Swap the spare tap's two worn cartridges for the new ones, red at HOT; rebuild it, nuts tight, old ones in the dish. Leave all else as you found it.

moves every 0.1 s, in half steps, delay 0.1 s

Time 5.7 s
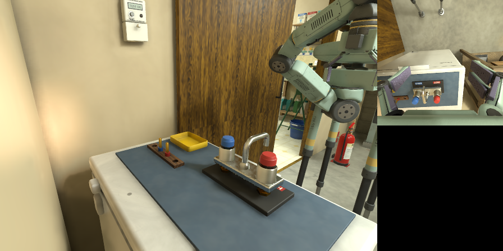C520 R623520405500600500553500415120e603502482

hold
B503499500
B510496501
B521493503
B532489505
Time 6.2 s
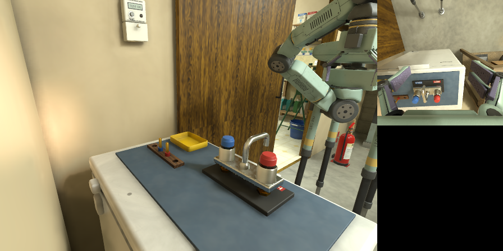C520 R619520404500600499553500415120e599502481

B542486506
B550483506
B555481507
B559480508
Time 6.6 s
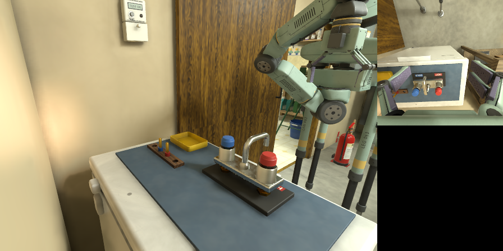C520 R600520397500600500555500416120e579502474

B563479508
B564478508
B563478508
B560480508
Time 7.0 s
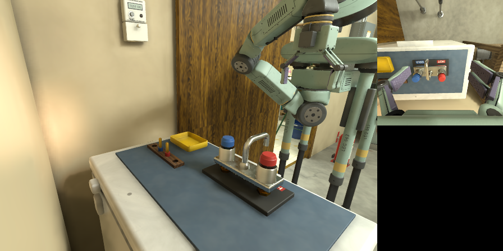C520 R578520389500600500557500418120e558502466

B557481508
B551483507
B543485506
B534488505
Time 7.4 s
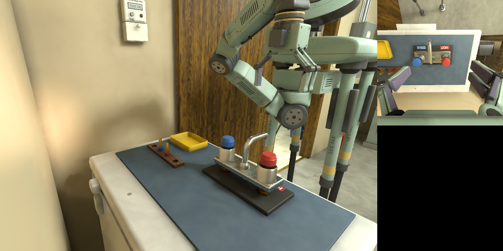C520 R554520379500600500559500419120e530502455

B524492503
B513496501
hold
hold
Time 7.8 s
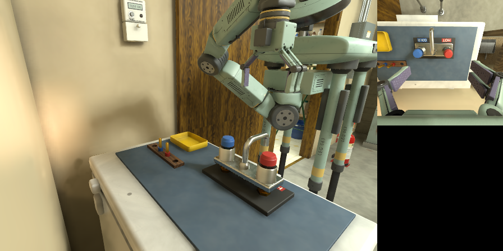C520 R548520376500600500559500419120e523502452

hold
hold
hold
R505496488498500500460
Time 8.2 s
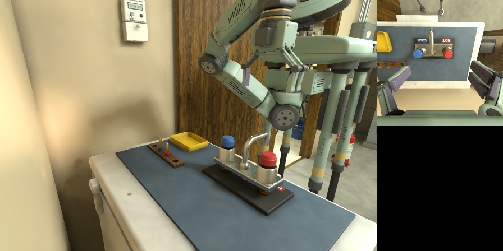C520 R549520377500600500559500419120e524502452

R505496486498500500460
R503498492500500500460
R500500498500500500460
R500498500500500500460
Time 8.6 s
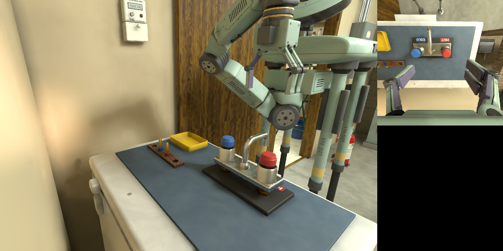C520 R549519375500600499559499419103e524502450

R500500500500500500460
R500500500500500500466
hold
hold
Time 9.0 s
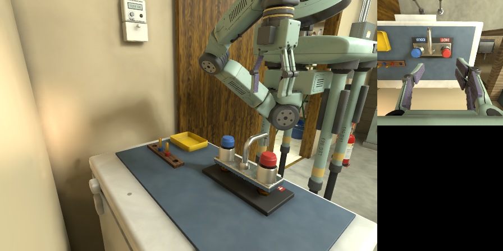C520 R549519375500600499559499419066e524502450

hold
hold
R506502478500500500496e496506472
R514508459e496508451
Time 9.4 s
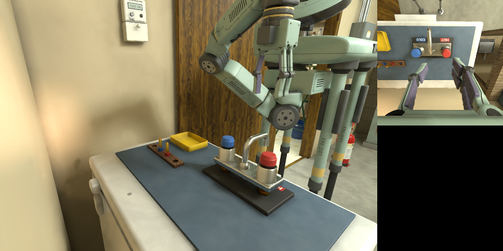C520 R550519373500600499559499419052e524502448

R514526459
R508542475
R503552490500500500500
R500558496
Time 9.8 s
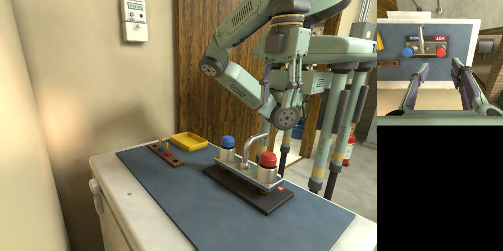C520 R552526367500600499559499419051e523504443

R500560500
R500558500
R500558500
R500558500e487522511
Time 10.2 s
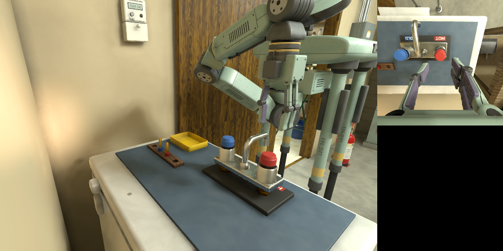C520 R552538367500600500559500419051e519510444

R500560500e487520511
R500558500
R500556500
R500556500
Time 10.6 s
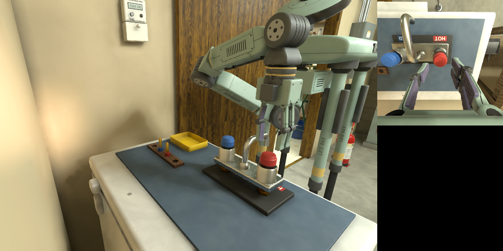C520 R552553367500600500559500419051e515516446

R500550498500498500500
R502540500500496500460
R500522500500498500460
R500508500500502500460
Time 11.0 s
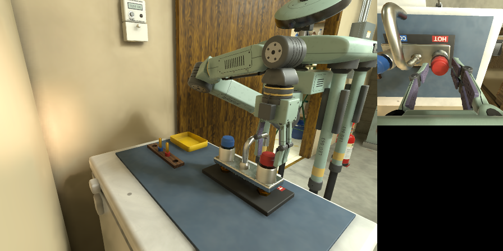C520 R552561367500600500560500420048e513520446

R500500500500504500460
R500500500500502500460
hold
hold
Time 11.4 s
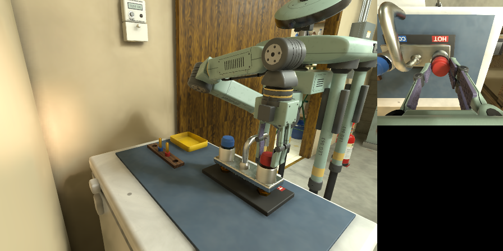C520 R552561367500600500559500419040e513520446

hold
hold
R500476500
R500452500
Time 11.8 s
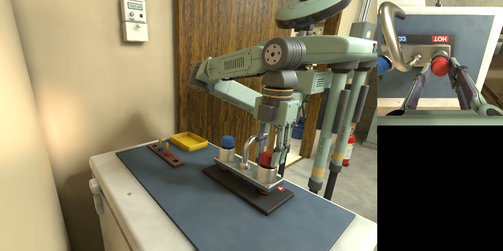C520 R552561367500600500559500419039e513520446

R502438500
R498440498
R487450487
R472468472
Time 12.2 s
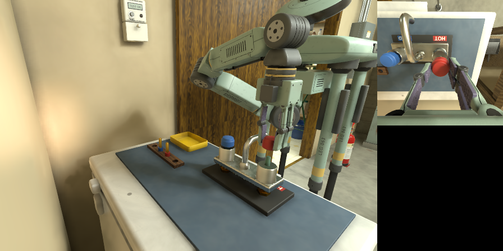C520 R551547366500600500559500419039e516515445

R458506452e502502474
R447538441
R443554437
R441560435
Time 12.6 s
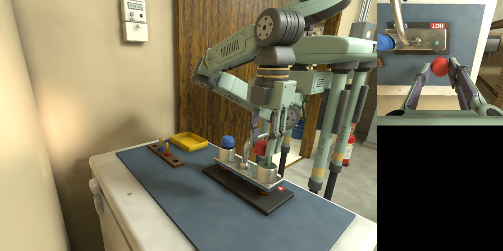C520 R541552355501600501559500419039e515517437

R441560435
R441560435
R443562437
R445566439
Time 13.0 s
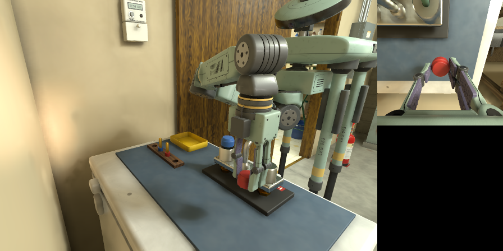C520 R528565341501600501559500419039e514525427

R456568450
R467568463
R484560481
R495546494
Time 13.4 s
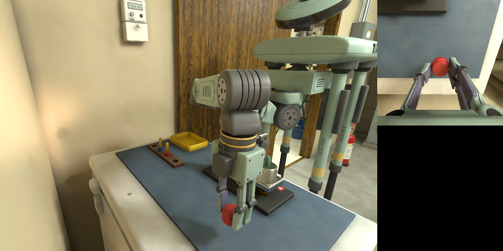C520 R521579333500600500559500419039e514532422

R500526500
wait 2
R500500500
R500502500
R498518500
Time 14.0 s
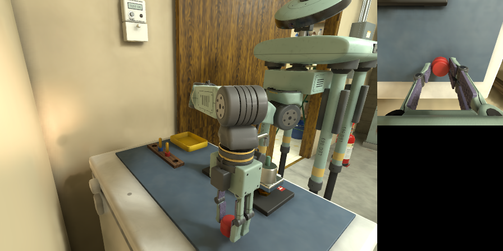C520 R521582333500600500559500419039e513534422

R498530502
R498524502
R500510500498500500516
hold
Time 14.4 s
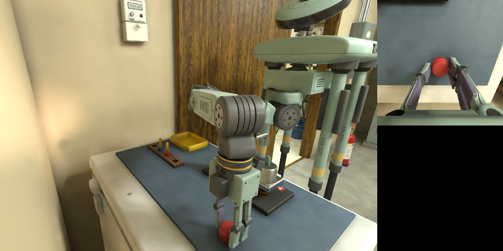C520 R521587333500600500559500419039e512536422

hold
hold
hold
hold
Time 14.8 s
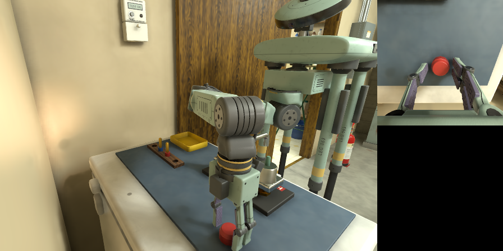C520 R521587333500600499559499419055e512536423

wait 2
R500476502
R502448502500500500510
R509428511
R518424522
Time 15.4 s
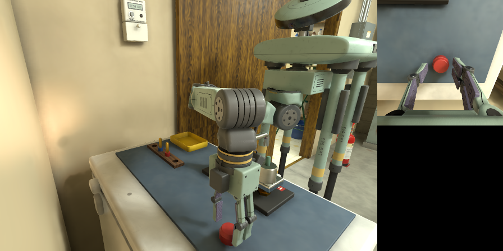C520 R521582333500600499559499419055e513534423

R535432539
R550444554
R559456565
R564464570
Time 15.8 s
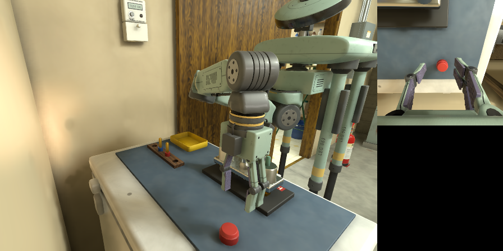C520 R528567341500600499559499419066e514526429

R566468572502502498500
R566470572
R562470568e506474545
R555474559
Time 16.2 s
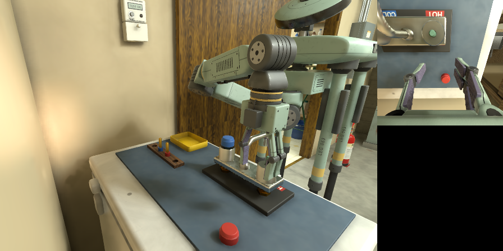C520 R542560356500600499558499419065e513521440

R542480546
R529488533
R515494517
R506498504
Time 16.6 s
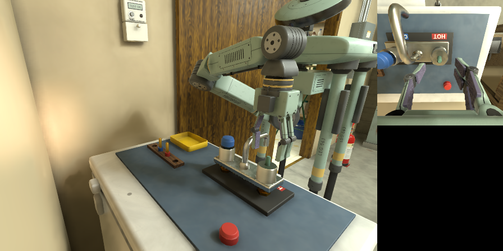C520 R551555367500600499558499419065e514517447

hold
hold
R502522502500500500497
R502546502
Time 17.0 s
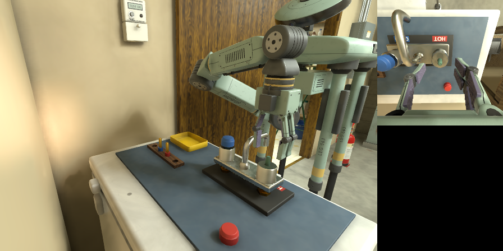C520 R552555367500600499558499419065e514518447

R500560500
R500560500
R500554500500498500500
R500544502500496500460
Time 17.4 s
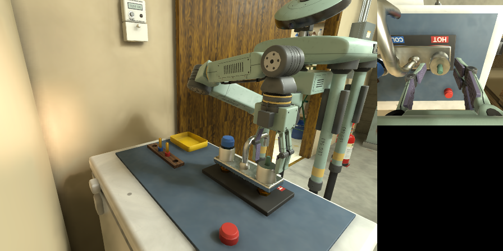C520 R552568367500600500558499419062e512524447

R500526500500498500460
R500508500500502500460
R500500500500504500460
R500500500500502500490
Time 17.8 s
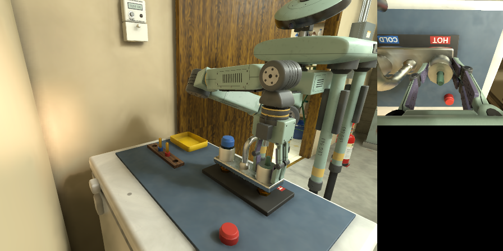C520 R552572367500600500559500419051e511525447

R500500500500500500490
R500500500500500500490
hold
hold
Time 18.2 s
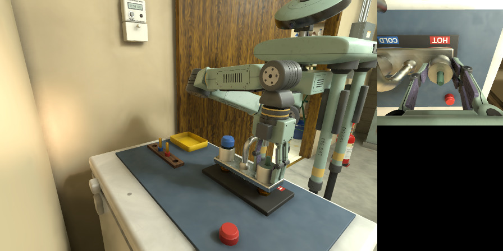C520 R552573367500600500558500419050e511525447

R500478500500516500500
R500454500500530500500
R500438500500538500500
R500434500500538500500e516464499
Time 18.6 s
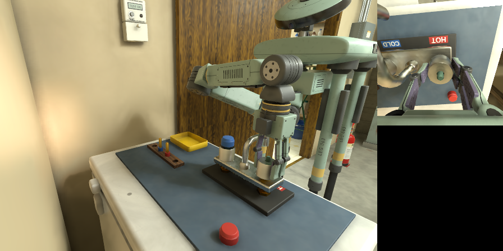C520 R552568367500600499549499413050e512522448

R500430500500538500500e511476493
R500432500500538500500e513474493
R500432500502538500500
R496436498502540500500e517470493
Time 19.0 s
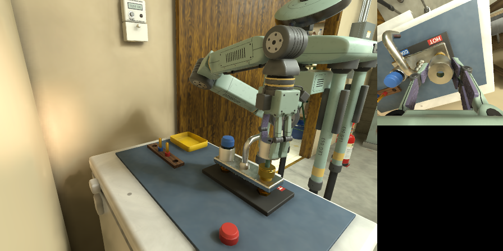C520 R552552367500600499519499402050e517513447

R477462490500540500500e503498488
R456496480500538500500e495510494
R442530473500536500500
R436550470500538500500
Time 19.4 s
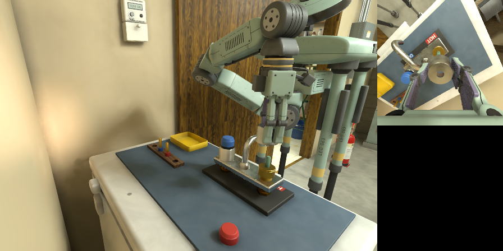C520 R547545365500600500494500400050e517513446

R434562470500538500500
R432566470498538502500
R432566470498538502500
R434564472498538502500
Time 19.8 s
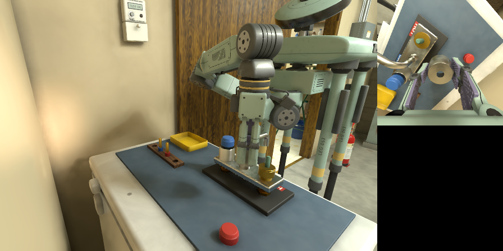C520 R533557359501600500466501406050e515517445

R434566470500538500500
R434564470500538500500
R438560473500538502500
R448550477498538502500
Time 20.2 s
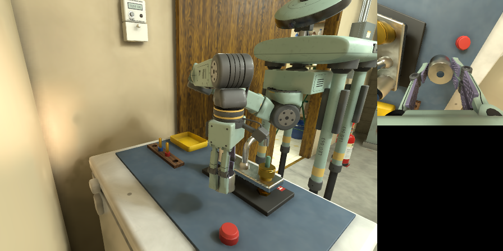C520 R518573352501600501438501422050e512523441

R459538482498538502500
R473528488498536502500
R487514493500522502500
hold
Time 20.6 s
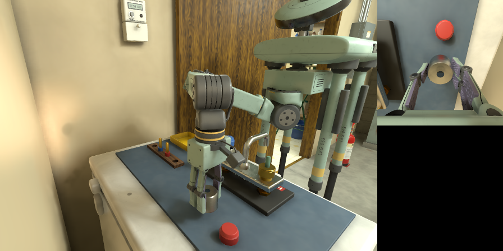C520 R510580349500600500419500441050e512525439

hold
hold
hold
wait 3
R502512500
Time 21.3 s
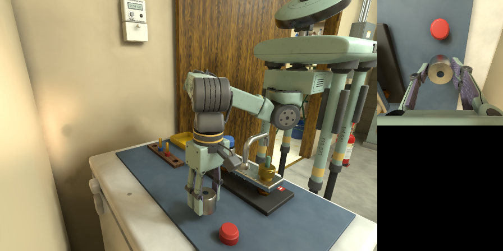C520 R510580348500600500419500441050e512525439

R502524500
R500528500
R500526502
R500516502
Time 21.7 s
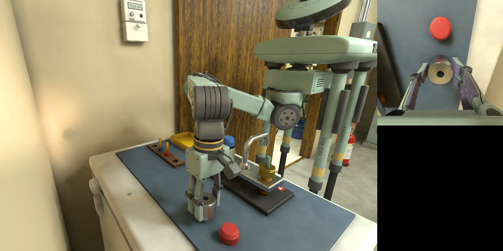C520 R510586348500600500419500441050e511528439

R500508500500500500515
hold
hold
hold
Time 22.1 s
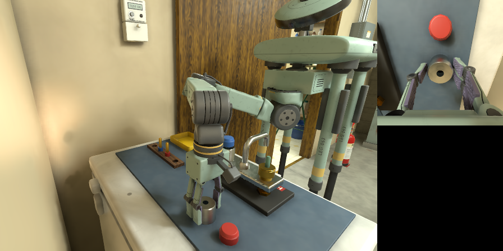C520 R510587348500600500419500441065e511528439

hold
hold
R500472500500516500500
R500440500500532500500
R504416502500538500500e510476499
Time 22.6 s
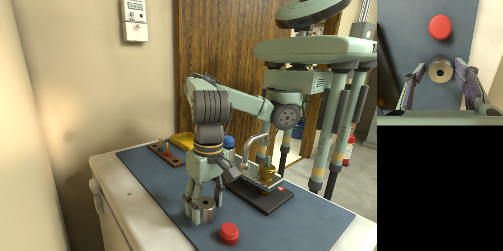C520 R510583348500600500415500448065e512525439

R512412505500538500489e510478499
R531416515500538500500
R552424523500538500500e513466515
R576442533500538500500e506482521
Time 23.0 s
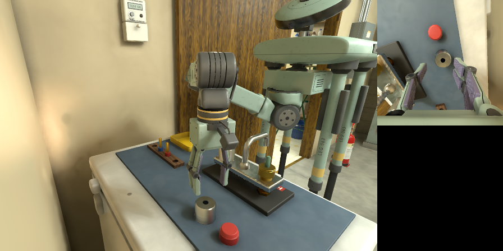C520 R514565351500600500403500474054e515518440

R591460540500540498500e506482527
R599472545502538498500e500494524
R601476545502538498500e504488520
R595484540500538498500e503494514
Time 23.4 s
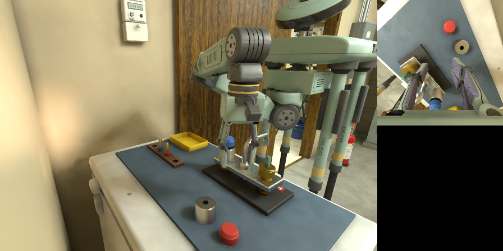C520 R534556359499600499400500502054e515516446

R589488538500538498500e501496508
R566498530502538498500e503492506
R544508520502536498500e502498502
R523508510500522498500e496508498
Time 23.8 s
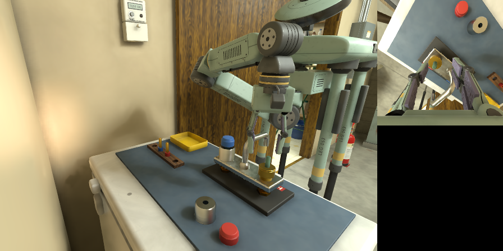C520 R550554366499600500405499530054e516514448

R510504503500508498500
hold
R500502500
hold
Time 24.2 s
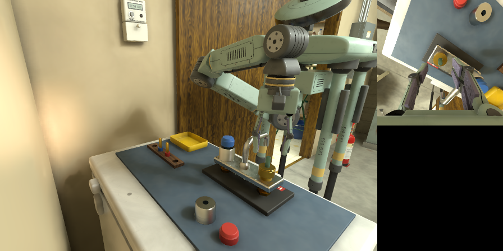C520 R552555367500600500407500537054e516515447

hold
hold
R498500500
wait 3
R500522500500516500500
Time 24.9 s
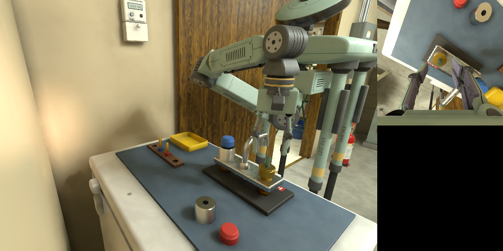C520 R552555367500600500407500537054e515515447

R500542500500532500500e492516501
R500554500500538500500e484534497
R500554498500540500500e488526499
R500550498500540500500e496510504
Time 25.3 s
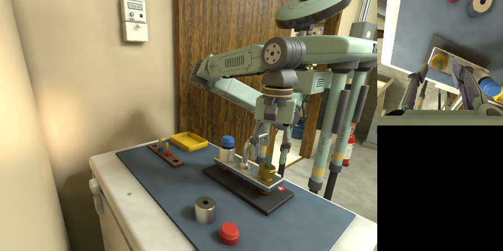C520 R552562367500600500415500553054e514518448

R500540500500544500500e492518501
R500522500500566500500e494512501
R500508500500592500500e498504500
R500500500500606500500e504492504
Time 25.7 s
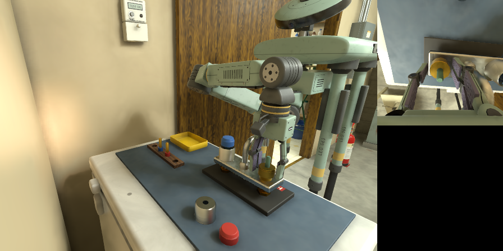C520 R552571367500600500448500585054e513521448

R500500500500608500500e500502500
R500500500500606500500e500500500
R502500500500608500500e498502500
R500500500500604500500
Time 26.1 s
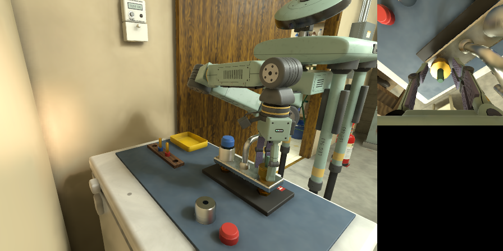C520 R552571367500600500525500597054e513521448

R500500500500596500460e515466511
R500498500500564500460
R500500500500524500460
R498500500500492500460
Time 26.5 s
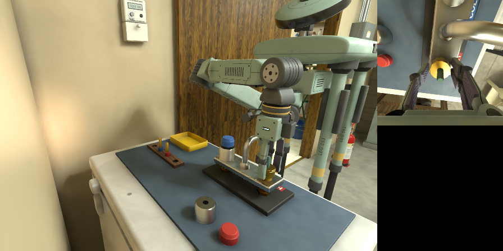C520 R552571367500600500573500568043e515516449

R500500500500466500490
R500500500500432500490
R500500500500406500490e479548484
R498500500500392500500
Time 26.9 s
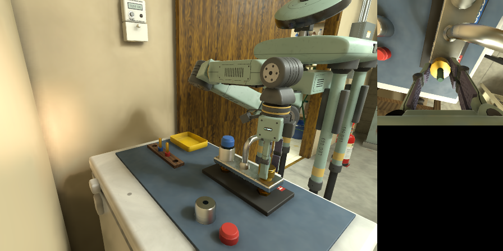C520 R552571367500600500545500589041e512522447

R498500500500390500500
R498500500500390500500e489532487
R498500500500390500500e495518494
R498500500500390500500e500500502
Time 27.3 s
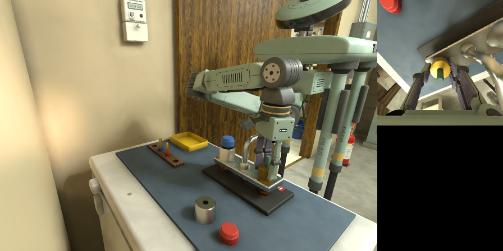C520 R552571367500600500476500597041e510529445

R498500500500388500500e498506498
R498500500500390500500e500500500
R498500500500390500500e500500502
R498500500500388500500e502496502
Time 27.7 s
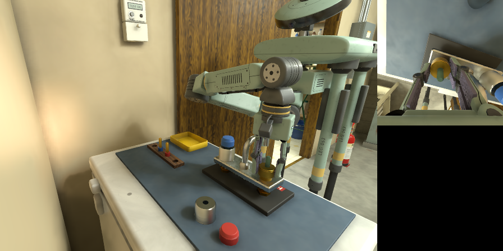C520 R552571367500600500409500541041e510530445

R498500498500388500500e498504500
R498500498500388500500e500498500
R498500498498388500500e502494504
R498500498498390500500e500500502
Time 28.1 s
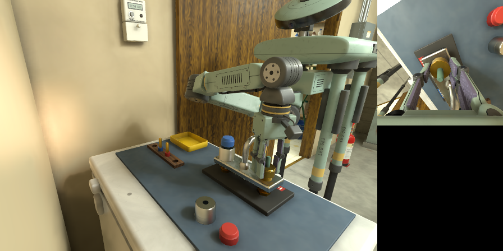C520 R552571367500600500405500470041e510530444

R498500498500388500500e502494502
R498500498500388500500e498504498
R498500498500388500500e500498500
R500500498500390500500e500500500
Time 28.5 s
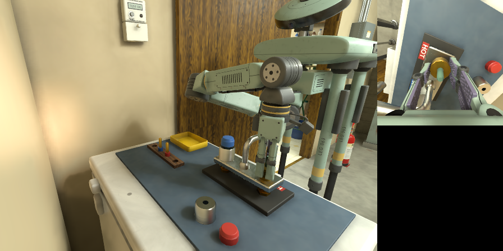C520 R552571367500600500457500410041e510530444

R500500498500390500500e502494502
R500500498500388500500e498504500
R500500498500390500500e498502502
R500500498500390500500e500498502
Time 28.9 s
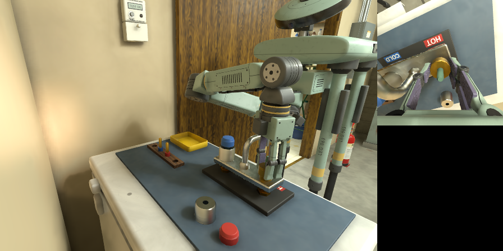C520 R552571367500600500545500411041e510530444

R500500500500388500500e500500502
R500500500500390500500e500500502
R500500500500390500500e498506500
R500500500500390500500
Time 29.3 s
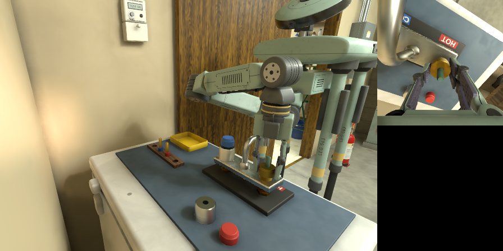C520 R552571367500600500593500462041e510530444

R500500500500396500500e489538487
R500500500500434500500
R500500500500474500500
hold
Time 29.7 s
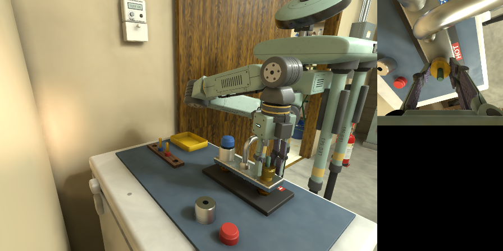C520 R552571367500600500595500530041e508535442

hold
R500500500500502500510
R500500500500512500509
R500500500500550500500
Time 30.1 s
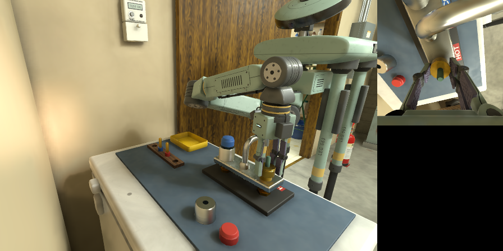C520 R552571367500600500596500530042e508535442

R500500500500588500500
R500500500500608500500
R500500500500608500500e514450525
R500500500500610500500
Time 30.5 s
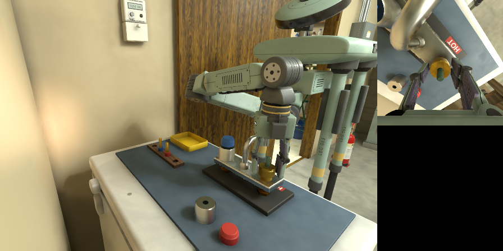C520 R552571367500600500594500466050e511526446

R500500502500608500500e511468515
R500500500498608498500e505486510
R500500500498610500500e500502504
R500500500500610500500e500500500
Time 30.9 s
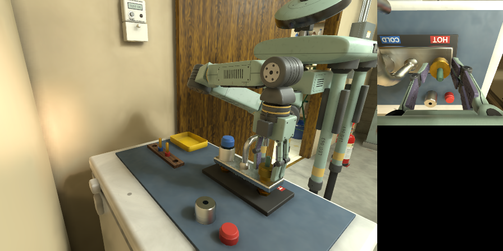C520 R552571367500600500541500409050e513521448

R500500500500612500500e500500500
R498500500500612500500e498502500
R500500500500610500500e500500500
R500500500500608500500e498504500
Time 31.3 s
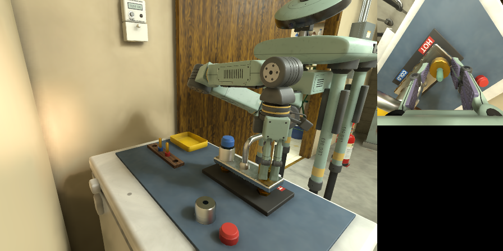C520 R552571367500600500461500408050e513521448

R500500500500608500500e500500502
R500500500500610500500e500500500
R500500500500610500500e498502500
R500500500500612500500e500498502
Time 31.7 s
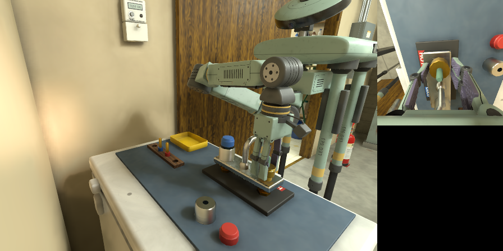C520 R552571367500600500406500465050e512522447

R500500500500610500500e498504500
R500500500500610500500e500500502
R500500500498610500500e500500502
R500500500500612500500e500500500
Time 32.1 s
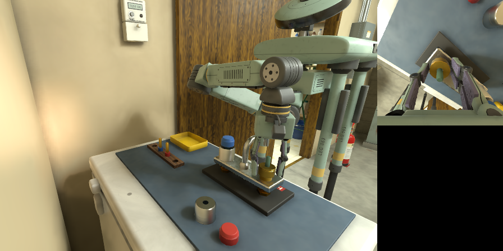C520 R552571367500600500406500534050e513522448

R500500500500602500460e500500500
R500500500500560500460
R500500500500512500460
R500500500500456500460
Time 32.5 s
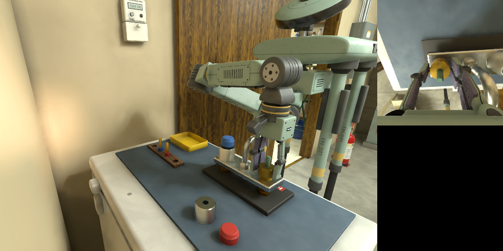C520 R552571367500600500449500586042e513521448

R500500500500412500490
R500500500500392500490
R500500500500390500490e489534487
R500500502500392500500e495518494
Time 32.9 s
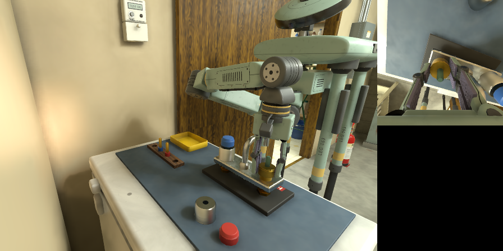C520 R552571367500600500412500548041e510528445

R500500502500390500500e500500502
R498500502500390500500e502496502
R498500500500390500500e502496502
R498500500500390500500e498504498
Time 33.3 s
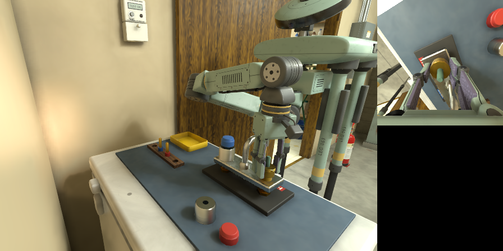C520 R552570367500600500408500460041e510529445

R498500500500390500500e500500498
R498500500500390500500e502494504
R498500500500390500500e500500502
R498500500500390500500e500500500
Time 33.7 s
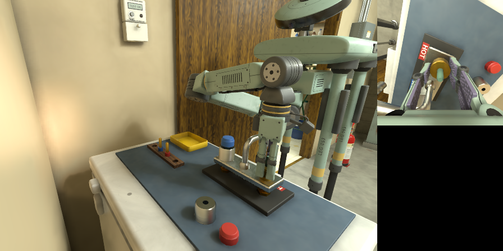C520 R552570367500600500457500410041e510529445

R498500500500390500500e498504500
R498500500500388500500e502494502
R498500500500388500500e500498502
R498498498498390500500e502496502
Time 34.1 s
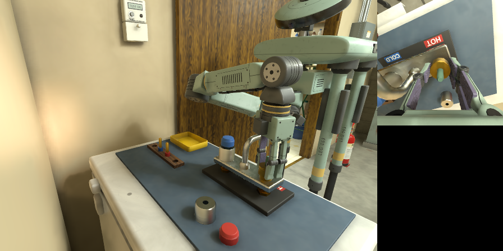C520 R552570367500600500536500407041e510529444

R498498498500390500500e498504498
R498498498500388500500e500500498
R498496498498390500500
R498496498498388500500e498508498
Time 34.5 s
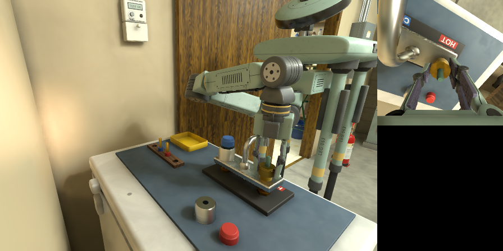C520 R552570367500600500596500472041e509531444

R498496498500398500500e500500498
R500496498500434500500
hold
hold
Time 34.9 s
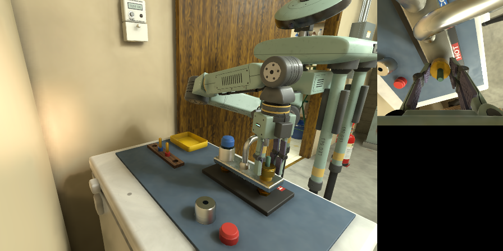C520 R552570367500600500595500530041e509532443

hold
R500500500500500500500
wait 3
R500498500500502500510
R500496498500512500509
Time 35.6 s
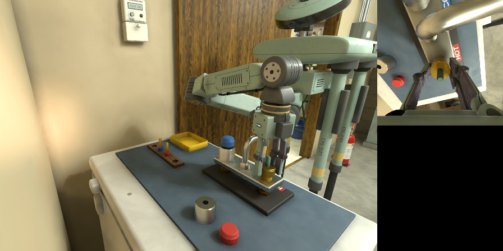C520 R552570367500600500595500530041e509532443

R502496498498550500500
R502498500500588500500
R500500502500606500500
R498500500500610500500
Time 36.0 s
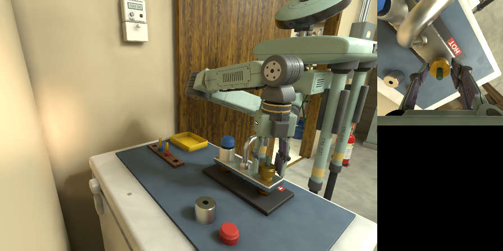C520 R552570367500600500597500477050e511525446

R500500500500610498500e511472513
R500500500500610498500e505488506
R500502500500612500500e500498504
R500500500500612500500e498504500
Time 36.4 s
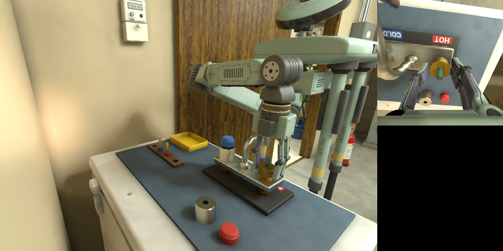C520 R552570367500600500549500413050e513521448

R500500500500608500500e500498502
R500500500500610500500e498504500
R500500500500610500500e500500502
R500502500500612500500e500500502
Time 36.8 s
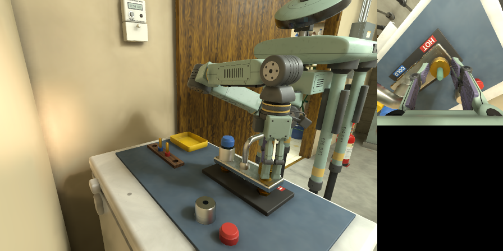C520 R552570367500600500471500404050e513521448

R500500500500610500500e500500500
R502500500500610500500e500498504
R500502500500608500500e498504500
R500502500500610500500e500500500
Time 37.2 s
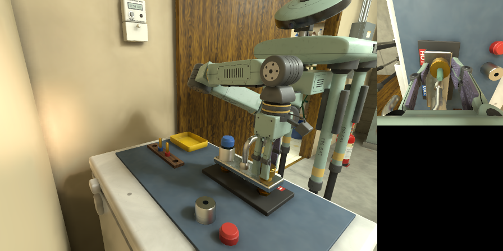C520 R552570367500600500411500455050e513521448

R500500500500612500500e500500500
R500500500500612500500e500502500
R500500500500610500500e502496500
R500500500500612500500e498502500
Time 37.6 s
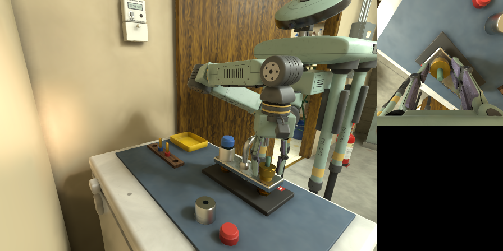C520 R552570367500600500406500535050e513521448

R500500500500610500500e500498502
R500502500500602500460e498504500
R500500500500564500460
R500500500500514500460
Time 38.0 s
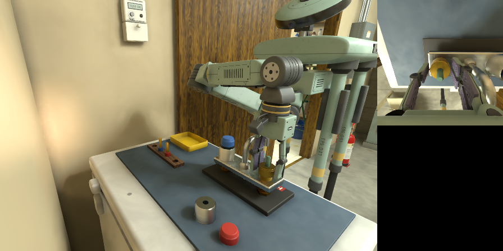C520 R552570367500600500448500586050e513521448

R500500500500456500500
R500500500500412500500e481548482
R500500500500394500500
R500500500500390500460e493524489
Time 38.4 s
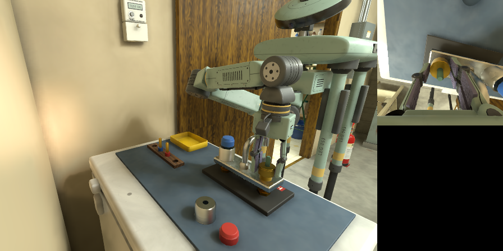C520 R552570367500600500412500548042e510529445

R500500500500390500490e500504498
R500500500500388502490e502496500
R500500500500388502490e498504496
R500500500500390500500e500500498
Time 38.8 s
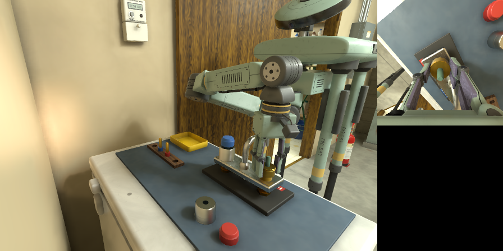C520 R552570367500600500402500480041e510529445

R500500500500390500500e502494502
R500500500500388502500e500500500
R500500500500390502500e502494502
R500500500500388500500e498506498
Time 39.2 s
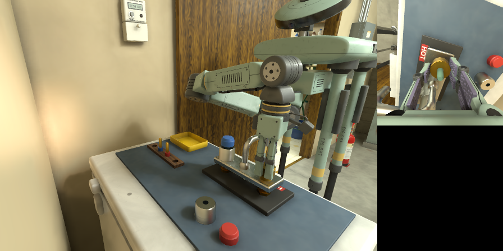C520 R552570367500600500456500410041e510529445

R500500500500388500500e500500500
R500500500498388500500e500502500
R500500500498390500500e502496502
R500500500498392500500e502494504
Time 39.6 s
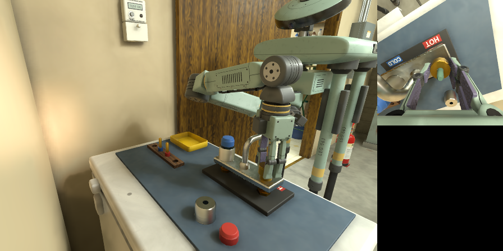C520 R552570367500600500536500407041e510529444

R500500500498390500500e500502500
R500500500498388500500e500504500
R500498500500390500500e498506498
R500498500500388500500e498504500
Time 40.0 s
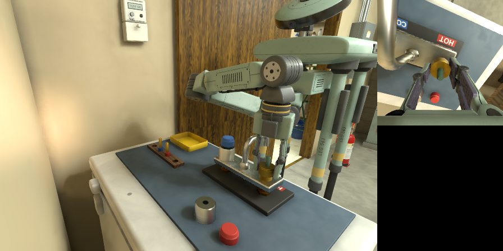C520 R552570367500600500593500462041e510530444

R500496500498390500500e498506498
R500496500500398500500
R500496500500434500500
hold
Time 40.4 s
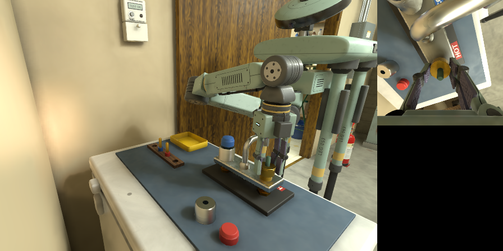C520 R552570367500600500596500529041e509533443

hold
hold
R500500500500500500500
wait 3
R500498500500502500510
R500496500500512500509
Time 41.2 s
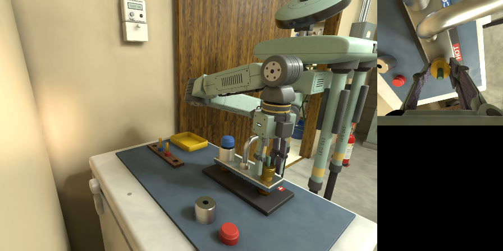C520 R552570367500600500595500530041e509533442

R500496500500548500500
R500500500500588500500
R500500500498608500500
R502500500500610500500e518446522
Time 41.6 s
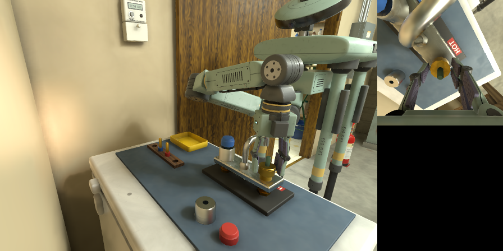C520 R552570367500600500599500487050e510529444

R500500500500610498500
R500500500500610498500e509478509
R500500500498612500500e498504502
R500502500500612500500e500500502
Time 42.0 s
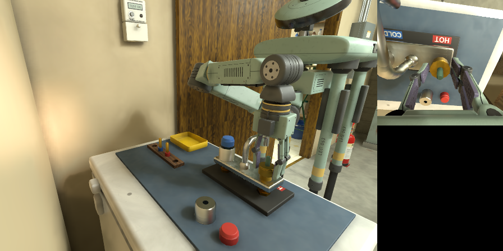C520 R552569367500600500559500419050e513520448

R500502500500610500500e500502500
R500500500500612500500e500500500
R500500500500610500500e498502502
R500500500500610500500e498502500
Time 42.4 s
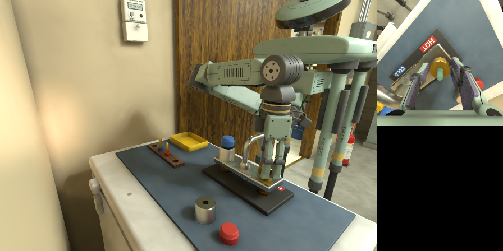C520 R552570367500600500481500402050e513521448

R500500500500612500500e502496502
R500500500500610500500e500502500
R500500500500612500500e500500502
R500502500500610500500e500500500
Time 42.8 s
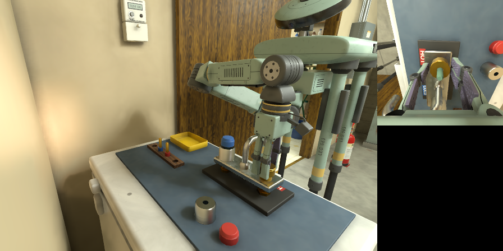C520 R552570367500600500410500456050e513521448

R500502500500610500500e498502500
R500500500500612500500e500498502
R500500500500612500500e500500498
R500500500500612500500e500498502
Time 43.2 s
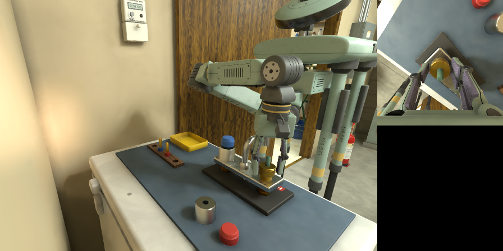C520 R552570367500600500406500534050e513520448

R500500500500610500500e500500502
R500500500500602500460e500500502
R500500500500564500460
R500500500500514500460
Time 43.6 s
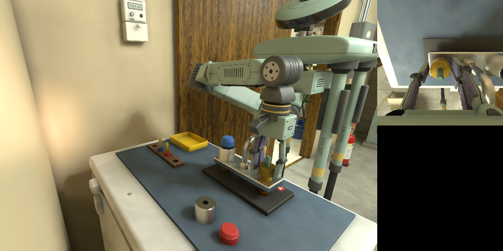C520 R552570367500600500447500585046e513520448

R500500500500456500460
R500500500500412500490e481548482
R500500500500392500490
R500500500500390500490e489534487
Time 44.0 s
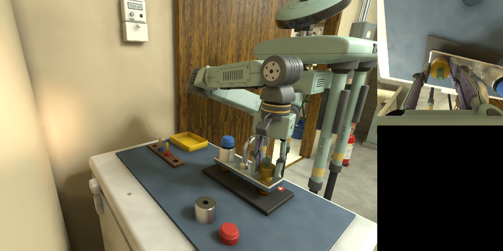C520 R552570367500600500413500549041e510528445

R500500500500390500500e494516496
R500500500500388500500e500498502
R500500500500390500500e498504500
R500500500500392500500e500500502
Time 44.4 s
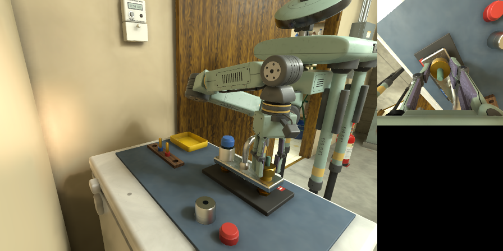C520 R552570367500600500405500470041e510529444

R500500500500390500500e500500502
R500500500500388500500e500498502
R500500500500388500500e502494502
R500500500500388500500e500500500
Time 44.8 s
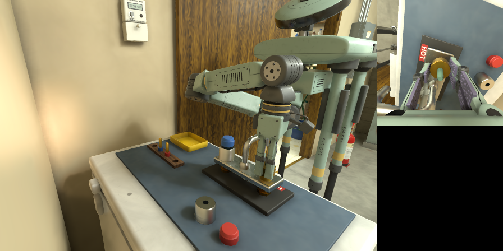C520 R552570367500600500447500415041e510529444

R500500500500388500500e500502498
R500500500500388500500e498506498
R500500500500390500500e502494502
R500500500500392500500e500498502
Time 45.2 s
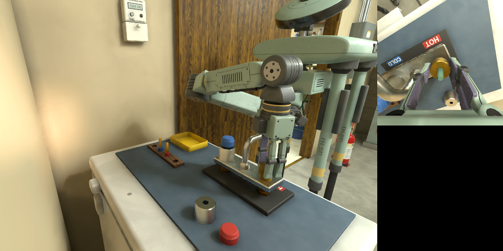C520 R552570367500600500527500404041e510530444

R500500500500390500500e500500500
R500498500500388500500e498506498
R500498500500390500500e500500500
R500498498500390500500e498506496
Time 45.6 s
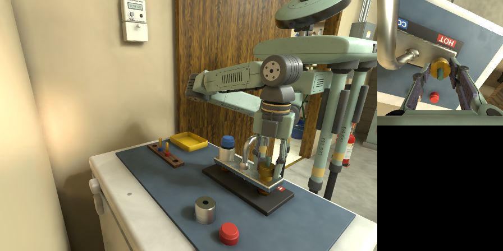C520 R552570367500600500593500462041e510530444

R500496498500390500500e498504498
R500496500500396500500e497512494
R500496500500434500500
R500496500500474500500
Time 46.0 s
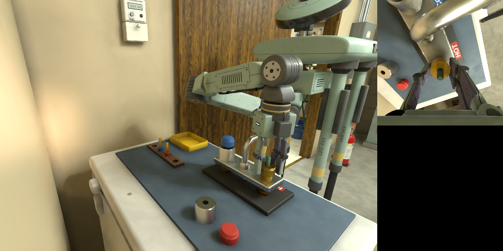C520 R552569367500600500596500529041e509532443

hold
hold
R500478500
R500456500500502500500
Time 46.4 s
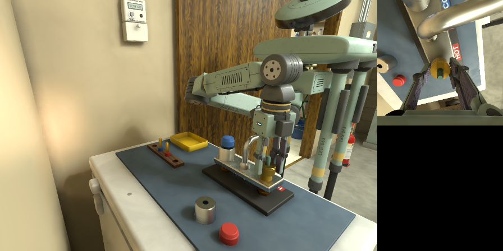C520 R552568367500600500595500531041e509531443

R502444500500516500500
R500440500500530500500
R500436500500536500500
R500438500500538500500e521448508
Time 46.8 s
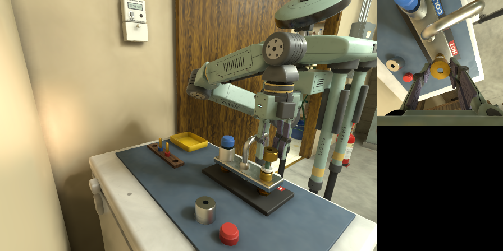C520 R552555367500600500599500513041e512523443

R500440500500538500500
R496446498500538500500
R481476486500536500500
R464514475500536500500
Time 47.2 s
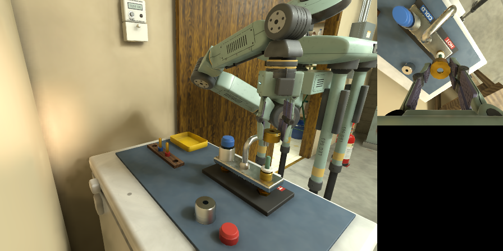C520 R551545367500600500599500488041e516515444

R457550468500538500500
R457570468500538500500
R457582468498538500500e490520499
R456582470498536502500
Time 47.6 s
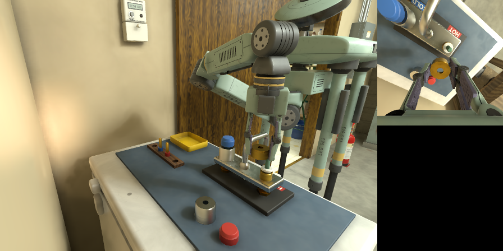C520 R541558359501600500591500458041e515518443

R458582470498536502500
R459582468500538500500
R460576471500538500500
R466566475498536502500
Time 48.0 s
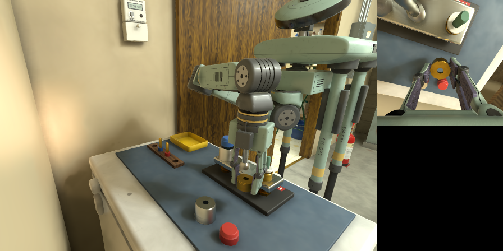C520 R532575353501600501576500435041e512523440

R473552482498538502500
R481536486500534500500
R491518493500520500500
hold
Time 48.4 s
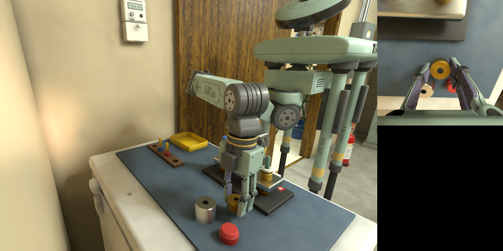C520 R528584350500600500559500419041e512526438

hold
hold
R500510500
R500518500
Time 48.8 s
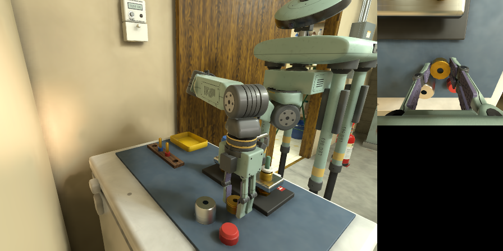C520 R528584350500600500559500419041e512526439

R500522500
R500518500
R500512500
R500506500500502500513
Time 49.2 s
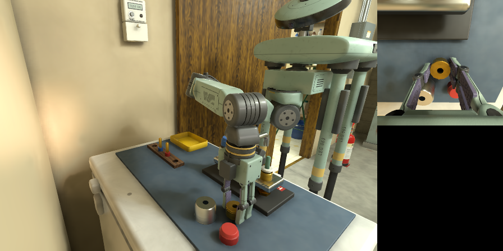C520 R528588350500600500559500419041e511528439

hold
hold
hold
hold
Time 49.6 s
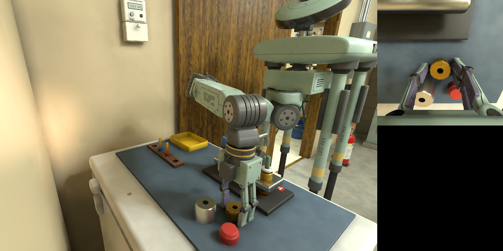C520 R528589350500600500558500419054e511528438

hold
R500476500
R502450502
R507432507
R517426511500500500488e504488504
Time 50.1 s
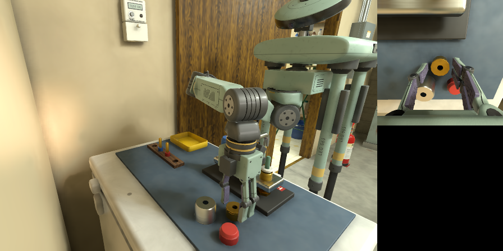C520 R528582350500600500558500419054e512524439

R532426523e503490510
R547434534
R561442543
R564450546
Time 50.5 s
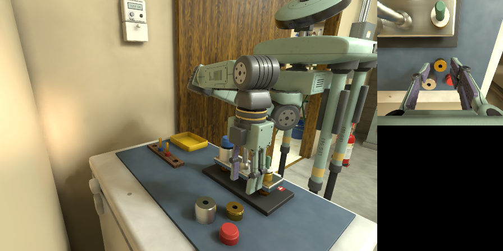C520 R536567356500600499558500419042e514520443

R563458543
R557464541
R543472532
R532480523e500498504
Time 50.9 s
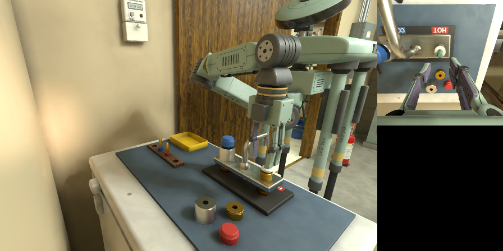C520 R549558365500600499558500419042e516515448

R517490511e494508497
hold
hold
hold
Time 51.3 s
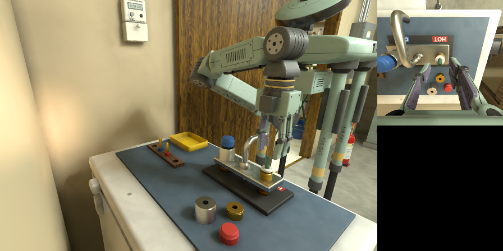C520 R552556367500600500558500419042e515516447

R498516500500500500496
R498534502
R500544502
R500544500
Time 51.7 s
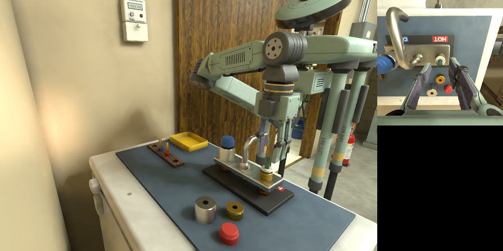C520 R552561367500600500558500419038e514518448

R500540500500496500500
R500530500
R500516500
R500506500500500500462
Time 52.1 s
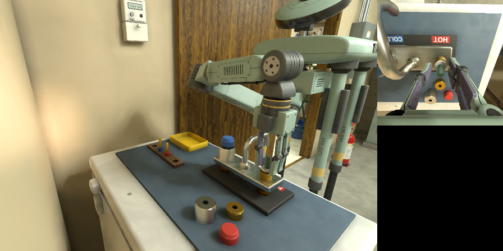C520 R552568367500600500560500420038e513521448

hold
R500500500500502500500
hold
R500498500500502500500
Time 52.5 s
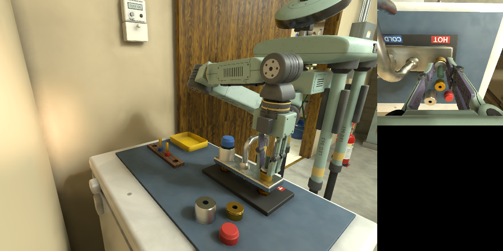C520 R552569367500600500559500419027e512521448

hold
R500500500
hold
hold
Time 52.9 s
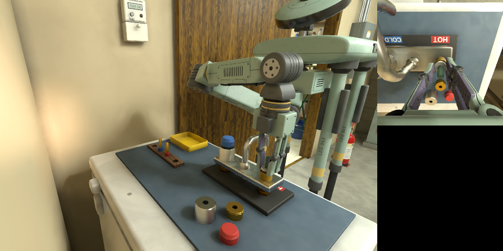C520 R552568367500600500558500419026e513521448

hold
hold
R500478500
R500454500
R500442500
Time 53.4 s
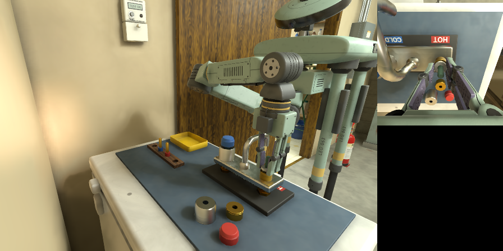C520 R552565367500600500558500419026e513520448

R500442500
R498440502
R493442507
R472456524e506488529
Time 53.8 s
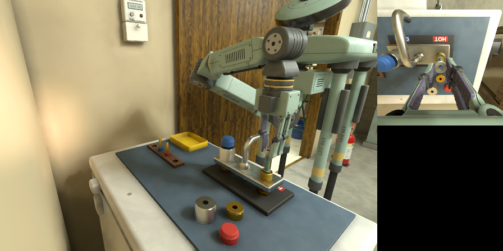C520 R551552368500600500558500419026e516515447

R446474542e500502552
R427490556
R418502563
R416508567
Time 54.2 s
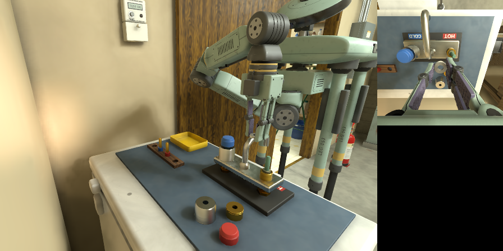C520 R542548375500600499558499419026e515516457

R416508569e507518581
R414508571e519502584
R416508569e520504576
R414508567e526498570
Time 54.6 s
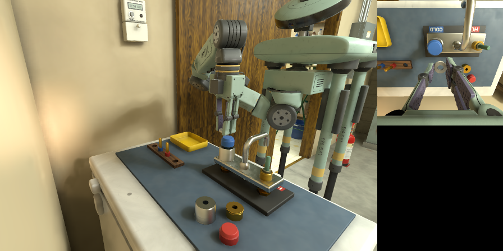C520 R521549392500600500558499419026e517522478

R416510567e525502560
R416508569e520510554
R416508567e524498548
R414510567e525496542
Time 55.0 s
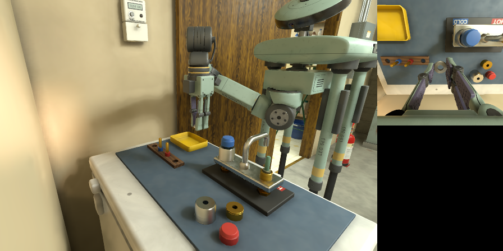C520 R503551406501600500559499419026e522522490

R416512567e515510533
R420524563e506524529
R431540554
R453560536e502530522
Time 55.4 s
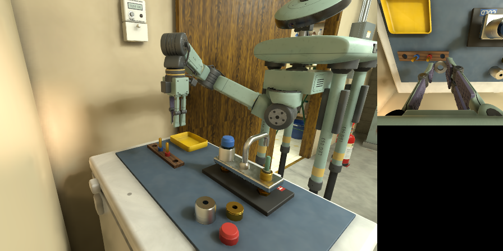C520 R485555420501600500558499419026e523527496

R474574518e512510523
R492568505e509508517
R500552502e503512512
R502526498
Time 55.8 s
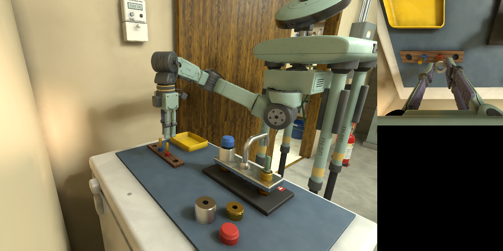C520 R480569424500600500558500419026e525530500

R500508500
R500500500
hold
hold
R496500500
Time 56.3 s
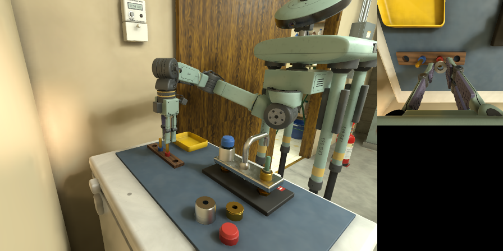C520 R480572424500600500558500419026e525530500

R494504499
R496518500
R500532500
R500540500
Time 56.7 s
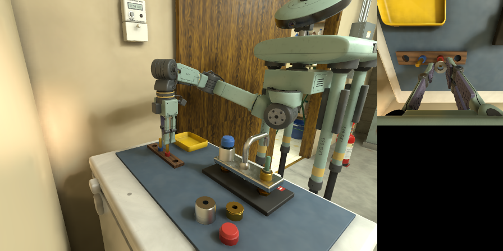C520 R479574424500600500558500419026e524532501

R500542500
R500536500
R500528500
R500516500
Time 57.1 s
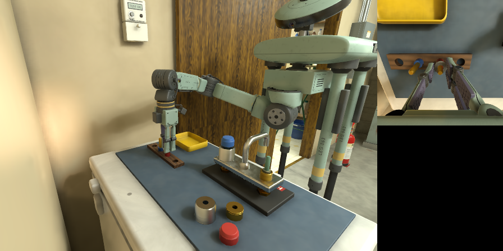C520 R479581424500600500559500419026e524535502

R500506500500500500516
hold
hold
hold
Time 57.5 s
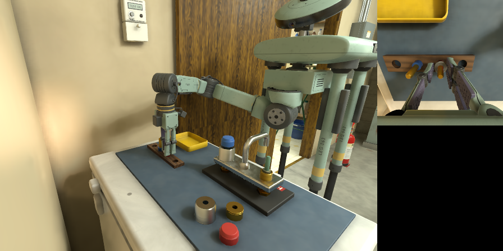C520 R479584424500600500558500419036e524536502

hold
hold
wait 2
R500474500
R500448500
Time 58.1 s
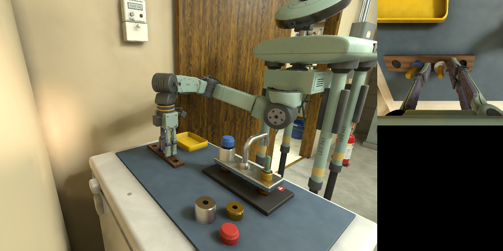C520 R479583424500600500558500419042e524535502

R502428498
R507420493500500500489
R522426476
R538438455
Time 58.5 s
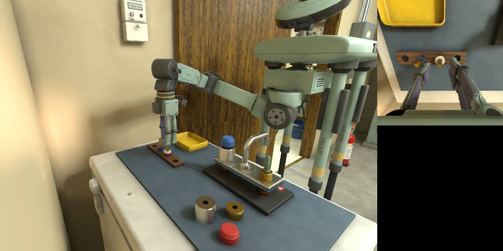C520 R480568423500600500558500419038e524528498

R554460436
R562478427e491470461
R565488423e490472457
R567490423e488474453
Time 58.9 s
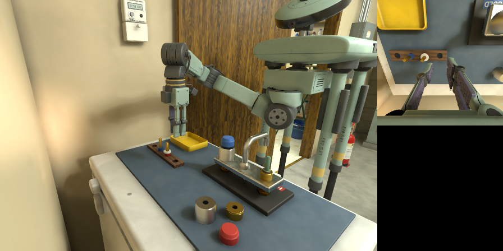C520 R492560409500600500558500419031e522521490

R567492423
R569492422
R567492421
R567492421e482492434
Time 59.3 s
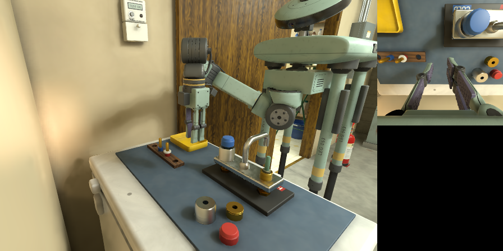C520 R507558393500600500558501419031e520516478

R567492421e476504428
R569492422e482498424
R571490426e490490425
R576490432e489504423
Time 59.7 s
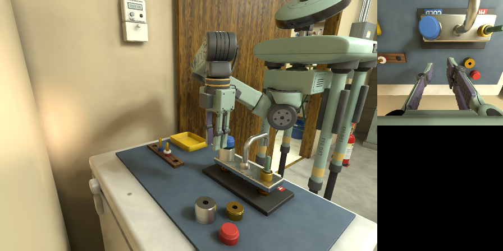C520 R521556376500600500558501419031e516515462

R585490445e492504431
R590492461
R590492484e505490464
R584496501e494510471
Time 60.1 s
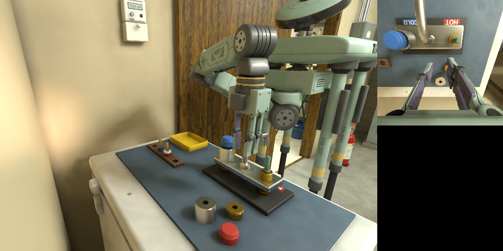C520 R540554366500600500558501419031e516514450

R562508507e492518481
R540516505
R518512504
hold
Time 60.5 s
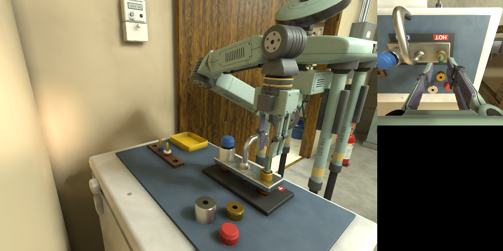C520 R552556367499600500558500419031e515516447

hold
R500502500
R500506500500500500491
R500524500
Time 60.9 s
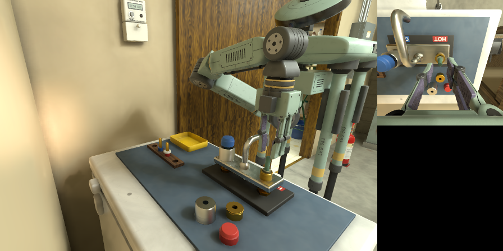C520 R552556367500600500558500419031e515516447

R498544500
R498552500500498500500
R500546500500496500478
R500526502500498500500
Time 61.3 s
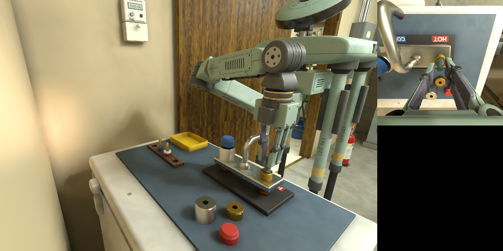C520 R552565367500600500559500419021e513521447

R500510500500502500500
hold
hold
hold
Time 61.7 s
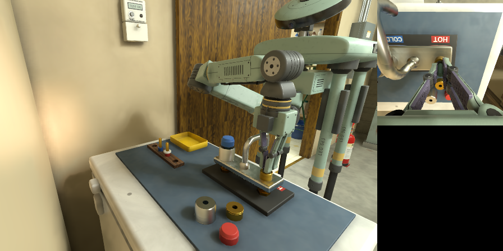C520 R552567367500600500559500419010e513521447

hold
hold
R500490500
R500478500
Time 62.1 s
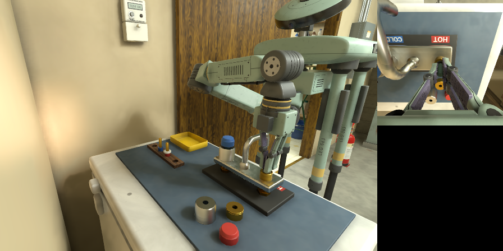C520 R552567367500600500559500419009e513521447

R500468500
R502462500
R502442500
R500426502
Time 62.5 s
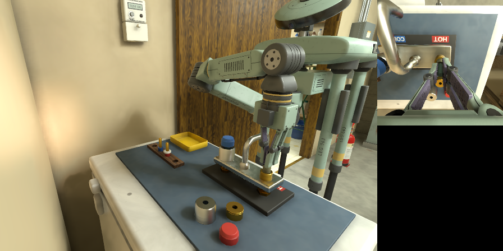C520 R552561367500600500559500419009e514518447

R492418503
R479422506
R450446518e504488524
R419476531500502500500e494508546
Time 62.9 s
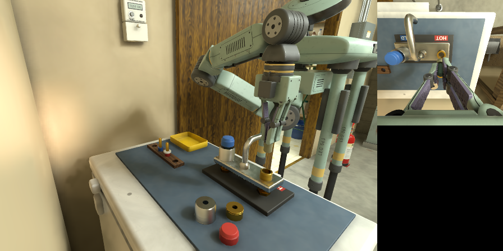C520 R550546368500600500559500419009e517513447

R404502542e485530557
R404516548e485538559
R413522559e490536567
R423524574e503522585
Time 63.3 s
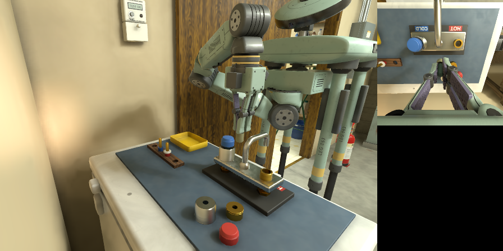C520 R529545378501600500558499419009e514520462

R438522587e518508598
R452520596e531498607
R463520601e539498606
R467520604e540510602
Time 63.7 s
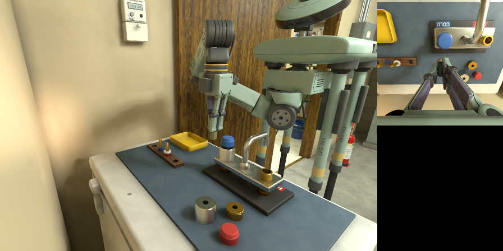C520 R516549397500600500558500419009e519521484

R469520604e550506597
R469520602e553508589
R469520606e559508585
R469520606e561510580
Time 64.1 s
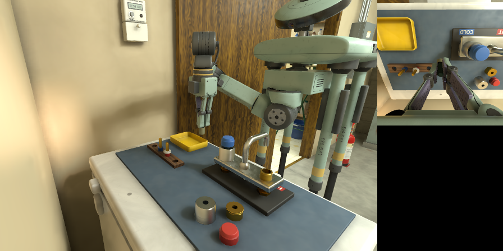C520 R509554419500600499558500419009e531524504

R469518604e556518569
R469520606e563514566
R467520604e565508558
R469522604e558516551
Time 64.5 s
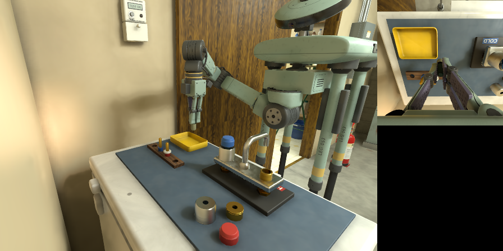C520 R502558441500600499558499419009e544527519

R472526594e547524542
R475534580e549506532
R483538553e538498521
R492534527e519508514
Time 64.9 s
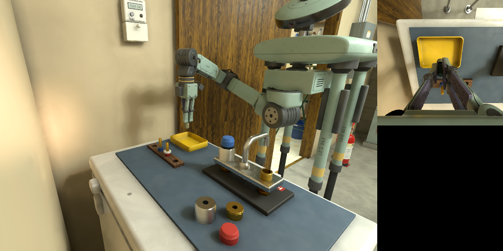C520 R497565460500600500558499419009e554529526

R495522512e505510506
R498508504
hold
hold
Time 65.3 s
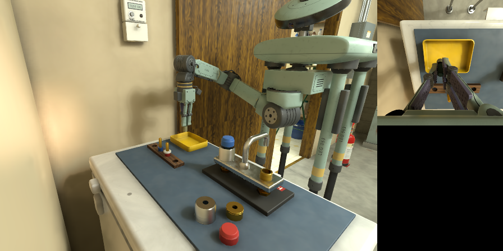C520 R496569463500600500558500419009e555531527

hold
hold
R500516500
R500534500
R500542500
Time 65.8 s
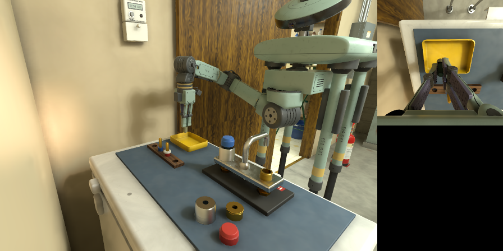C520 R496572463500600500558500419009e555533528

R500542500
R500540500
R500534500
R500520500
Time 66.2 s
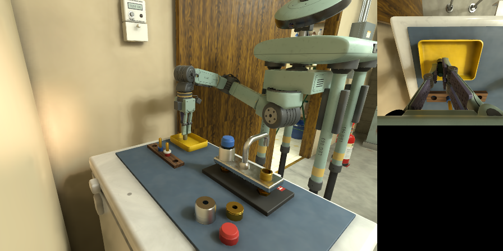C520 R496580463500600500558500419009e554537529

R500508500500500500522
hold
hold
hold
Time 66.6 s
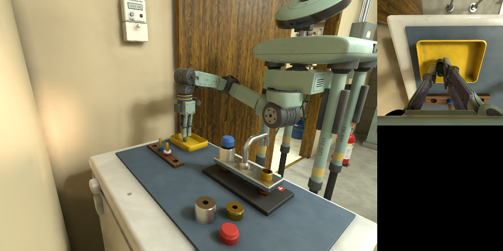C520 R496581463500600500558500419020e554538529

hold
hold
hold
hold
R500478500
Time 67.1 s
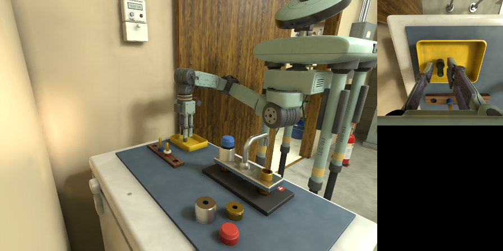C520 R496581463500600500558500419031e554538529

R500452500
R500432498
R497428492e495456484
R485450465
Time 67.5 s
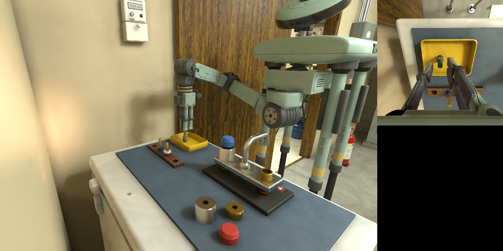C520 R496569462500600500558500419031e554531527

R472474433
R463496415
R461504410
R463508413
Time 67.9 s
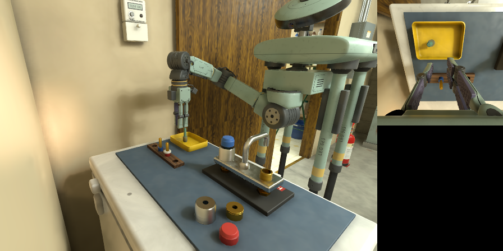C520 R489566446501600500558500419031e541526516

R463510413
R465512419
R470516431e458494448
R478518450
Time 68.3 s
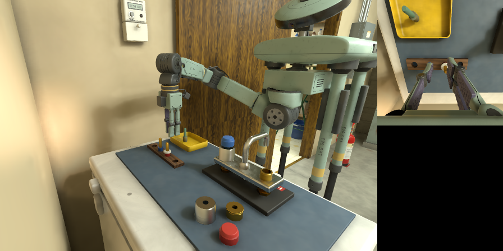C520 R482568430501600500558500419031e531525506

R485518469
R493514485
hold
R500500500
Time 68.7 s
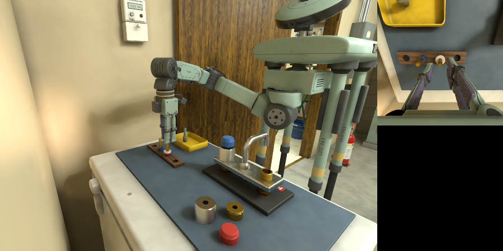C520 R480571424500600500558500419031e526525500

hold
R500504500500500500491
R500522500
R500540502
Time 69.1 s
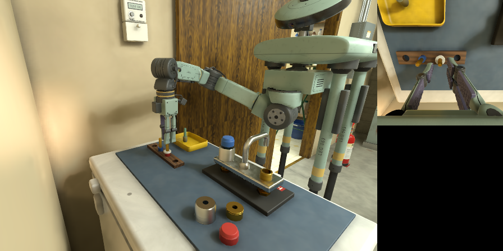C520 R480573424500600500558500419027e526526500

R500544502500498500500
R500540500500496500478
R500524500500498500500
R500508500500502500500
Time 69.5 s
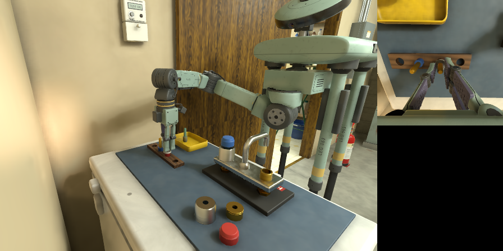C520 R479581424500600500559500420012e525530501

hold
hold
hold
hold
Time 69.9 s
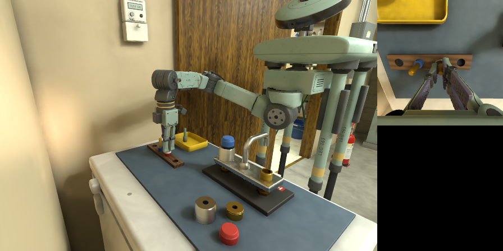C520 R479581424500600500559500419009e525530501

hold
hold
R500474500
R500446500
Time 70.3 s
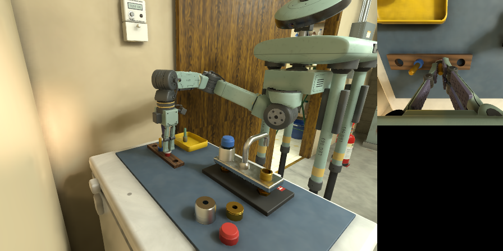C520 R480581424500600500559500419009e525530501

R500424500
R502416498
R513416485
R529424468
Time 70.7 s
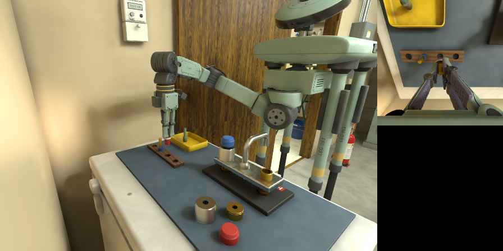C520 R481562423500600500559500419009e527522498

R544444450e503460470
R558460435e501462466
R567472425e485484461
R571478422e474502458
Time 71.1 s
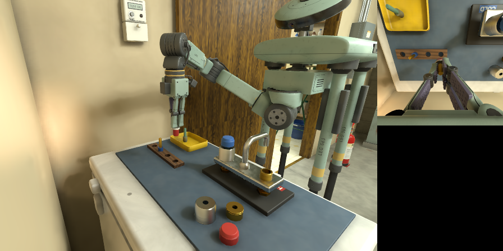C520 R490553412500600501559501419009e527516493

R571480422
R569480424
R573478422
R571480426e481496438
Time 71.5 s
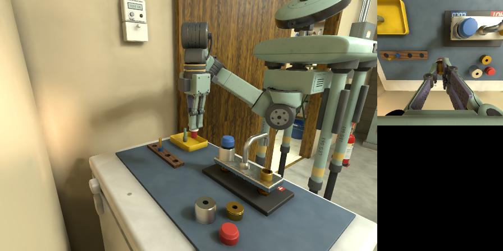C520 R508548394500600501558501419009e522512479

R574480428498500500500e481498436
R576480432e489488439
R581478439e487494435
R589478445e491494435
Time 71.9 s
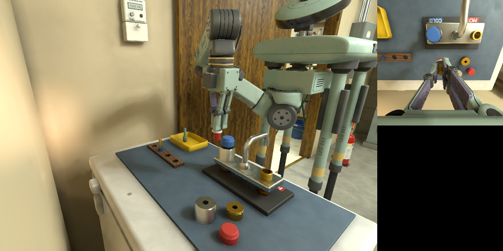C520 R524543379499600500558500419009e519510465

R592480452e493498435
R594484460e495498435
R591500464
R581522469e496506450
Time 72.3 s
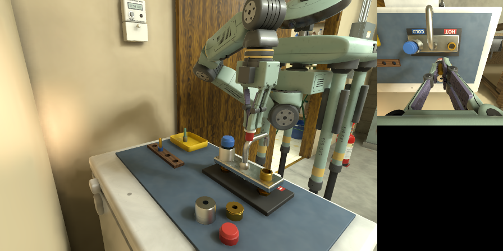C520 R544541370499600500558500419009e519509451

R552548480e481534460
R525568490e476546480
R506566497e482534498
R502550500
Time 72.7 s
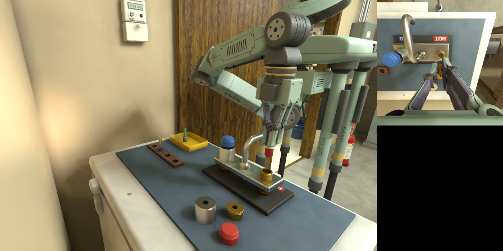C520 R552553367500600500559500419009e515516446

R500524500
hold
hold
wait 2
R500512500
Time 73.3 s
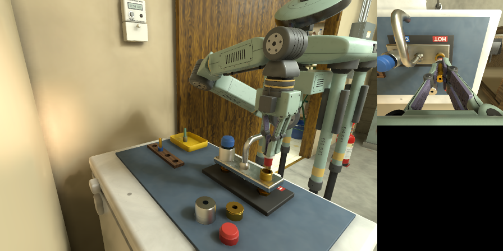C520 R552556367500600500558500419009e515517446

R500522500
R498526500
R498524500
R500520502
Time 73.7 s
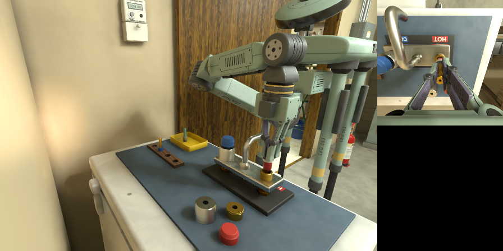C520 R552560367500600500559500419009e514519447

R500518502
R500516500
R500516500
R500520500
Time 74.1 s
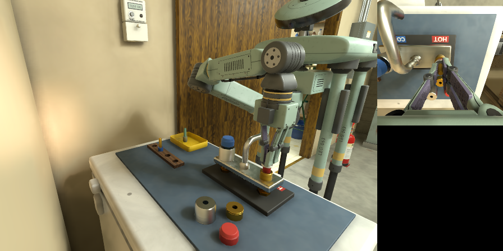C520 R552563367500600500559500419009e513521447

R498520500
R498522500
R500522500
R500516500
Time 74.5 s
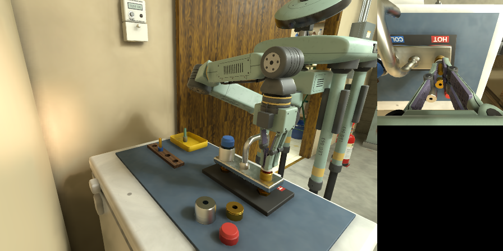C520 R552566367500600500559500419009e512522447

hold
R500508500
R500502500
R500500500
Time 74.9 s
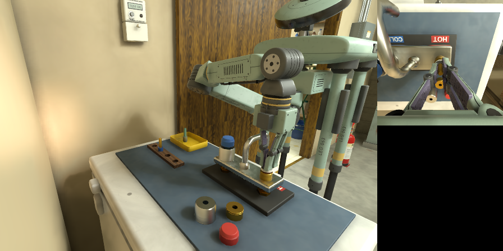C520 R552566367500600500559500419009e512522447

hold
hold
R500500500500500500517
hold
hold
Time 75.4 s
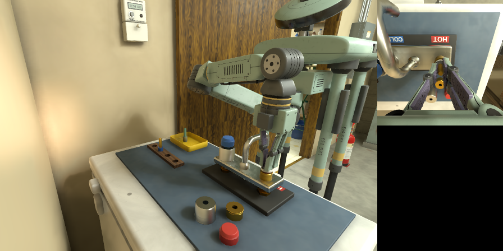C520 R552566367500600500559500419017e512522447

hold
hold
hold
R500484500
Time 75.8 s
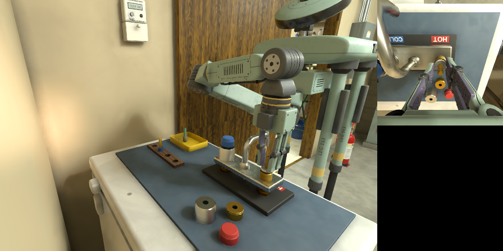C520 R552566367500600500559500419026e512522447

R500458500
R496436498
R491426493
R475454482502500500528
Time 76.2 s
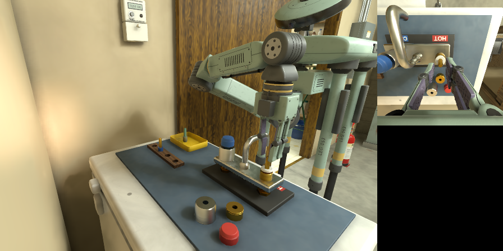C520 R551554367500600499558500419026e515517446

R455512466
R439560457e487530483
R436578454e485538485
R440578455498500500500
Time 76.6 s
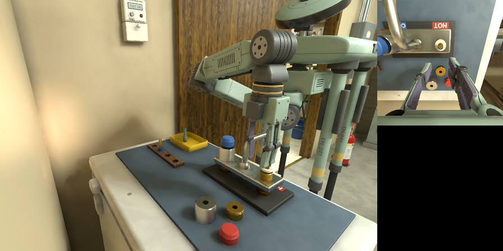C520 R539562358500600501558500419047e513522442

R443576457
R453564466
R464548475
R477530484
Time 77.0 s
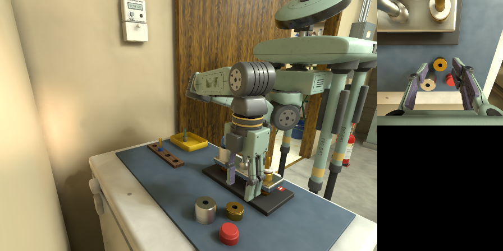C520 R529576351501600500558500419054e510530438

R491512493
hold
hold
hold
R500524498500516500500
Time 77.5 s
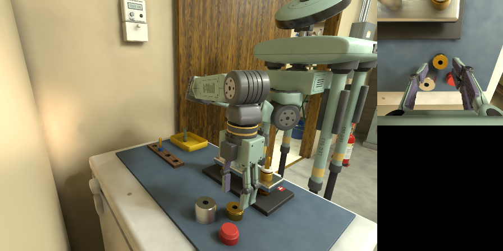C520 R528577350500600500558500419054e510530438

R500550498500532500500
R498558498500538500500
R498548500500536500500
R500528500500522500500
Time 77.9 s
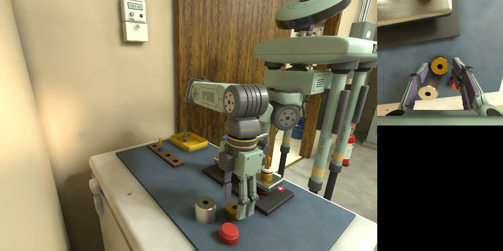C520 R528587349500600500539500408054e509534438

R500510500500506500460
R500500500500502500460
R500498500500504500460
R500500500500502500460
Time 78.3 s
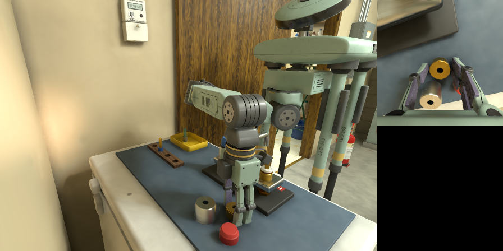C520 R528589350500600500533500406050e509534438

R500500500500500500460
R500500500500500500490
R500500500500500500490
R500500500500500500490
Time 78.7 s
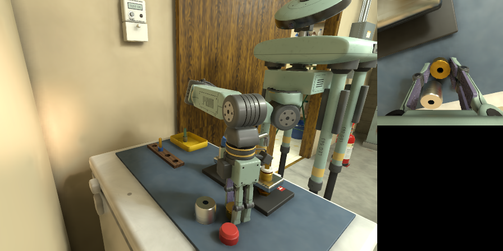C520 R528589350500600500532500405042e509534438

hold
hold
hold
R500484500500484500500
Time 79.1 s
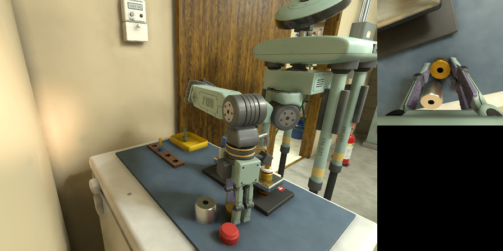C520 R528589350500600500532500405041e509534438

R502464500500468500500
R504444502500462500500
R508434505500462500500
R513430511500462500500
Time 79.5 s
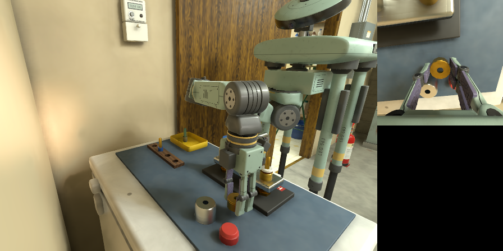C520 R529578350500600500555500416041e510531438

R521432516500462500500
R528434520500462502500
R532436523500464500500
R536436525502462500500
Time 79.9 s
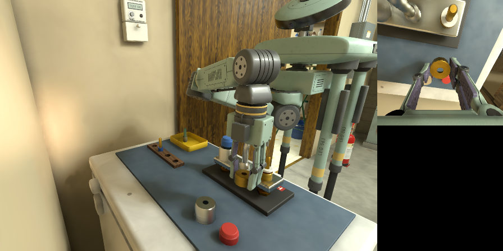C520 R534564354500600499576500435041e512526439

R538438529502462500500
R542438530500462500500
R540438529500464498500
R540440529502464498500
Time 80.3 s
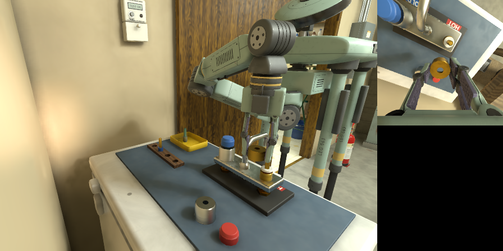C520 R543550360500600499591500459041e513522440

R542446530502462500500
R540474527500462500500e502492500
R534506523500462500500
R519538514500464500500e490524505
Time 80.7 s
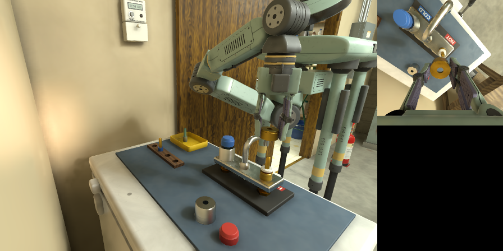C520 R551544366500600499599500486041e513521440

R506558504502464500500e491520513
R500560500502462498500e489524511
R500554500500462498500e486536503
R500544500498462500500e488536497
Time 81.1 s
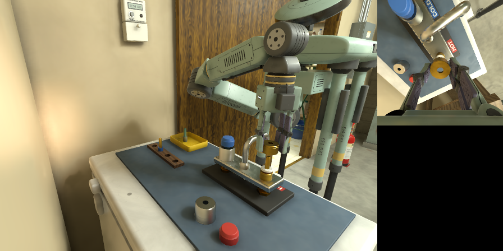C520 R552557367500600500599500514041e511527441

R500530500500466500500
R500514500500478500500
hold
hold
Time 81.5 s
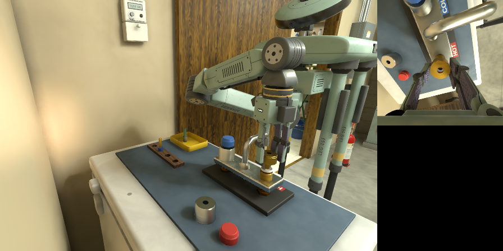C520 R552561367500600500595500531041e510531441

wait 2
R500500498
R500504498
R500514498
R500526500
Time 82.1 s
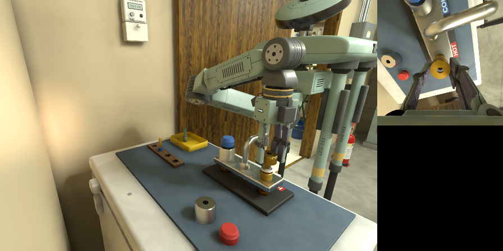C520 R552561367500600500595500531041e510531441

R500532500
R502530500e499500510
R502524500e503484514
R500516500e505480512
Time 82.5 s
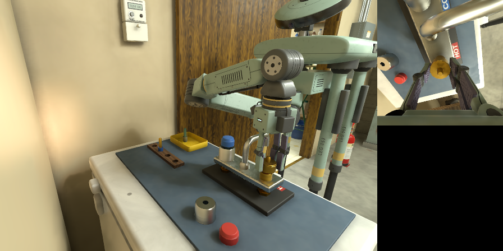C520 R552568367500600500595500531041e509532442

hold
R500512500
R500512500500500500500
hold
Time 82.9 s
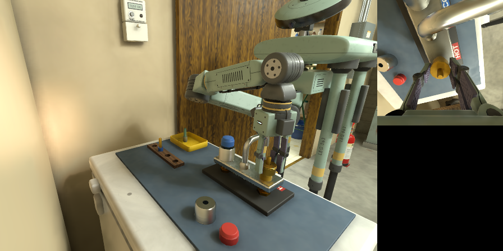C520 R552568367500600500595500530041e510530443

R500510500
R500504500
R500500502
R500498502
R500500502
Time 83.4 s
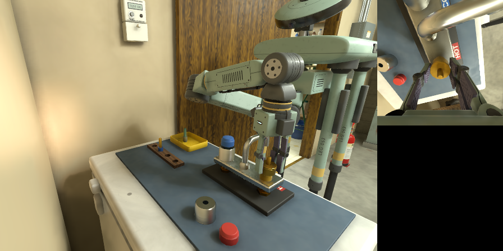C520 R552568367500600500595500530041e510530443

R500504500
R500510500
hold
hold
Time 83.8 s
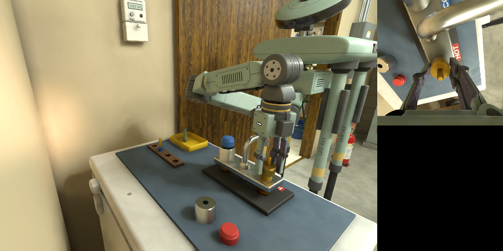C520 R552570367500600500595500530041e509531444

hold
R500502500500542500500
R500502500500586500500
R500502500500606500500e518448520
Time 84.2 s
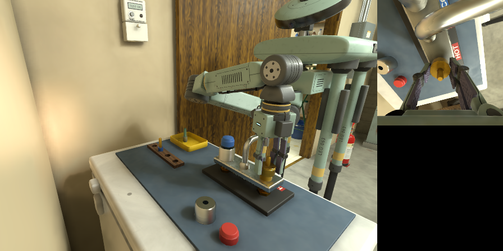C520 R552570367500600500598500520041e510530444

R500502498500604500500
R500502498500604500500e509476509
R500502498500606500500e504492502
R500502498500608500500e498502502
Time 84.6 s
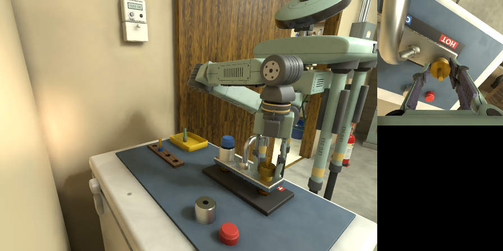C520 R552570367500600500578500437041e513521448

R500502498500606500500e496506498
R500502498500606500500e498502500
R500502498500606500500e498506498
R500502498500604500500e502496502
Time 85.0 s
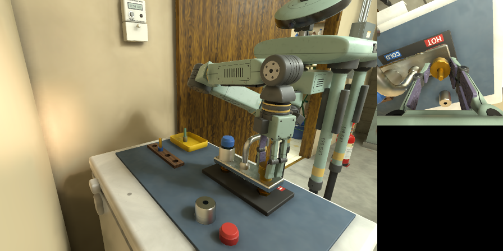C520 R552570367500600500511500401041e513521448

R498502498500606500500e500500500
R498502498500606500500e500498500
R498502498500608500500e498504500
R498502498500606500500e496506498
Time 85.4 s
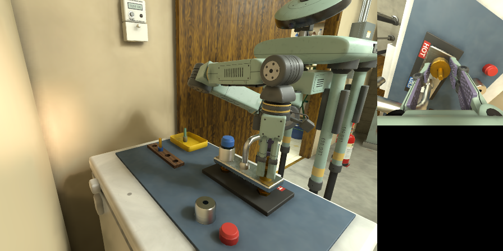C520 R552570367500600500438500421041e513520448

R498502498500606500500e500500500
R498502500500608500500e498506500
R498502500500606500500e498506500
R498502500500606500500e498504498
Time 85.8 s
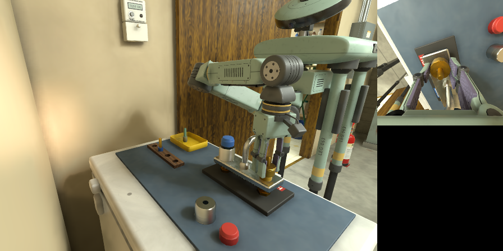C520 R552570367500600500401500488041e513521448

R498502500500606500500e496508498
R498502500500606500500e500500500
R498502500500606500500e502496502
R500502500500606500500e504494502
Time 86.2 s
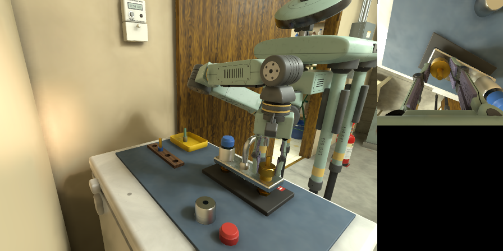C520 R552570367500600500422500562041e513521448

R500502500500604500500e498504498
R500502500500604500500e498502500
R500502500500604500500e498504500
R500502500500606500500e504494502
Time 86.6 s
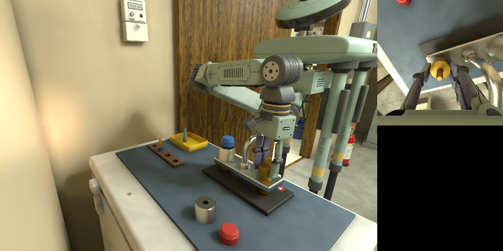C520 R552570367500600500487500599041e513521448

R500502500500606500500e502496502
R500502500500608500500e507482507
R500502500500598500500
R500502500500564500500
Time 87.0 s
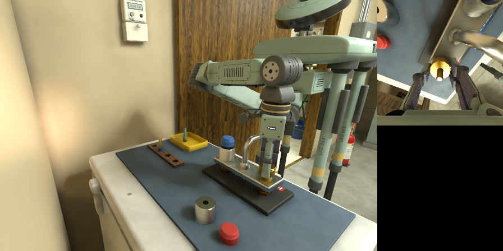C520 R552570367500600500560500580041e515516449

hold
R500502500500504500500
hold
R500500500
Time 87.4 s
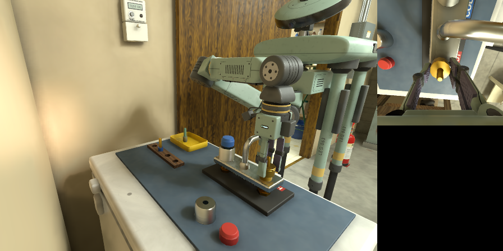C520 R552570367500600500574500567041e516515450

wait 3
R500500500500496500510
R500502500500488500509
R500502500500450500500
R500500500500410500500
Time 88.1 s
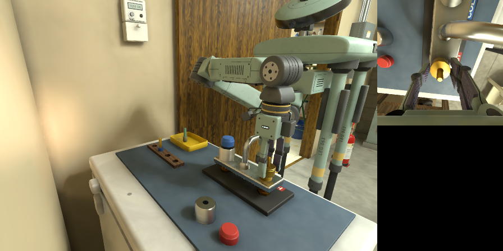C520 R552570367500600500563500577050e515517449

R500500498500390500500e476556478
R500500498500386500500
R500500500500388500500
R500500500500388502500e493522491
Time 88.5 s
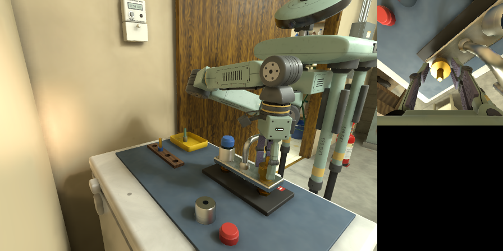C520 R552570367500600500486500599050e510528445

R500500500500388502500e498508496
R500500500500388500500e500500500
R500500500500388500500e498506498
R500500500500386500500e500500500
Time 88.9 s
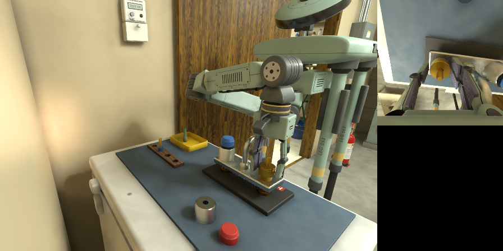C520 R552570367500600500418500557050e510529444

R500500500500384500500e502496500
R500500500500386500500e500500500
R500500502500388500500e502496502
R500500500500386500500e500500500
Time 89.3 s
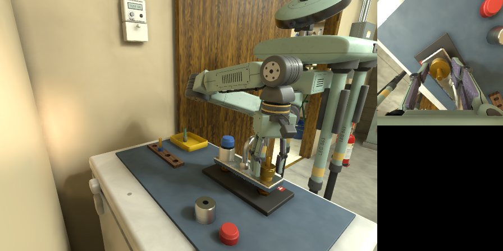C520 R552570367500600500403500477050e510529445

R500500500500386500500e500498500
R500500500500388500500e498506496
R500500500500388500500e500502500
R500500500500388500500e502496502
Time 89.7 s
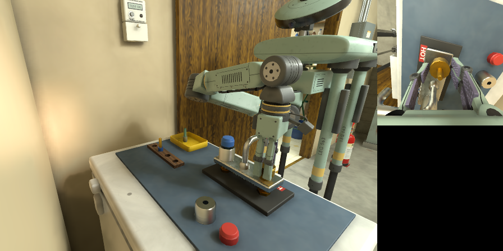C520 R552570367500600500443500418050e510529444

R500500500500388500500e500500500
R500500500500386500500e500496502
R500500500500386500500e500498500
R500500500500394502460e502494502
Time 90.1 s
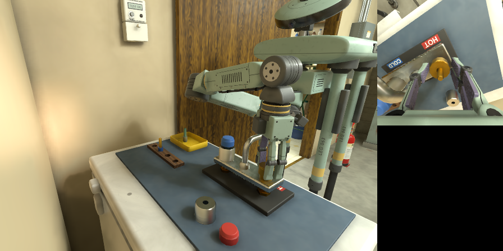C520 R552570367500600500523500403050e510529445

R500500500500436500460
R500500500500486500460
R500500500500546500460e509472511
R500500500500590500490
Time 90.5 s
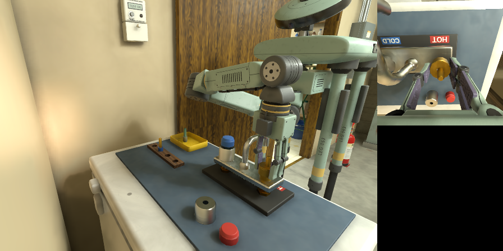C520 R552570367500600500546500411042e511526446

R500500500500608500490
R500500500500614500490e509476507
R500500500500612500500e500500498
R500500498500616500500e500498498
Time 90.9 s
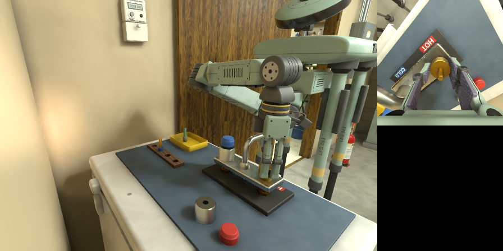C520 R552570367500600500467500405041e513521448

R500500498500614500500e500500496
R500500498500614500500e502498498
R500500498500614500500e500500498
R500500498500612500500e497510494
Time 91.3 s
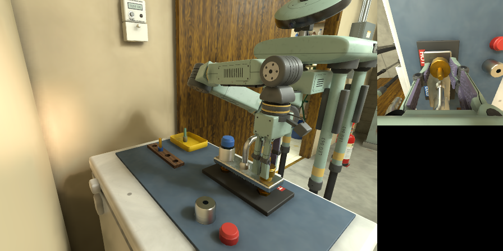C520 R552570367500600500412500452041e513520448

R500500498500612500500e498504496
R500500498500612500500e500500498
R498500498500614500500e498502498
R498500498500614500500e502496500
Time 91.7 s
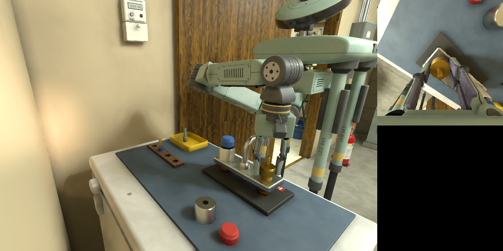C520 R552570367500600500409500542041e513521448

R498500498500614500500e500500500
R498500498500612500500e500498502
R498500498500612500500e500500500
R498500498500614500500e498502500
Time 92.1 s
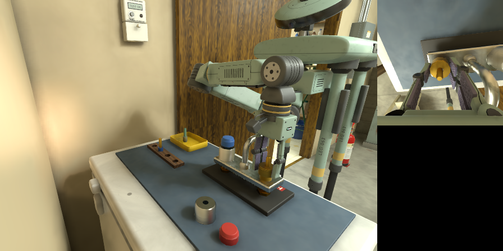C520 R552570367500600500470500595041e513521448

R498500500498614500500e502496504
R498500500498614500500e502496504
R498500500498612500500e505490506
R498500500498608500500
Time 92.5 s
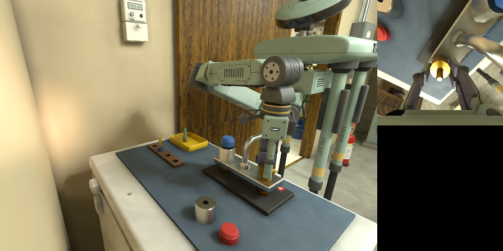C520 R552570367500600500551500586041e513519448

R498500500500568500500
R498500500500524502500
hold
hold
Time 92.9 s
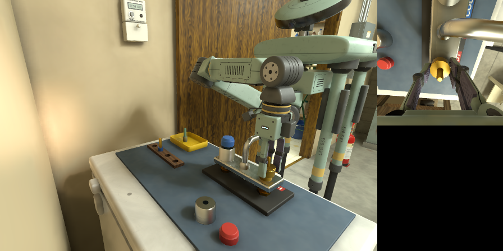C520 R552570367500600500574500567041e515515449

R498500500500498502510
R498500500500488502509e494512497
R500500500500450500500
R502500500500410500500
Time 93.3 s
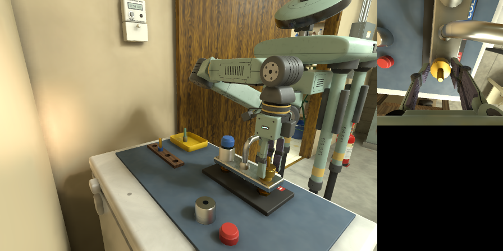C520 R552570367500600500563500577050e514518449

R500500500500390500500
R500502500500386500500e480554478
R500502500500388500500
R500500500500388500500e493520491
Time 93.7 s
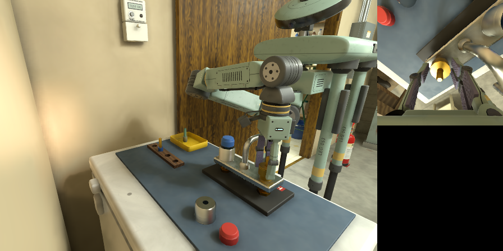C520 R552570367500600500497500600050e511527446

R500500500500386500500e502494502
R500500500500386500500e502494502
R500500500500386500500e502496502
R500500500500388500500
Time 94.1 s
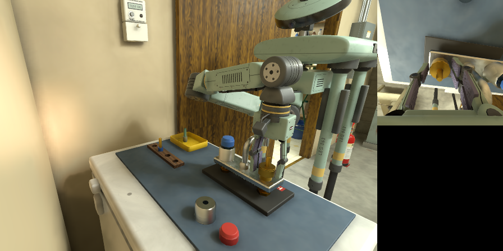C520 R552570367500600500417500555050e510529445

R500500500500390500500e498504500
R500500500500388500500e500498502
R500500500500386500500e502492504
R500500500500386500500e502494504
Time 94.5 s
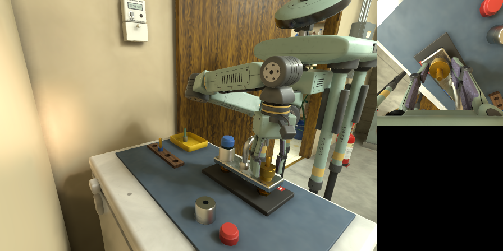C520 R552570367500600500403500477050e510529444

R500500500500386500500e500500500
R500500500500386500500e498504500
R500500500500386500500e498506498
R500500500500388500500e502496500
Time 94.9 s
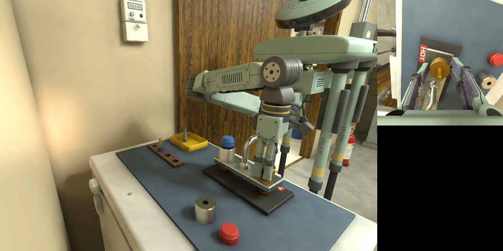C520 R552570367500600500452500412050e510530444

R500500500500386500500e500500500
R500500500500386500500e500498502
R500500500500388500500e502494502
R500500500500394500460e502496500
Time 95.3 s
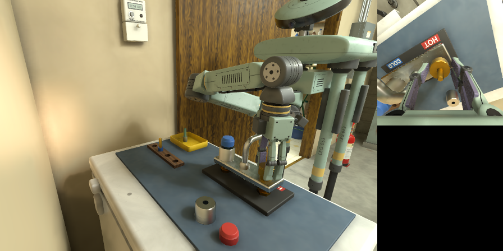C520 R552570367500600500532500405050e510529445

R500500500500434500460
R500500500500486500460
R500500500500546500460
R500500500500590500490
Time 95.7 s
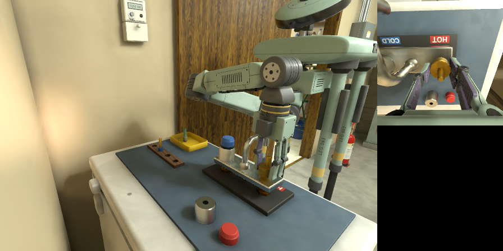C520 R552570367500600500547500411041e510528445

R500500500500610500490
R500500498500614500490e511470511
R500500498500616500500e506484504
R500500498500616500500e502496500
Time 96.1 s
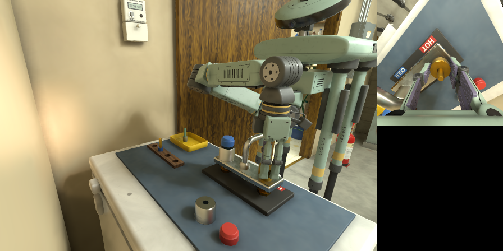C520 R552570367500600500467500406041e513521448

R500500498500614500500e500502498
R500500498500610500500e502496500
R500500498500612500500e498502498
R500500498500614500500e500500500
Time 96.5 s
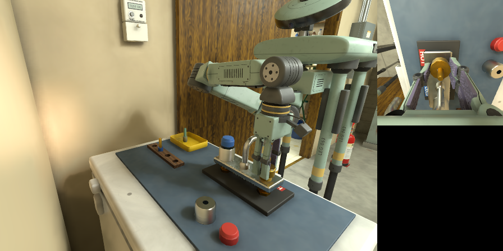C520 R552570367500600500412500452041e513520448

R498500498500612500500e500502498
R498500498500612500500e496510496
R498500498500614500500e498504498
R498500498500614500500e498502498
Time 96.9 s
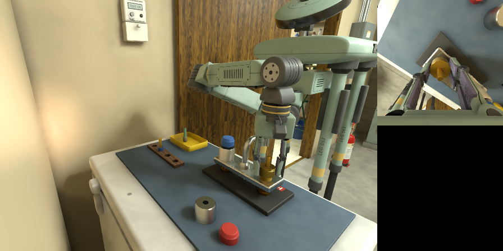C520 R552571367500600500405500533041e513521448

R498500498500612500500e498504498
R498500498500612502500e500498502
R498500500500614502500e500502500
R498500500500616502500e502496500
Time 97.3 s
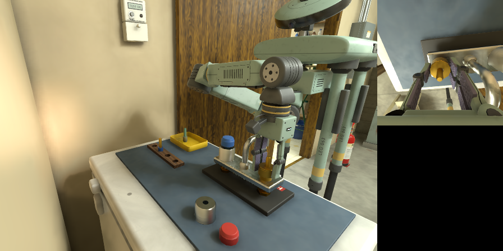C520 R552571367500600500471500596041e513521448

R498500500500612500500e500498500
R498500500500612500500e508482505
R498500500500614500500e506488503
R498500500500608500500e508484505
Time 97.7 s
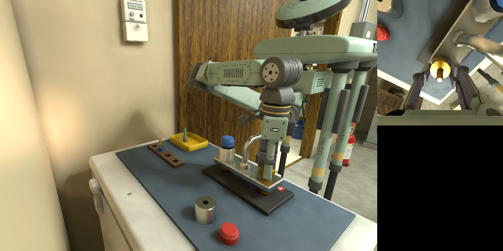C520 R552571367500600500552500586041e513519448

R500500500500566500500
hold
R500500500500504500500
hold
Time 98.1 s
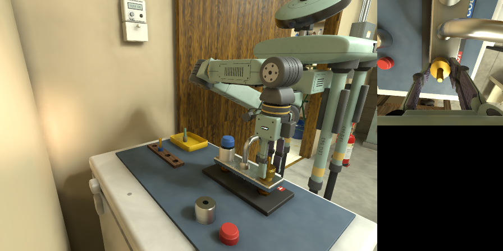C520 R552571367500600500574500567041e514517449

R500500500500500500510
R500500500500498500509
R500500500500488500500
R500500500500450500500
R500500500500410500500e481548482
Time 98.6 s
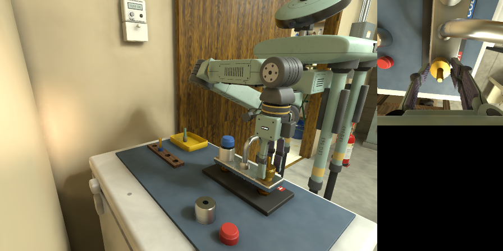C520 R552571367500600500569500573050e513519449

R500500500500390500500
R498500500500388502500
R500500500500388502500e489530485
R500500500502386500500e493520489
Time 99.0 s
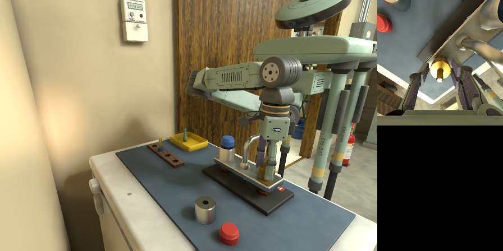C520 R552570367500600499507500600050e510528446

R500500500502388500500e500498500
R500500500500388500500e502496502
R502500500500388500500e499496506
R500500500500388500500e498506498
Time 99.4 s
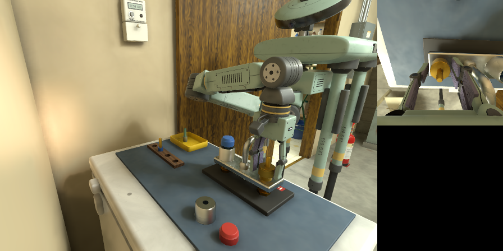C520 R552571367500600500424500565050e510529444

R500500500500386500500e498504500
R500500500500388500500e502494502
R500500500500386500500e500498502
R500500502500388500500e502496502
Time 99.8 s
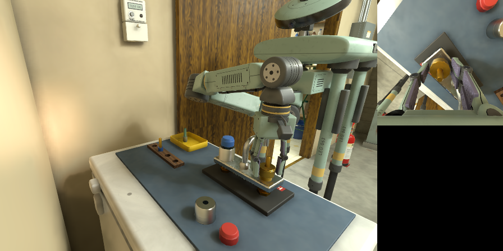C520 R552571367500600500401500487050e510529444

R500500500500388500500e498506498
R500500500500388500500e500500500
R500500500500388500500e498504500
R500500500500386500500e500498502
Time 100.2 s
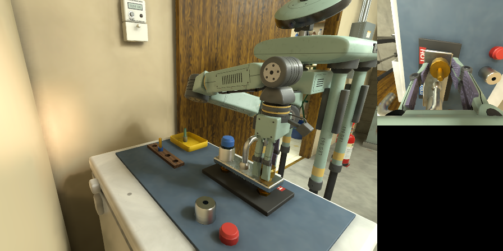C520 R552571367500600500435500424050e510530444

R500500500500386500500e502496502
R498500500500388500500e500502500
R500500500500388500500e500502498
R500500500500392500460e500500498
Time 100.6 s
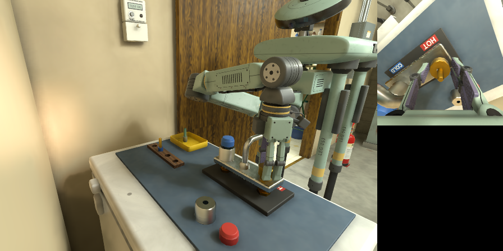C520 R552571367500600500523500403050e510530444

R500500500500434500460
R500500500500486500460
R500500500500544500460
R500500500500588500490
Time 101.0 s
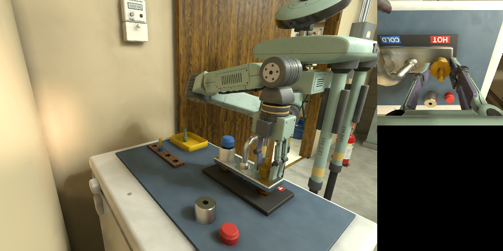C520 R552571367500600500554500416042e510528445

R500500498500608500490
R500500498500610500490e513466511
R500500498500608500500e507482507
R500500498500608500500e504492502
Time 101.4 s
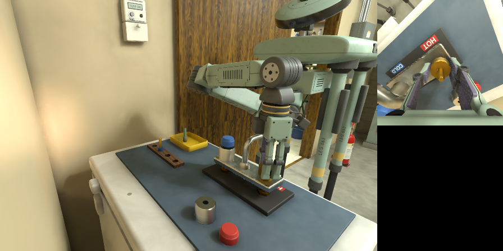C520 R552571367500600500480500402041e513521448

R500500498500608500500e502492502
R500500498500608500500e498502498
R500500498500610500500e500500498
R500500498500610500500e500502498
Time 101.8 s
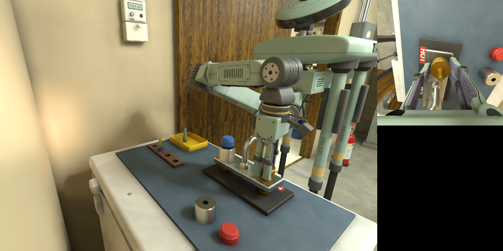C520 R552571367500600500416500446041e513521448

R498500498500610500500e498504498
R498500498500606500500e500500498
R498500498500610500500e498504498
R498500498500608500500e500502498
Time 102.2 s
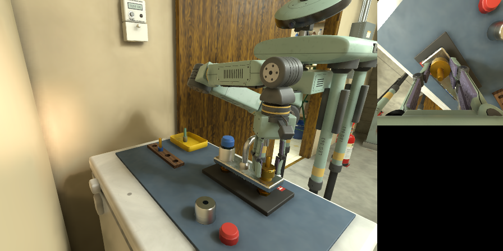C520 R552571367500600500403500523041e513521448

R498500498500608500500e498504498
R498500500500608500500e498506498
R498500500500610500500e500498500
R498500500500604500500e498506498
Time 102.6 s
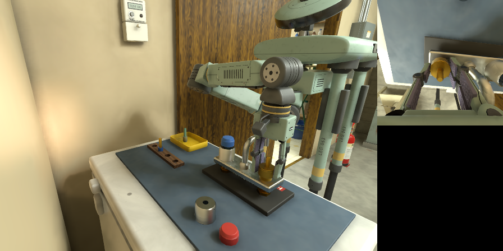C520 R552571367500600500449500586041e513521448

R498500500500586500500e498504500
R498500500500568500500
R498500500500560500500e498502500
R498500500500554500500e494514496
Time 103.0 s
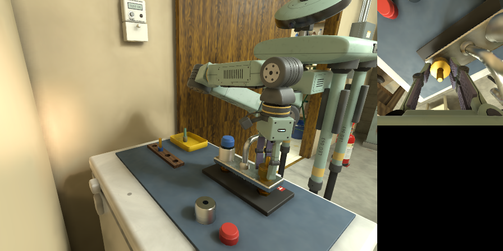C520 R552571367500600500506500600041e513521448

R498500500500536500500
hold
hold
hold
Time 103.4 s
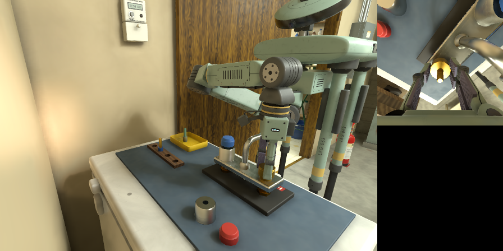C520 R552571367500600500526500597041e512522448

R502500500500502500511
hold
hold
hold
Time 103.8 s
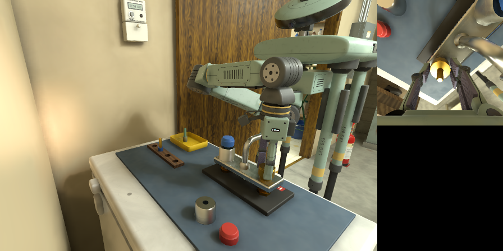C520 R552571367500600500526500597052e512522447

hold
hold
R500500500500482500500
R500500500500446500500
R500500500500420500500
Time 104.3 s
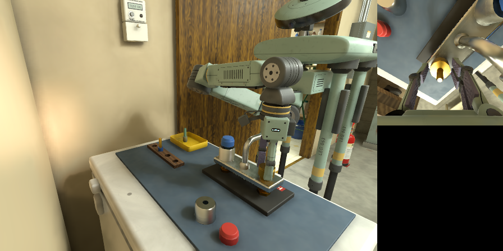C520 R552571367500600500517500599052e512524447

R500500500500410500500
R500500500500412500500e495520488
R500500500500412500500e499508494
R500500500500412500500e498508496
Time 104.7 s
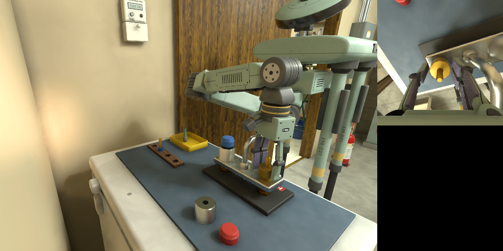C520 R552571367500600500461500592052e510529445

R500500500500410500500e500500500
R500486500500420500500
R500458500500442500500
R500432500500458500500
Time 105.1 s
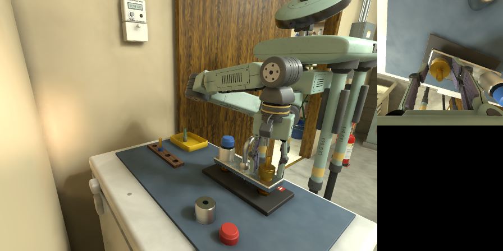C520 R552568367500600500412500547052e510529444

R500416500500462502500e520444500
R486424499500462500513e520448504
R458444494500462500500
R429480488500462500500e497506506
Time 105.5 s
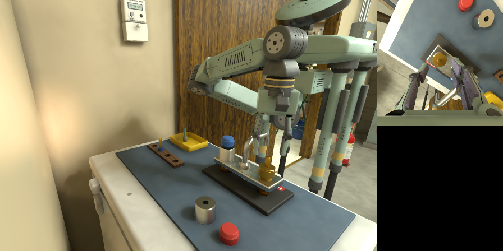C520 R551554367500600500403500523054e513521444

R411518480502462500500e495512512
R406540472502462500500e495510510
R403548462500460500500e494514497
R406548454498462502500e492524481
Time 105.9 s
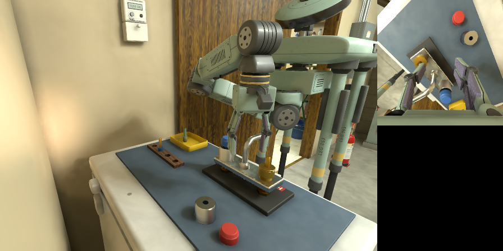C520 R531556362501600501400501491065e512524444

R412548446498462502500e491534465
R422556447500460502500e497522464
R439564457500462502500e500512474
R458562470498462502500e495522486
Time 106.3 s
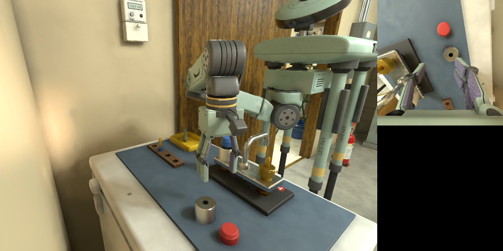C520 R515565352501600501406501466065e511528439

R481556486498462502500e491532493
R496540496498470502500e492526501
R500518498e498508504
R500504500
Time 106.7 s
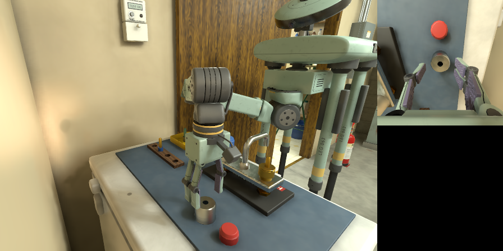C520 R510577348500600500419500442065e509534437

hold
hold
R500524500500500500497
R500548502
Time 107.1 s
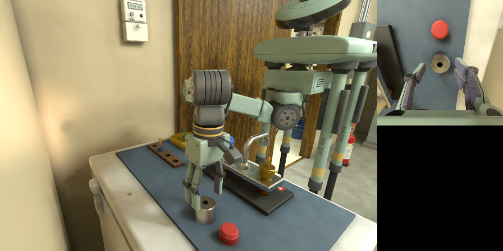C520 R510577348500600500419500442065e509534437

R500556502500498500500
R500546500500496500460
R500526500500500500460
R500508500500504500460
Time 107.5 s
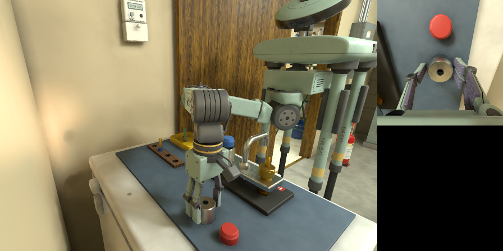C520 R510588349500600500420500440056e508539438

R500500500500502500460
R500500500500500500490
R500500500500500500490
R500500500500500500490
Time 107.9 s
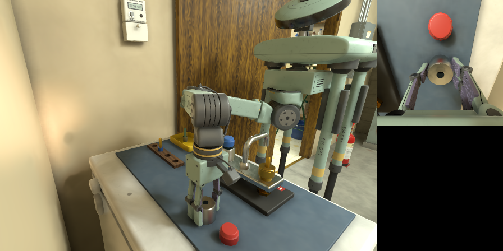C520 R510588349500600500419500441050e508539438

hold
hold
hold
R500478500500484500500
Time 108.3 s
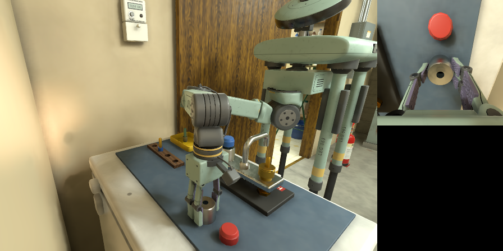C520 R510588349500600500419500441050e508539438

R500452500500468500500
R500430500500462500500
R502424502500462500500
R514420505500462500500
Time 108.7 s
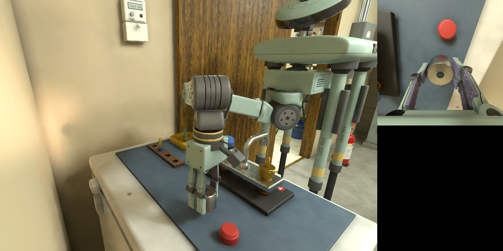C520 R510575349500600500436500423050e509534437

R527422510500462500500
R545428518502462500500
R558434525502462500500
R568438530500462500500
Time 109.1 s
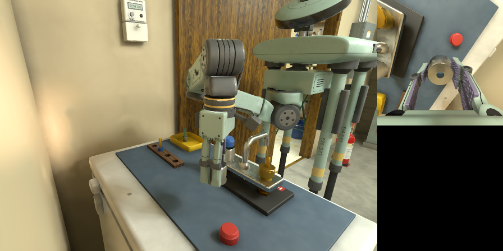C520 R519560352500600500461500408050e511527438

R570444532500462500500
R570446532502462498500e511466513
R572444530502462498500e519452514
R574444532500462498500e517458509
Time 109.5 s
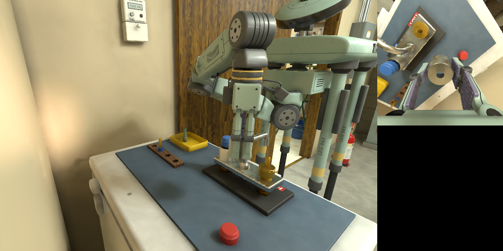C520 R534547359500600500488500401050e514519441

R576448533500462500500
R574466532502462498500
R570490530502462498500
R545530518500464498500
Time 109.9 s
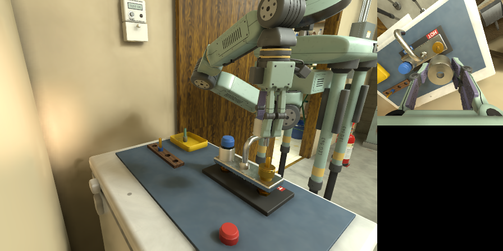C520 R549540366500600500516500401050e515516441

R521562508500462498500
R504576500502462498500e485532511
R500574498500462500500e491520515
R500558500498462500500e487530509
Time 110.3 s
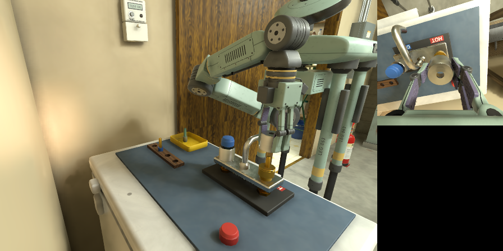C520 R552555367500600500544500410050e512523442

R500540500498466500500e492522505
R498522500500478500500e497504506
hold
hold
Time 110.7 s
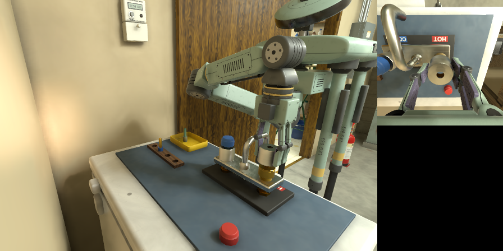C520 R552560367500600500559500419050e511525443

hold
R500512500
R500526502
R500534502
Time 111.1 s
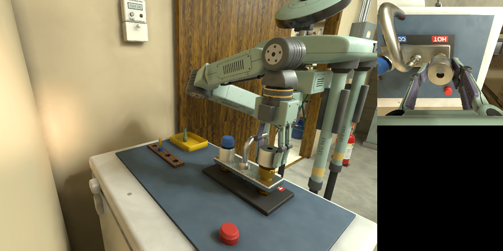C520 R552563367500600500559500419050e511527444

R500534500
R500534500
R500532500
R500526500
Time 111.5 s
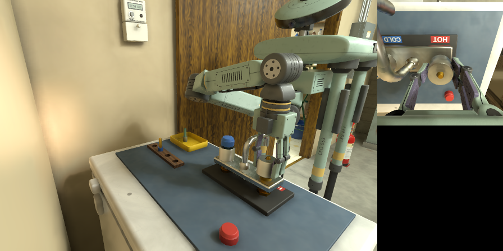C520 R552570367500600500558500419050e510530444

R500522500
R500512500
R500504500500500500515
hold
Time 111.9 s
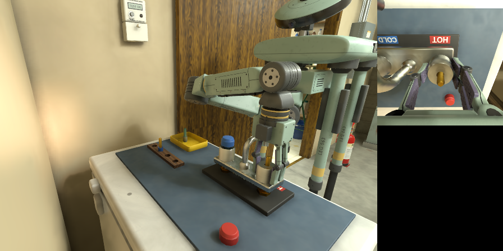C520 R552573367500600500558500419050e509532444

hold
hold
hold
hold
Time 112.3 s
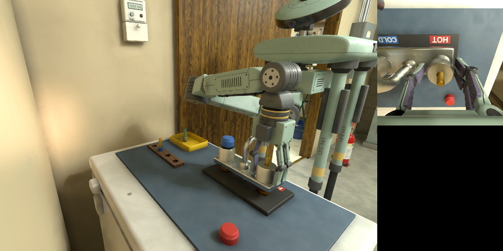C520 R552573367500600500558500419065e509532444

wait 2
R500476500
R500450500
R500430500
R500420500
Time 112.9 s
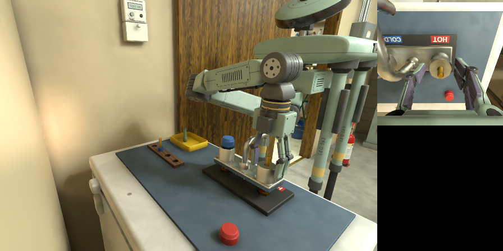C520 R552564367500600500558500419065e510528444

R495418494
R487428485500500500490
R469466463
R449504443
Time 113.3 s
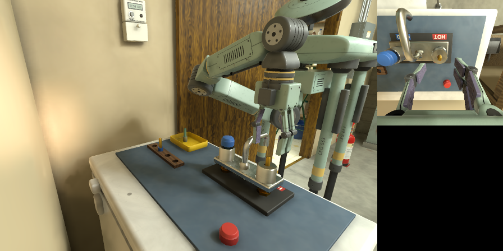C520 R550550365500600499559499419061e513522442

R438530430
R436540428
R436544430
R438544430500500502500
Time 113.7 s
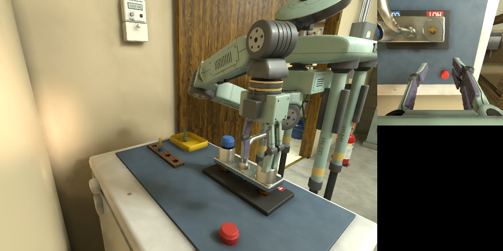C520 R535557349501600500558500419055e513526431

R439546433
R443550437
R450558448
R465562461
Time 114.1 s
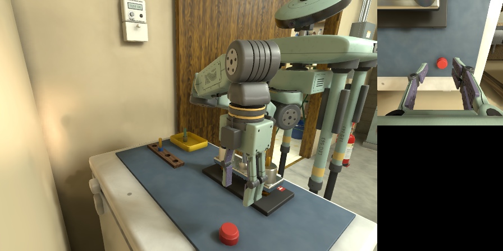C520 R525566337501600501558500419055e514530423

R482556478
R495544494
R498526500
hold
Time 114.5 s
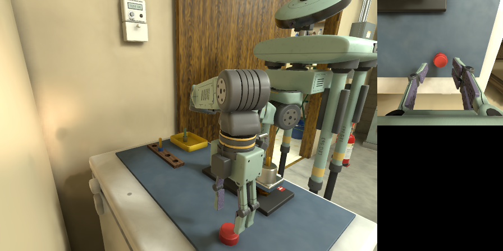C520 R521577333500600500558500419055e513536420

hold
hold
R500524500500500500496
R500550500
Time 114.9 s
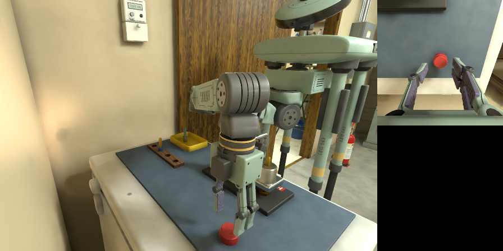C520 R521579333500600500558500419055e513537420

R498558500500498500500
R500548500500496500460
R500528500500500500460
R500510500500504500460
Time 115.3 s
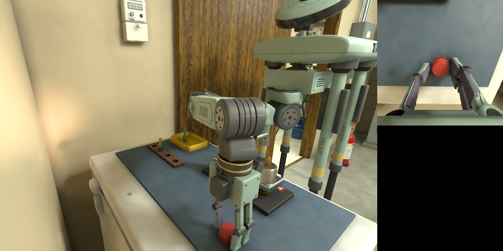C520 R521589333500600500559500419041e511542421

R500500500500502500460
hold
hold
hold
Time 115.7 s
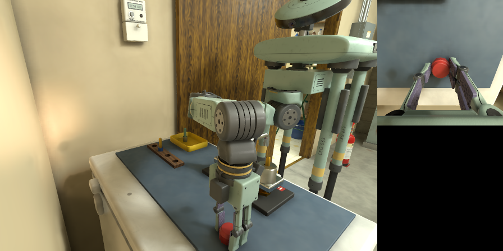C520 R521589333500600500559500419039e511542421

hold
hold
R500474500
R502446502
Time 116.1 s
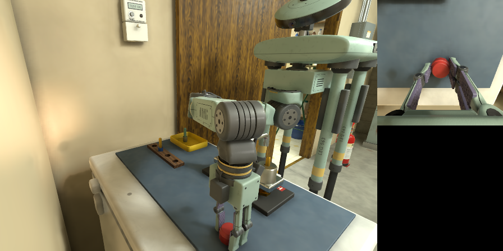C520 R521588333500600501559500419039e512542421

R507426509
R517420517e509452511
R529422533e512430529
R542424546e509434541
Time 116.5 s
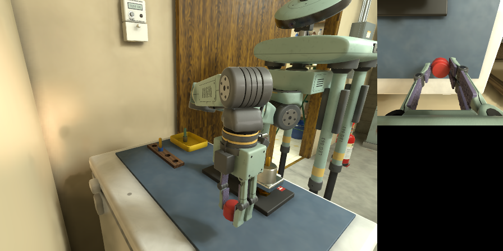C520 R524573335500600500559500419039e513534422

R549430556e504452543
R553436559e504462543
R555434561
R557432561
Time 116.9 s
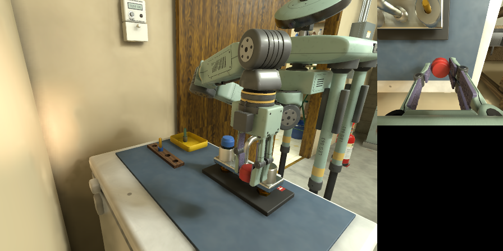C520 R534558347499600500559500419039e514522431

R555432563
R553440561
R555460561
R553486559
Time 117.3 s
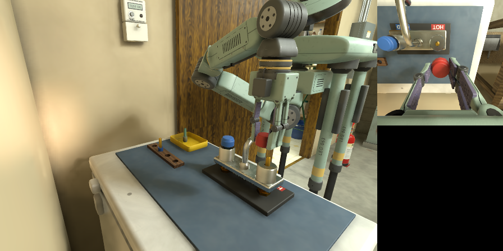C520 R547544362499600500559500419039e517514441

R533528537
R513560515
R502566502
R500550500
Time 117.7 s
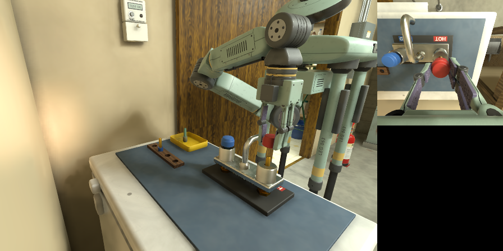C520 R552553367500600501558501419039e514518445

R500524500
R500508500
hold
hold
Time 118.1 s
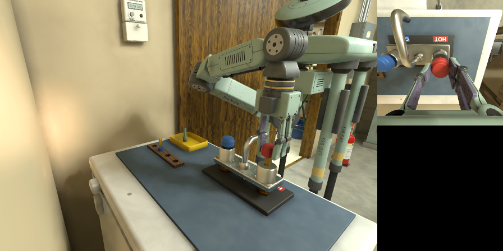C520 R552556367500600500559500419039e514519445

R498514500
R498526500e497504508
R500528500e497504508
R500522500e496508504
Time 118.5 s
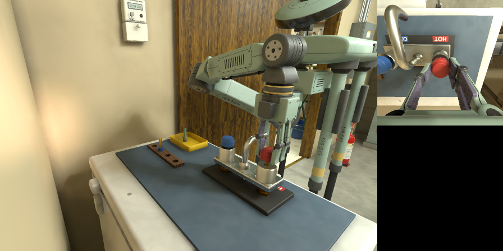C520 R552561367500600500558500419039e513520446

R500514500
R500506500498500500516
R500502500
hold
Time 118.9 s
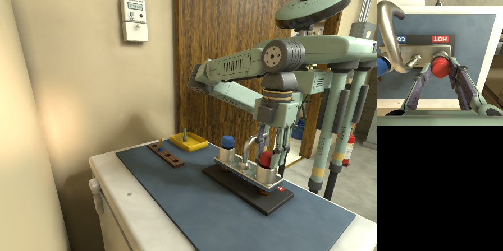C520 R552562367500600500559500419040e513521446

hold
hold
hold
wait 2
R500472500
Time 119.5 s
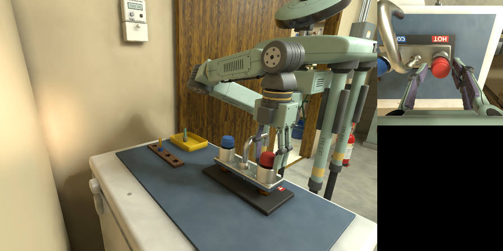C520 R552563367500600500559500419055e512521446

R500442502
R493422509
R484422523
R466444549
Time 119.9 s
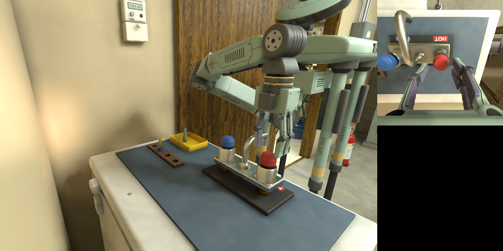C520 R551550368500600499559499419055e515516448

R447468576
R436488591e498520594
R436500591e513506607
R445520580e514514598
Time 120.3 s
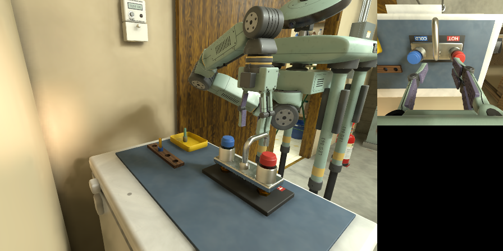C520 R539544384500600499559499419055e515519467

R454538566e515518584
R470548542e517508564
R486544519e511502533
R497528506
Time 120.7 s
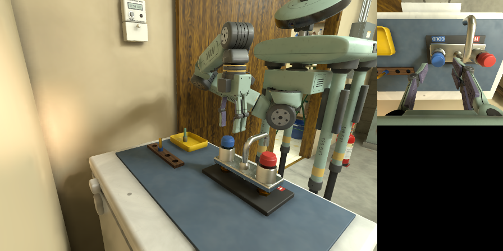C520 R531551396500600499559499419055e518522481

hold
R500500500
hold
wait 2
R498518500502500500496
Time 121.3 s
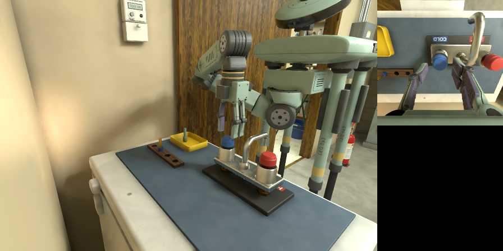C520 R531554396500600500559500419055e518522481

R498536500
R498542500500498500500
R498534500498498500460
R500520500500500500460
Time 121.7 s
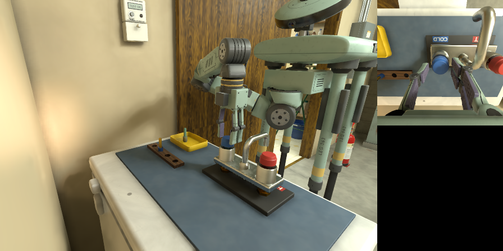C520 R531561396500600500559500419050e516526482

R500506500500502500460
R500500500500502500460
R500500500
hold
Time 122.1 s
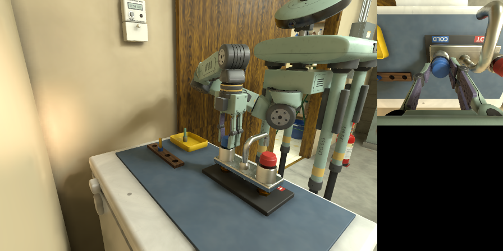C520 R531562396500600500558500419040e516526482

hold
hold
hold
hold
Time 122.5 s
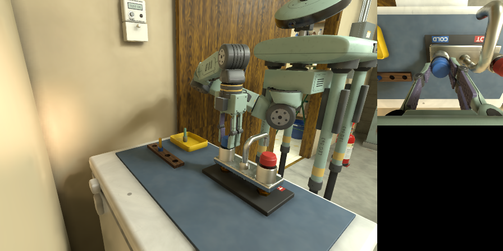C520 R531562396500600500558500419039e516526482

R500478500
R500454500
R500440500
R498440500e511468491
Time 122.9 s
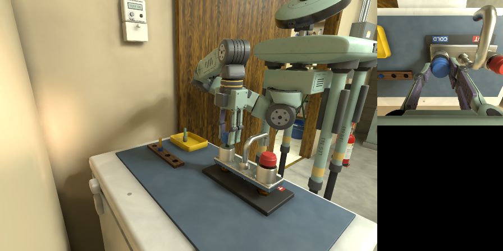C520 R531556396500600500558500419039e517523481

R485452493e507474487
R467470485e500488482
R446506475e490508479
R430540470e482524480
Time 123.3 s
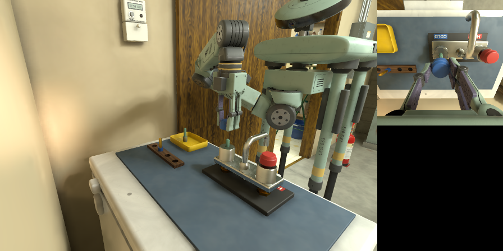C520 R526547394500600500558500419039e517520477

R424558467e480532480
R424562467
R426564468
R425564465e488518479
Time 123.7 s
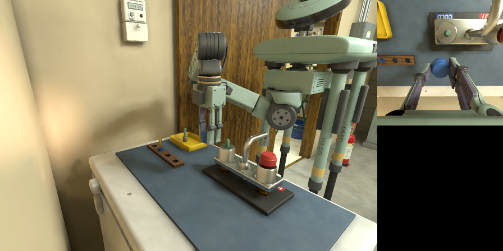C520 R512558388501600501558500419039e514525473

R426564468e494502479
R426564470e492510479
R436564472
R450564478
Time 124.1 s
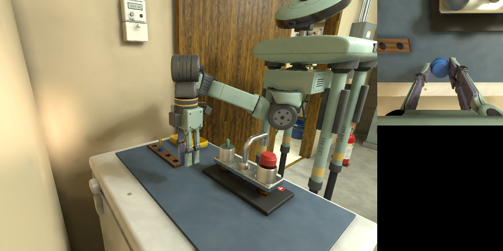C520 R495573381501600501558500419039e511530467

R469556485
R485542493
R494524497
hold
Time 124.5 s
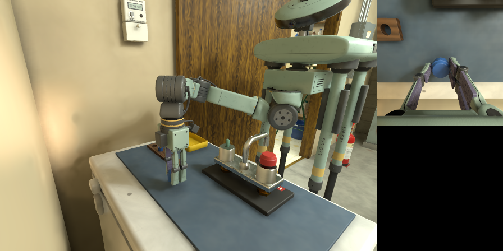C520 R489583378500600500558500419039e509535465

R500500500
hold
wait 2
R500510500
R500520500
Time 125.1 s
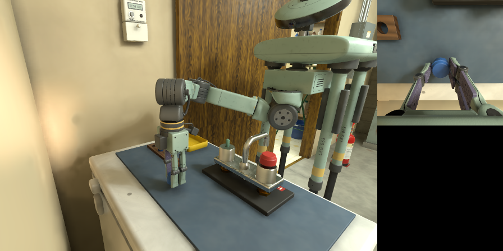C520 R489584378500600500558500419039e509535465

R500524500
R500518500
R500512500
R500506500500500500516
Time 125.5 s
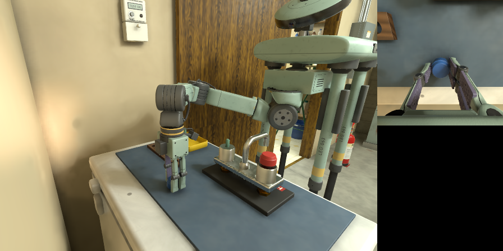C520 R489588378500600500558500419039e508537465

hold
hold
hold
hold
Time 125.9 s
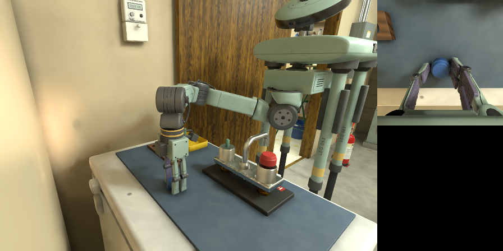C520 R489589378500600500558500419055e508538465

hold
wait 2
R500474500
R500446500
R508424503
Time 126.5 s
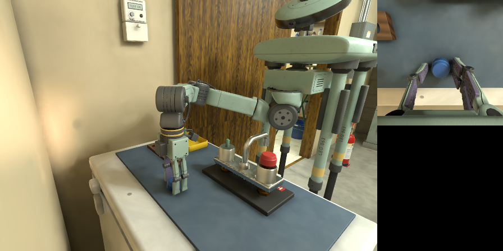C520 R488585378500600500558500419055e509535465

R517424508500500500510
R541430518
R566446530
R583458537
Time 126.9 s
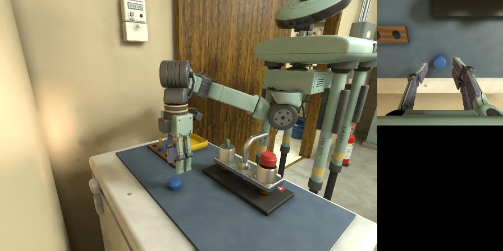C520 R495570380500600500558500419062e512527469

R591464540
R593466540
R593468540
R587470538e523474534
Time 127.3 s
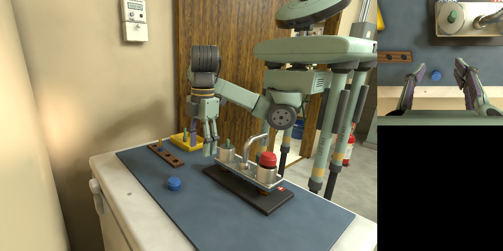C520 R514562389499600500558500419065e516523478

R578474533
R562480525
R544486520
R523492510
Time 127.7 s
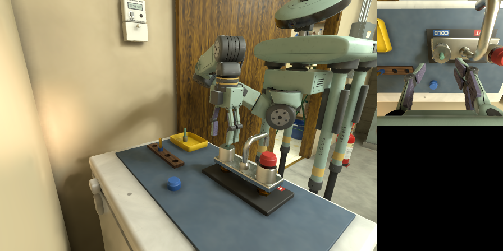C520 R528557395499600500558500419065e519519482

hold
R500500500
hold
R500504500500500500497
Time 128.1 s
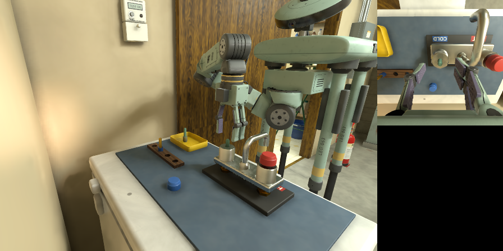C520 R531556396500600500558500419065e520519483

R500524500
R500544500
R502558500
R500560500
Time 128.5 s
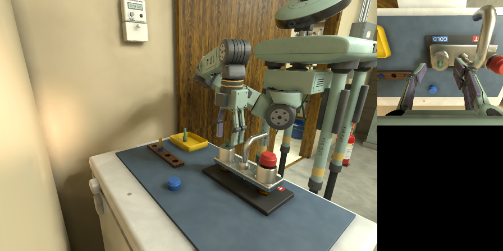C520 R531562396500600500558500419062e518522483

R500554500500498500500e495518510
R500544500500496500460e496516506
R500524500500500500460
R500508500500502500460
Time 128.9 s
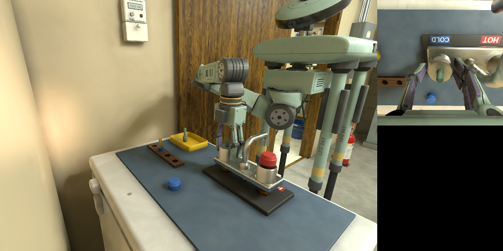C520 R531573396500600500560500420056e517526484

R500500500500502500460
R500500500500502500490
R500500500500502500490
R500500500500500500490
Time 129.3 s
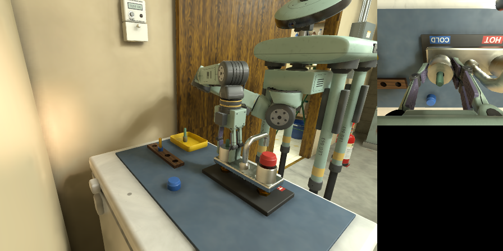C520 R531573396500600500558500419050e517526484

hold
hold
hold
R500478500500516500500
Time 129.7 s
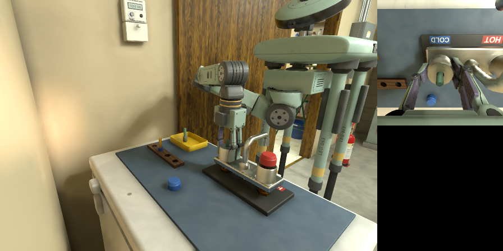C520 R531573396500600500558500419050e517526484

R500454500500532500500
R500438502500538500500
R500434500500538500500
R500432500500538500500
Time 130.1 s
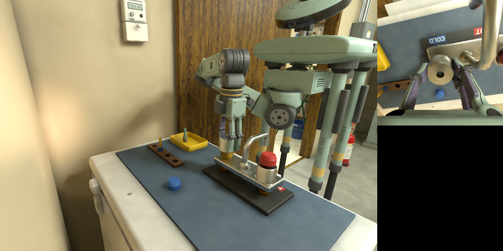C520 R531562396500600500536500407050e521518484

R500432500500540500500e509476491
R500430500500540500500e507478491
R498438496500538500500e513470489
R483462483500536500500e498486476
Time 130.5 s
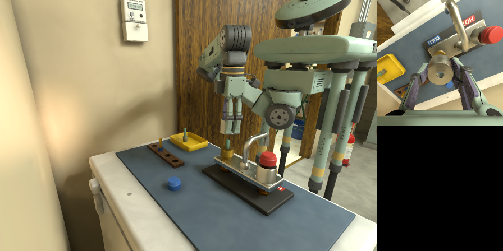C520 R531549396500600500511500401050e523513483

R467492465500538500500e483502462
R456528452500538500500e479508458
R452552448500538500500e470528455
R452562448500536502500e468536457
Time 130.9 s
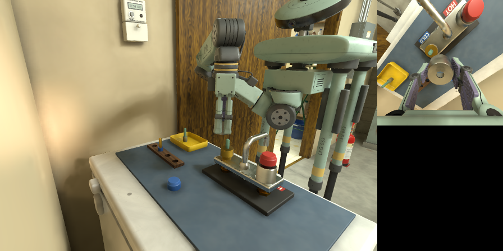C520 R522551387501600501479501402050e519514474

R450566448498538502500
R450566446498538502500
R450566446498538502500
R452566448498538502500
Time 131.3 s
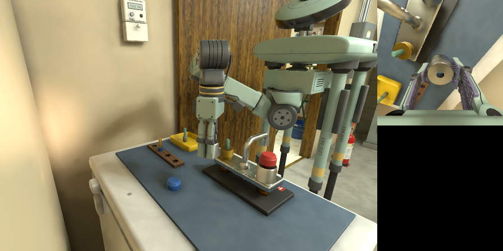C520 R512565376500600501453501412050e515518464

R452566448498538500500
R456558452498538500500e484528456
R461552459500538502500e479544460
R469542467500538502500e485536469
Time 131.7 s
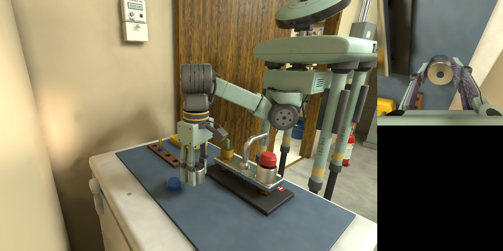C520 R502577366501600501429501429050e511525455

R478530476498534502500e492520479
R489514487498522502500e497508490
Re500498496
R500500500
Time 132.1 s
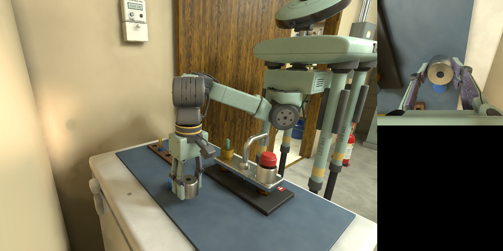C520 R500581362500600500419500442050e510527452

hold
R500502500
R500514500
R500526500
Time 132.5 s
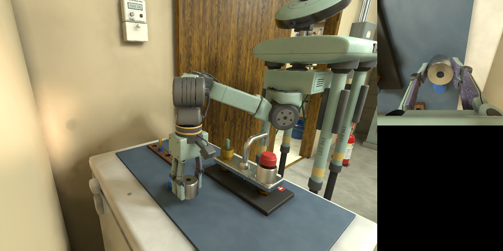C520 R500582362500600500419500442050e510528452

R500532500
R500530500
R500518500
R500506500500500500515
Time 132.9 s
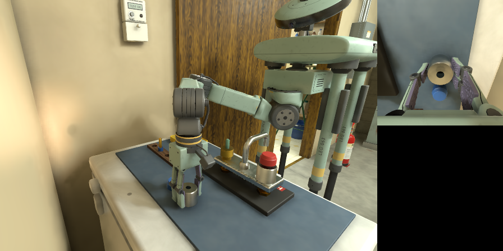C520 R500588362500600500419500442050e509530452

R500500500
hold
hold
hold
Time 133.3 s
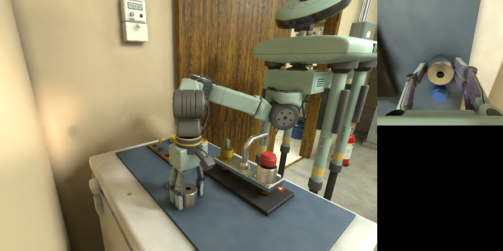C520 R499588362500600500419500442065e509530452

hold
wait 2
R500472500500516500500
R500442500500532500500
R502420502500538500500
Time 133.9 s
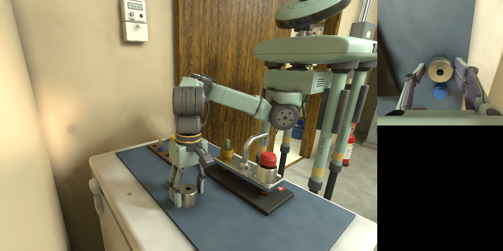C520 R499582362500600500413500451065e510527452

R507418507500538500489
R526422526500540500500e512470519
R546436550500540500500e508486545
R561452567500538498500
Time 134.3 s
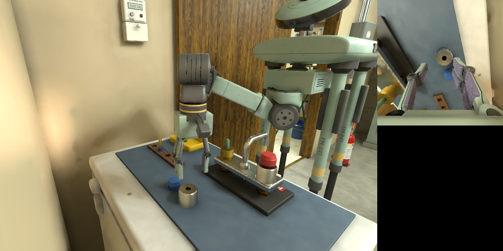C520 R505566368499600499402499479054e513520457

R568462574502536498500
R574466579502538498500e518490572
R572468578500538498500e516500570
R566472574500538498500e526488568
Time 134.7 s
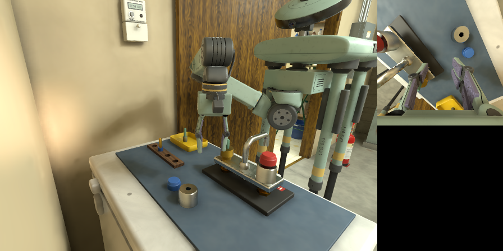C520 R519558384500600499400500506054e517517472

R564476570502538498500e533480563
R550492552502538498500e514504543
R533504537502536498500e504514528
R517508517500522498500
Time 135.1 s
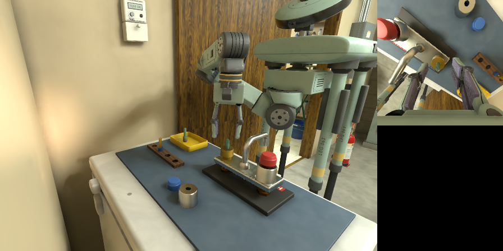C520 R529555395499600499405499531054e521515482

hold
R502500500
hold
R500504500502502500500
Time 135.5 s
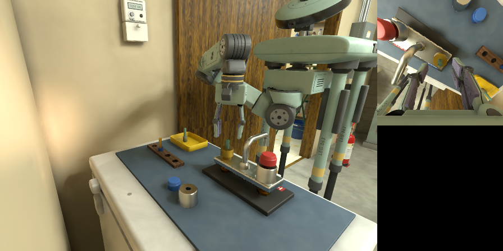C520 R531556396500600500407500537054e522516484

R500520500502516500500
R500538500500532500500
R500550502500538500500e489526507
R500552502500540500500e484536505
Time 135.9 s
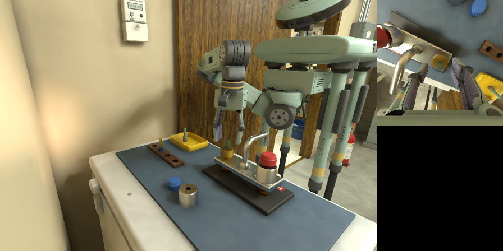C520 R531563396500600500416499554054e521517485

R500548500500538500500
R500536500500544500500e499504506
R500520500498566500500e498506504
R498508500498590500500e496510500
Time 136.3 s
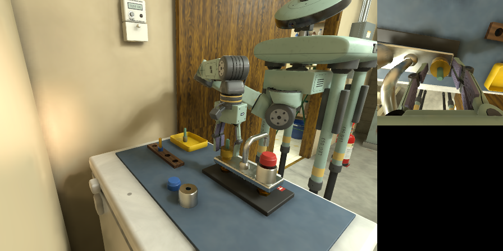C520 R531571396500600500440500580054e520520485

R500502500500602500500e498504500
R502500500500602500500e498504498
R500498500500602500500e498502498
R500500500500602500500e504494502
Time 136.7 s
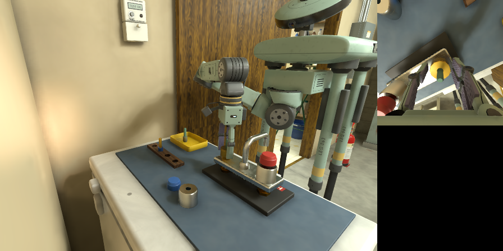C520 R531571396500600500512500599054e520521485

R500500500500604500500e500500498
R500500500500602500500e506490501
R500500500500602500500
R500500500500594500460e512480503
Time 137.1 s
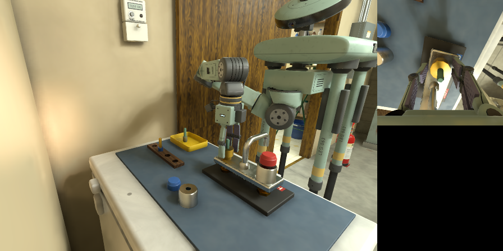C520 R531571396500600500577500564054e522517486

R500498500500560500460e496506498
R498500500500522500460
R500500500500490500460
R500500498500466500460
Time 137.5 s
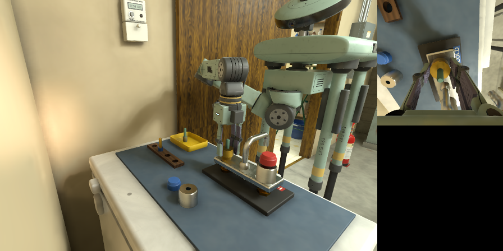C520 R531571396500600500590500544041e521519486

R500500498500434500490
R500500498500406500490e471554487
R500500498500390500490
R500500498500388500500e485530493
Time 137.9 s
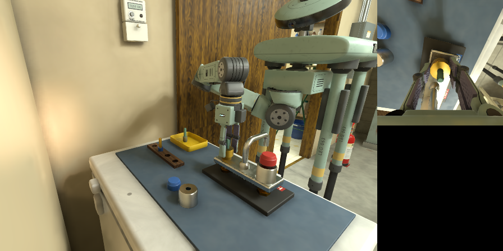C520 R531571396500600500557500582041e518525484

R502500500500386498500e492516497
R502500500500388498500e498504500
R502500500500388498500e500500500
R502500500500390500500e502496500
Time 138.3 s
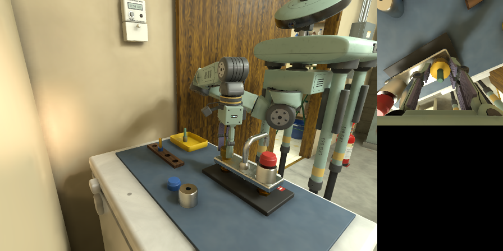C520 R531571396500600500468500595041e516529483

R500500500500390500500e502498502
R500500500500388500500e502498502
R500500502500388500500e498506500
R500500502500390500500e500502500
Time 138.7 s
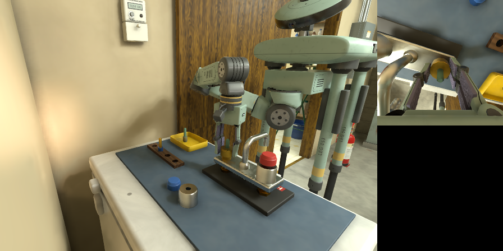C520 R531571396500600500410500543041e516529483

R500500502500388500500e498504498
R500500502500388500500e500502500
R498500502500388500500e504492502
R498500502500392500500e502498500
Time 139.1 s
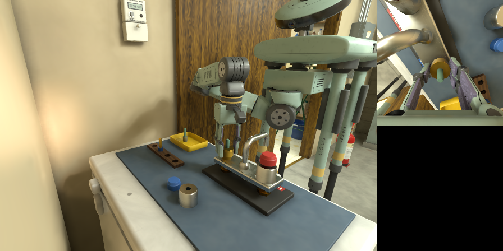C520 R531571396500600500404500472041e515530483

R498500502500390500500e500502500
R498500502500388500500e500500498
R498500500500388500500e496506498
R498500500500390500500e500500498
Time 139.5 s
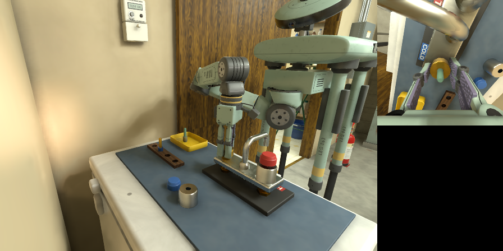C520 R531571396500600500463500407041e515530483

R496500500500388500500e504492500
R496500500500390500500e500500498
R496500500500390500500e500498498
R498500498500390500500e498502498
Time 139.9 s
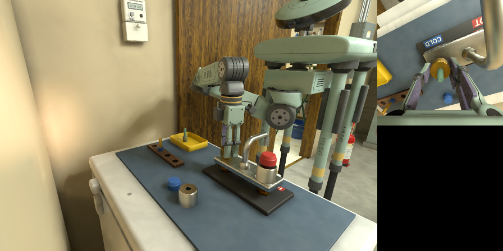C520 R531571396501600500543500410041e516529483

R498500498500388502500e498502498
R498500498500390502500e494512496
R498500498500390500500e494510496
R498500498500396500500
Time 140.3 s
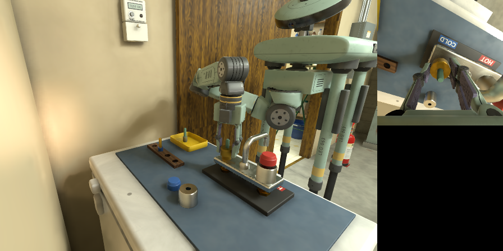C520 R531571396500600500595500469041e515531483

R498500498500434500500e491518493
R498500498500474500500
hold
hold
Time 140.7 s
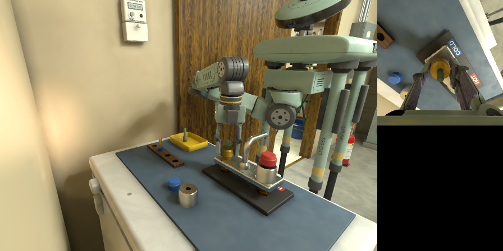C520 R531571396500600501600500499041e514533482

R500500498498504500510
R500500498498512500509
R500500498500550500500
R500500500500590500500
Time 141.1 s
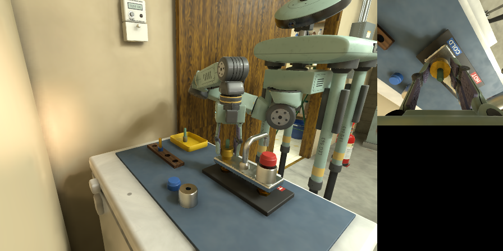C520 R531571396500600500599500483050e515531482

R500498500500608500500e531440517
R500500500500610500500
R500500500500612500500e517468508
R500500500500614500500e502496502
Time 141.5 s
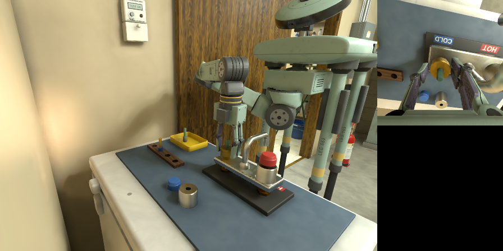C520 R531571396500600500564500423050e519522485

R500500500500612500500e502496502
R500500500500610500500e502498502
R500500500500612500500e498504500
R500500500500612500500e502498502
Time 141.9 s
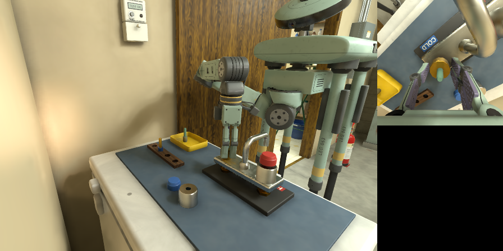C520 R531571396500600500487500401050e520520485

R500500500500614500500e502498502
R500500500500612500500e498504500
R500500500500610500500e496506500
R500500500500612500500e498502500
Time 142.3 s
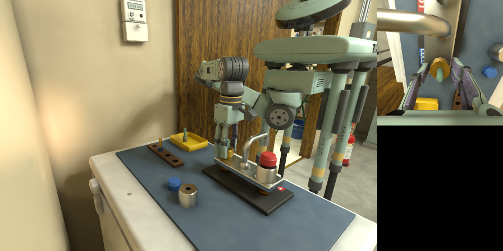C520 R531571396500600500413500451050e520521485

R500500500500612502500e500500500
R500500500500612500500e502498500
R500500500500610500500e500500500
R500500500500612500500e500500500
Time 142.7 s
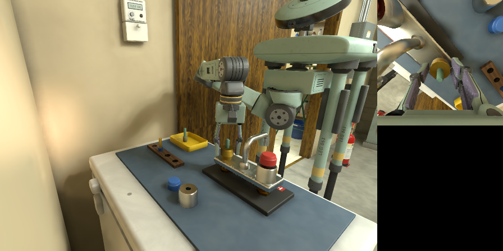C520 R531570396500600500405500531050e520521485

R500500500500612500500e500500500
R500500500500610500500e500500500
R500500500500614500500e500500500
R500500500500604500460e504494500
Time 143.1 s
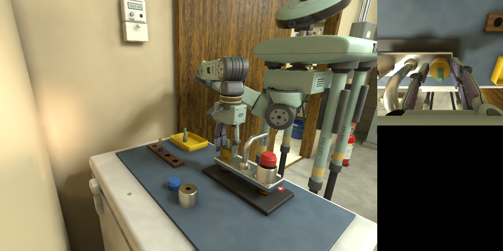C520 R531571396500600500460500591050e520521485

R500500500500564500460
R500500500500512500460
R500500500500454500460
R500500500500410500490
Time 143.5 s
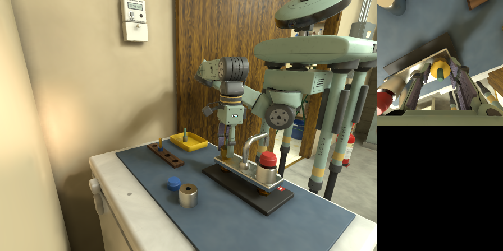C520 R531571396500600500481500598042e521520485

R500500500500390500490
R500500500500390500490e483532491
R498500500500388500500e492516495
R498500500500388500500e496508498
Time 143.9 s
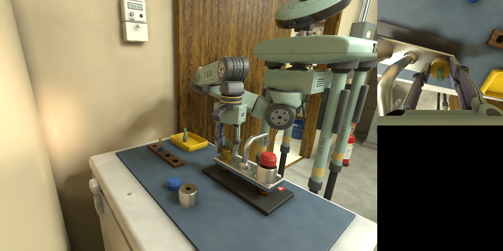C520 R531570396500600500412500547041e516529483

R498500500500386500500e500500500
R498500500500390500500e500500502
R498500500500386500500e502496502
R498500500500386500500e502496502
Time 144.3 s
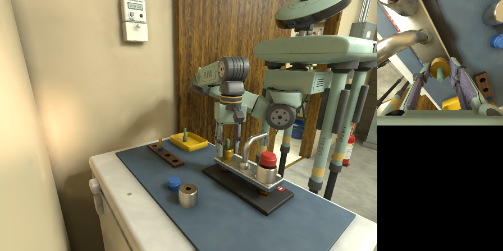C520 R531570396500600500403500476041e516529483

R498500500500388500500e498504498
R498500500500388500500e500502500
R498500500500388500500e504492502
R498500500500388500500e500500500
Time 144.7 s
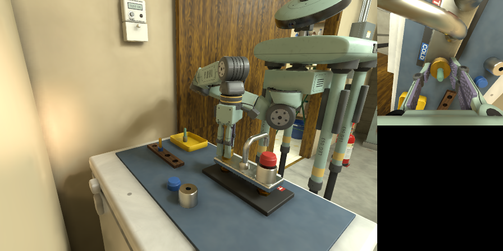C520 R531570396500600500453500412041e516529483

R498500500500390500500e500500500
R498500498500388500500e498504498
R498498498500388500500e498502498
R498498498500386500500e502492500
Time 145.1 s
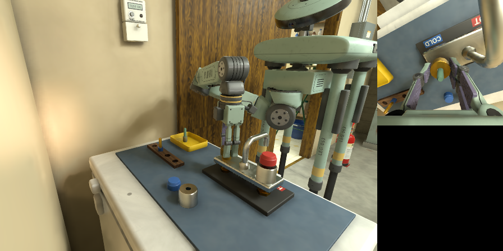C520 R531570396500600500542500409041e515530483

R500498498500388500500e500496500
R500496498500390500500e500498498
R500496498500388500500
R500496500500394500500e483538485
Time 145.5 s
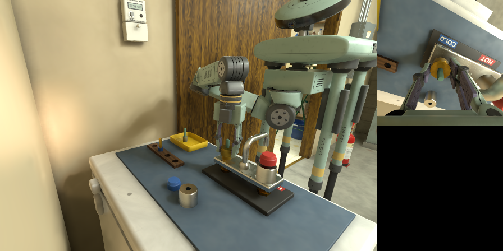C520 R531570396500600500592500460041e516529483

R500494500500434500500
hold
hold
hold
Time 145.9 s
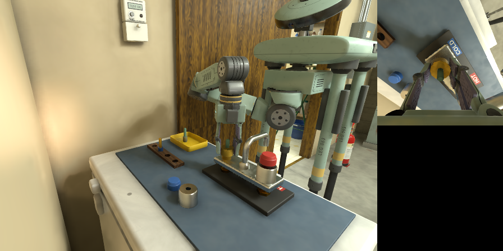C520 R531570396500600500600500498041e513535481

R500500500
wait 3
R500498500500502500510
R500496500500512500509
R500496500500548500500
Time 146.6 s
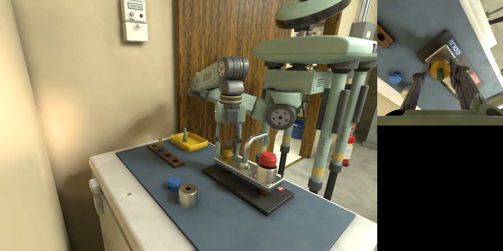C520 R531570396500600500600500497045e513535481

R500498500500588500500
R500500500500610500500e529440518
R500502500500610500500
R500500500500610500500
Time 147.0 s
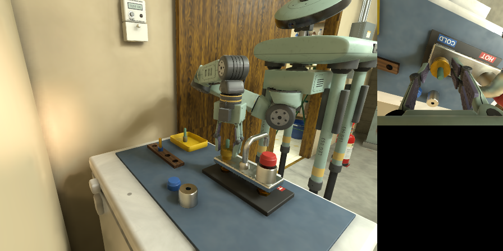C520 R531570396500600500578500438050e517527483

R500500500500612500500e515474507
R500500500498614500500e500502502
R500500500498610500500e494514501
R500500500500612500500e502498502
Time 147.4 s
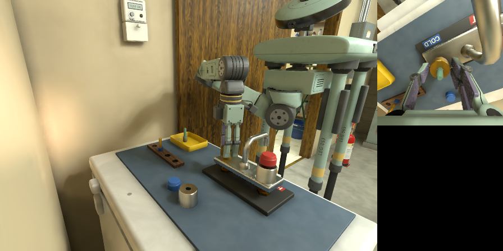C520 R531570396500600500507500400050e520520485

R502500500500612500500e502498500
R500500500500612500500e498504500
R500502500500612500500e502496502
R500502500500612500500e502496500
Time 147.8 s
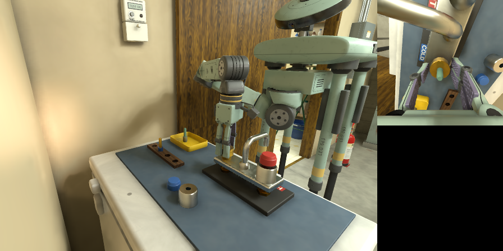C520 R531570396500600500431500427050e520521485

R500500500500612500500e498504500
R500500500500612500500e496506500
R500500500500610500500e498502500
R500500500500610500500e500500502
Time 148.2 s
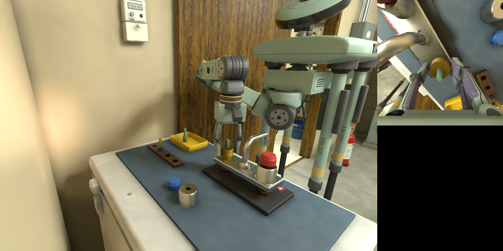C520 R531570396500600500401500513050e520521485

R500502500500610500500e502498502
R500502500500612500500e500500500
R500500500500610500500e496508500
R500500500500614500500e502498500
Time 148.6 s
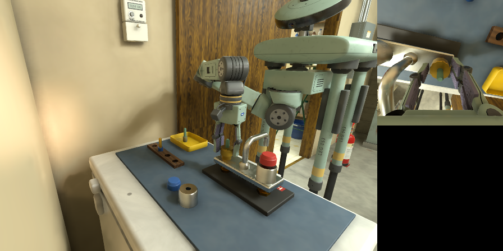C520 R531570396500600500441500581050e520521485

R500500500500606500460e502498500
R500500500500564500460
R500500500500512500460
R500500500500454500460e483530492
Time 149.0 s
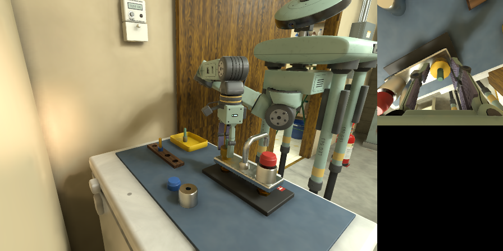C520 R531570396500600500485500599042e520521485

R500500500500410500460
R500500500500392500490
R500500500500388500490e487526491
R500500500500388500490e500500500
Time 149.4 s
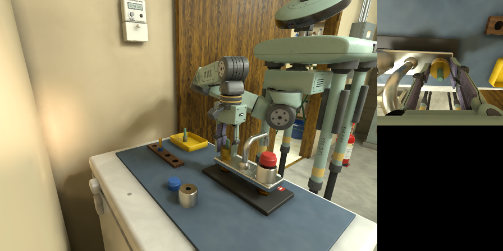C520 R531570396500600500430500571041e516529483

R500500500500388500500e502496502
R500500500500388500500e502498502
R500500500500386500500e502496502
R498500500500390500500e496508498
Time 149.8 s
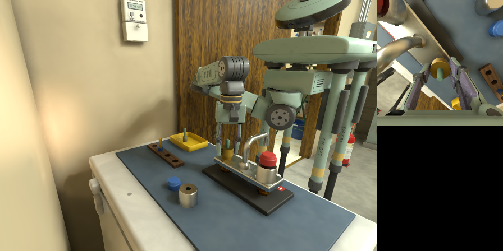C520 R531570396500600500401500486041e516529483

R498500500500388500500e498504500
R498500500500388500500e504492502
R498500500500388500500e500500500
R498500500500388500500e500500500
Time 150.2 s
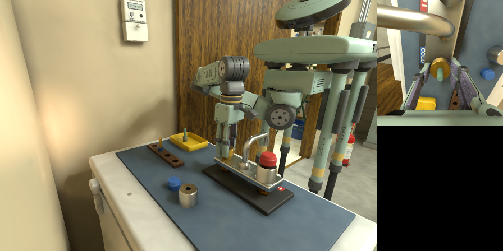C520 R531570396500600500443500418041e516529483

R498500500500386500500e504494502
R498500500500388500500e500500500
R498500500500388500500e500500500
R498498500500388500500e496506496
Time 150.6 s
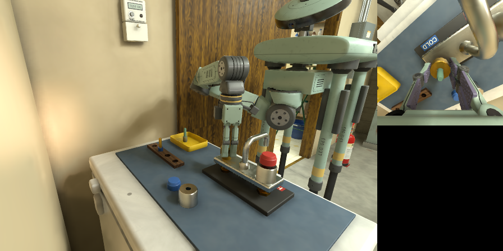C520 R531570396500600500522500403041e516529483

R498498500500388500500e498504498
R498498500500386500500e504490500
R498496500500386500500e498502496
R500496500500390500500
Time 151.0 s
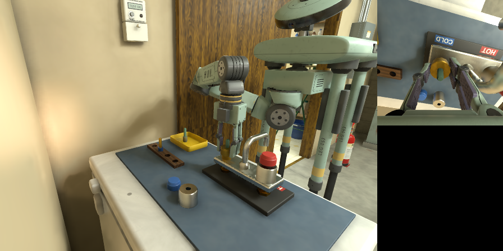C520 R531570396500600500587500451041e515530483

R500494500500398500500e491518491
R500494500500434500500e502492500
hold
R500494500500496500500
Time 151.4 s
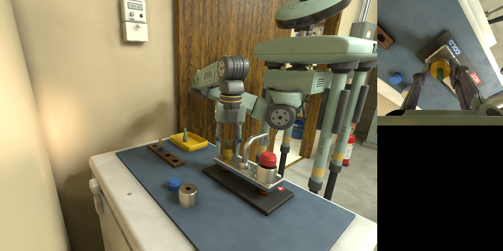C520 R531570396500600500600500498041e514532482

hold
R500500500
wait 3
R500498500500502500510
R500496500500512500509
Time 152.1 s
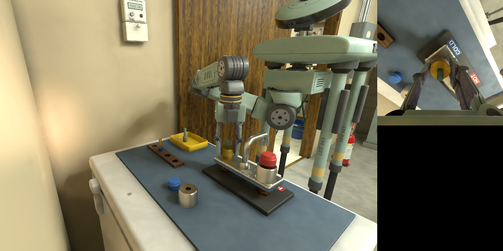C520 R531570396500600500600500498041e514532482

R500496500500550500500
R500498500500588500500
R500500500500606500500e531440517
R500500500500612500500e531444515
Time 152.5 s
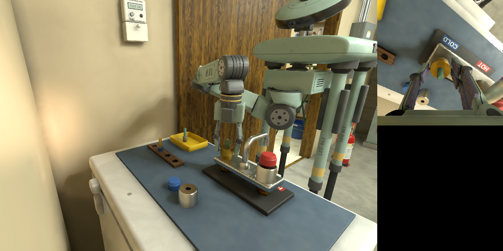C520 R531569396500600500584500446050e518524484

R500500500500612500500e515474507
R500500500500612500500e500500502
R500500500500612500500e494510499
R500500500500612502500e502498502
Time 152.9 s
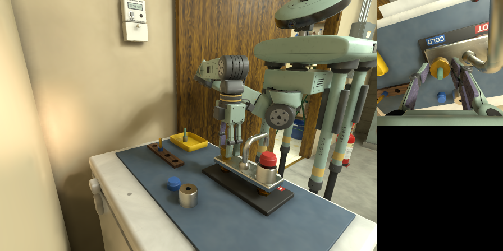C520 R531569396500600500517500401050e520521485

R500500500500612500500e502498502
R500500500500612500500e498504500
R500502500500612500500e502498502
R500502500500614500500e502498502
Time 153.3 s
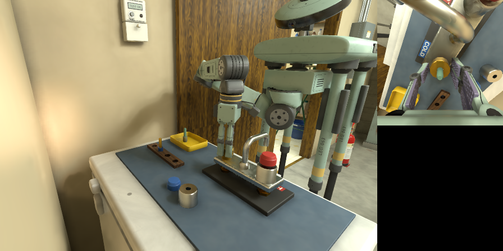C520 R531570396500600500448500414050e520521485

R500500500500614500500e498504500
R500500500500610500500e498504500
R500500500500612500500e500500500
R500500500500610500500e500500500
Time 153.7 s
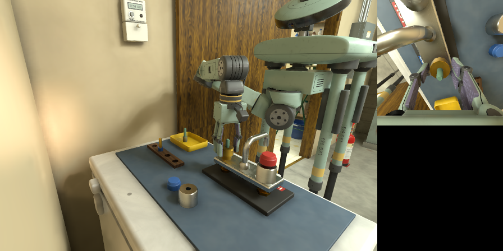C520 R531570396500600500400500491050e520520485

R500500500500612500500e500500500
R500502500500614500500e500500500
R500502500500614502500e500500500
R500500500500610500500e502498500
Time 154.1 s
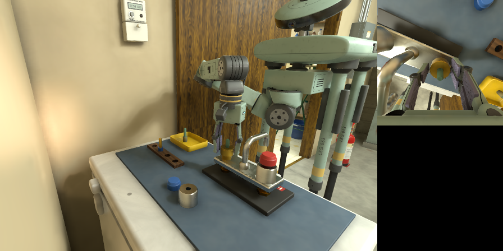C520 R531570396500600500426500567050e520520485

R500500500500612500500e500500500
R500500500500606500460e494510497
R500500500500564500460e490516495
R500500500500514500460
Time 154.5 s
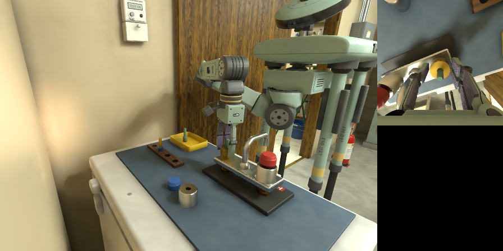C520 R531570396500600500486500599047e519522485

R500500500500454500460
R500500500500410500460
R500500500500392500490e485530491
R500500500500388500490e493514493
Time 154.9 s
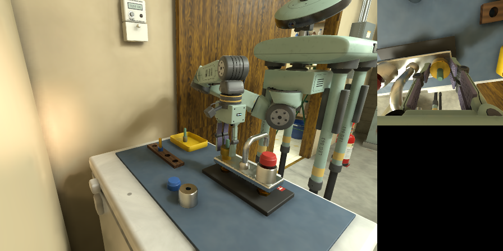C520 R531570396500600500438500579041e516528483

R500500500500386500490e498504498
R500500500500386500500e500502500
R500500500500386500500e500500500
R500500500500388500500e500498500
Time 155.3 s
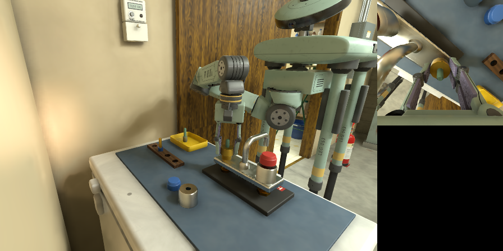C520 R531570396500600500400500506041e516529483

R500500500500390500500e502496502
R500500500500386500500e498506498
R498500500500388500500e498504500
R498500500500388500500e502494502
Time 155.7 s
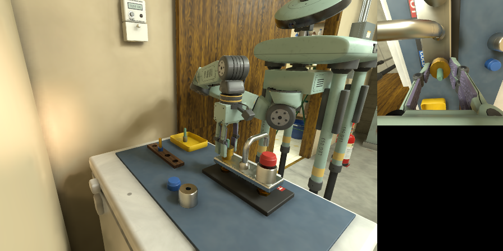C520 R531570396500600500427500431041e516529483

R498500500500388500500e500500500
R498500500500390500500e500500500
R498500500500386500500e498506498
R498500500500388500500e498504498
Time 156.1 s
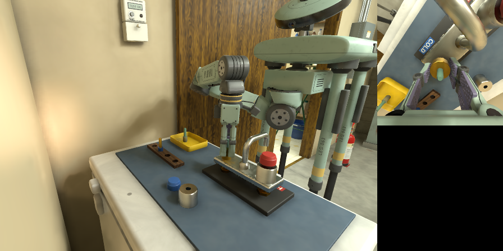C520 R531570396500600500502500400041e516529483

R498500500500388500500e504492502
R498498500500386500500e502494500
R498498500500390500500e498504498
R498496500500388500500e498502498
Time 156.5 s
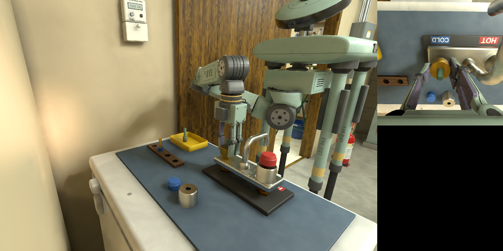C520 R531570396500600500575500433041e516529483

R498496498500388500500e496506496
R500496498500396500500
R500498500500432500500
R500500500
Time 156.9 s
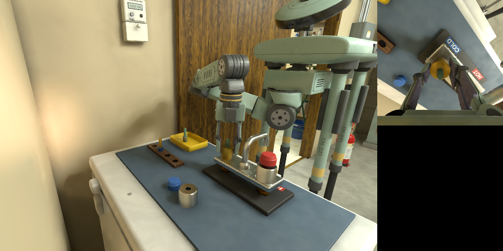C520 R531569396500600500600500493041e514532482

hold
hold
R500476500
R500452500500502500500e508468499
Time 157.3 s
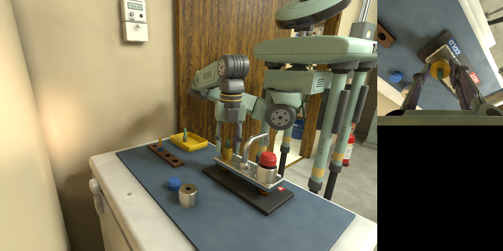C520 R531567396500600500600500498041e514533481

R500440500500512500500
R500436500500524500500
R500432500500532500500
R498438498500532500500
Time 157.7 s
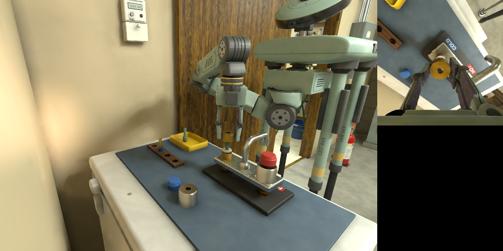C520 R531554396500600500599500483041e517524480

R483456489500532500500
R466482475500530500500
R449518464500530500500e498488478
R439548457500532500500e492500477
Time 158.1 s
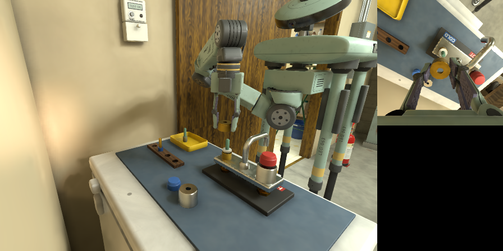C520 R524550391501600500592500461041e518518476

R437564457500532502500
R436572454500532502500
R443576459498530502500
R455578468498530502500
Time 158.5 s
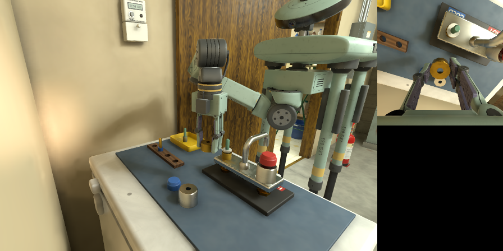C520 R512562383501600501582500443041e515520471

R472580480498530502500
R485580489500530502500
R494568496500532500500
R498548498498530500500
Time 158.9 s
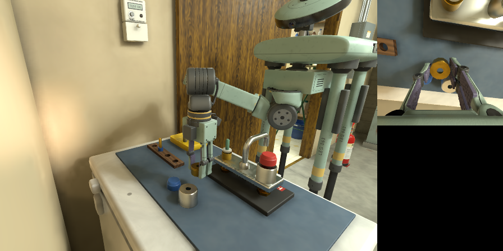C520 R507579379500600501567501426041e512526469

R500522500498518500500
hold
hold
R500500500
R500502500
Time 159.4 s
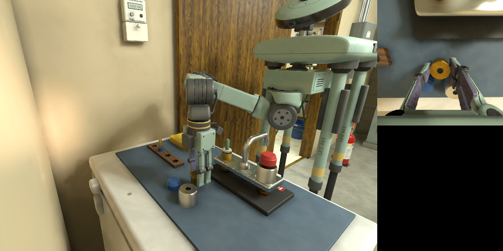C520 R507584379500600500558500419041e512528469

R500510500
R500518500
R500520500
R500518500
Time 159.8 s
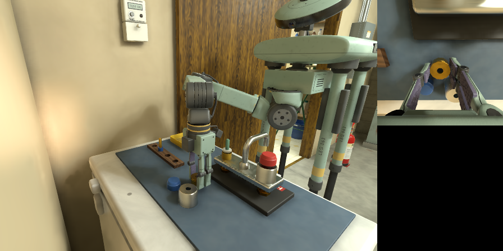C520 R507587379500600500558500419041e511530469

R500512500
R500506500500500500513
hold
hold
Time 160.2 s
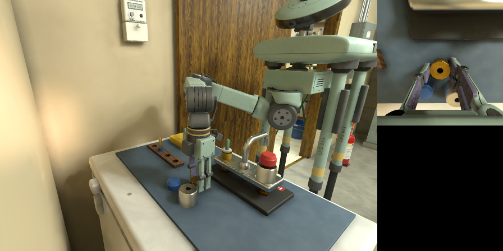C520 R507589379500600500558500419043e511531469

hold
hold
hold
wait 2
R500476500
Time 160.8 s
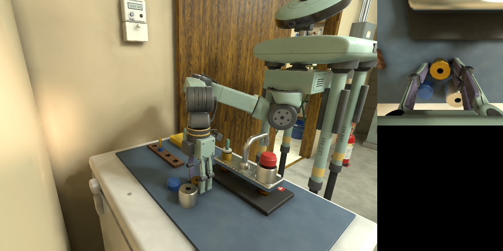C520 R507589379500600500558500419054e511531469

R502452500e510470499
R508432505
R517424513500500500488
R532426525
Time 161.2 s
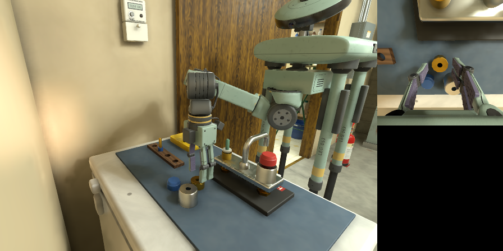C520 R508576380500600500558500419053e514524470

R547432534
R561444541
R566452546502500500500
R562458545
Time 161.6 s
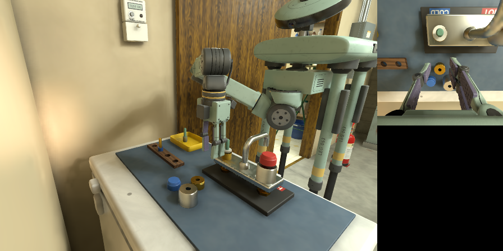C520 R519564387500600499558500419042e517519476

R555462541
R543472532e520484528
R532480523e516486519
R517490511
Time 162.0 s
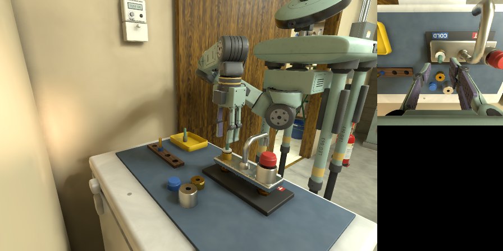C520 R530556396499600500558500419042e523514484

hold
hold
hold
R500516502500500500496
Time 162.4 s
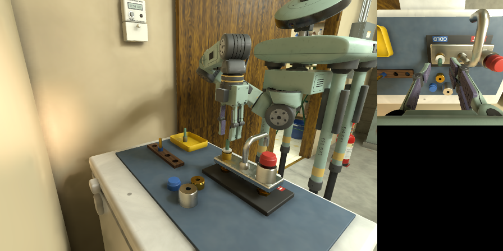C520 R531556396500600500558500419042e523514484

R500534502
R500544500
R500544500
R500538500500498500500
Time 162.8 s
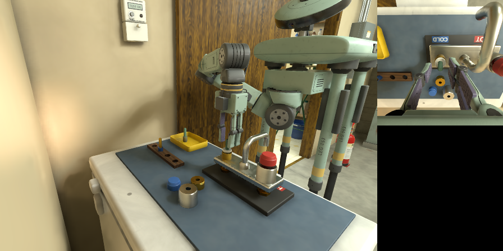C520 R531564396500600500558500419038e522517485

R500530500500496500500
R500518500
R500506500500498500462
R500500500500502500500
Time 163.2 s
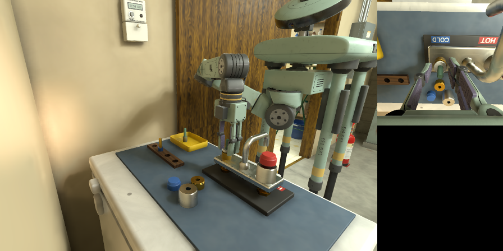C520 R531569396500600500560500420036e521520485

R500498500500504500500
hold
hold
hold
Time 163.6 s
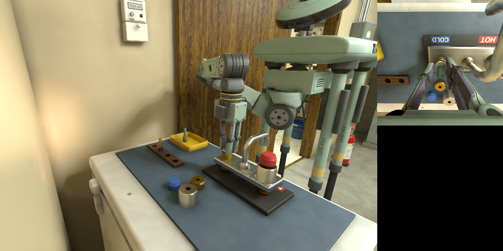C520 R531568396500600500559500419026e521519485

hold
hold
hold
R500480500
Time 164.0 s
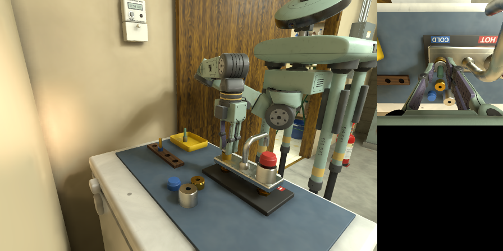C520 R531568396500600500559500419026e521519485

R500458500e510480499
R500446500e512474497
R500446500
R500446500
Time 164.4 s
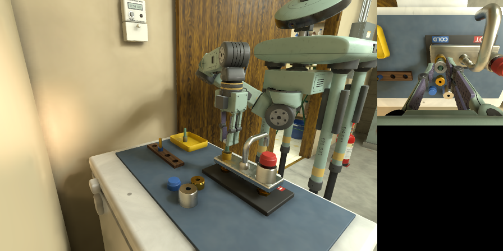C520 R531558396500600500559500419026e523515485

R496444502
R477454514
R457466528
R436484543e507516535
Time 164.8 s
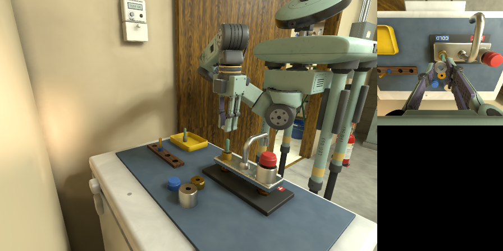C520 R527549398500600500559500419026e524513484

R425498552e507522539
R417506557e505530541
R415510557e503530534
R413512557e503528530
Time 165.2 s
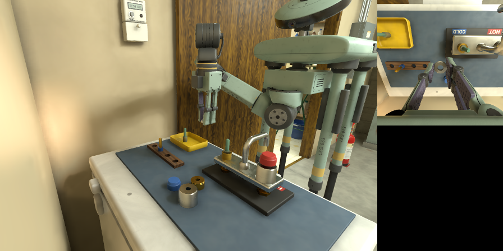C520 R509549411501600500559500419026e525519494

R413512557
R415510557
R415510557e512504519
R413512557e519488518
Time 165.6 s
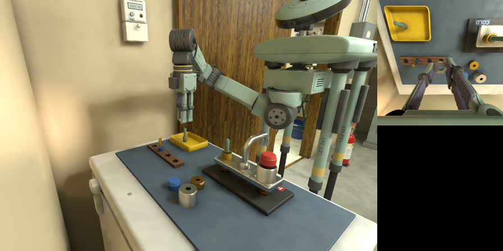C520 R490551423501600500559500419026e526524498

R415516555e509496511
R421530552
R436546543
R457564528
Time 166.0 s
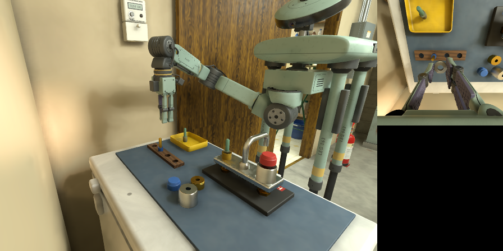C520 R474557434501600500559500419026e526526500

R479572512
R494564501
R500546500
R502524500
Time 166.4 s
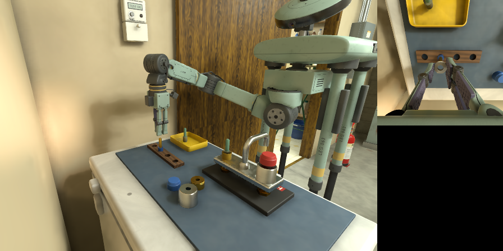C520 R471570435500600501559501419026e526533503

R500508500
hold
hold
R500512500
R500524500
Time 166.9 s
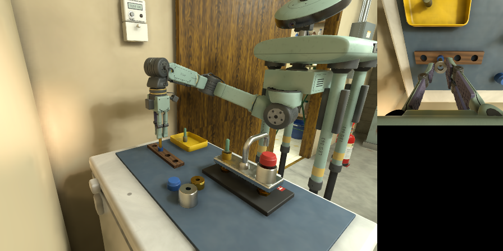C520 R471571435500600500559500419026e526534504

R500532500
R500532500
R500532500
R500530500
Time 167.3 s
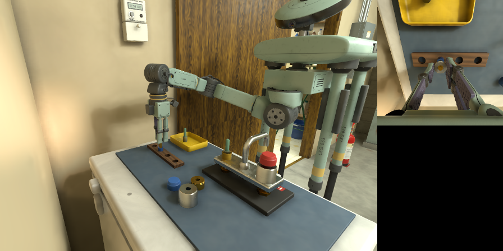C520 R471578435500600500559500419026e525538505

R500526498
R500520498
R500512500
R500504500498500500516
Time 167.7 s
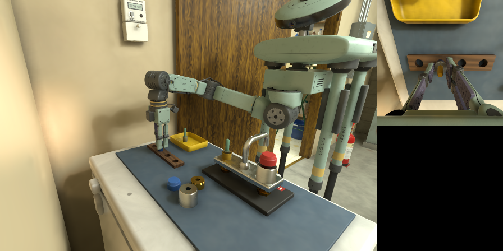C520 R471583435500600500559500419026e525540505

R500500500
hold
hold
hold
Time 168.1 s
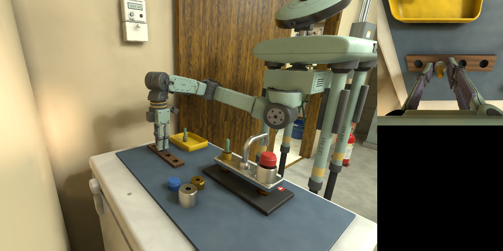C520 R471583435500600500559500419040e525540506

hold
hold
hold
R500474500
R500444500
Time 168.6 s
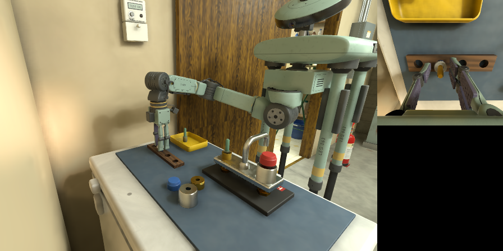C520 R471582435500600500559500419042e526539505

R504424498
R513420493502500500489
R538434473
R564456455
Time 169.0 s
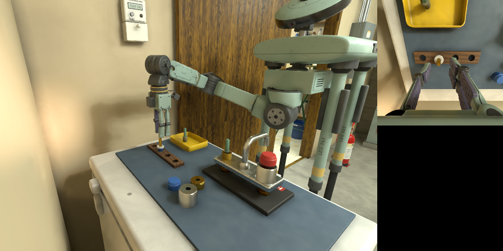C520 R475566433500600500559500419038e526531503

R581472445e507472493
R585480443e505472490
R587482441e501476488
R591482440e498474482
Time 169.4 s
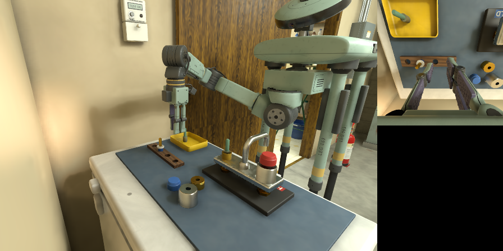C520 R493561421499600501559501419031e527525501

R589484439e496474478
R589482439e496470472
R589482439e495468465
R589482439e495466461
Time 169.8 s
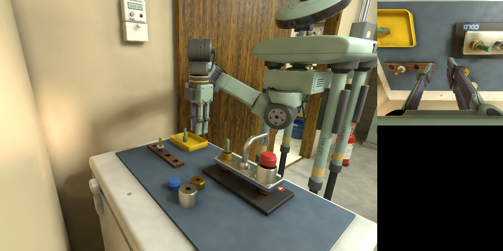C520 R510557410499600501559501419031e526520496

R583486443e493468459
R575492448e484486456
R558502461e473512462
R538510475e478516474
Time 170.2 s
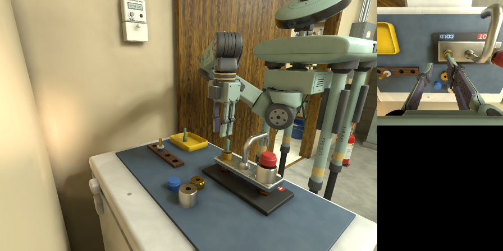C520 R528555398499600501559501419031e523515485

R517508487
hold
hold
hold
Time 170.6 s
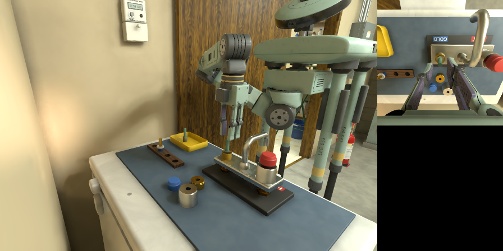C520 R531556396500600501559501419031e522516483

R500500500
R500504500498500500491
R500524500
R500546502
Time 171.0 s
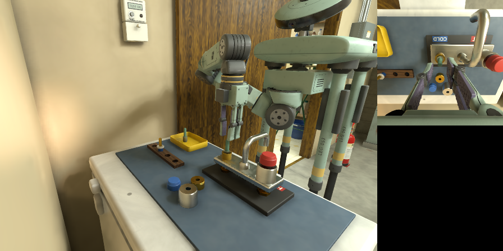C520 R531558396500600500559500419027e522517484

R498552500500498500500
R500546500500498500478
R500528500
R500510500500502500500
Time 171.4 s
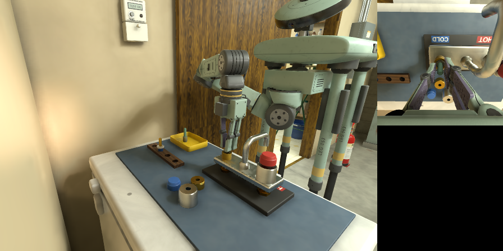C520 R531567396500600500559500419016e520521485

hold
R500500500
hold
hold
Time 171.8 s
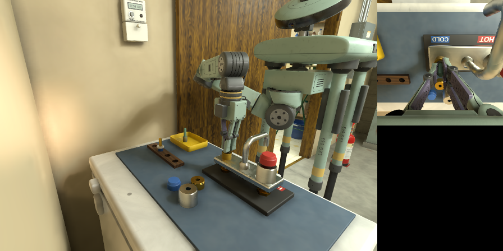C520 R531567396500600500559500419010e520521485

hold
hold
hold
R500490500
R500480500
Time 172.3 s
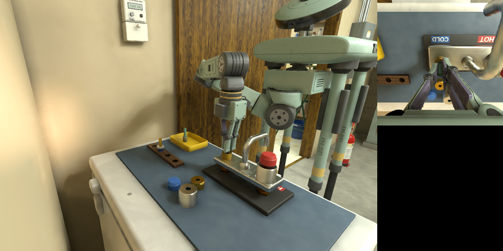C520 R531567396500600500559500419009e520521485

R500470500
R500464500
R500444500
R500430500e513468493
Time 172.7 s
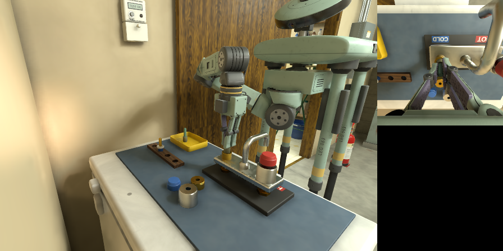C520 R530561396500600500558500419009e521518484

R500428502e517464493
R497432508
R485452535
R470480564
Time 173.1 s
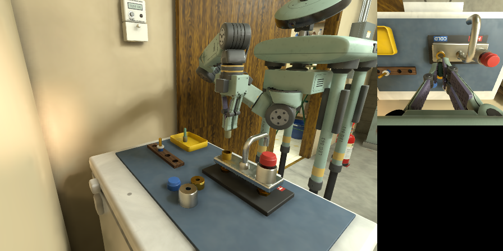C520 R530548397500600500559500419009e523513483

R461510583
R458532587e520548576
R458544587e537534581
R461544585e550522578
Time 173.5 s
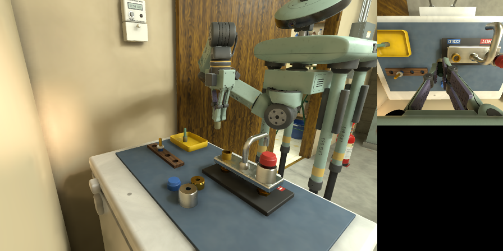C520 R522549415500600499559499419009e529522501

R463542585e558516573
R458542587e562514570
R460542587e555524561
R461542585e560514555
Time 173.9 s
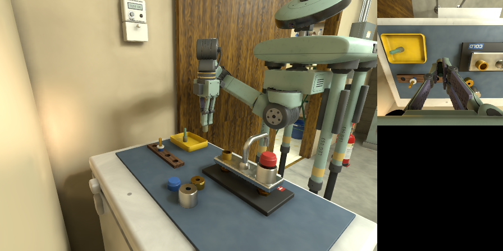C520 R514557431500600499559499419009e538525513

R463538577e552514545
R468534570e539524535
R475528554
R481518538
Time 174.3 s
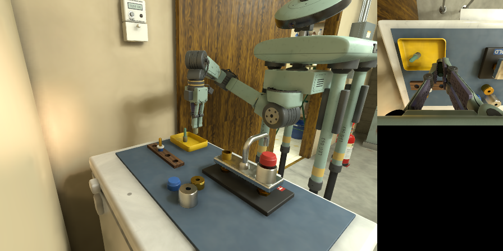C520 R505567449500600499559499419009e550532525

R490508519
hold
R500500500
R500500500
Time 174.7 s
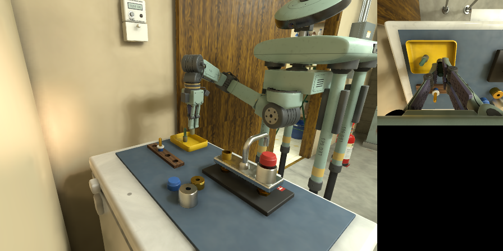C520 R504568453500600500559500419009e551533526

R500502500
R500516500
R500532500
R500542500
R500542500
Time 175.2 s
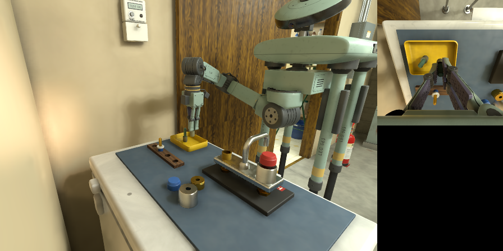C520 R504573453500600500559500419009e551536527

R500538500
R500534500
R500522500
R500510498500500500522
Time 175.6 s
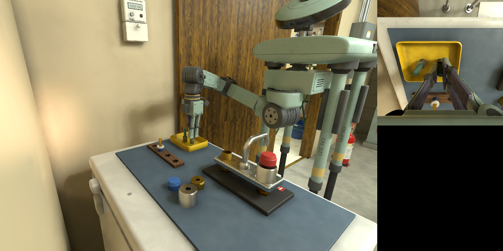C520 R504580453500600500559500419009e551540528

hold
hold
hold
hold
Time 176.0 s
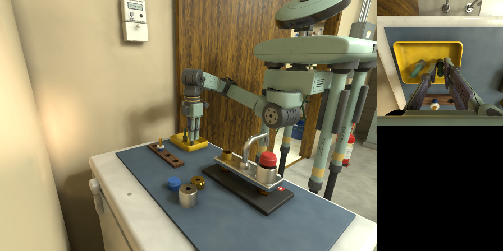C520 R504582453500600500559500419025e551540528

hold
hold
hold
R500472500
R500442500e503466494
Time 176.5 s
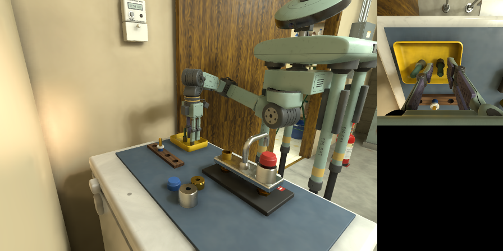C520 R504581453500600500559500419031e551539527

R500420500e501452488
R492418497
R462444479
R429482462
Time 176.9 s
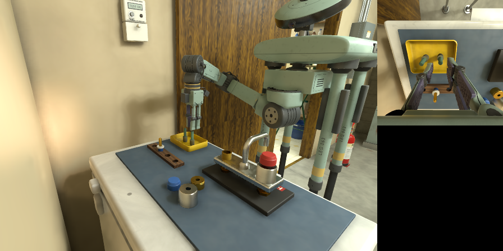C520 R502565452500600500559500419031e548530523

R412510452
R408524450
R412530450e439502443
R421528457
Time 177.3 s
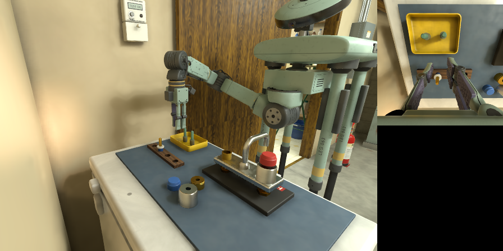C520 R484567442501600500559499419031e533530511

R437522467
R454516476
R475510488
hold
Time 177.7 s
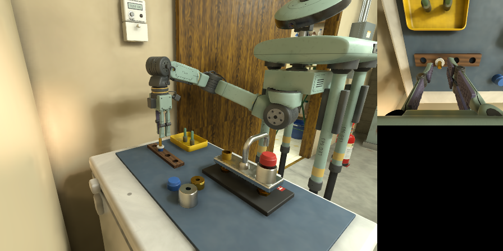C520 R472571436501600500558500419031e527531503

hold
hold
R500522500500500500491
R500542500
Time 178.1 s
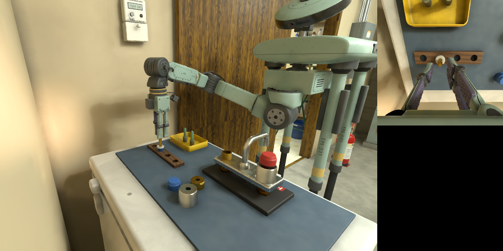C520 R471571435500600500559500419031e527532504

R500548500
R500540500500498500473
R500524500
R500508500500502500500
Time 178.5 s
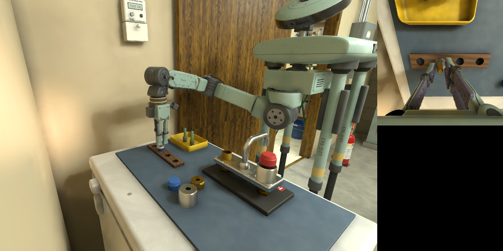C520 R472581435500600500559500419016e526536505

hold
hold
hold
hold
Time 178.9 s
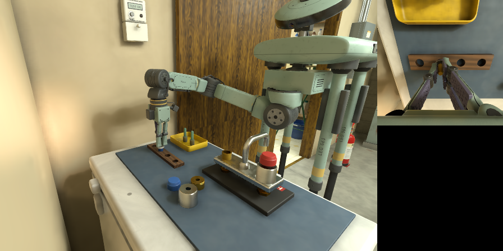C520 R472581435500600500558500419009e526536505

hold
R500474500
R500446500
R502426500
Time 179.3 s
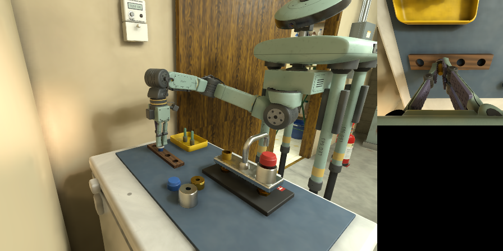C520 R471577435500600500558500419009e526534504

R506420497
R526426482
R549438466
R566450455
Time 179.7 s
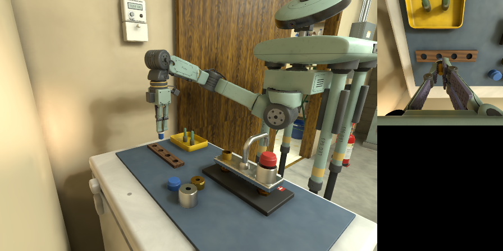C520 R475561433500600500558500419009e528526502

R574462450500500500500
R581466447e509466489
R581468447e507464485
R581468445e504466480
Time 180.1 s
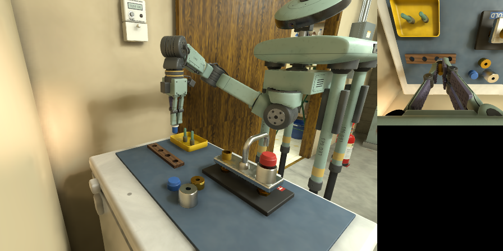C520 R491553422499600500558501419009e529518499

R581470445e502468476
R581470445e498472472
R583466443e483488462
R583466443e482488456
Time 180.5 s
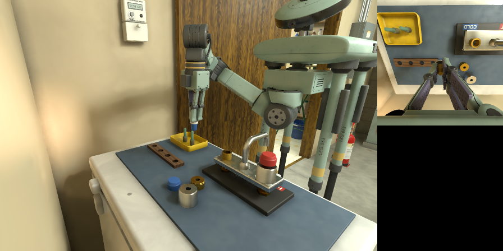C520 R509546411499600500558501419009e529513493

R581474445
R577490448
R570512454e475504460
R547544468e468528473
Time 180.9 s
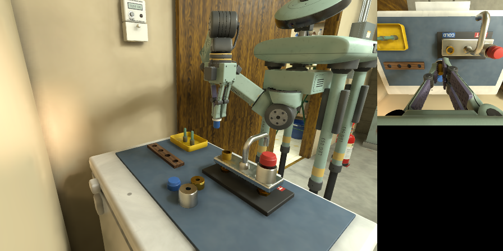C520 R526542399499600501558501419009e526510484

R517566485
R504564496
R500546500
R500524500
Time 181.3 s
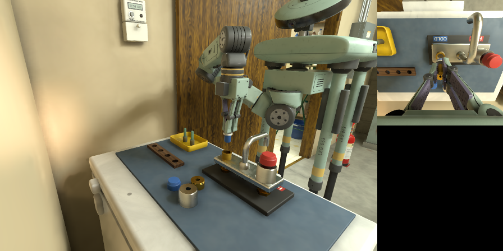C520 R531553396500600500558500419009e522515483

R500508500
hold
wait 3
R498498500
hold
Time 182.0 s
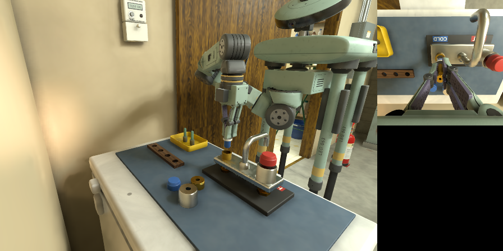C520 R530556396500600500558500419009e522516484

hold
hold
R502512500
R502524500
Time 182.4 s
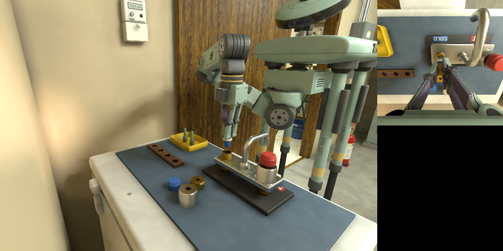C520 R530557396500600500558500419009e521517484

R500526500
R500524500
R500520500
R500516500
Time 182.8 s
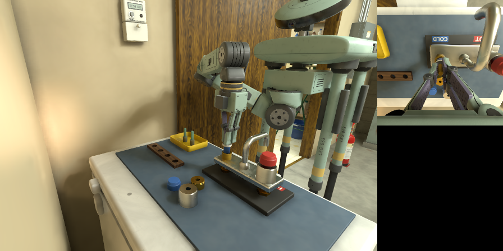C520 R531562396500600500558500419009e520519484

R500514500
R500518500
R500520500
R498520500e502502504
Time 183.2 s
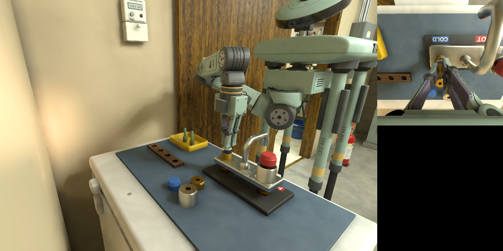C520 R531564396500600500558500419009e520520484

R498522500
R500522500
hold
hold
R500508500
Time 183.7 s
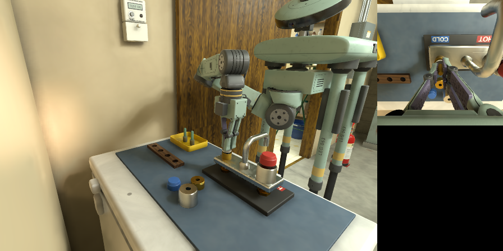C520 R531566396500600500558500419009e520520485

R500502500
hold
hold
R500502500500500500517
hold
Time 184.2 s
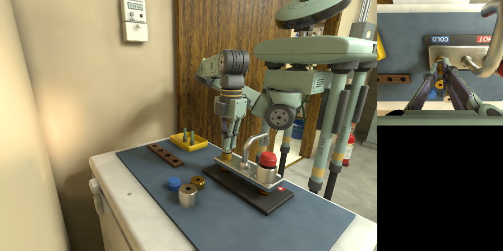C520 R531566396500600500558500419009e520520485

hold
hold
hold
hold
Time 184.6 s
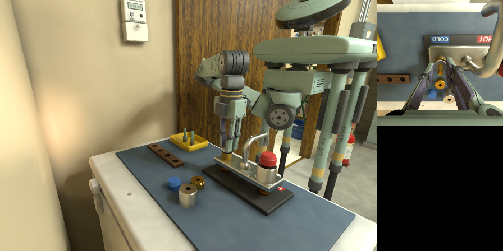C520 R531566396500600500558500419026e520520485

R500484500
R500458500
R496434498
R491426493
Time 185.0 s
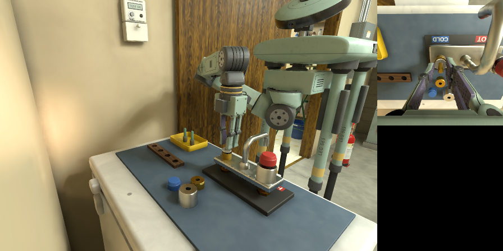C520 R530560396500600500558500419026e521517484

R475456482500500500528
R455512466e486500471
R439560457e477520466
R434578454e471532465
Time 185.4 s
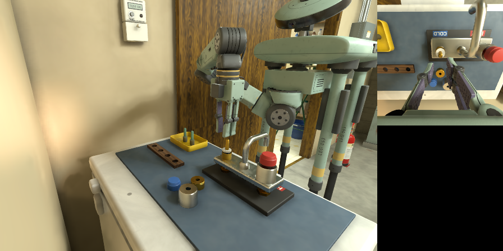C520 R523556391500600500558500419036e519517478

R437578457
R443574459
R453562466
R462550473
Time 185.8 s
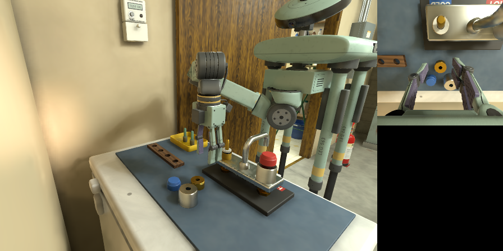C520 R511572382501600500558500419054e513525470

R477530482
R489514491
hold
hold
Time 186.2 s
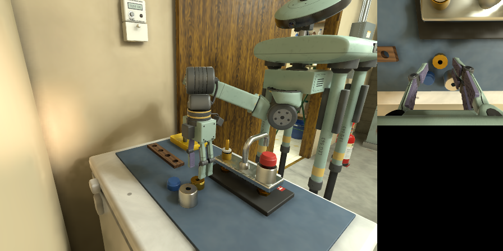C520 R506577379500600500558500419054e512527468

hold
R500516500500502500500
R500532500
R500542500500504500500
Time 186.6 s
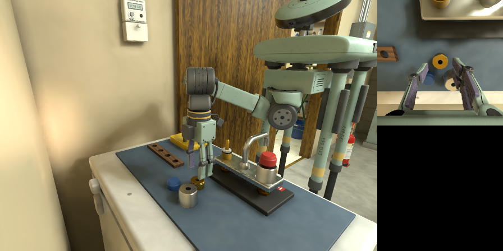C520 R507579379500600500558500418054e512528469

R500542500
R500536500
R500530500500500500460
R500516500500502500460
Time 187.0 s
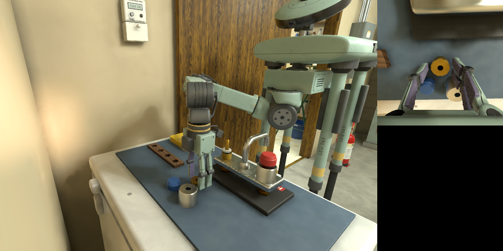C520 R507588379500600500556500417054e511532469

R500504500500504500460
R500500500500504500460
R500500500500502500460
hold
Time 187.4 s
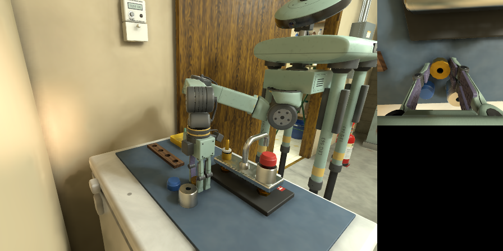C520 R507589379500600500554500416041e511532469

hold
hold
hold
R500472500500488500500
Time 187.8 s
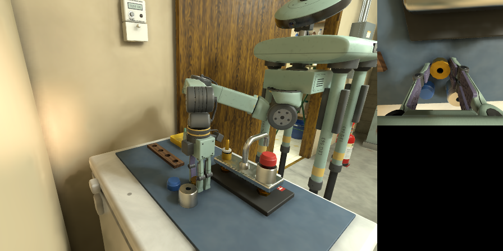C520 R507589379500600500554500416041e511532469

R502442502500476500500
R511418509500470500500
R525410516500470500500
R536404525500470500500
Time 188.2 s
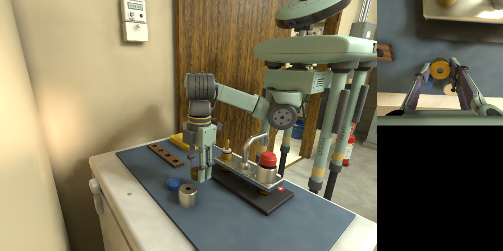C520 R508576380500600500568500426041e512527470

R542402530502470500500e521460516
R543404532502472500500e523460516
R547404532502472498500e521464514
R547406534502472498500e517468509
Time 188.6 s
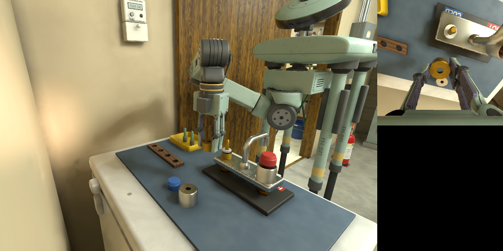C520 R516558386499600500581500441041e516520473

R547406534500470498500e517470508
R549428534500470498500
R547462534502472500500
R532518523502472500500
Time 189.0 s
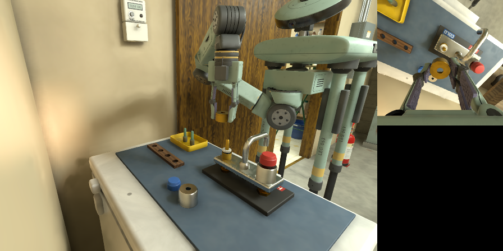C520 R527538394500600499593500462041e520515476

R515568511500472498500
R502590502500472498500e475562512
R500588500500470498500e479556508
R500570498500470500500
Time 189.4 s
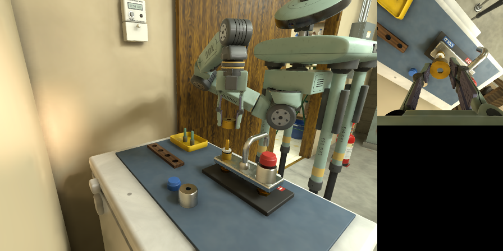C520 R530552396500600500598500482041e515526479

R500552500500474500500
R500526500500484500500
R500506500500494500500
hold
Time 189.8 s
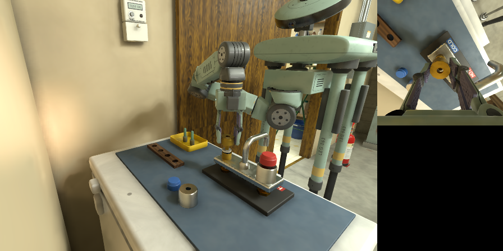C520 R530561396500600500600500498041e513532479

hold
R500512498
R502526498e505496510
R502534498e512482519
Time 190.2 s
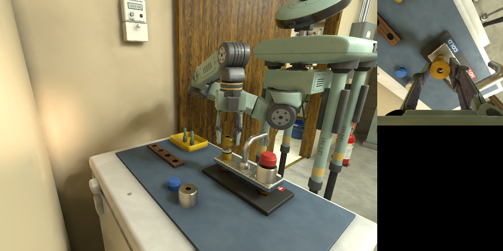C520 R531563396500600500600500498041e513532480

R500532500e509490515
R500526500e503502512
R500518500e499508506
R500512500
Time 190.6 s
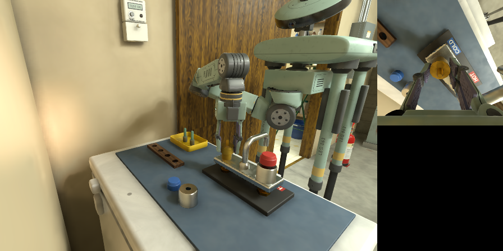C520 R531568396500600500600500498041e515531482

hold
hold
hold
R500504502
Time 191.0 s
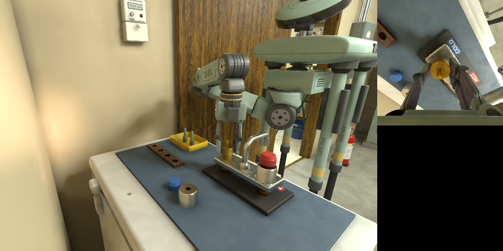C520 R531569396500600500600500498041e515531482

R500498502
hold
hold
R500504500
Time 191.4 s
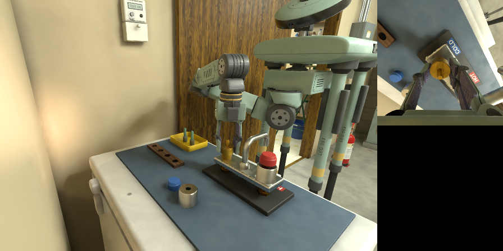C520 R531568396500600500600500498041e515531482

R500510500
R500508500
hold
hold
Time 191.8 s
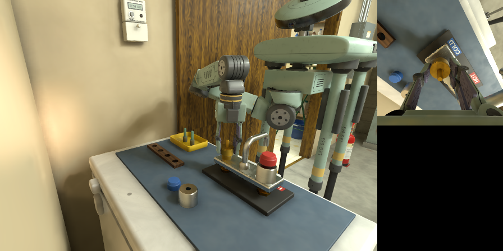C520 R531570396500600500600500498041e515532482

R500502500500544500500
R498502500500586500500
R498500500500604500500e529442516
R498500500500608500500
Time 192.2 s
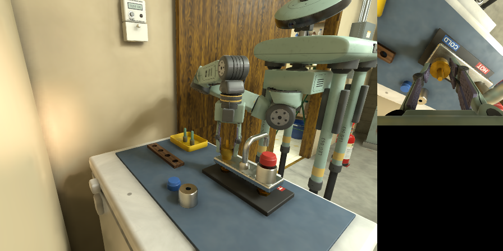C520 R531570396500600500587500451041e518524484

R498500500500608500500e516472505
R498500500500606500500e502498500
R498500500500604500500e502496500
R498500500500606500500e500498500
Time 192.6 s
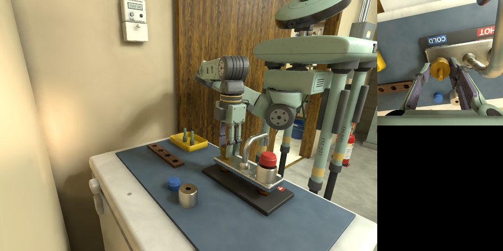C520 R531570396500600500528500404041e520520485

R498500500500608500500e496506500
R498500500500606500500e500500500
R498500500500608500500e500502500
R498500500500608500500e504494502
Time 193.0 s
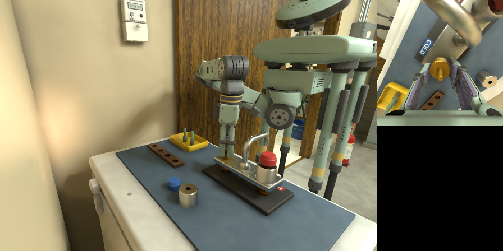C520 R531570396500600500451500413041e520521485

R498500500500606500500e502498502
R498500500500604500500e496508500
R498500500500606500500e498502500
R498500500500608500500e500498500
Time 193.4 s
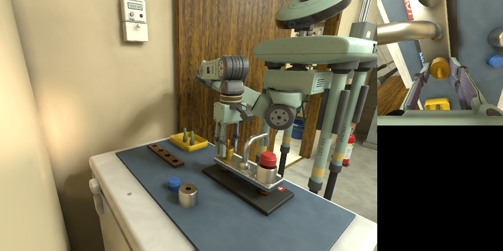C520 R531570396500600500407500463041e520521485

R498500500500606500500e500500500
R498500500500606500500e500500500
R498500500500608500500e500502500
R498500500500608500500e500502502
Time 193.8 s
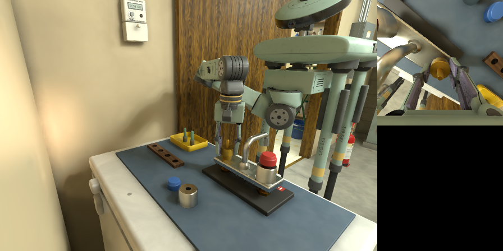C520 R531570396500600500412500547041e520521485

R498500500500608500500e504494500
R498500500500606500500e500498500
R498500500500604500500e494510496
R498500500500606500500e500500498
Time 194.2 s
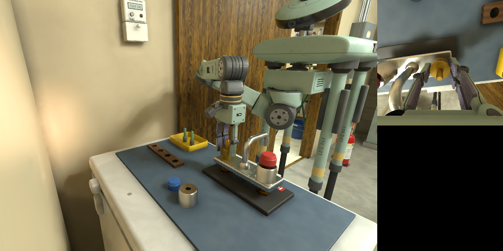C520 R531570396500600500472500596041e520521485

R498500500500606500500e502498500
R498500500500606500500e504494500
R498500500500606500500e502496498
R498500500500606500500e508486501
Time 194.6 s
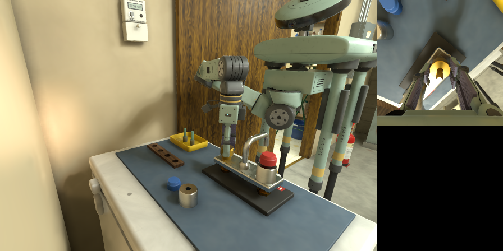C520 R531570396500600500547500588041e521520486

R498500500500606500500e506488501
R498500500500598500500e512480501
R498500500500562500500
hold
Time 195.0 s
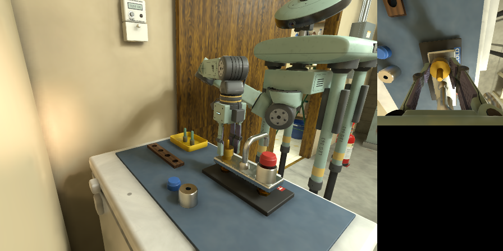C520 R531570396500600500591500542041e523516486

hold
hold
R500500500500500500500
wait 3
R498500500500498500510
R498500500500488500509
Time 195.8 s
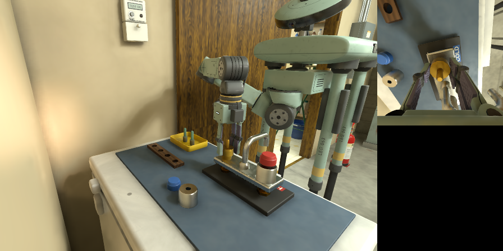C520 R531570396500600500592500539041e523516486

R500500500500450500500
R500500500500410500500
R500500498500390500500e465560483
R500500498500386500500
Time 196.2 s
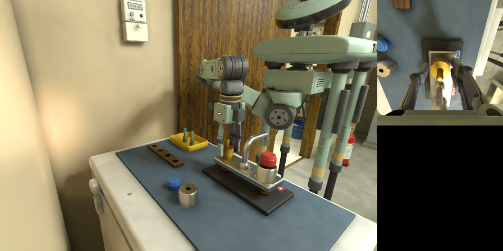C520 R530570396500600500565500576050e518525485

R500500500500388502500e483534489
R500502502500388502500e494514496
R500500500502386500500e498500498
R500500500502386500500e502492500
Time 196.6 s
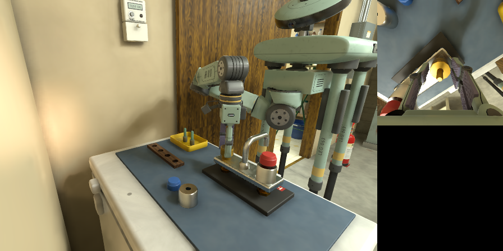C520 R530570396500600500488500599050e516530483

R500500500500386500500e500500500
R500500500500386500500e500500500
R500500500500388500500e500500500
R500500500500386500500e500500500
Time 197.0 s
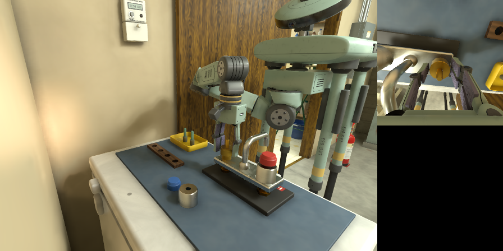C520 R530570396500600500418500558050e516529483

R500500500500386500500e500500500
R500500500500384500500e502496500
R500500500500386500500e502496500
R500500500500386500500e502498502
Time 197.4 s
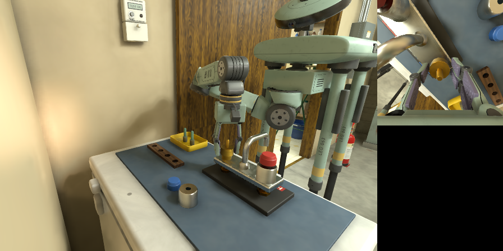C520 R530570396500600500402500478050e516529483

R500500500500386500500e500500500
R500500500500388500500e496508498
R500500500500388500500e498504500
R500500500500386500500e504494502
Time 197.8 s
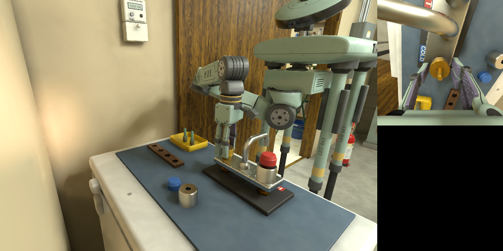C520 R530570396500600500442500419050e516529483

R500500500500388500500e500500500
R500500500500394500460e502494500
R500500500500436500460e506488503
R500500500500486500460
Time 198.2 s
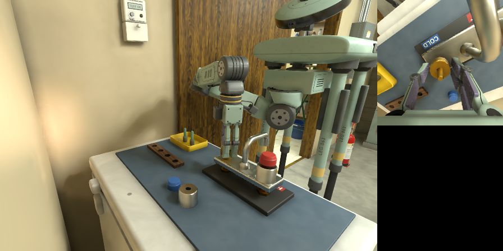C520 R530570396500600500526500403048e516528483

R500500500500546500460
R500500498500592500490
R500500498500610500490e521458510
R500500498500612500490e512478505
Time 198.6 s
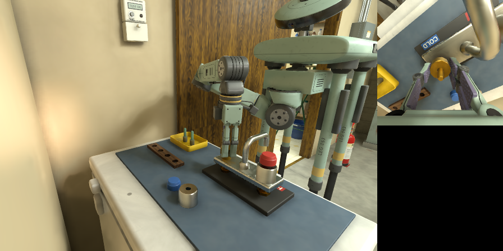C520 R531570396500600500486500401041e520521485

R500500498500616500500e502496500
R500500498500614500500e494508497
R498500498500614500500e500500500
R498500498500614500500e502496500
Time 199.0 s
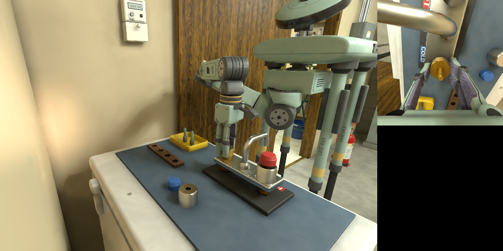C520 R531570396500600500417500444041e520521485

R498500498500616500500e498504500
R498500498500616500500e494510497
R498500498500612500500e500498500
R498500498500616500500e500498500
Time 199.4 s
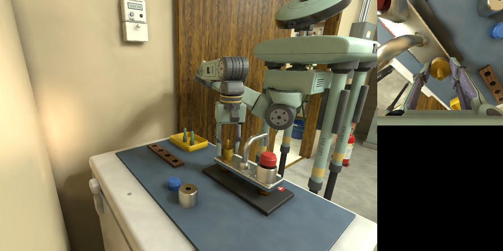C520 R531570396500600500403500524041e520521485

R498500498500614502500e498502500
R498500498500616502500e502496500
R496500498500614500500e502496500
R496500500500614500500e498504500
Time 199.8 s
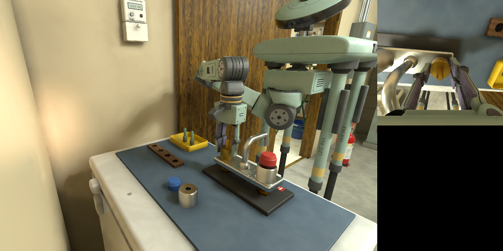C520 R531570396500600500452500588041e520520485

R496500500500614502500e498504500
R498500500500616502500e498502500
R498500500500616500500e500500500
R498500500500616500500e506490503
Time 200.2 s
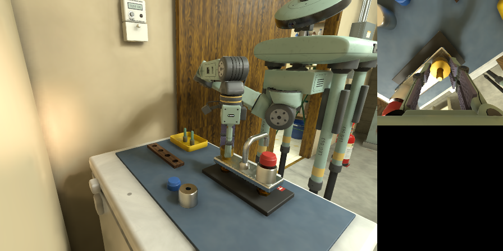C520 R531570396500600500533500595041e520521485

R498500500500616500500
R498500500500606500500e514478503
R498500500500566500500e498502500
R498500500500526500500
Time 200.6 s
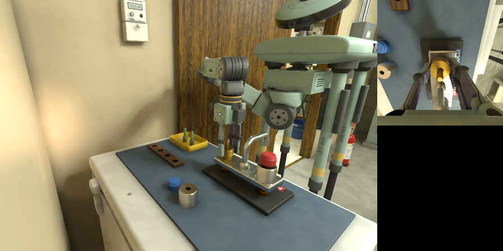C520 R531570396500600500590500544041e522517486

hold
hold
R498500500500496500510
R498500500500488500509
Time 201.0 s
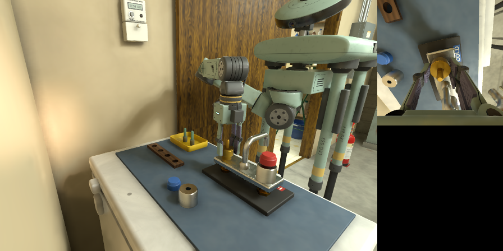C520 R531570396500600500592500540041e522517486

R500500500500450500500
R500500500500410500500e471552489
R500500500500390500500
R500500500500390500500
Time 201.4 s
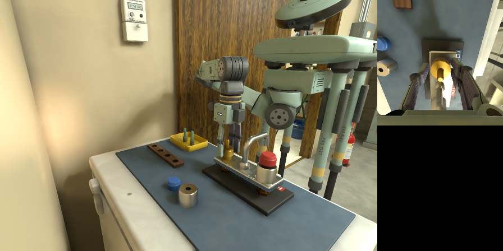C520 R530570396500600500572500569050e519523485

R502500500502388502500e487524489
R500500500500386502500e502496500
R500500500500388500500e502496502
R500500502500386500500e500502500
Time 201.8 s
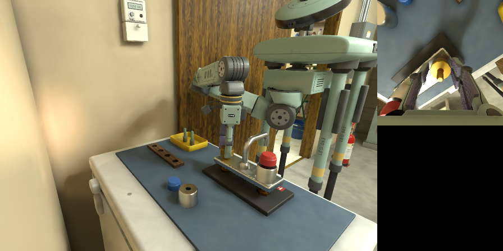C520 R530570396500600500488500599050e516529483

R500500500500388500500e500502498
R500500500500388500500e502496498
R500500500500386500500e502496502
R500500500500388500500e500498500
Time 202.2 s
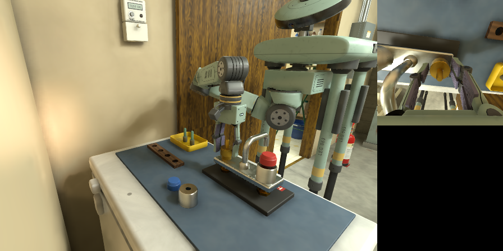C520 R531570396500600500418500557050e516529483

R500500500500388500500e496508496
R500500500500388500500e498504498
R500500500500386500500e504492502
R500500500500386500500e500498500
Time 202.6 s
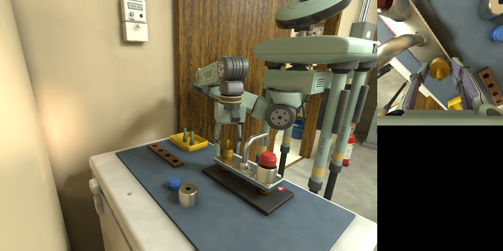C520 R530570396500600500402500478050e516529483

R500500500500386500500e500500500
R500500500500386500500e504492502
R500500500500388500500e500500500
R500500500500390500500e500500502
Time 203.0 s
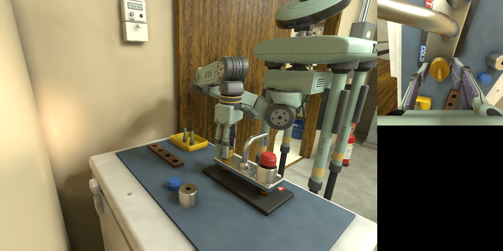C520 R531570396500600500451500413050e516529483

R498500500500386500500e496508500
R500500500500394500460e500500500
R500500500500434500460
R500500500500486500460
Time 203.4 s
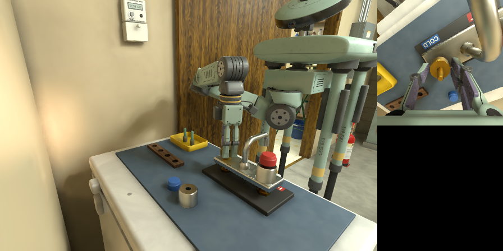C520 R531570396500600500526500403048e516529483

R500500500500546500460
R500500500500590500490e527448514
R500500498500612500490e529444515
R500500498500614500490e516470505
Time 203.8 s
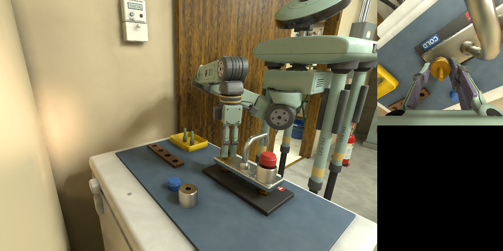C520 R530570396500600500496500400041e518524485

R500500498500614500500e500498500
R500500498500612500500e500498500
R500500498500612500500e502496498
R498500498500610500500e498504498
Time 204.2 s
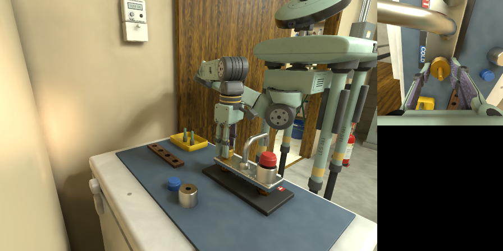C520 R531570397500600500417500444041e521520486

R498500496500614500500e492510495
R498500496500616500500e498500498
R498500498500612500500e500498498
R498500498500614502500e498504500
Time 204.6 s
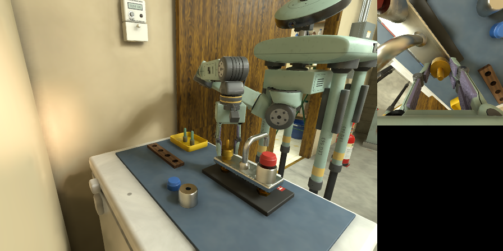C520 R531570396500600500403500524041e520520485

R496500498500614502500e502496500
R496500498500612502500e502496500
R496500498500614502500e498504500
R496500498500614502500e498502500
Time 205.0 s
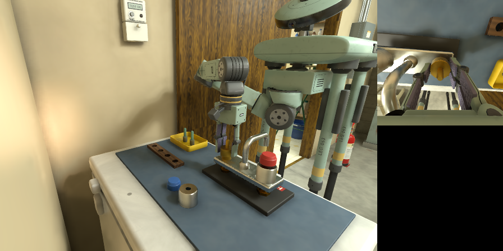C520 R531570396501600500453500588041e520521485

R496500500500612502500e498502498
R496500500500614502500e500500500
R496500500500612500500e500500498
R496500500500612500500e500500500
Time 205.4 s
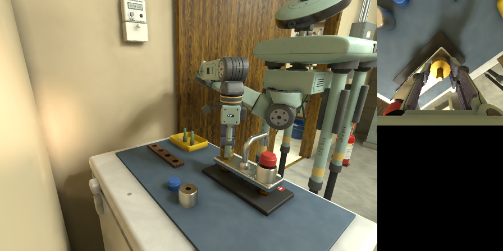C520 R531571396500600500524500597041e520521485

R498500502500614500500
R498500502502606500500e526456506
R498500502502568500500
R498500502502526500500
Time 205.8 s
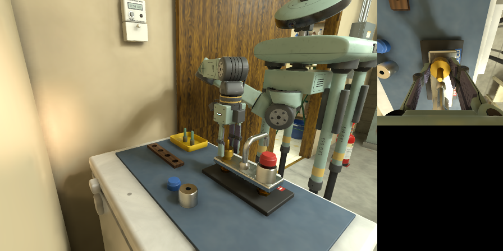C520 R531571396500600499587500550041e523516486

hold
hold
R498500502502496500510
R498500502502486500509
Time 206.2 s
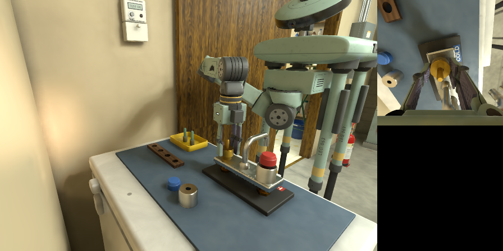C520 R531571396500600500592500539041e524514486

R500500500500450500500
R500500500500410500500
R500500500500392500500e465562487
R500500500500386500500
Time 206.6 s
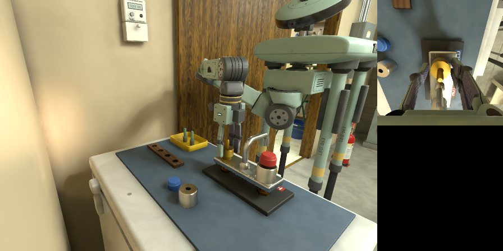C520 R530570396500600500565500576050e519523485

R500500500500388500500
R500500500500386500500e487526491
R500502500500386502500e502494500
R500500500500386502500e502494500
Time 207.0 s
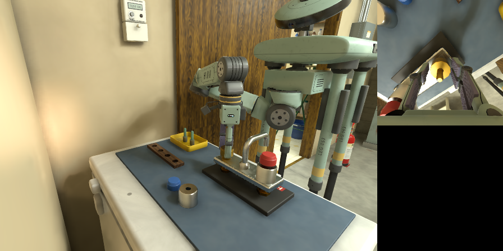C520 R530571396500600500488500599050e516529483

R500500500500386500500e498504498
R500500500502386500500e498502498
R500500500500386500500e502496500
R502500500500386500500e502496502
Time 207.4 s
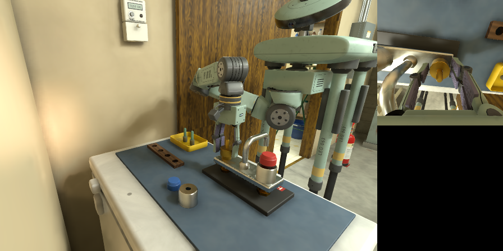C520 R530571396500600500418500557050e516529483

R500500500500390500500e502496500
R500500500500388500500e496508498
R500500500500386500500e500500500
R500500500500386500500e504492502
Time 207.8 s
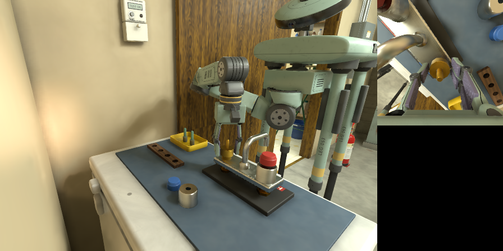C520 R531571396500600500401500489050e515530483

R500500500500386500500e500500500
R500500500500388500500e500500500
R500500500500386500500e496508498
R500500500500384500500e498504500
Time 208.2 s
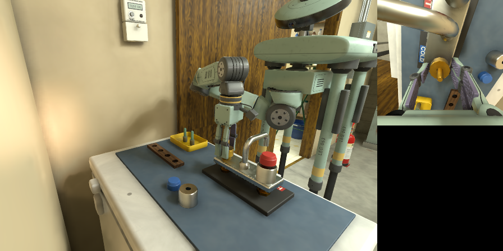C520 R531571396500600500442500419050e516529483

R500500500500386500500e504492502
R500500500500394500460e500500500
R500500500500436500460
R500500500500486500460
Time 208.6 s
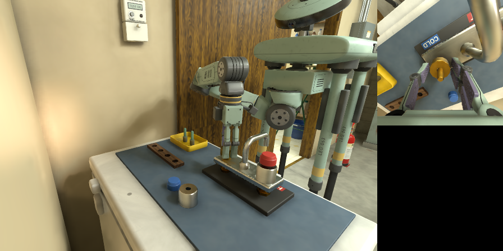C520 R531571396500600500526500403049e515531483

R500500500500544500460
R500500500500586500460
R500500500500606500490
R500500498500608500490e521460508
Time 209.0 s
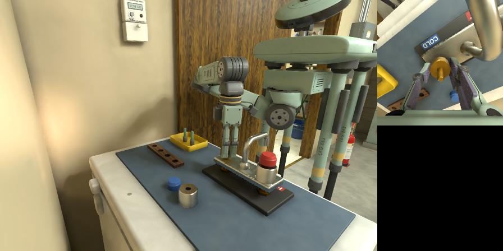C520 R530571396500600500487500401042e519523485

R500500498500608500490e510482503
R500500498500608500500e500498500
R500500498500608500500e498502498
R500500498500608500500e502494498
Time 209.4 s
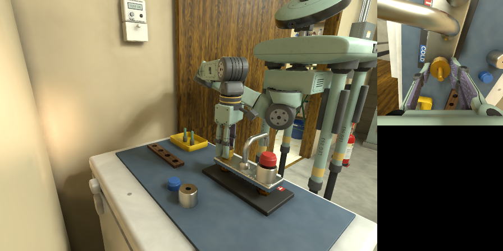C520 R531571396500600500420500440041e520521485

R500500498500610500500e500498498
R498500498500610500500e496506498
R498500498500608500500e500500498
R498500498500610500500e498502500
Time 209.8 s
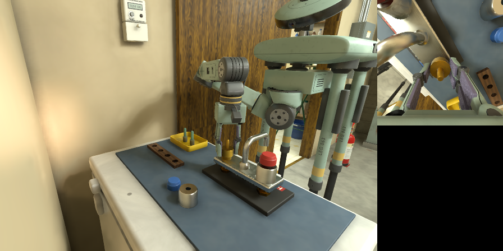C520 R531571396500600500400500505041e520521485

R498500498498606502500e496508500
R498500498498608502500e500500500
R496500498500610500500e500500500
R496500498500608500500e502496500
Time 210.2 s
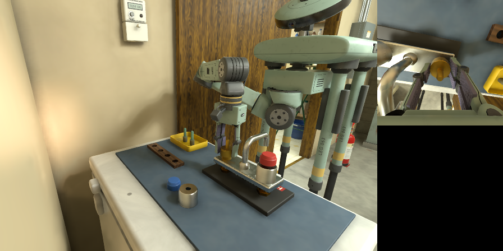C520 R531571396500600500443500582041e520521485

R496500500500606502500e502498500
R496500500500604502500e496508500
R496500500500586500500e498502500
R496500500500570500500e506490503
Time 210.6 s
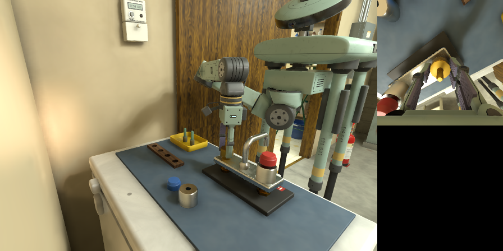C520 R531571396500600500515500599041e520521485

R498500500500560502500e500500500
R498500500500554502500e496508500
R498500500500534500500
hold
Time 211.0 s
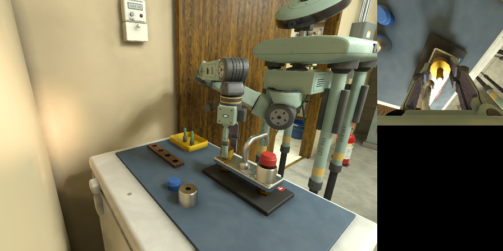C520 R531571396500600500554500584041e520521485

hold
R498500500500514500500
R498500500500524500500
R500500500500520500500
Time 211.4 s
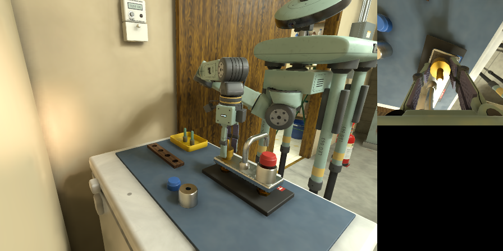C520 R530571396500600500560500580041e521520486

hold
hold
R500500498500514500500
R500500498500524500500
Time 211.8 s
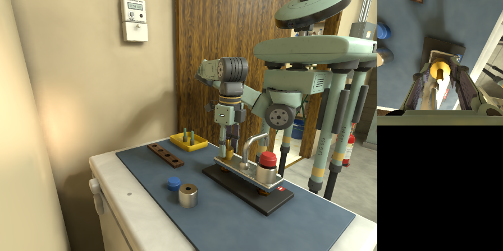C520 R530571396500600500565500576041e522518486

R500500498500520500500
hold
hold
R500500500500500500500
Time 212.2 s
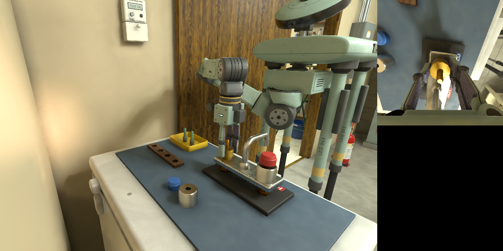C520 R530571397500600500572500569041e522517486

hold
hold
hold
R500500500500500500511
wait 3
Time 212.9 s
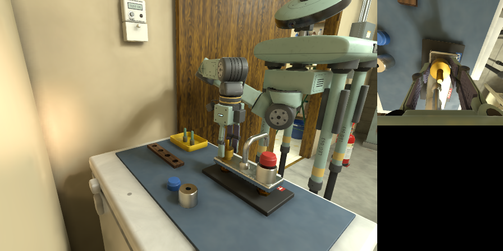C520 R530571397500600500572500569050e522517486

R500500500500498500500
R500500498500470500500
R502500496500430500500
R500500498498406500500
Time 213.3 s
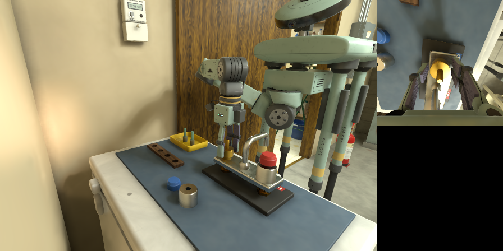C520 R530571396500600500560500580052e520520485

R500500500500400500500e471556489
R500500500500400500500
R500500498500402500500e489522491
R500500500500398500500e498502498
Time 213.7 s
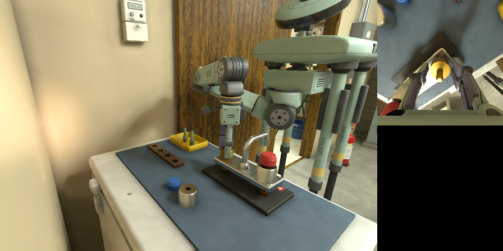C520 R530571396500600500501500600052e516529483

R500500500500400500500e500498498
R500500500500400500500e504492502
R500498500500400500500e500500498
R500476500500418502500
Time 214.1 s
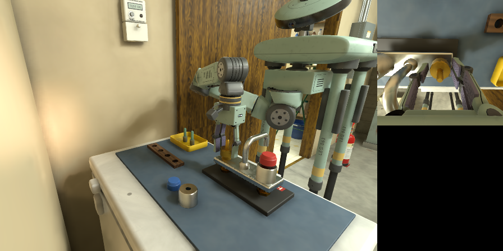C520 R530571396500600500426500567052e516529483

R500452500500444500500e508472497
R500430500500458500500e516452495
R500414500500462500513
R487418485500462500500
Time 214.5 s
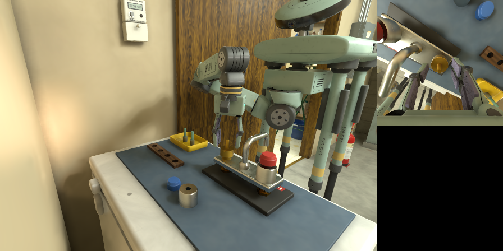C520 R530559396500600500405500531052e517523481

R471434467500462500500
R454480448500462500500e485496444
R443524437500462500500e486498449
R436556432502462500500e480516448
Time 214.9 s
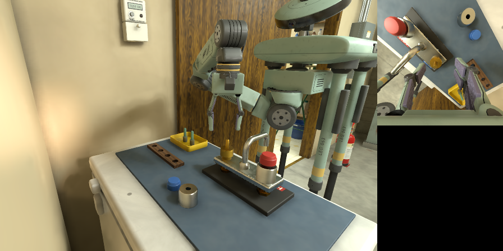C520 R523550388500600500400500503065e515521471

R438564432500462502500e475534444
R439566433498462502500e475542444
R439566433498462500500e486520449
R441566437500462502500e492512451
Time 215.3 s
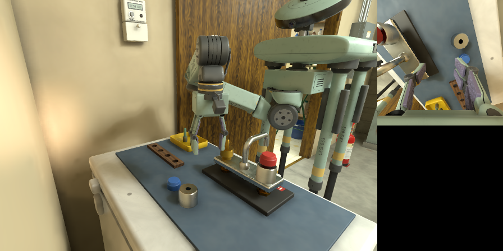C520 R510563374501600500403501475065e510528459

R449560443498462502500
R462554457498462502500
R472546472498462502500
R487528487498474502500
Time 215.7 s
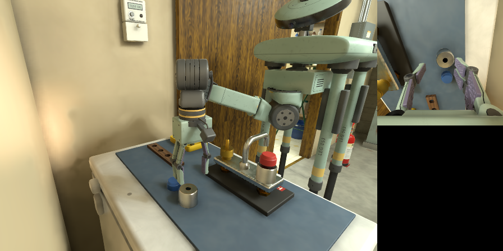C520 R500575363501600500414501448065e508533450

R496512496
hold
hold
R500524500500500500497
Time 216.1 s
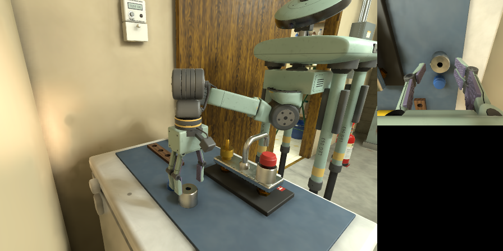C520 R499577362500600500419500442065e508534450

R500546500
R498554500500498500500
R500548502500496500460
R502526500500500500460
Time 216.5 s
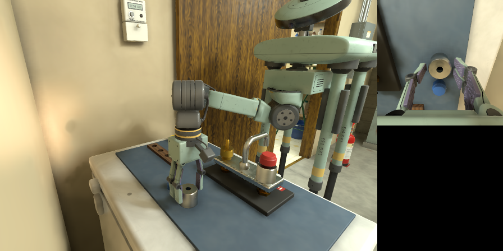C520 R499586362500600500419500441061e507539451

R500508500500504500460
R500500500500504500460
R500500500500502500490
R500500500500500500490
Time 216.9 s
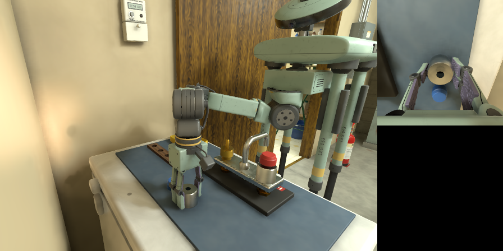C520 R499588362500600500419500442050e507540451

R500500500500500500490
hold
hold
hold
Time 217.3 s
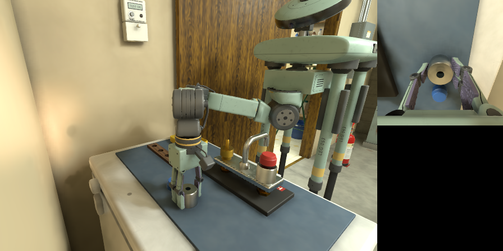C520 R499588362500600500418500442050e507540451

R500478500500484500500
R500452500500468500500
R500430500500460502500
R502424502500462500500
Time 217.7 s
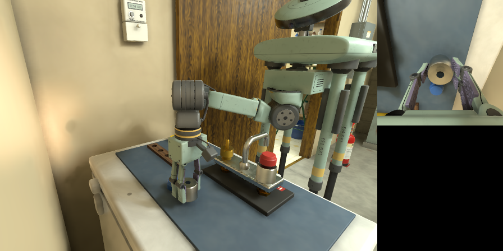C520 R499580362500600500431500428050e508536451

R509420511500462500500e516444503
R520422522500462500500e519438516
R533426535500460500500
R542434546500462500500
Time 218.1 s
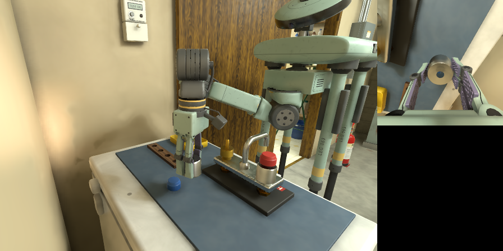C520 R504563367500600499454499411050e511526454

R548442552502464500500
R551444557502462498500
R555444561502460498500
R555444561502462498500
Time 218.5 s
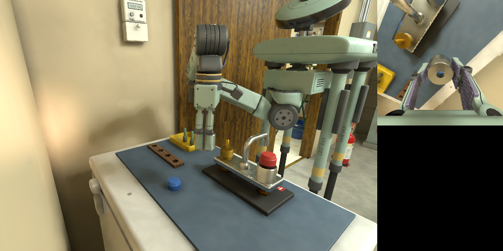C520 R514550378499600500481499402050e513522463

R553444559502464500500e520474544
R553448557500462498500e528464551
R555466559500462498500
R551490557502462498500
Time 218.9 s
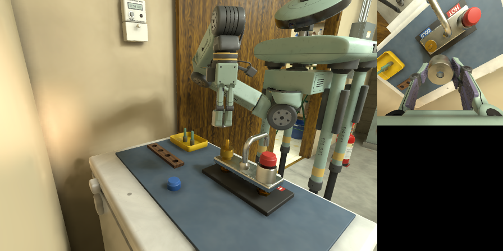C520 R526540391499600499510499400050e517517473

R533530537502462498500e505514537
R513562515502464498500e499522530
R504578504500462498500e492534521
R500574500500462500500e494526520
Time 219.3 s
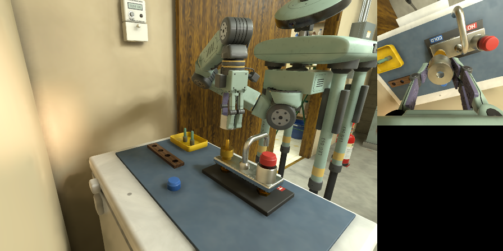C520 R531550396500600500537500407050e517522479

R500560500500462500500e495522514
R500542500500464500500e499512510
R500522500500478500500e501506508
Re502500504
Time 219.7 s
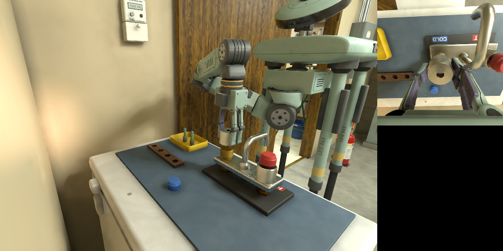C520 R531560396500600500558500419050e517525481

hold
R500498500500500500500
R500502500
R498512500
R498526500
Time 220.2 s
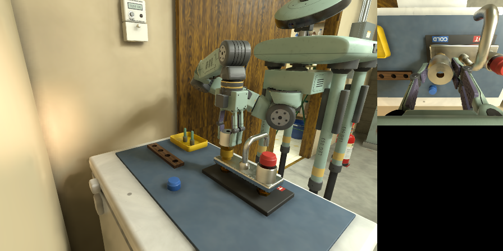C520 R531560396500600500558500419050e517525481

R498532500
R500534500
R500534500
R500538500
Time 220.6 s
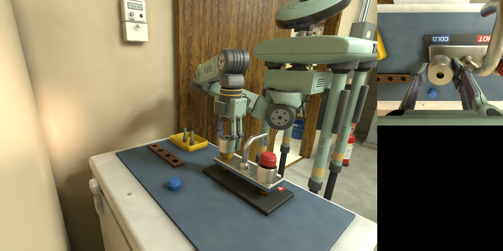C520 R530567396500600500558500419050e515529482

R500530500
R500520500498500500500
R500512500
R498506500500500500515
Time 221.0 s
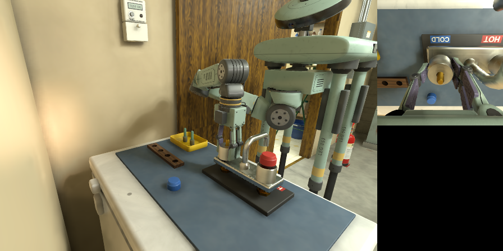C520 R530573396500600500558500419050e515531483

hold
hold
hold
hold
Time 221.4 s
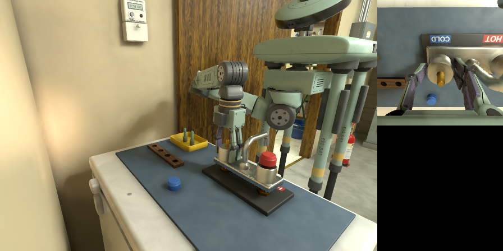C520 R530573396500600500558500419065e515532483

hold
R500474500
R502448500
R502430500e511462493
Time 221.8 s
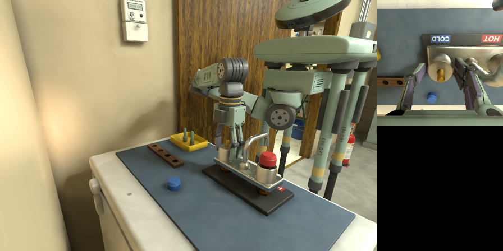C520 R530570396500600500558500419065e515531483

R498422500e513456491
R492420497
R483426492500500500490
R458464480
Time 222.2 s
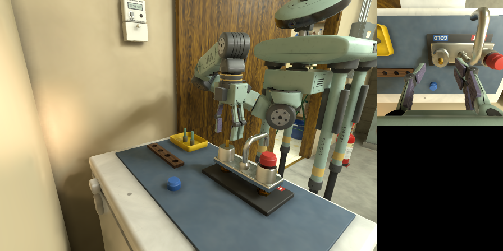C520 R529551395500600500558500419064e518521480

R430504468
R415530463
R415540463500500500500
R413544462e483522468
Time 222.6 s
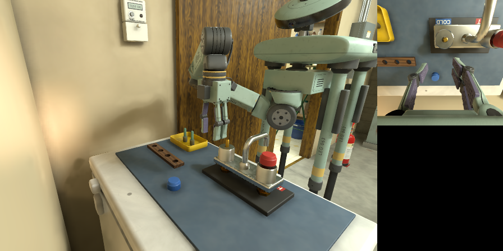C520 R512555388501600500558500419055e514525473

R415544463
R417546463
R423550465e495500469
R436556472e498498480
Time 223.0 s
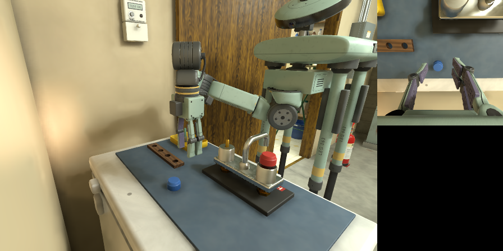C520 R495565380501600500558500419055e511528466

R454560480e493514485
R475556488
R492544495
R500524500
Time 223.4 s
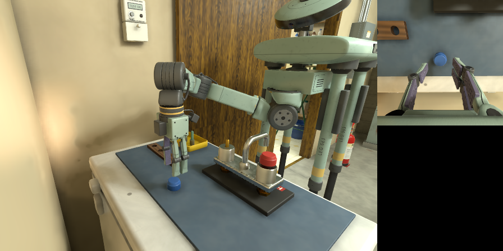C520 R489576377500600500558500419055e510531464

hold
R500502500
hold
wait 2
R498524500500500500497
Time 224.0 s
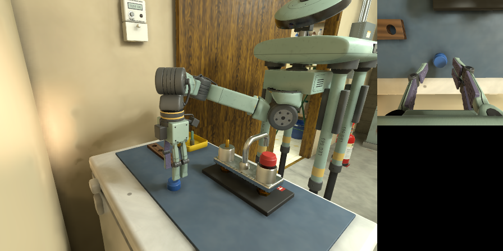C520 R489577378500600500558500419055e510532464

R498548500
R498558500500498500500
R500550500500496500460
R500528502500498500460
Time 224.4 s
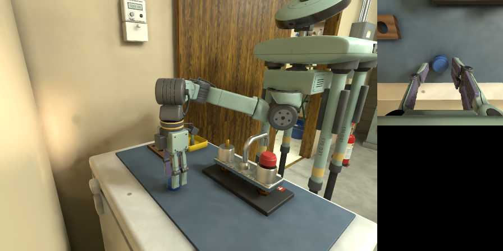C520 R488586378500600500559500419051e509537465

R500510500500502500460
R500500500500504500460
R500500500500502500490
R500500500500500500490
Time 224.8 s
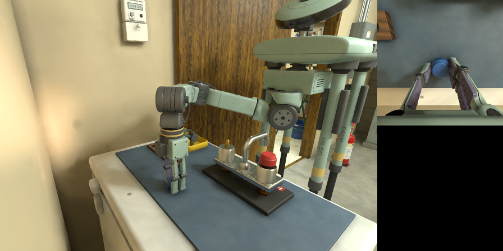C520 R488589378500600500558500419040e508538465

R500500500500500500490
hold
hold
R500474500
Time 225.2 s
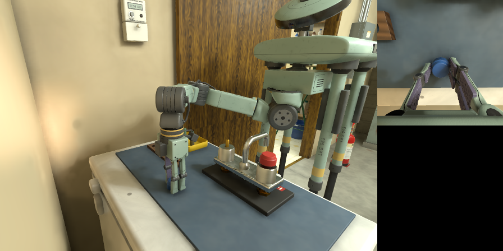C520 R488589378500600500558500419039e508538465

R502446500
R512426505
R523420510
R541420518
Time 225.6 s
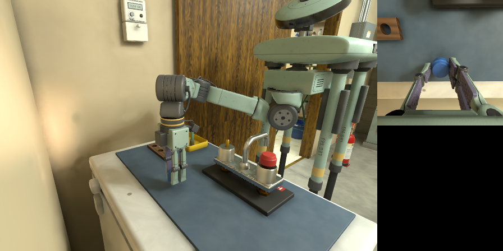C520 R490577378500600500558500419039e510531465

R556426525
R568428530
R574432532
R577432535
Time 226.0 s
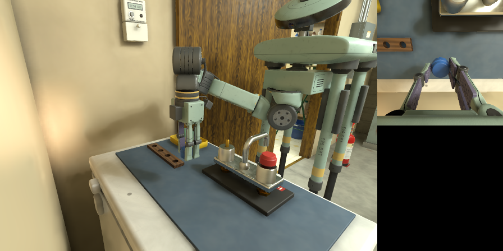C520 R500563383499600500558500419039e513525470

R576434533
R576434533
R576438533e526462524
R575460535e526470526
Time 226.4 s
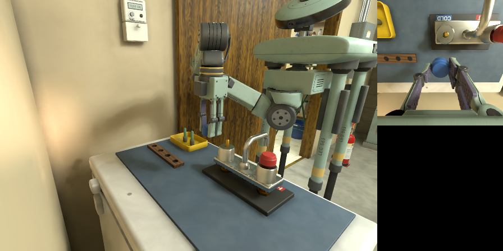C520 R519547391499600500558500419039e520515477

R570486530e518486528
R545528518e504510522
R519562508e492524517
R504566502
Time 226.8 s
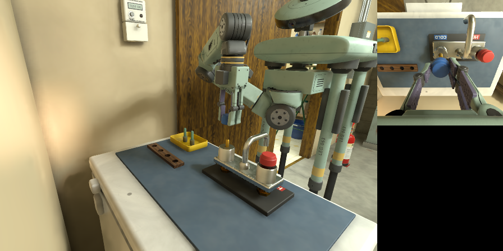C520 R530545396499600500558500419039e522514481

R500548500
R500526500
hold
hold
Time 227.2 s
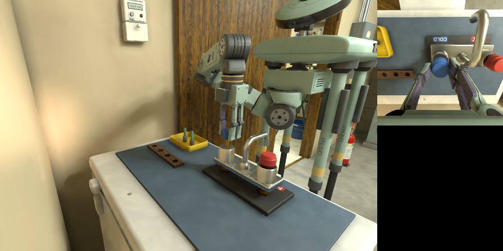C520 R531556396500600500558500419039e520519483

hold
R498500500
R498504498
R498516498
R500526500
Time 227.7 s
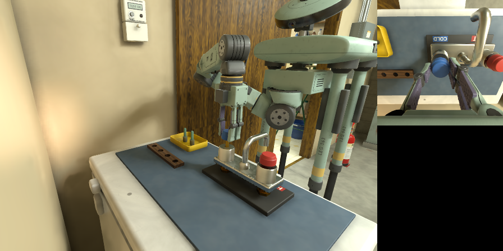C520 R530558396500600500558500419039e520519483

R500526500
R500520500
R500512500
R500506500500500500516
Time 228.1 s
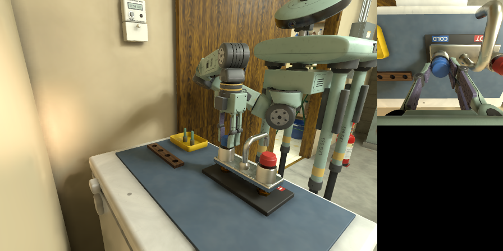C520 R530562396500600500558500419039e519521483

hold
hold
hold
hold
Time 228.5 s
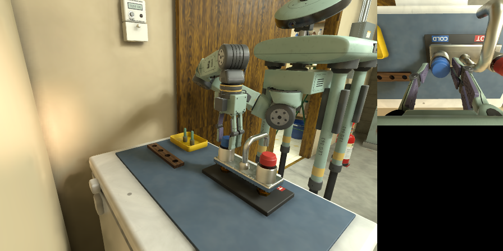C520 R530563396500600500558500419055e519522483

hold
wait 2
R500478500
R500454500
R502436502e513470493
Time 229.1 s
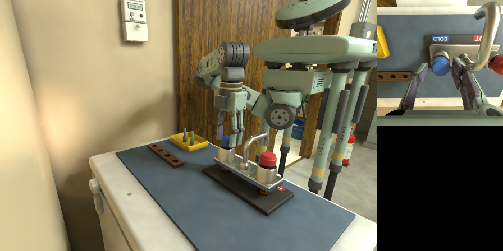C520 R530559396500600500558500419055e519521483

R506430504500500500525e516466495
R523432516e520468504
R540442529e523474514
R549456536e522480522
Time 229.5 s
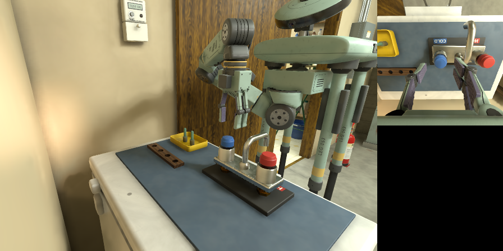C520 R533545398500600500558500419066e522515483

R551468536e520486524
R544478530e516490519
R530486523
R515494511
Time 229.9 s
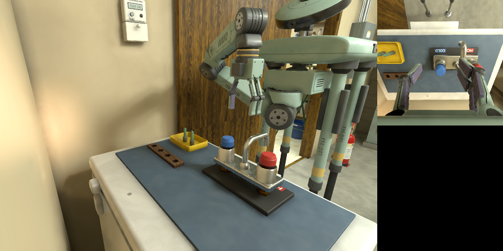C520 R543538405500600500558500419080e527511488

hold
R500500500
R500500500
hold
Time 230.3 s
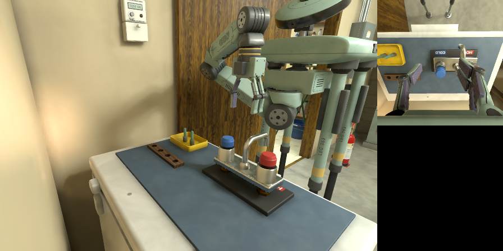C520 R544538406500600500558500419080e527511488

hold
hold
hold
hold
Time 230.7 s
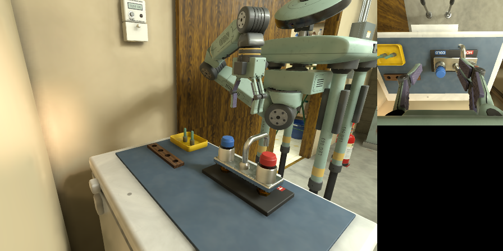C520 R544538406500600500558500419080e527511488

hold
hold
hold
hold
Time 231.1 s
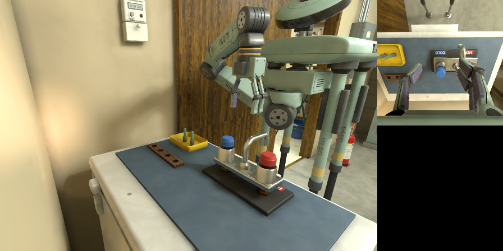C520 R544538406500600500558500419080e527511488

done
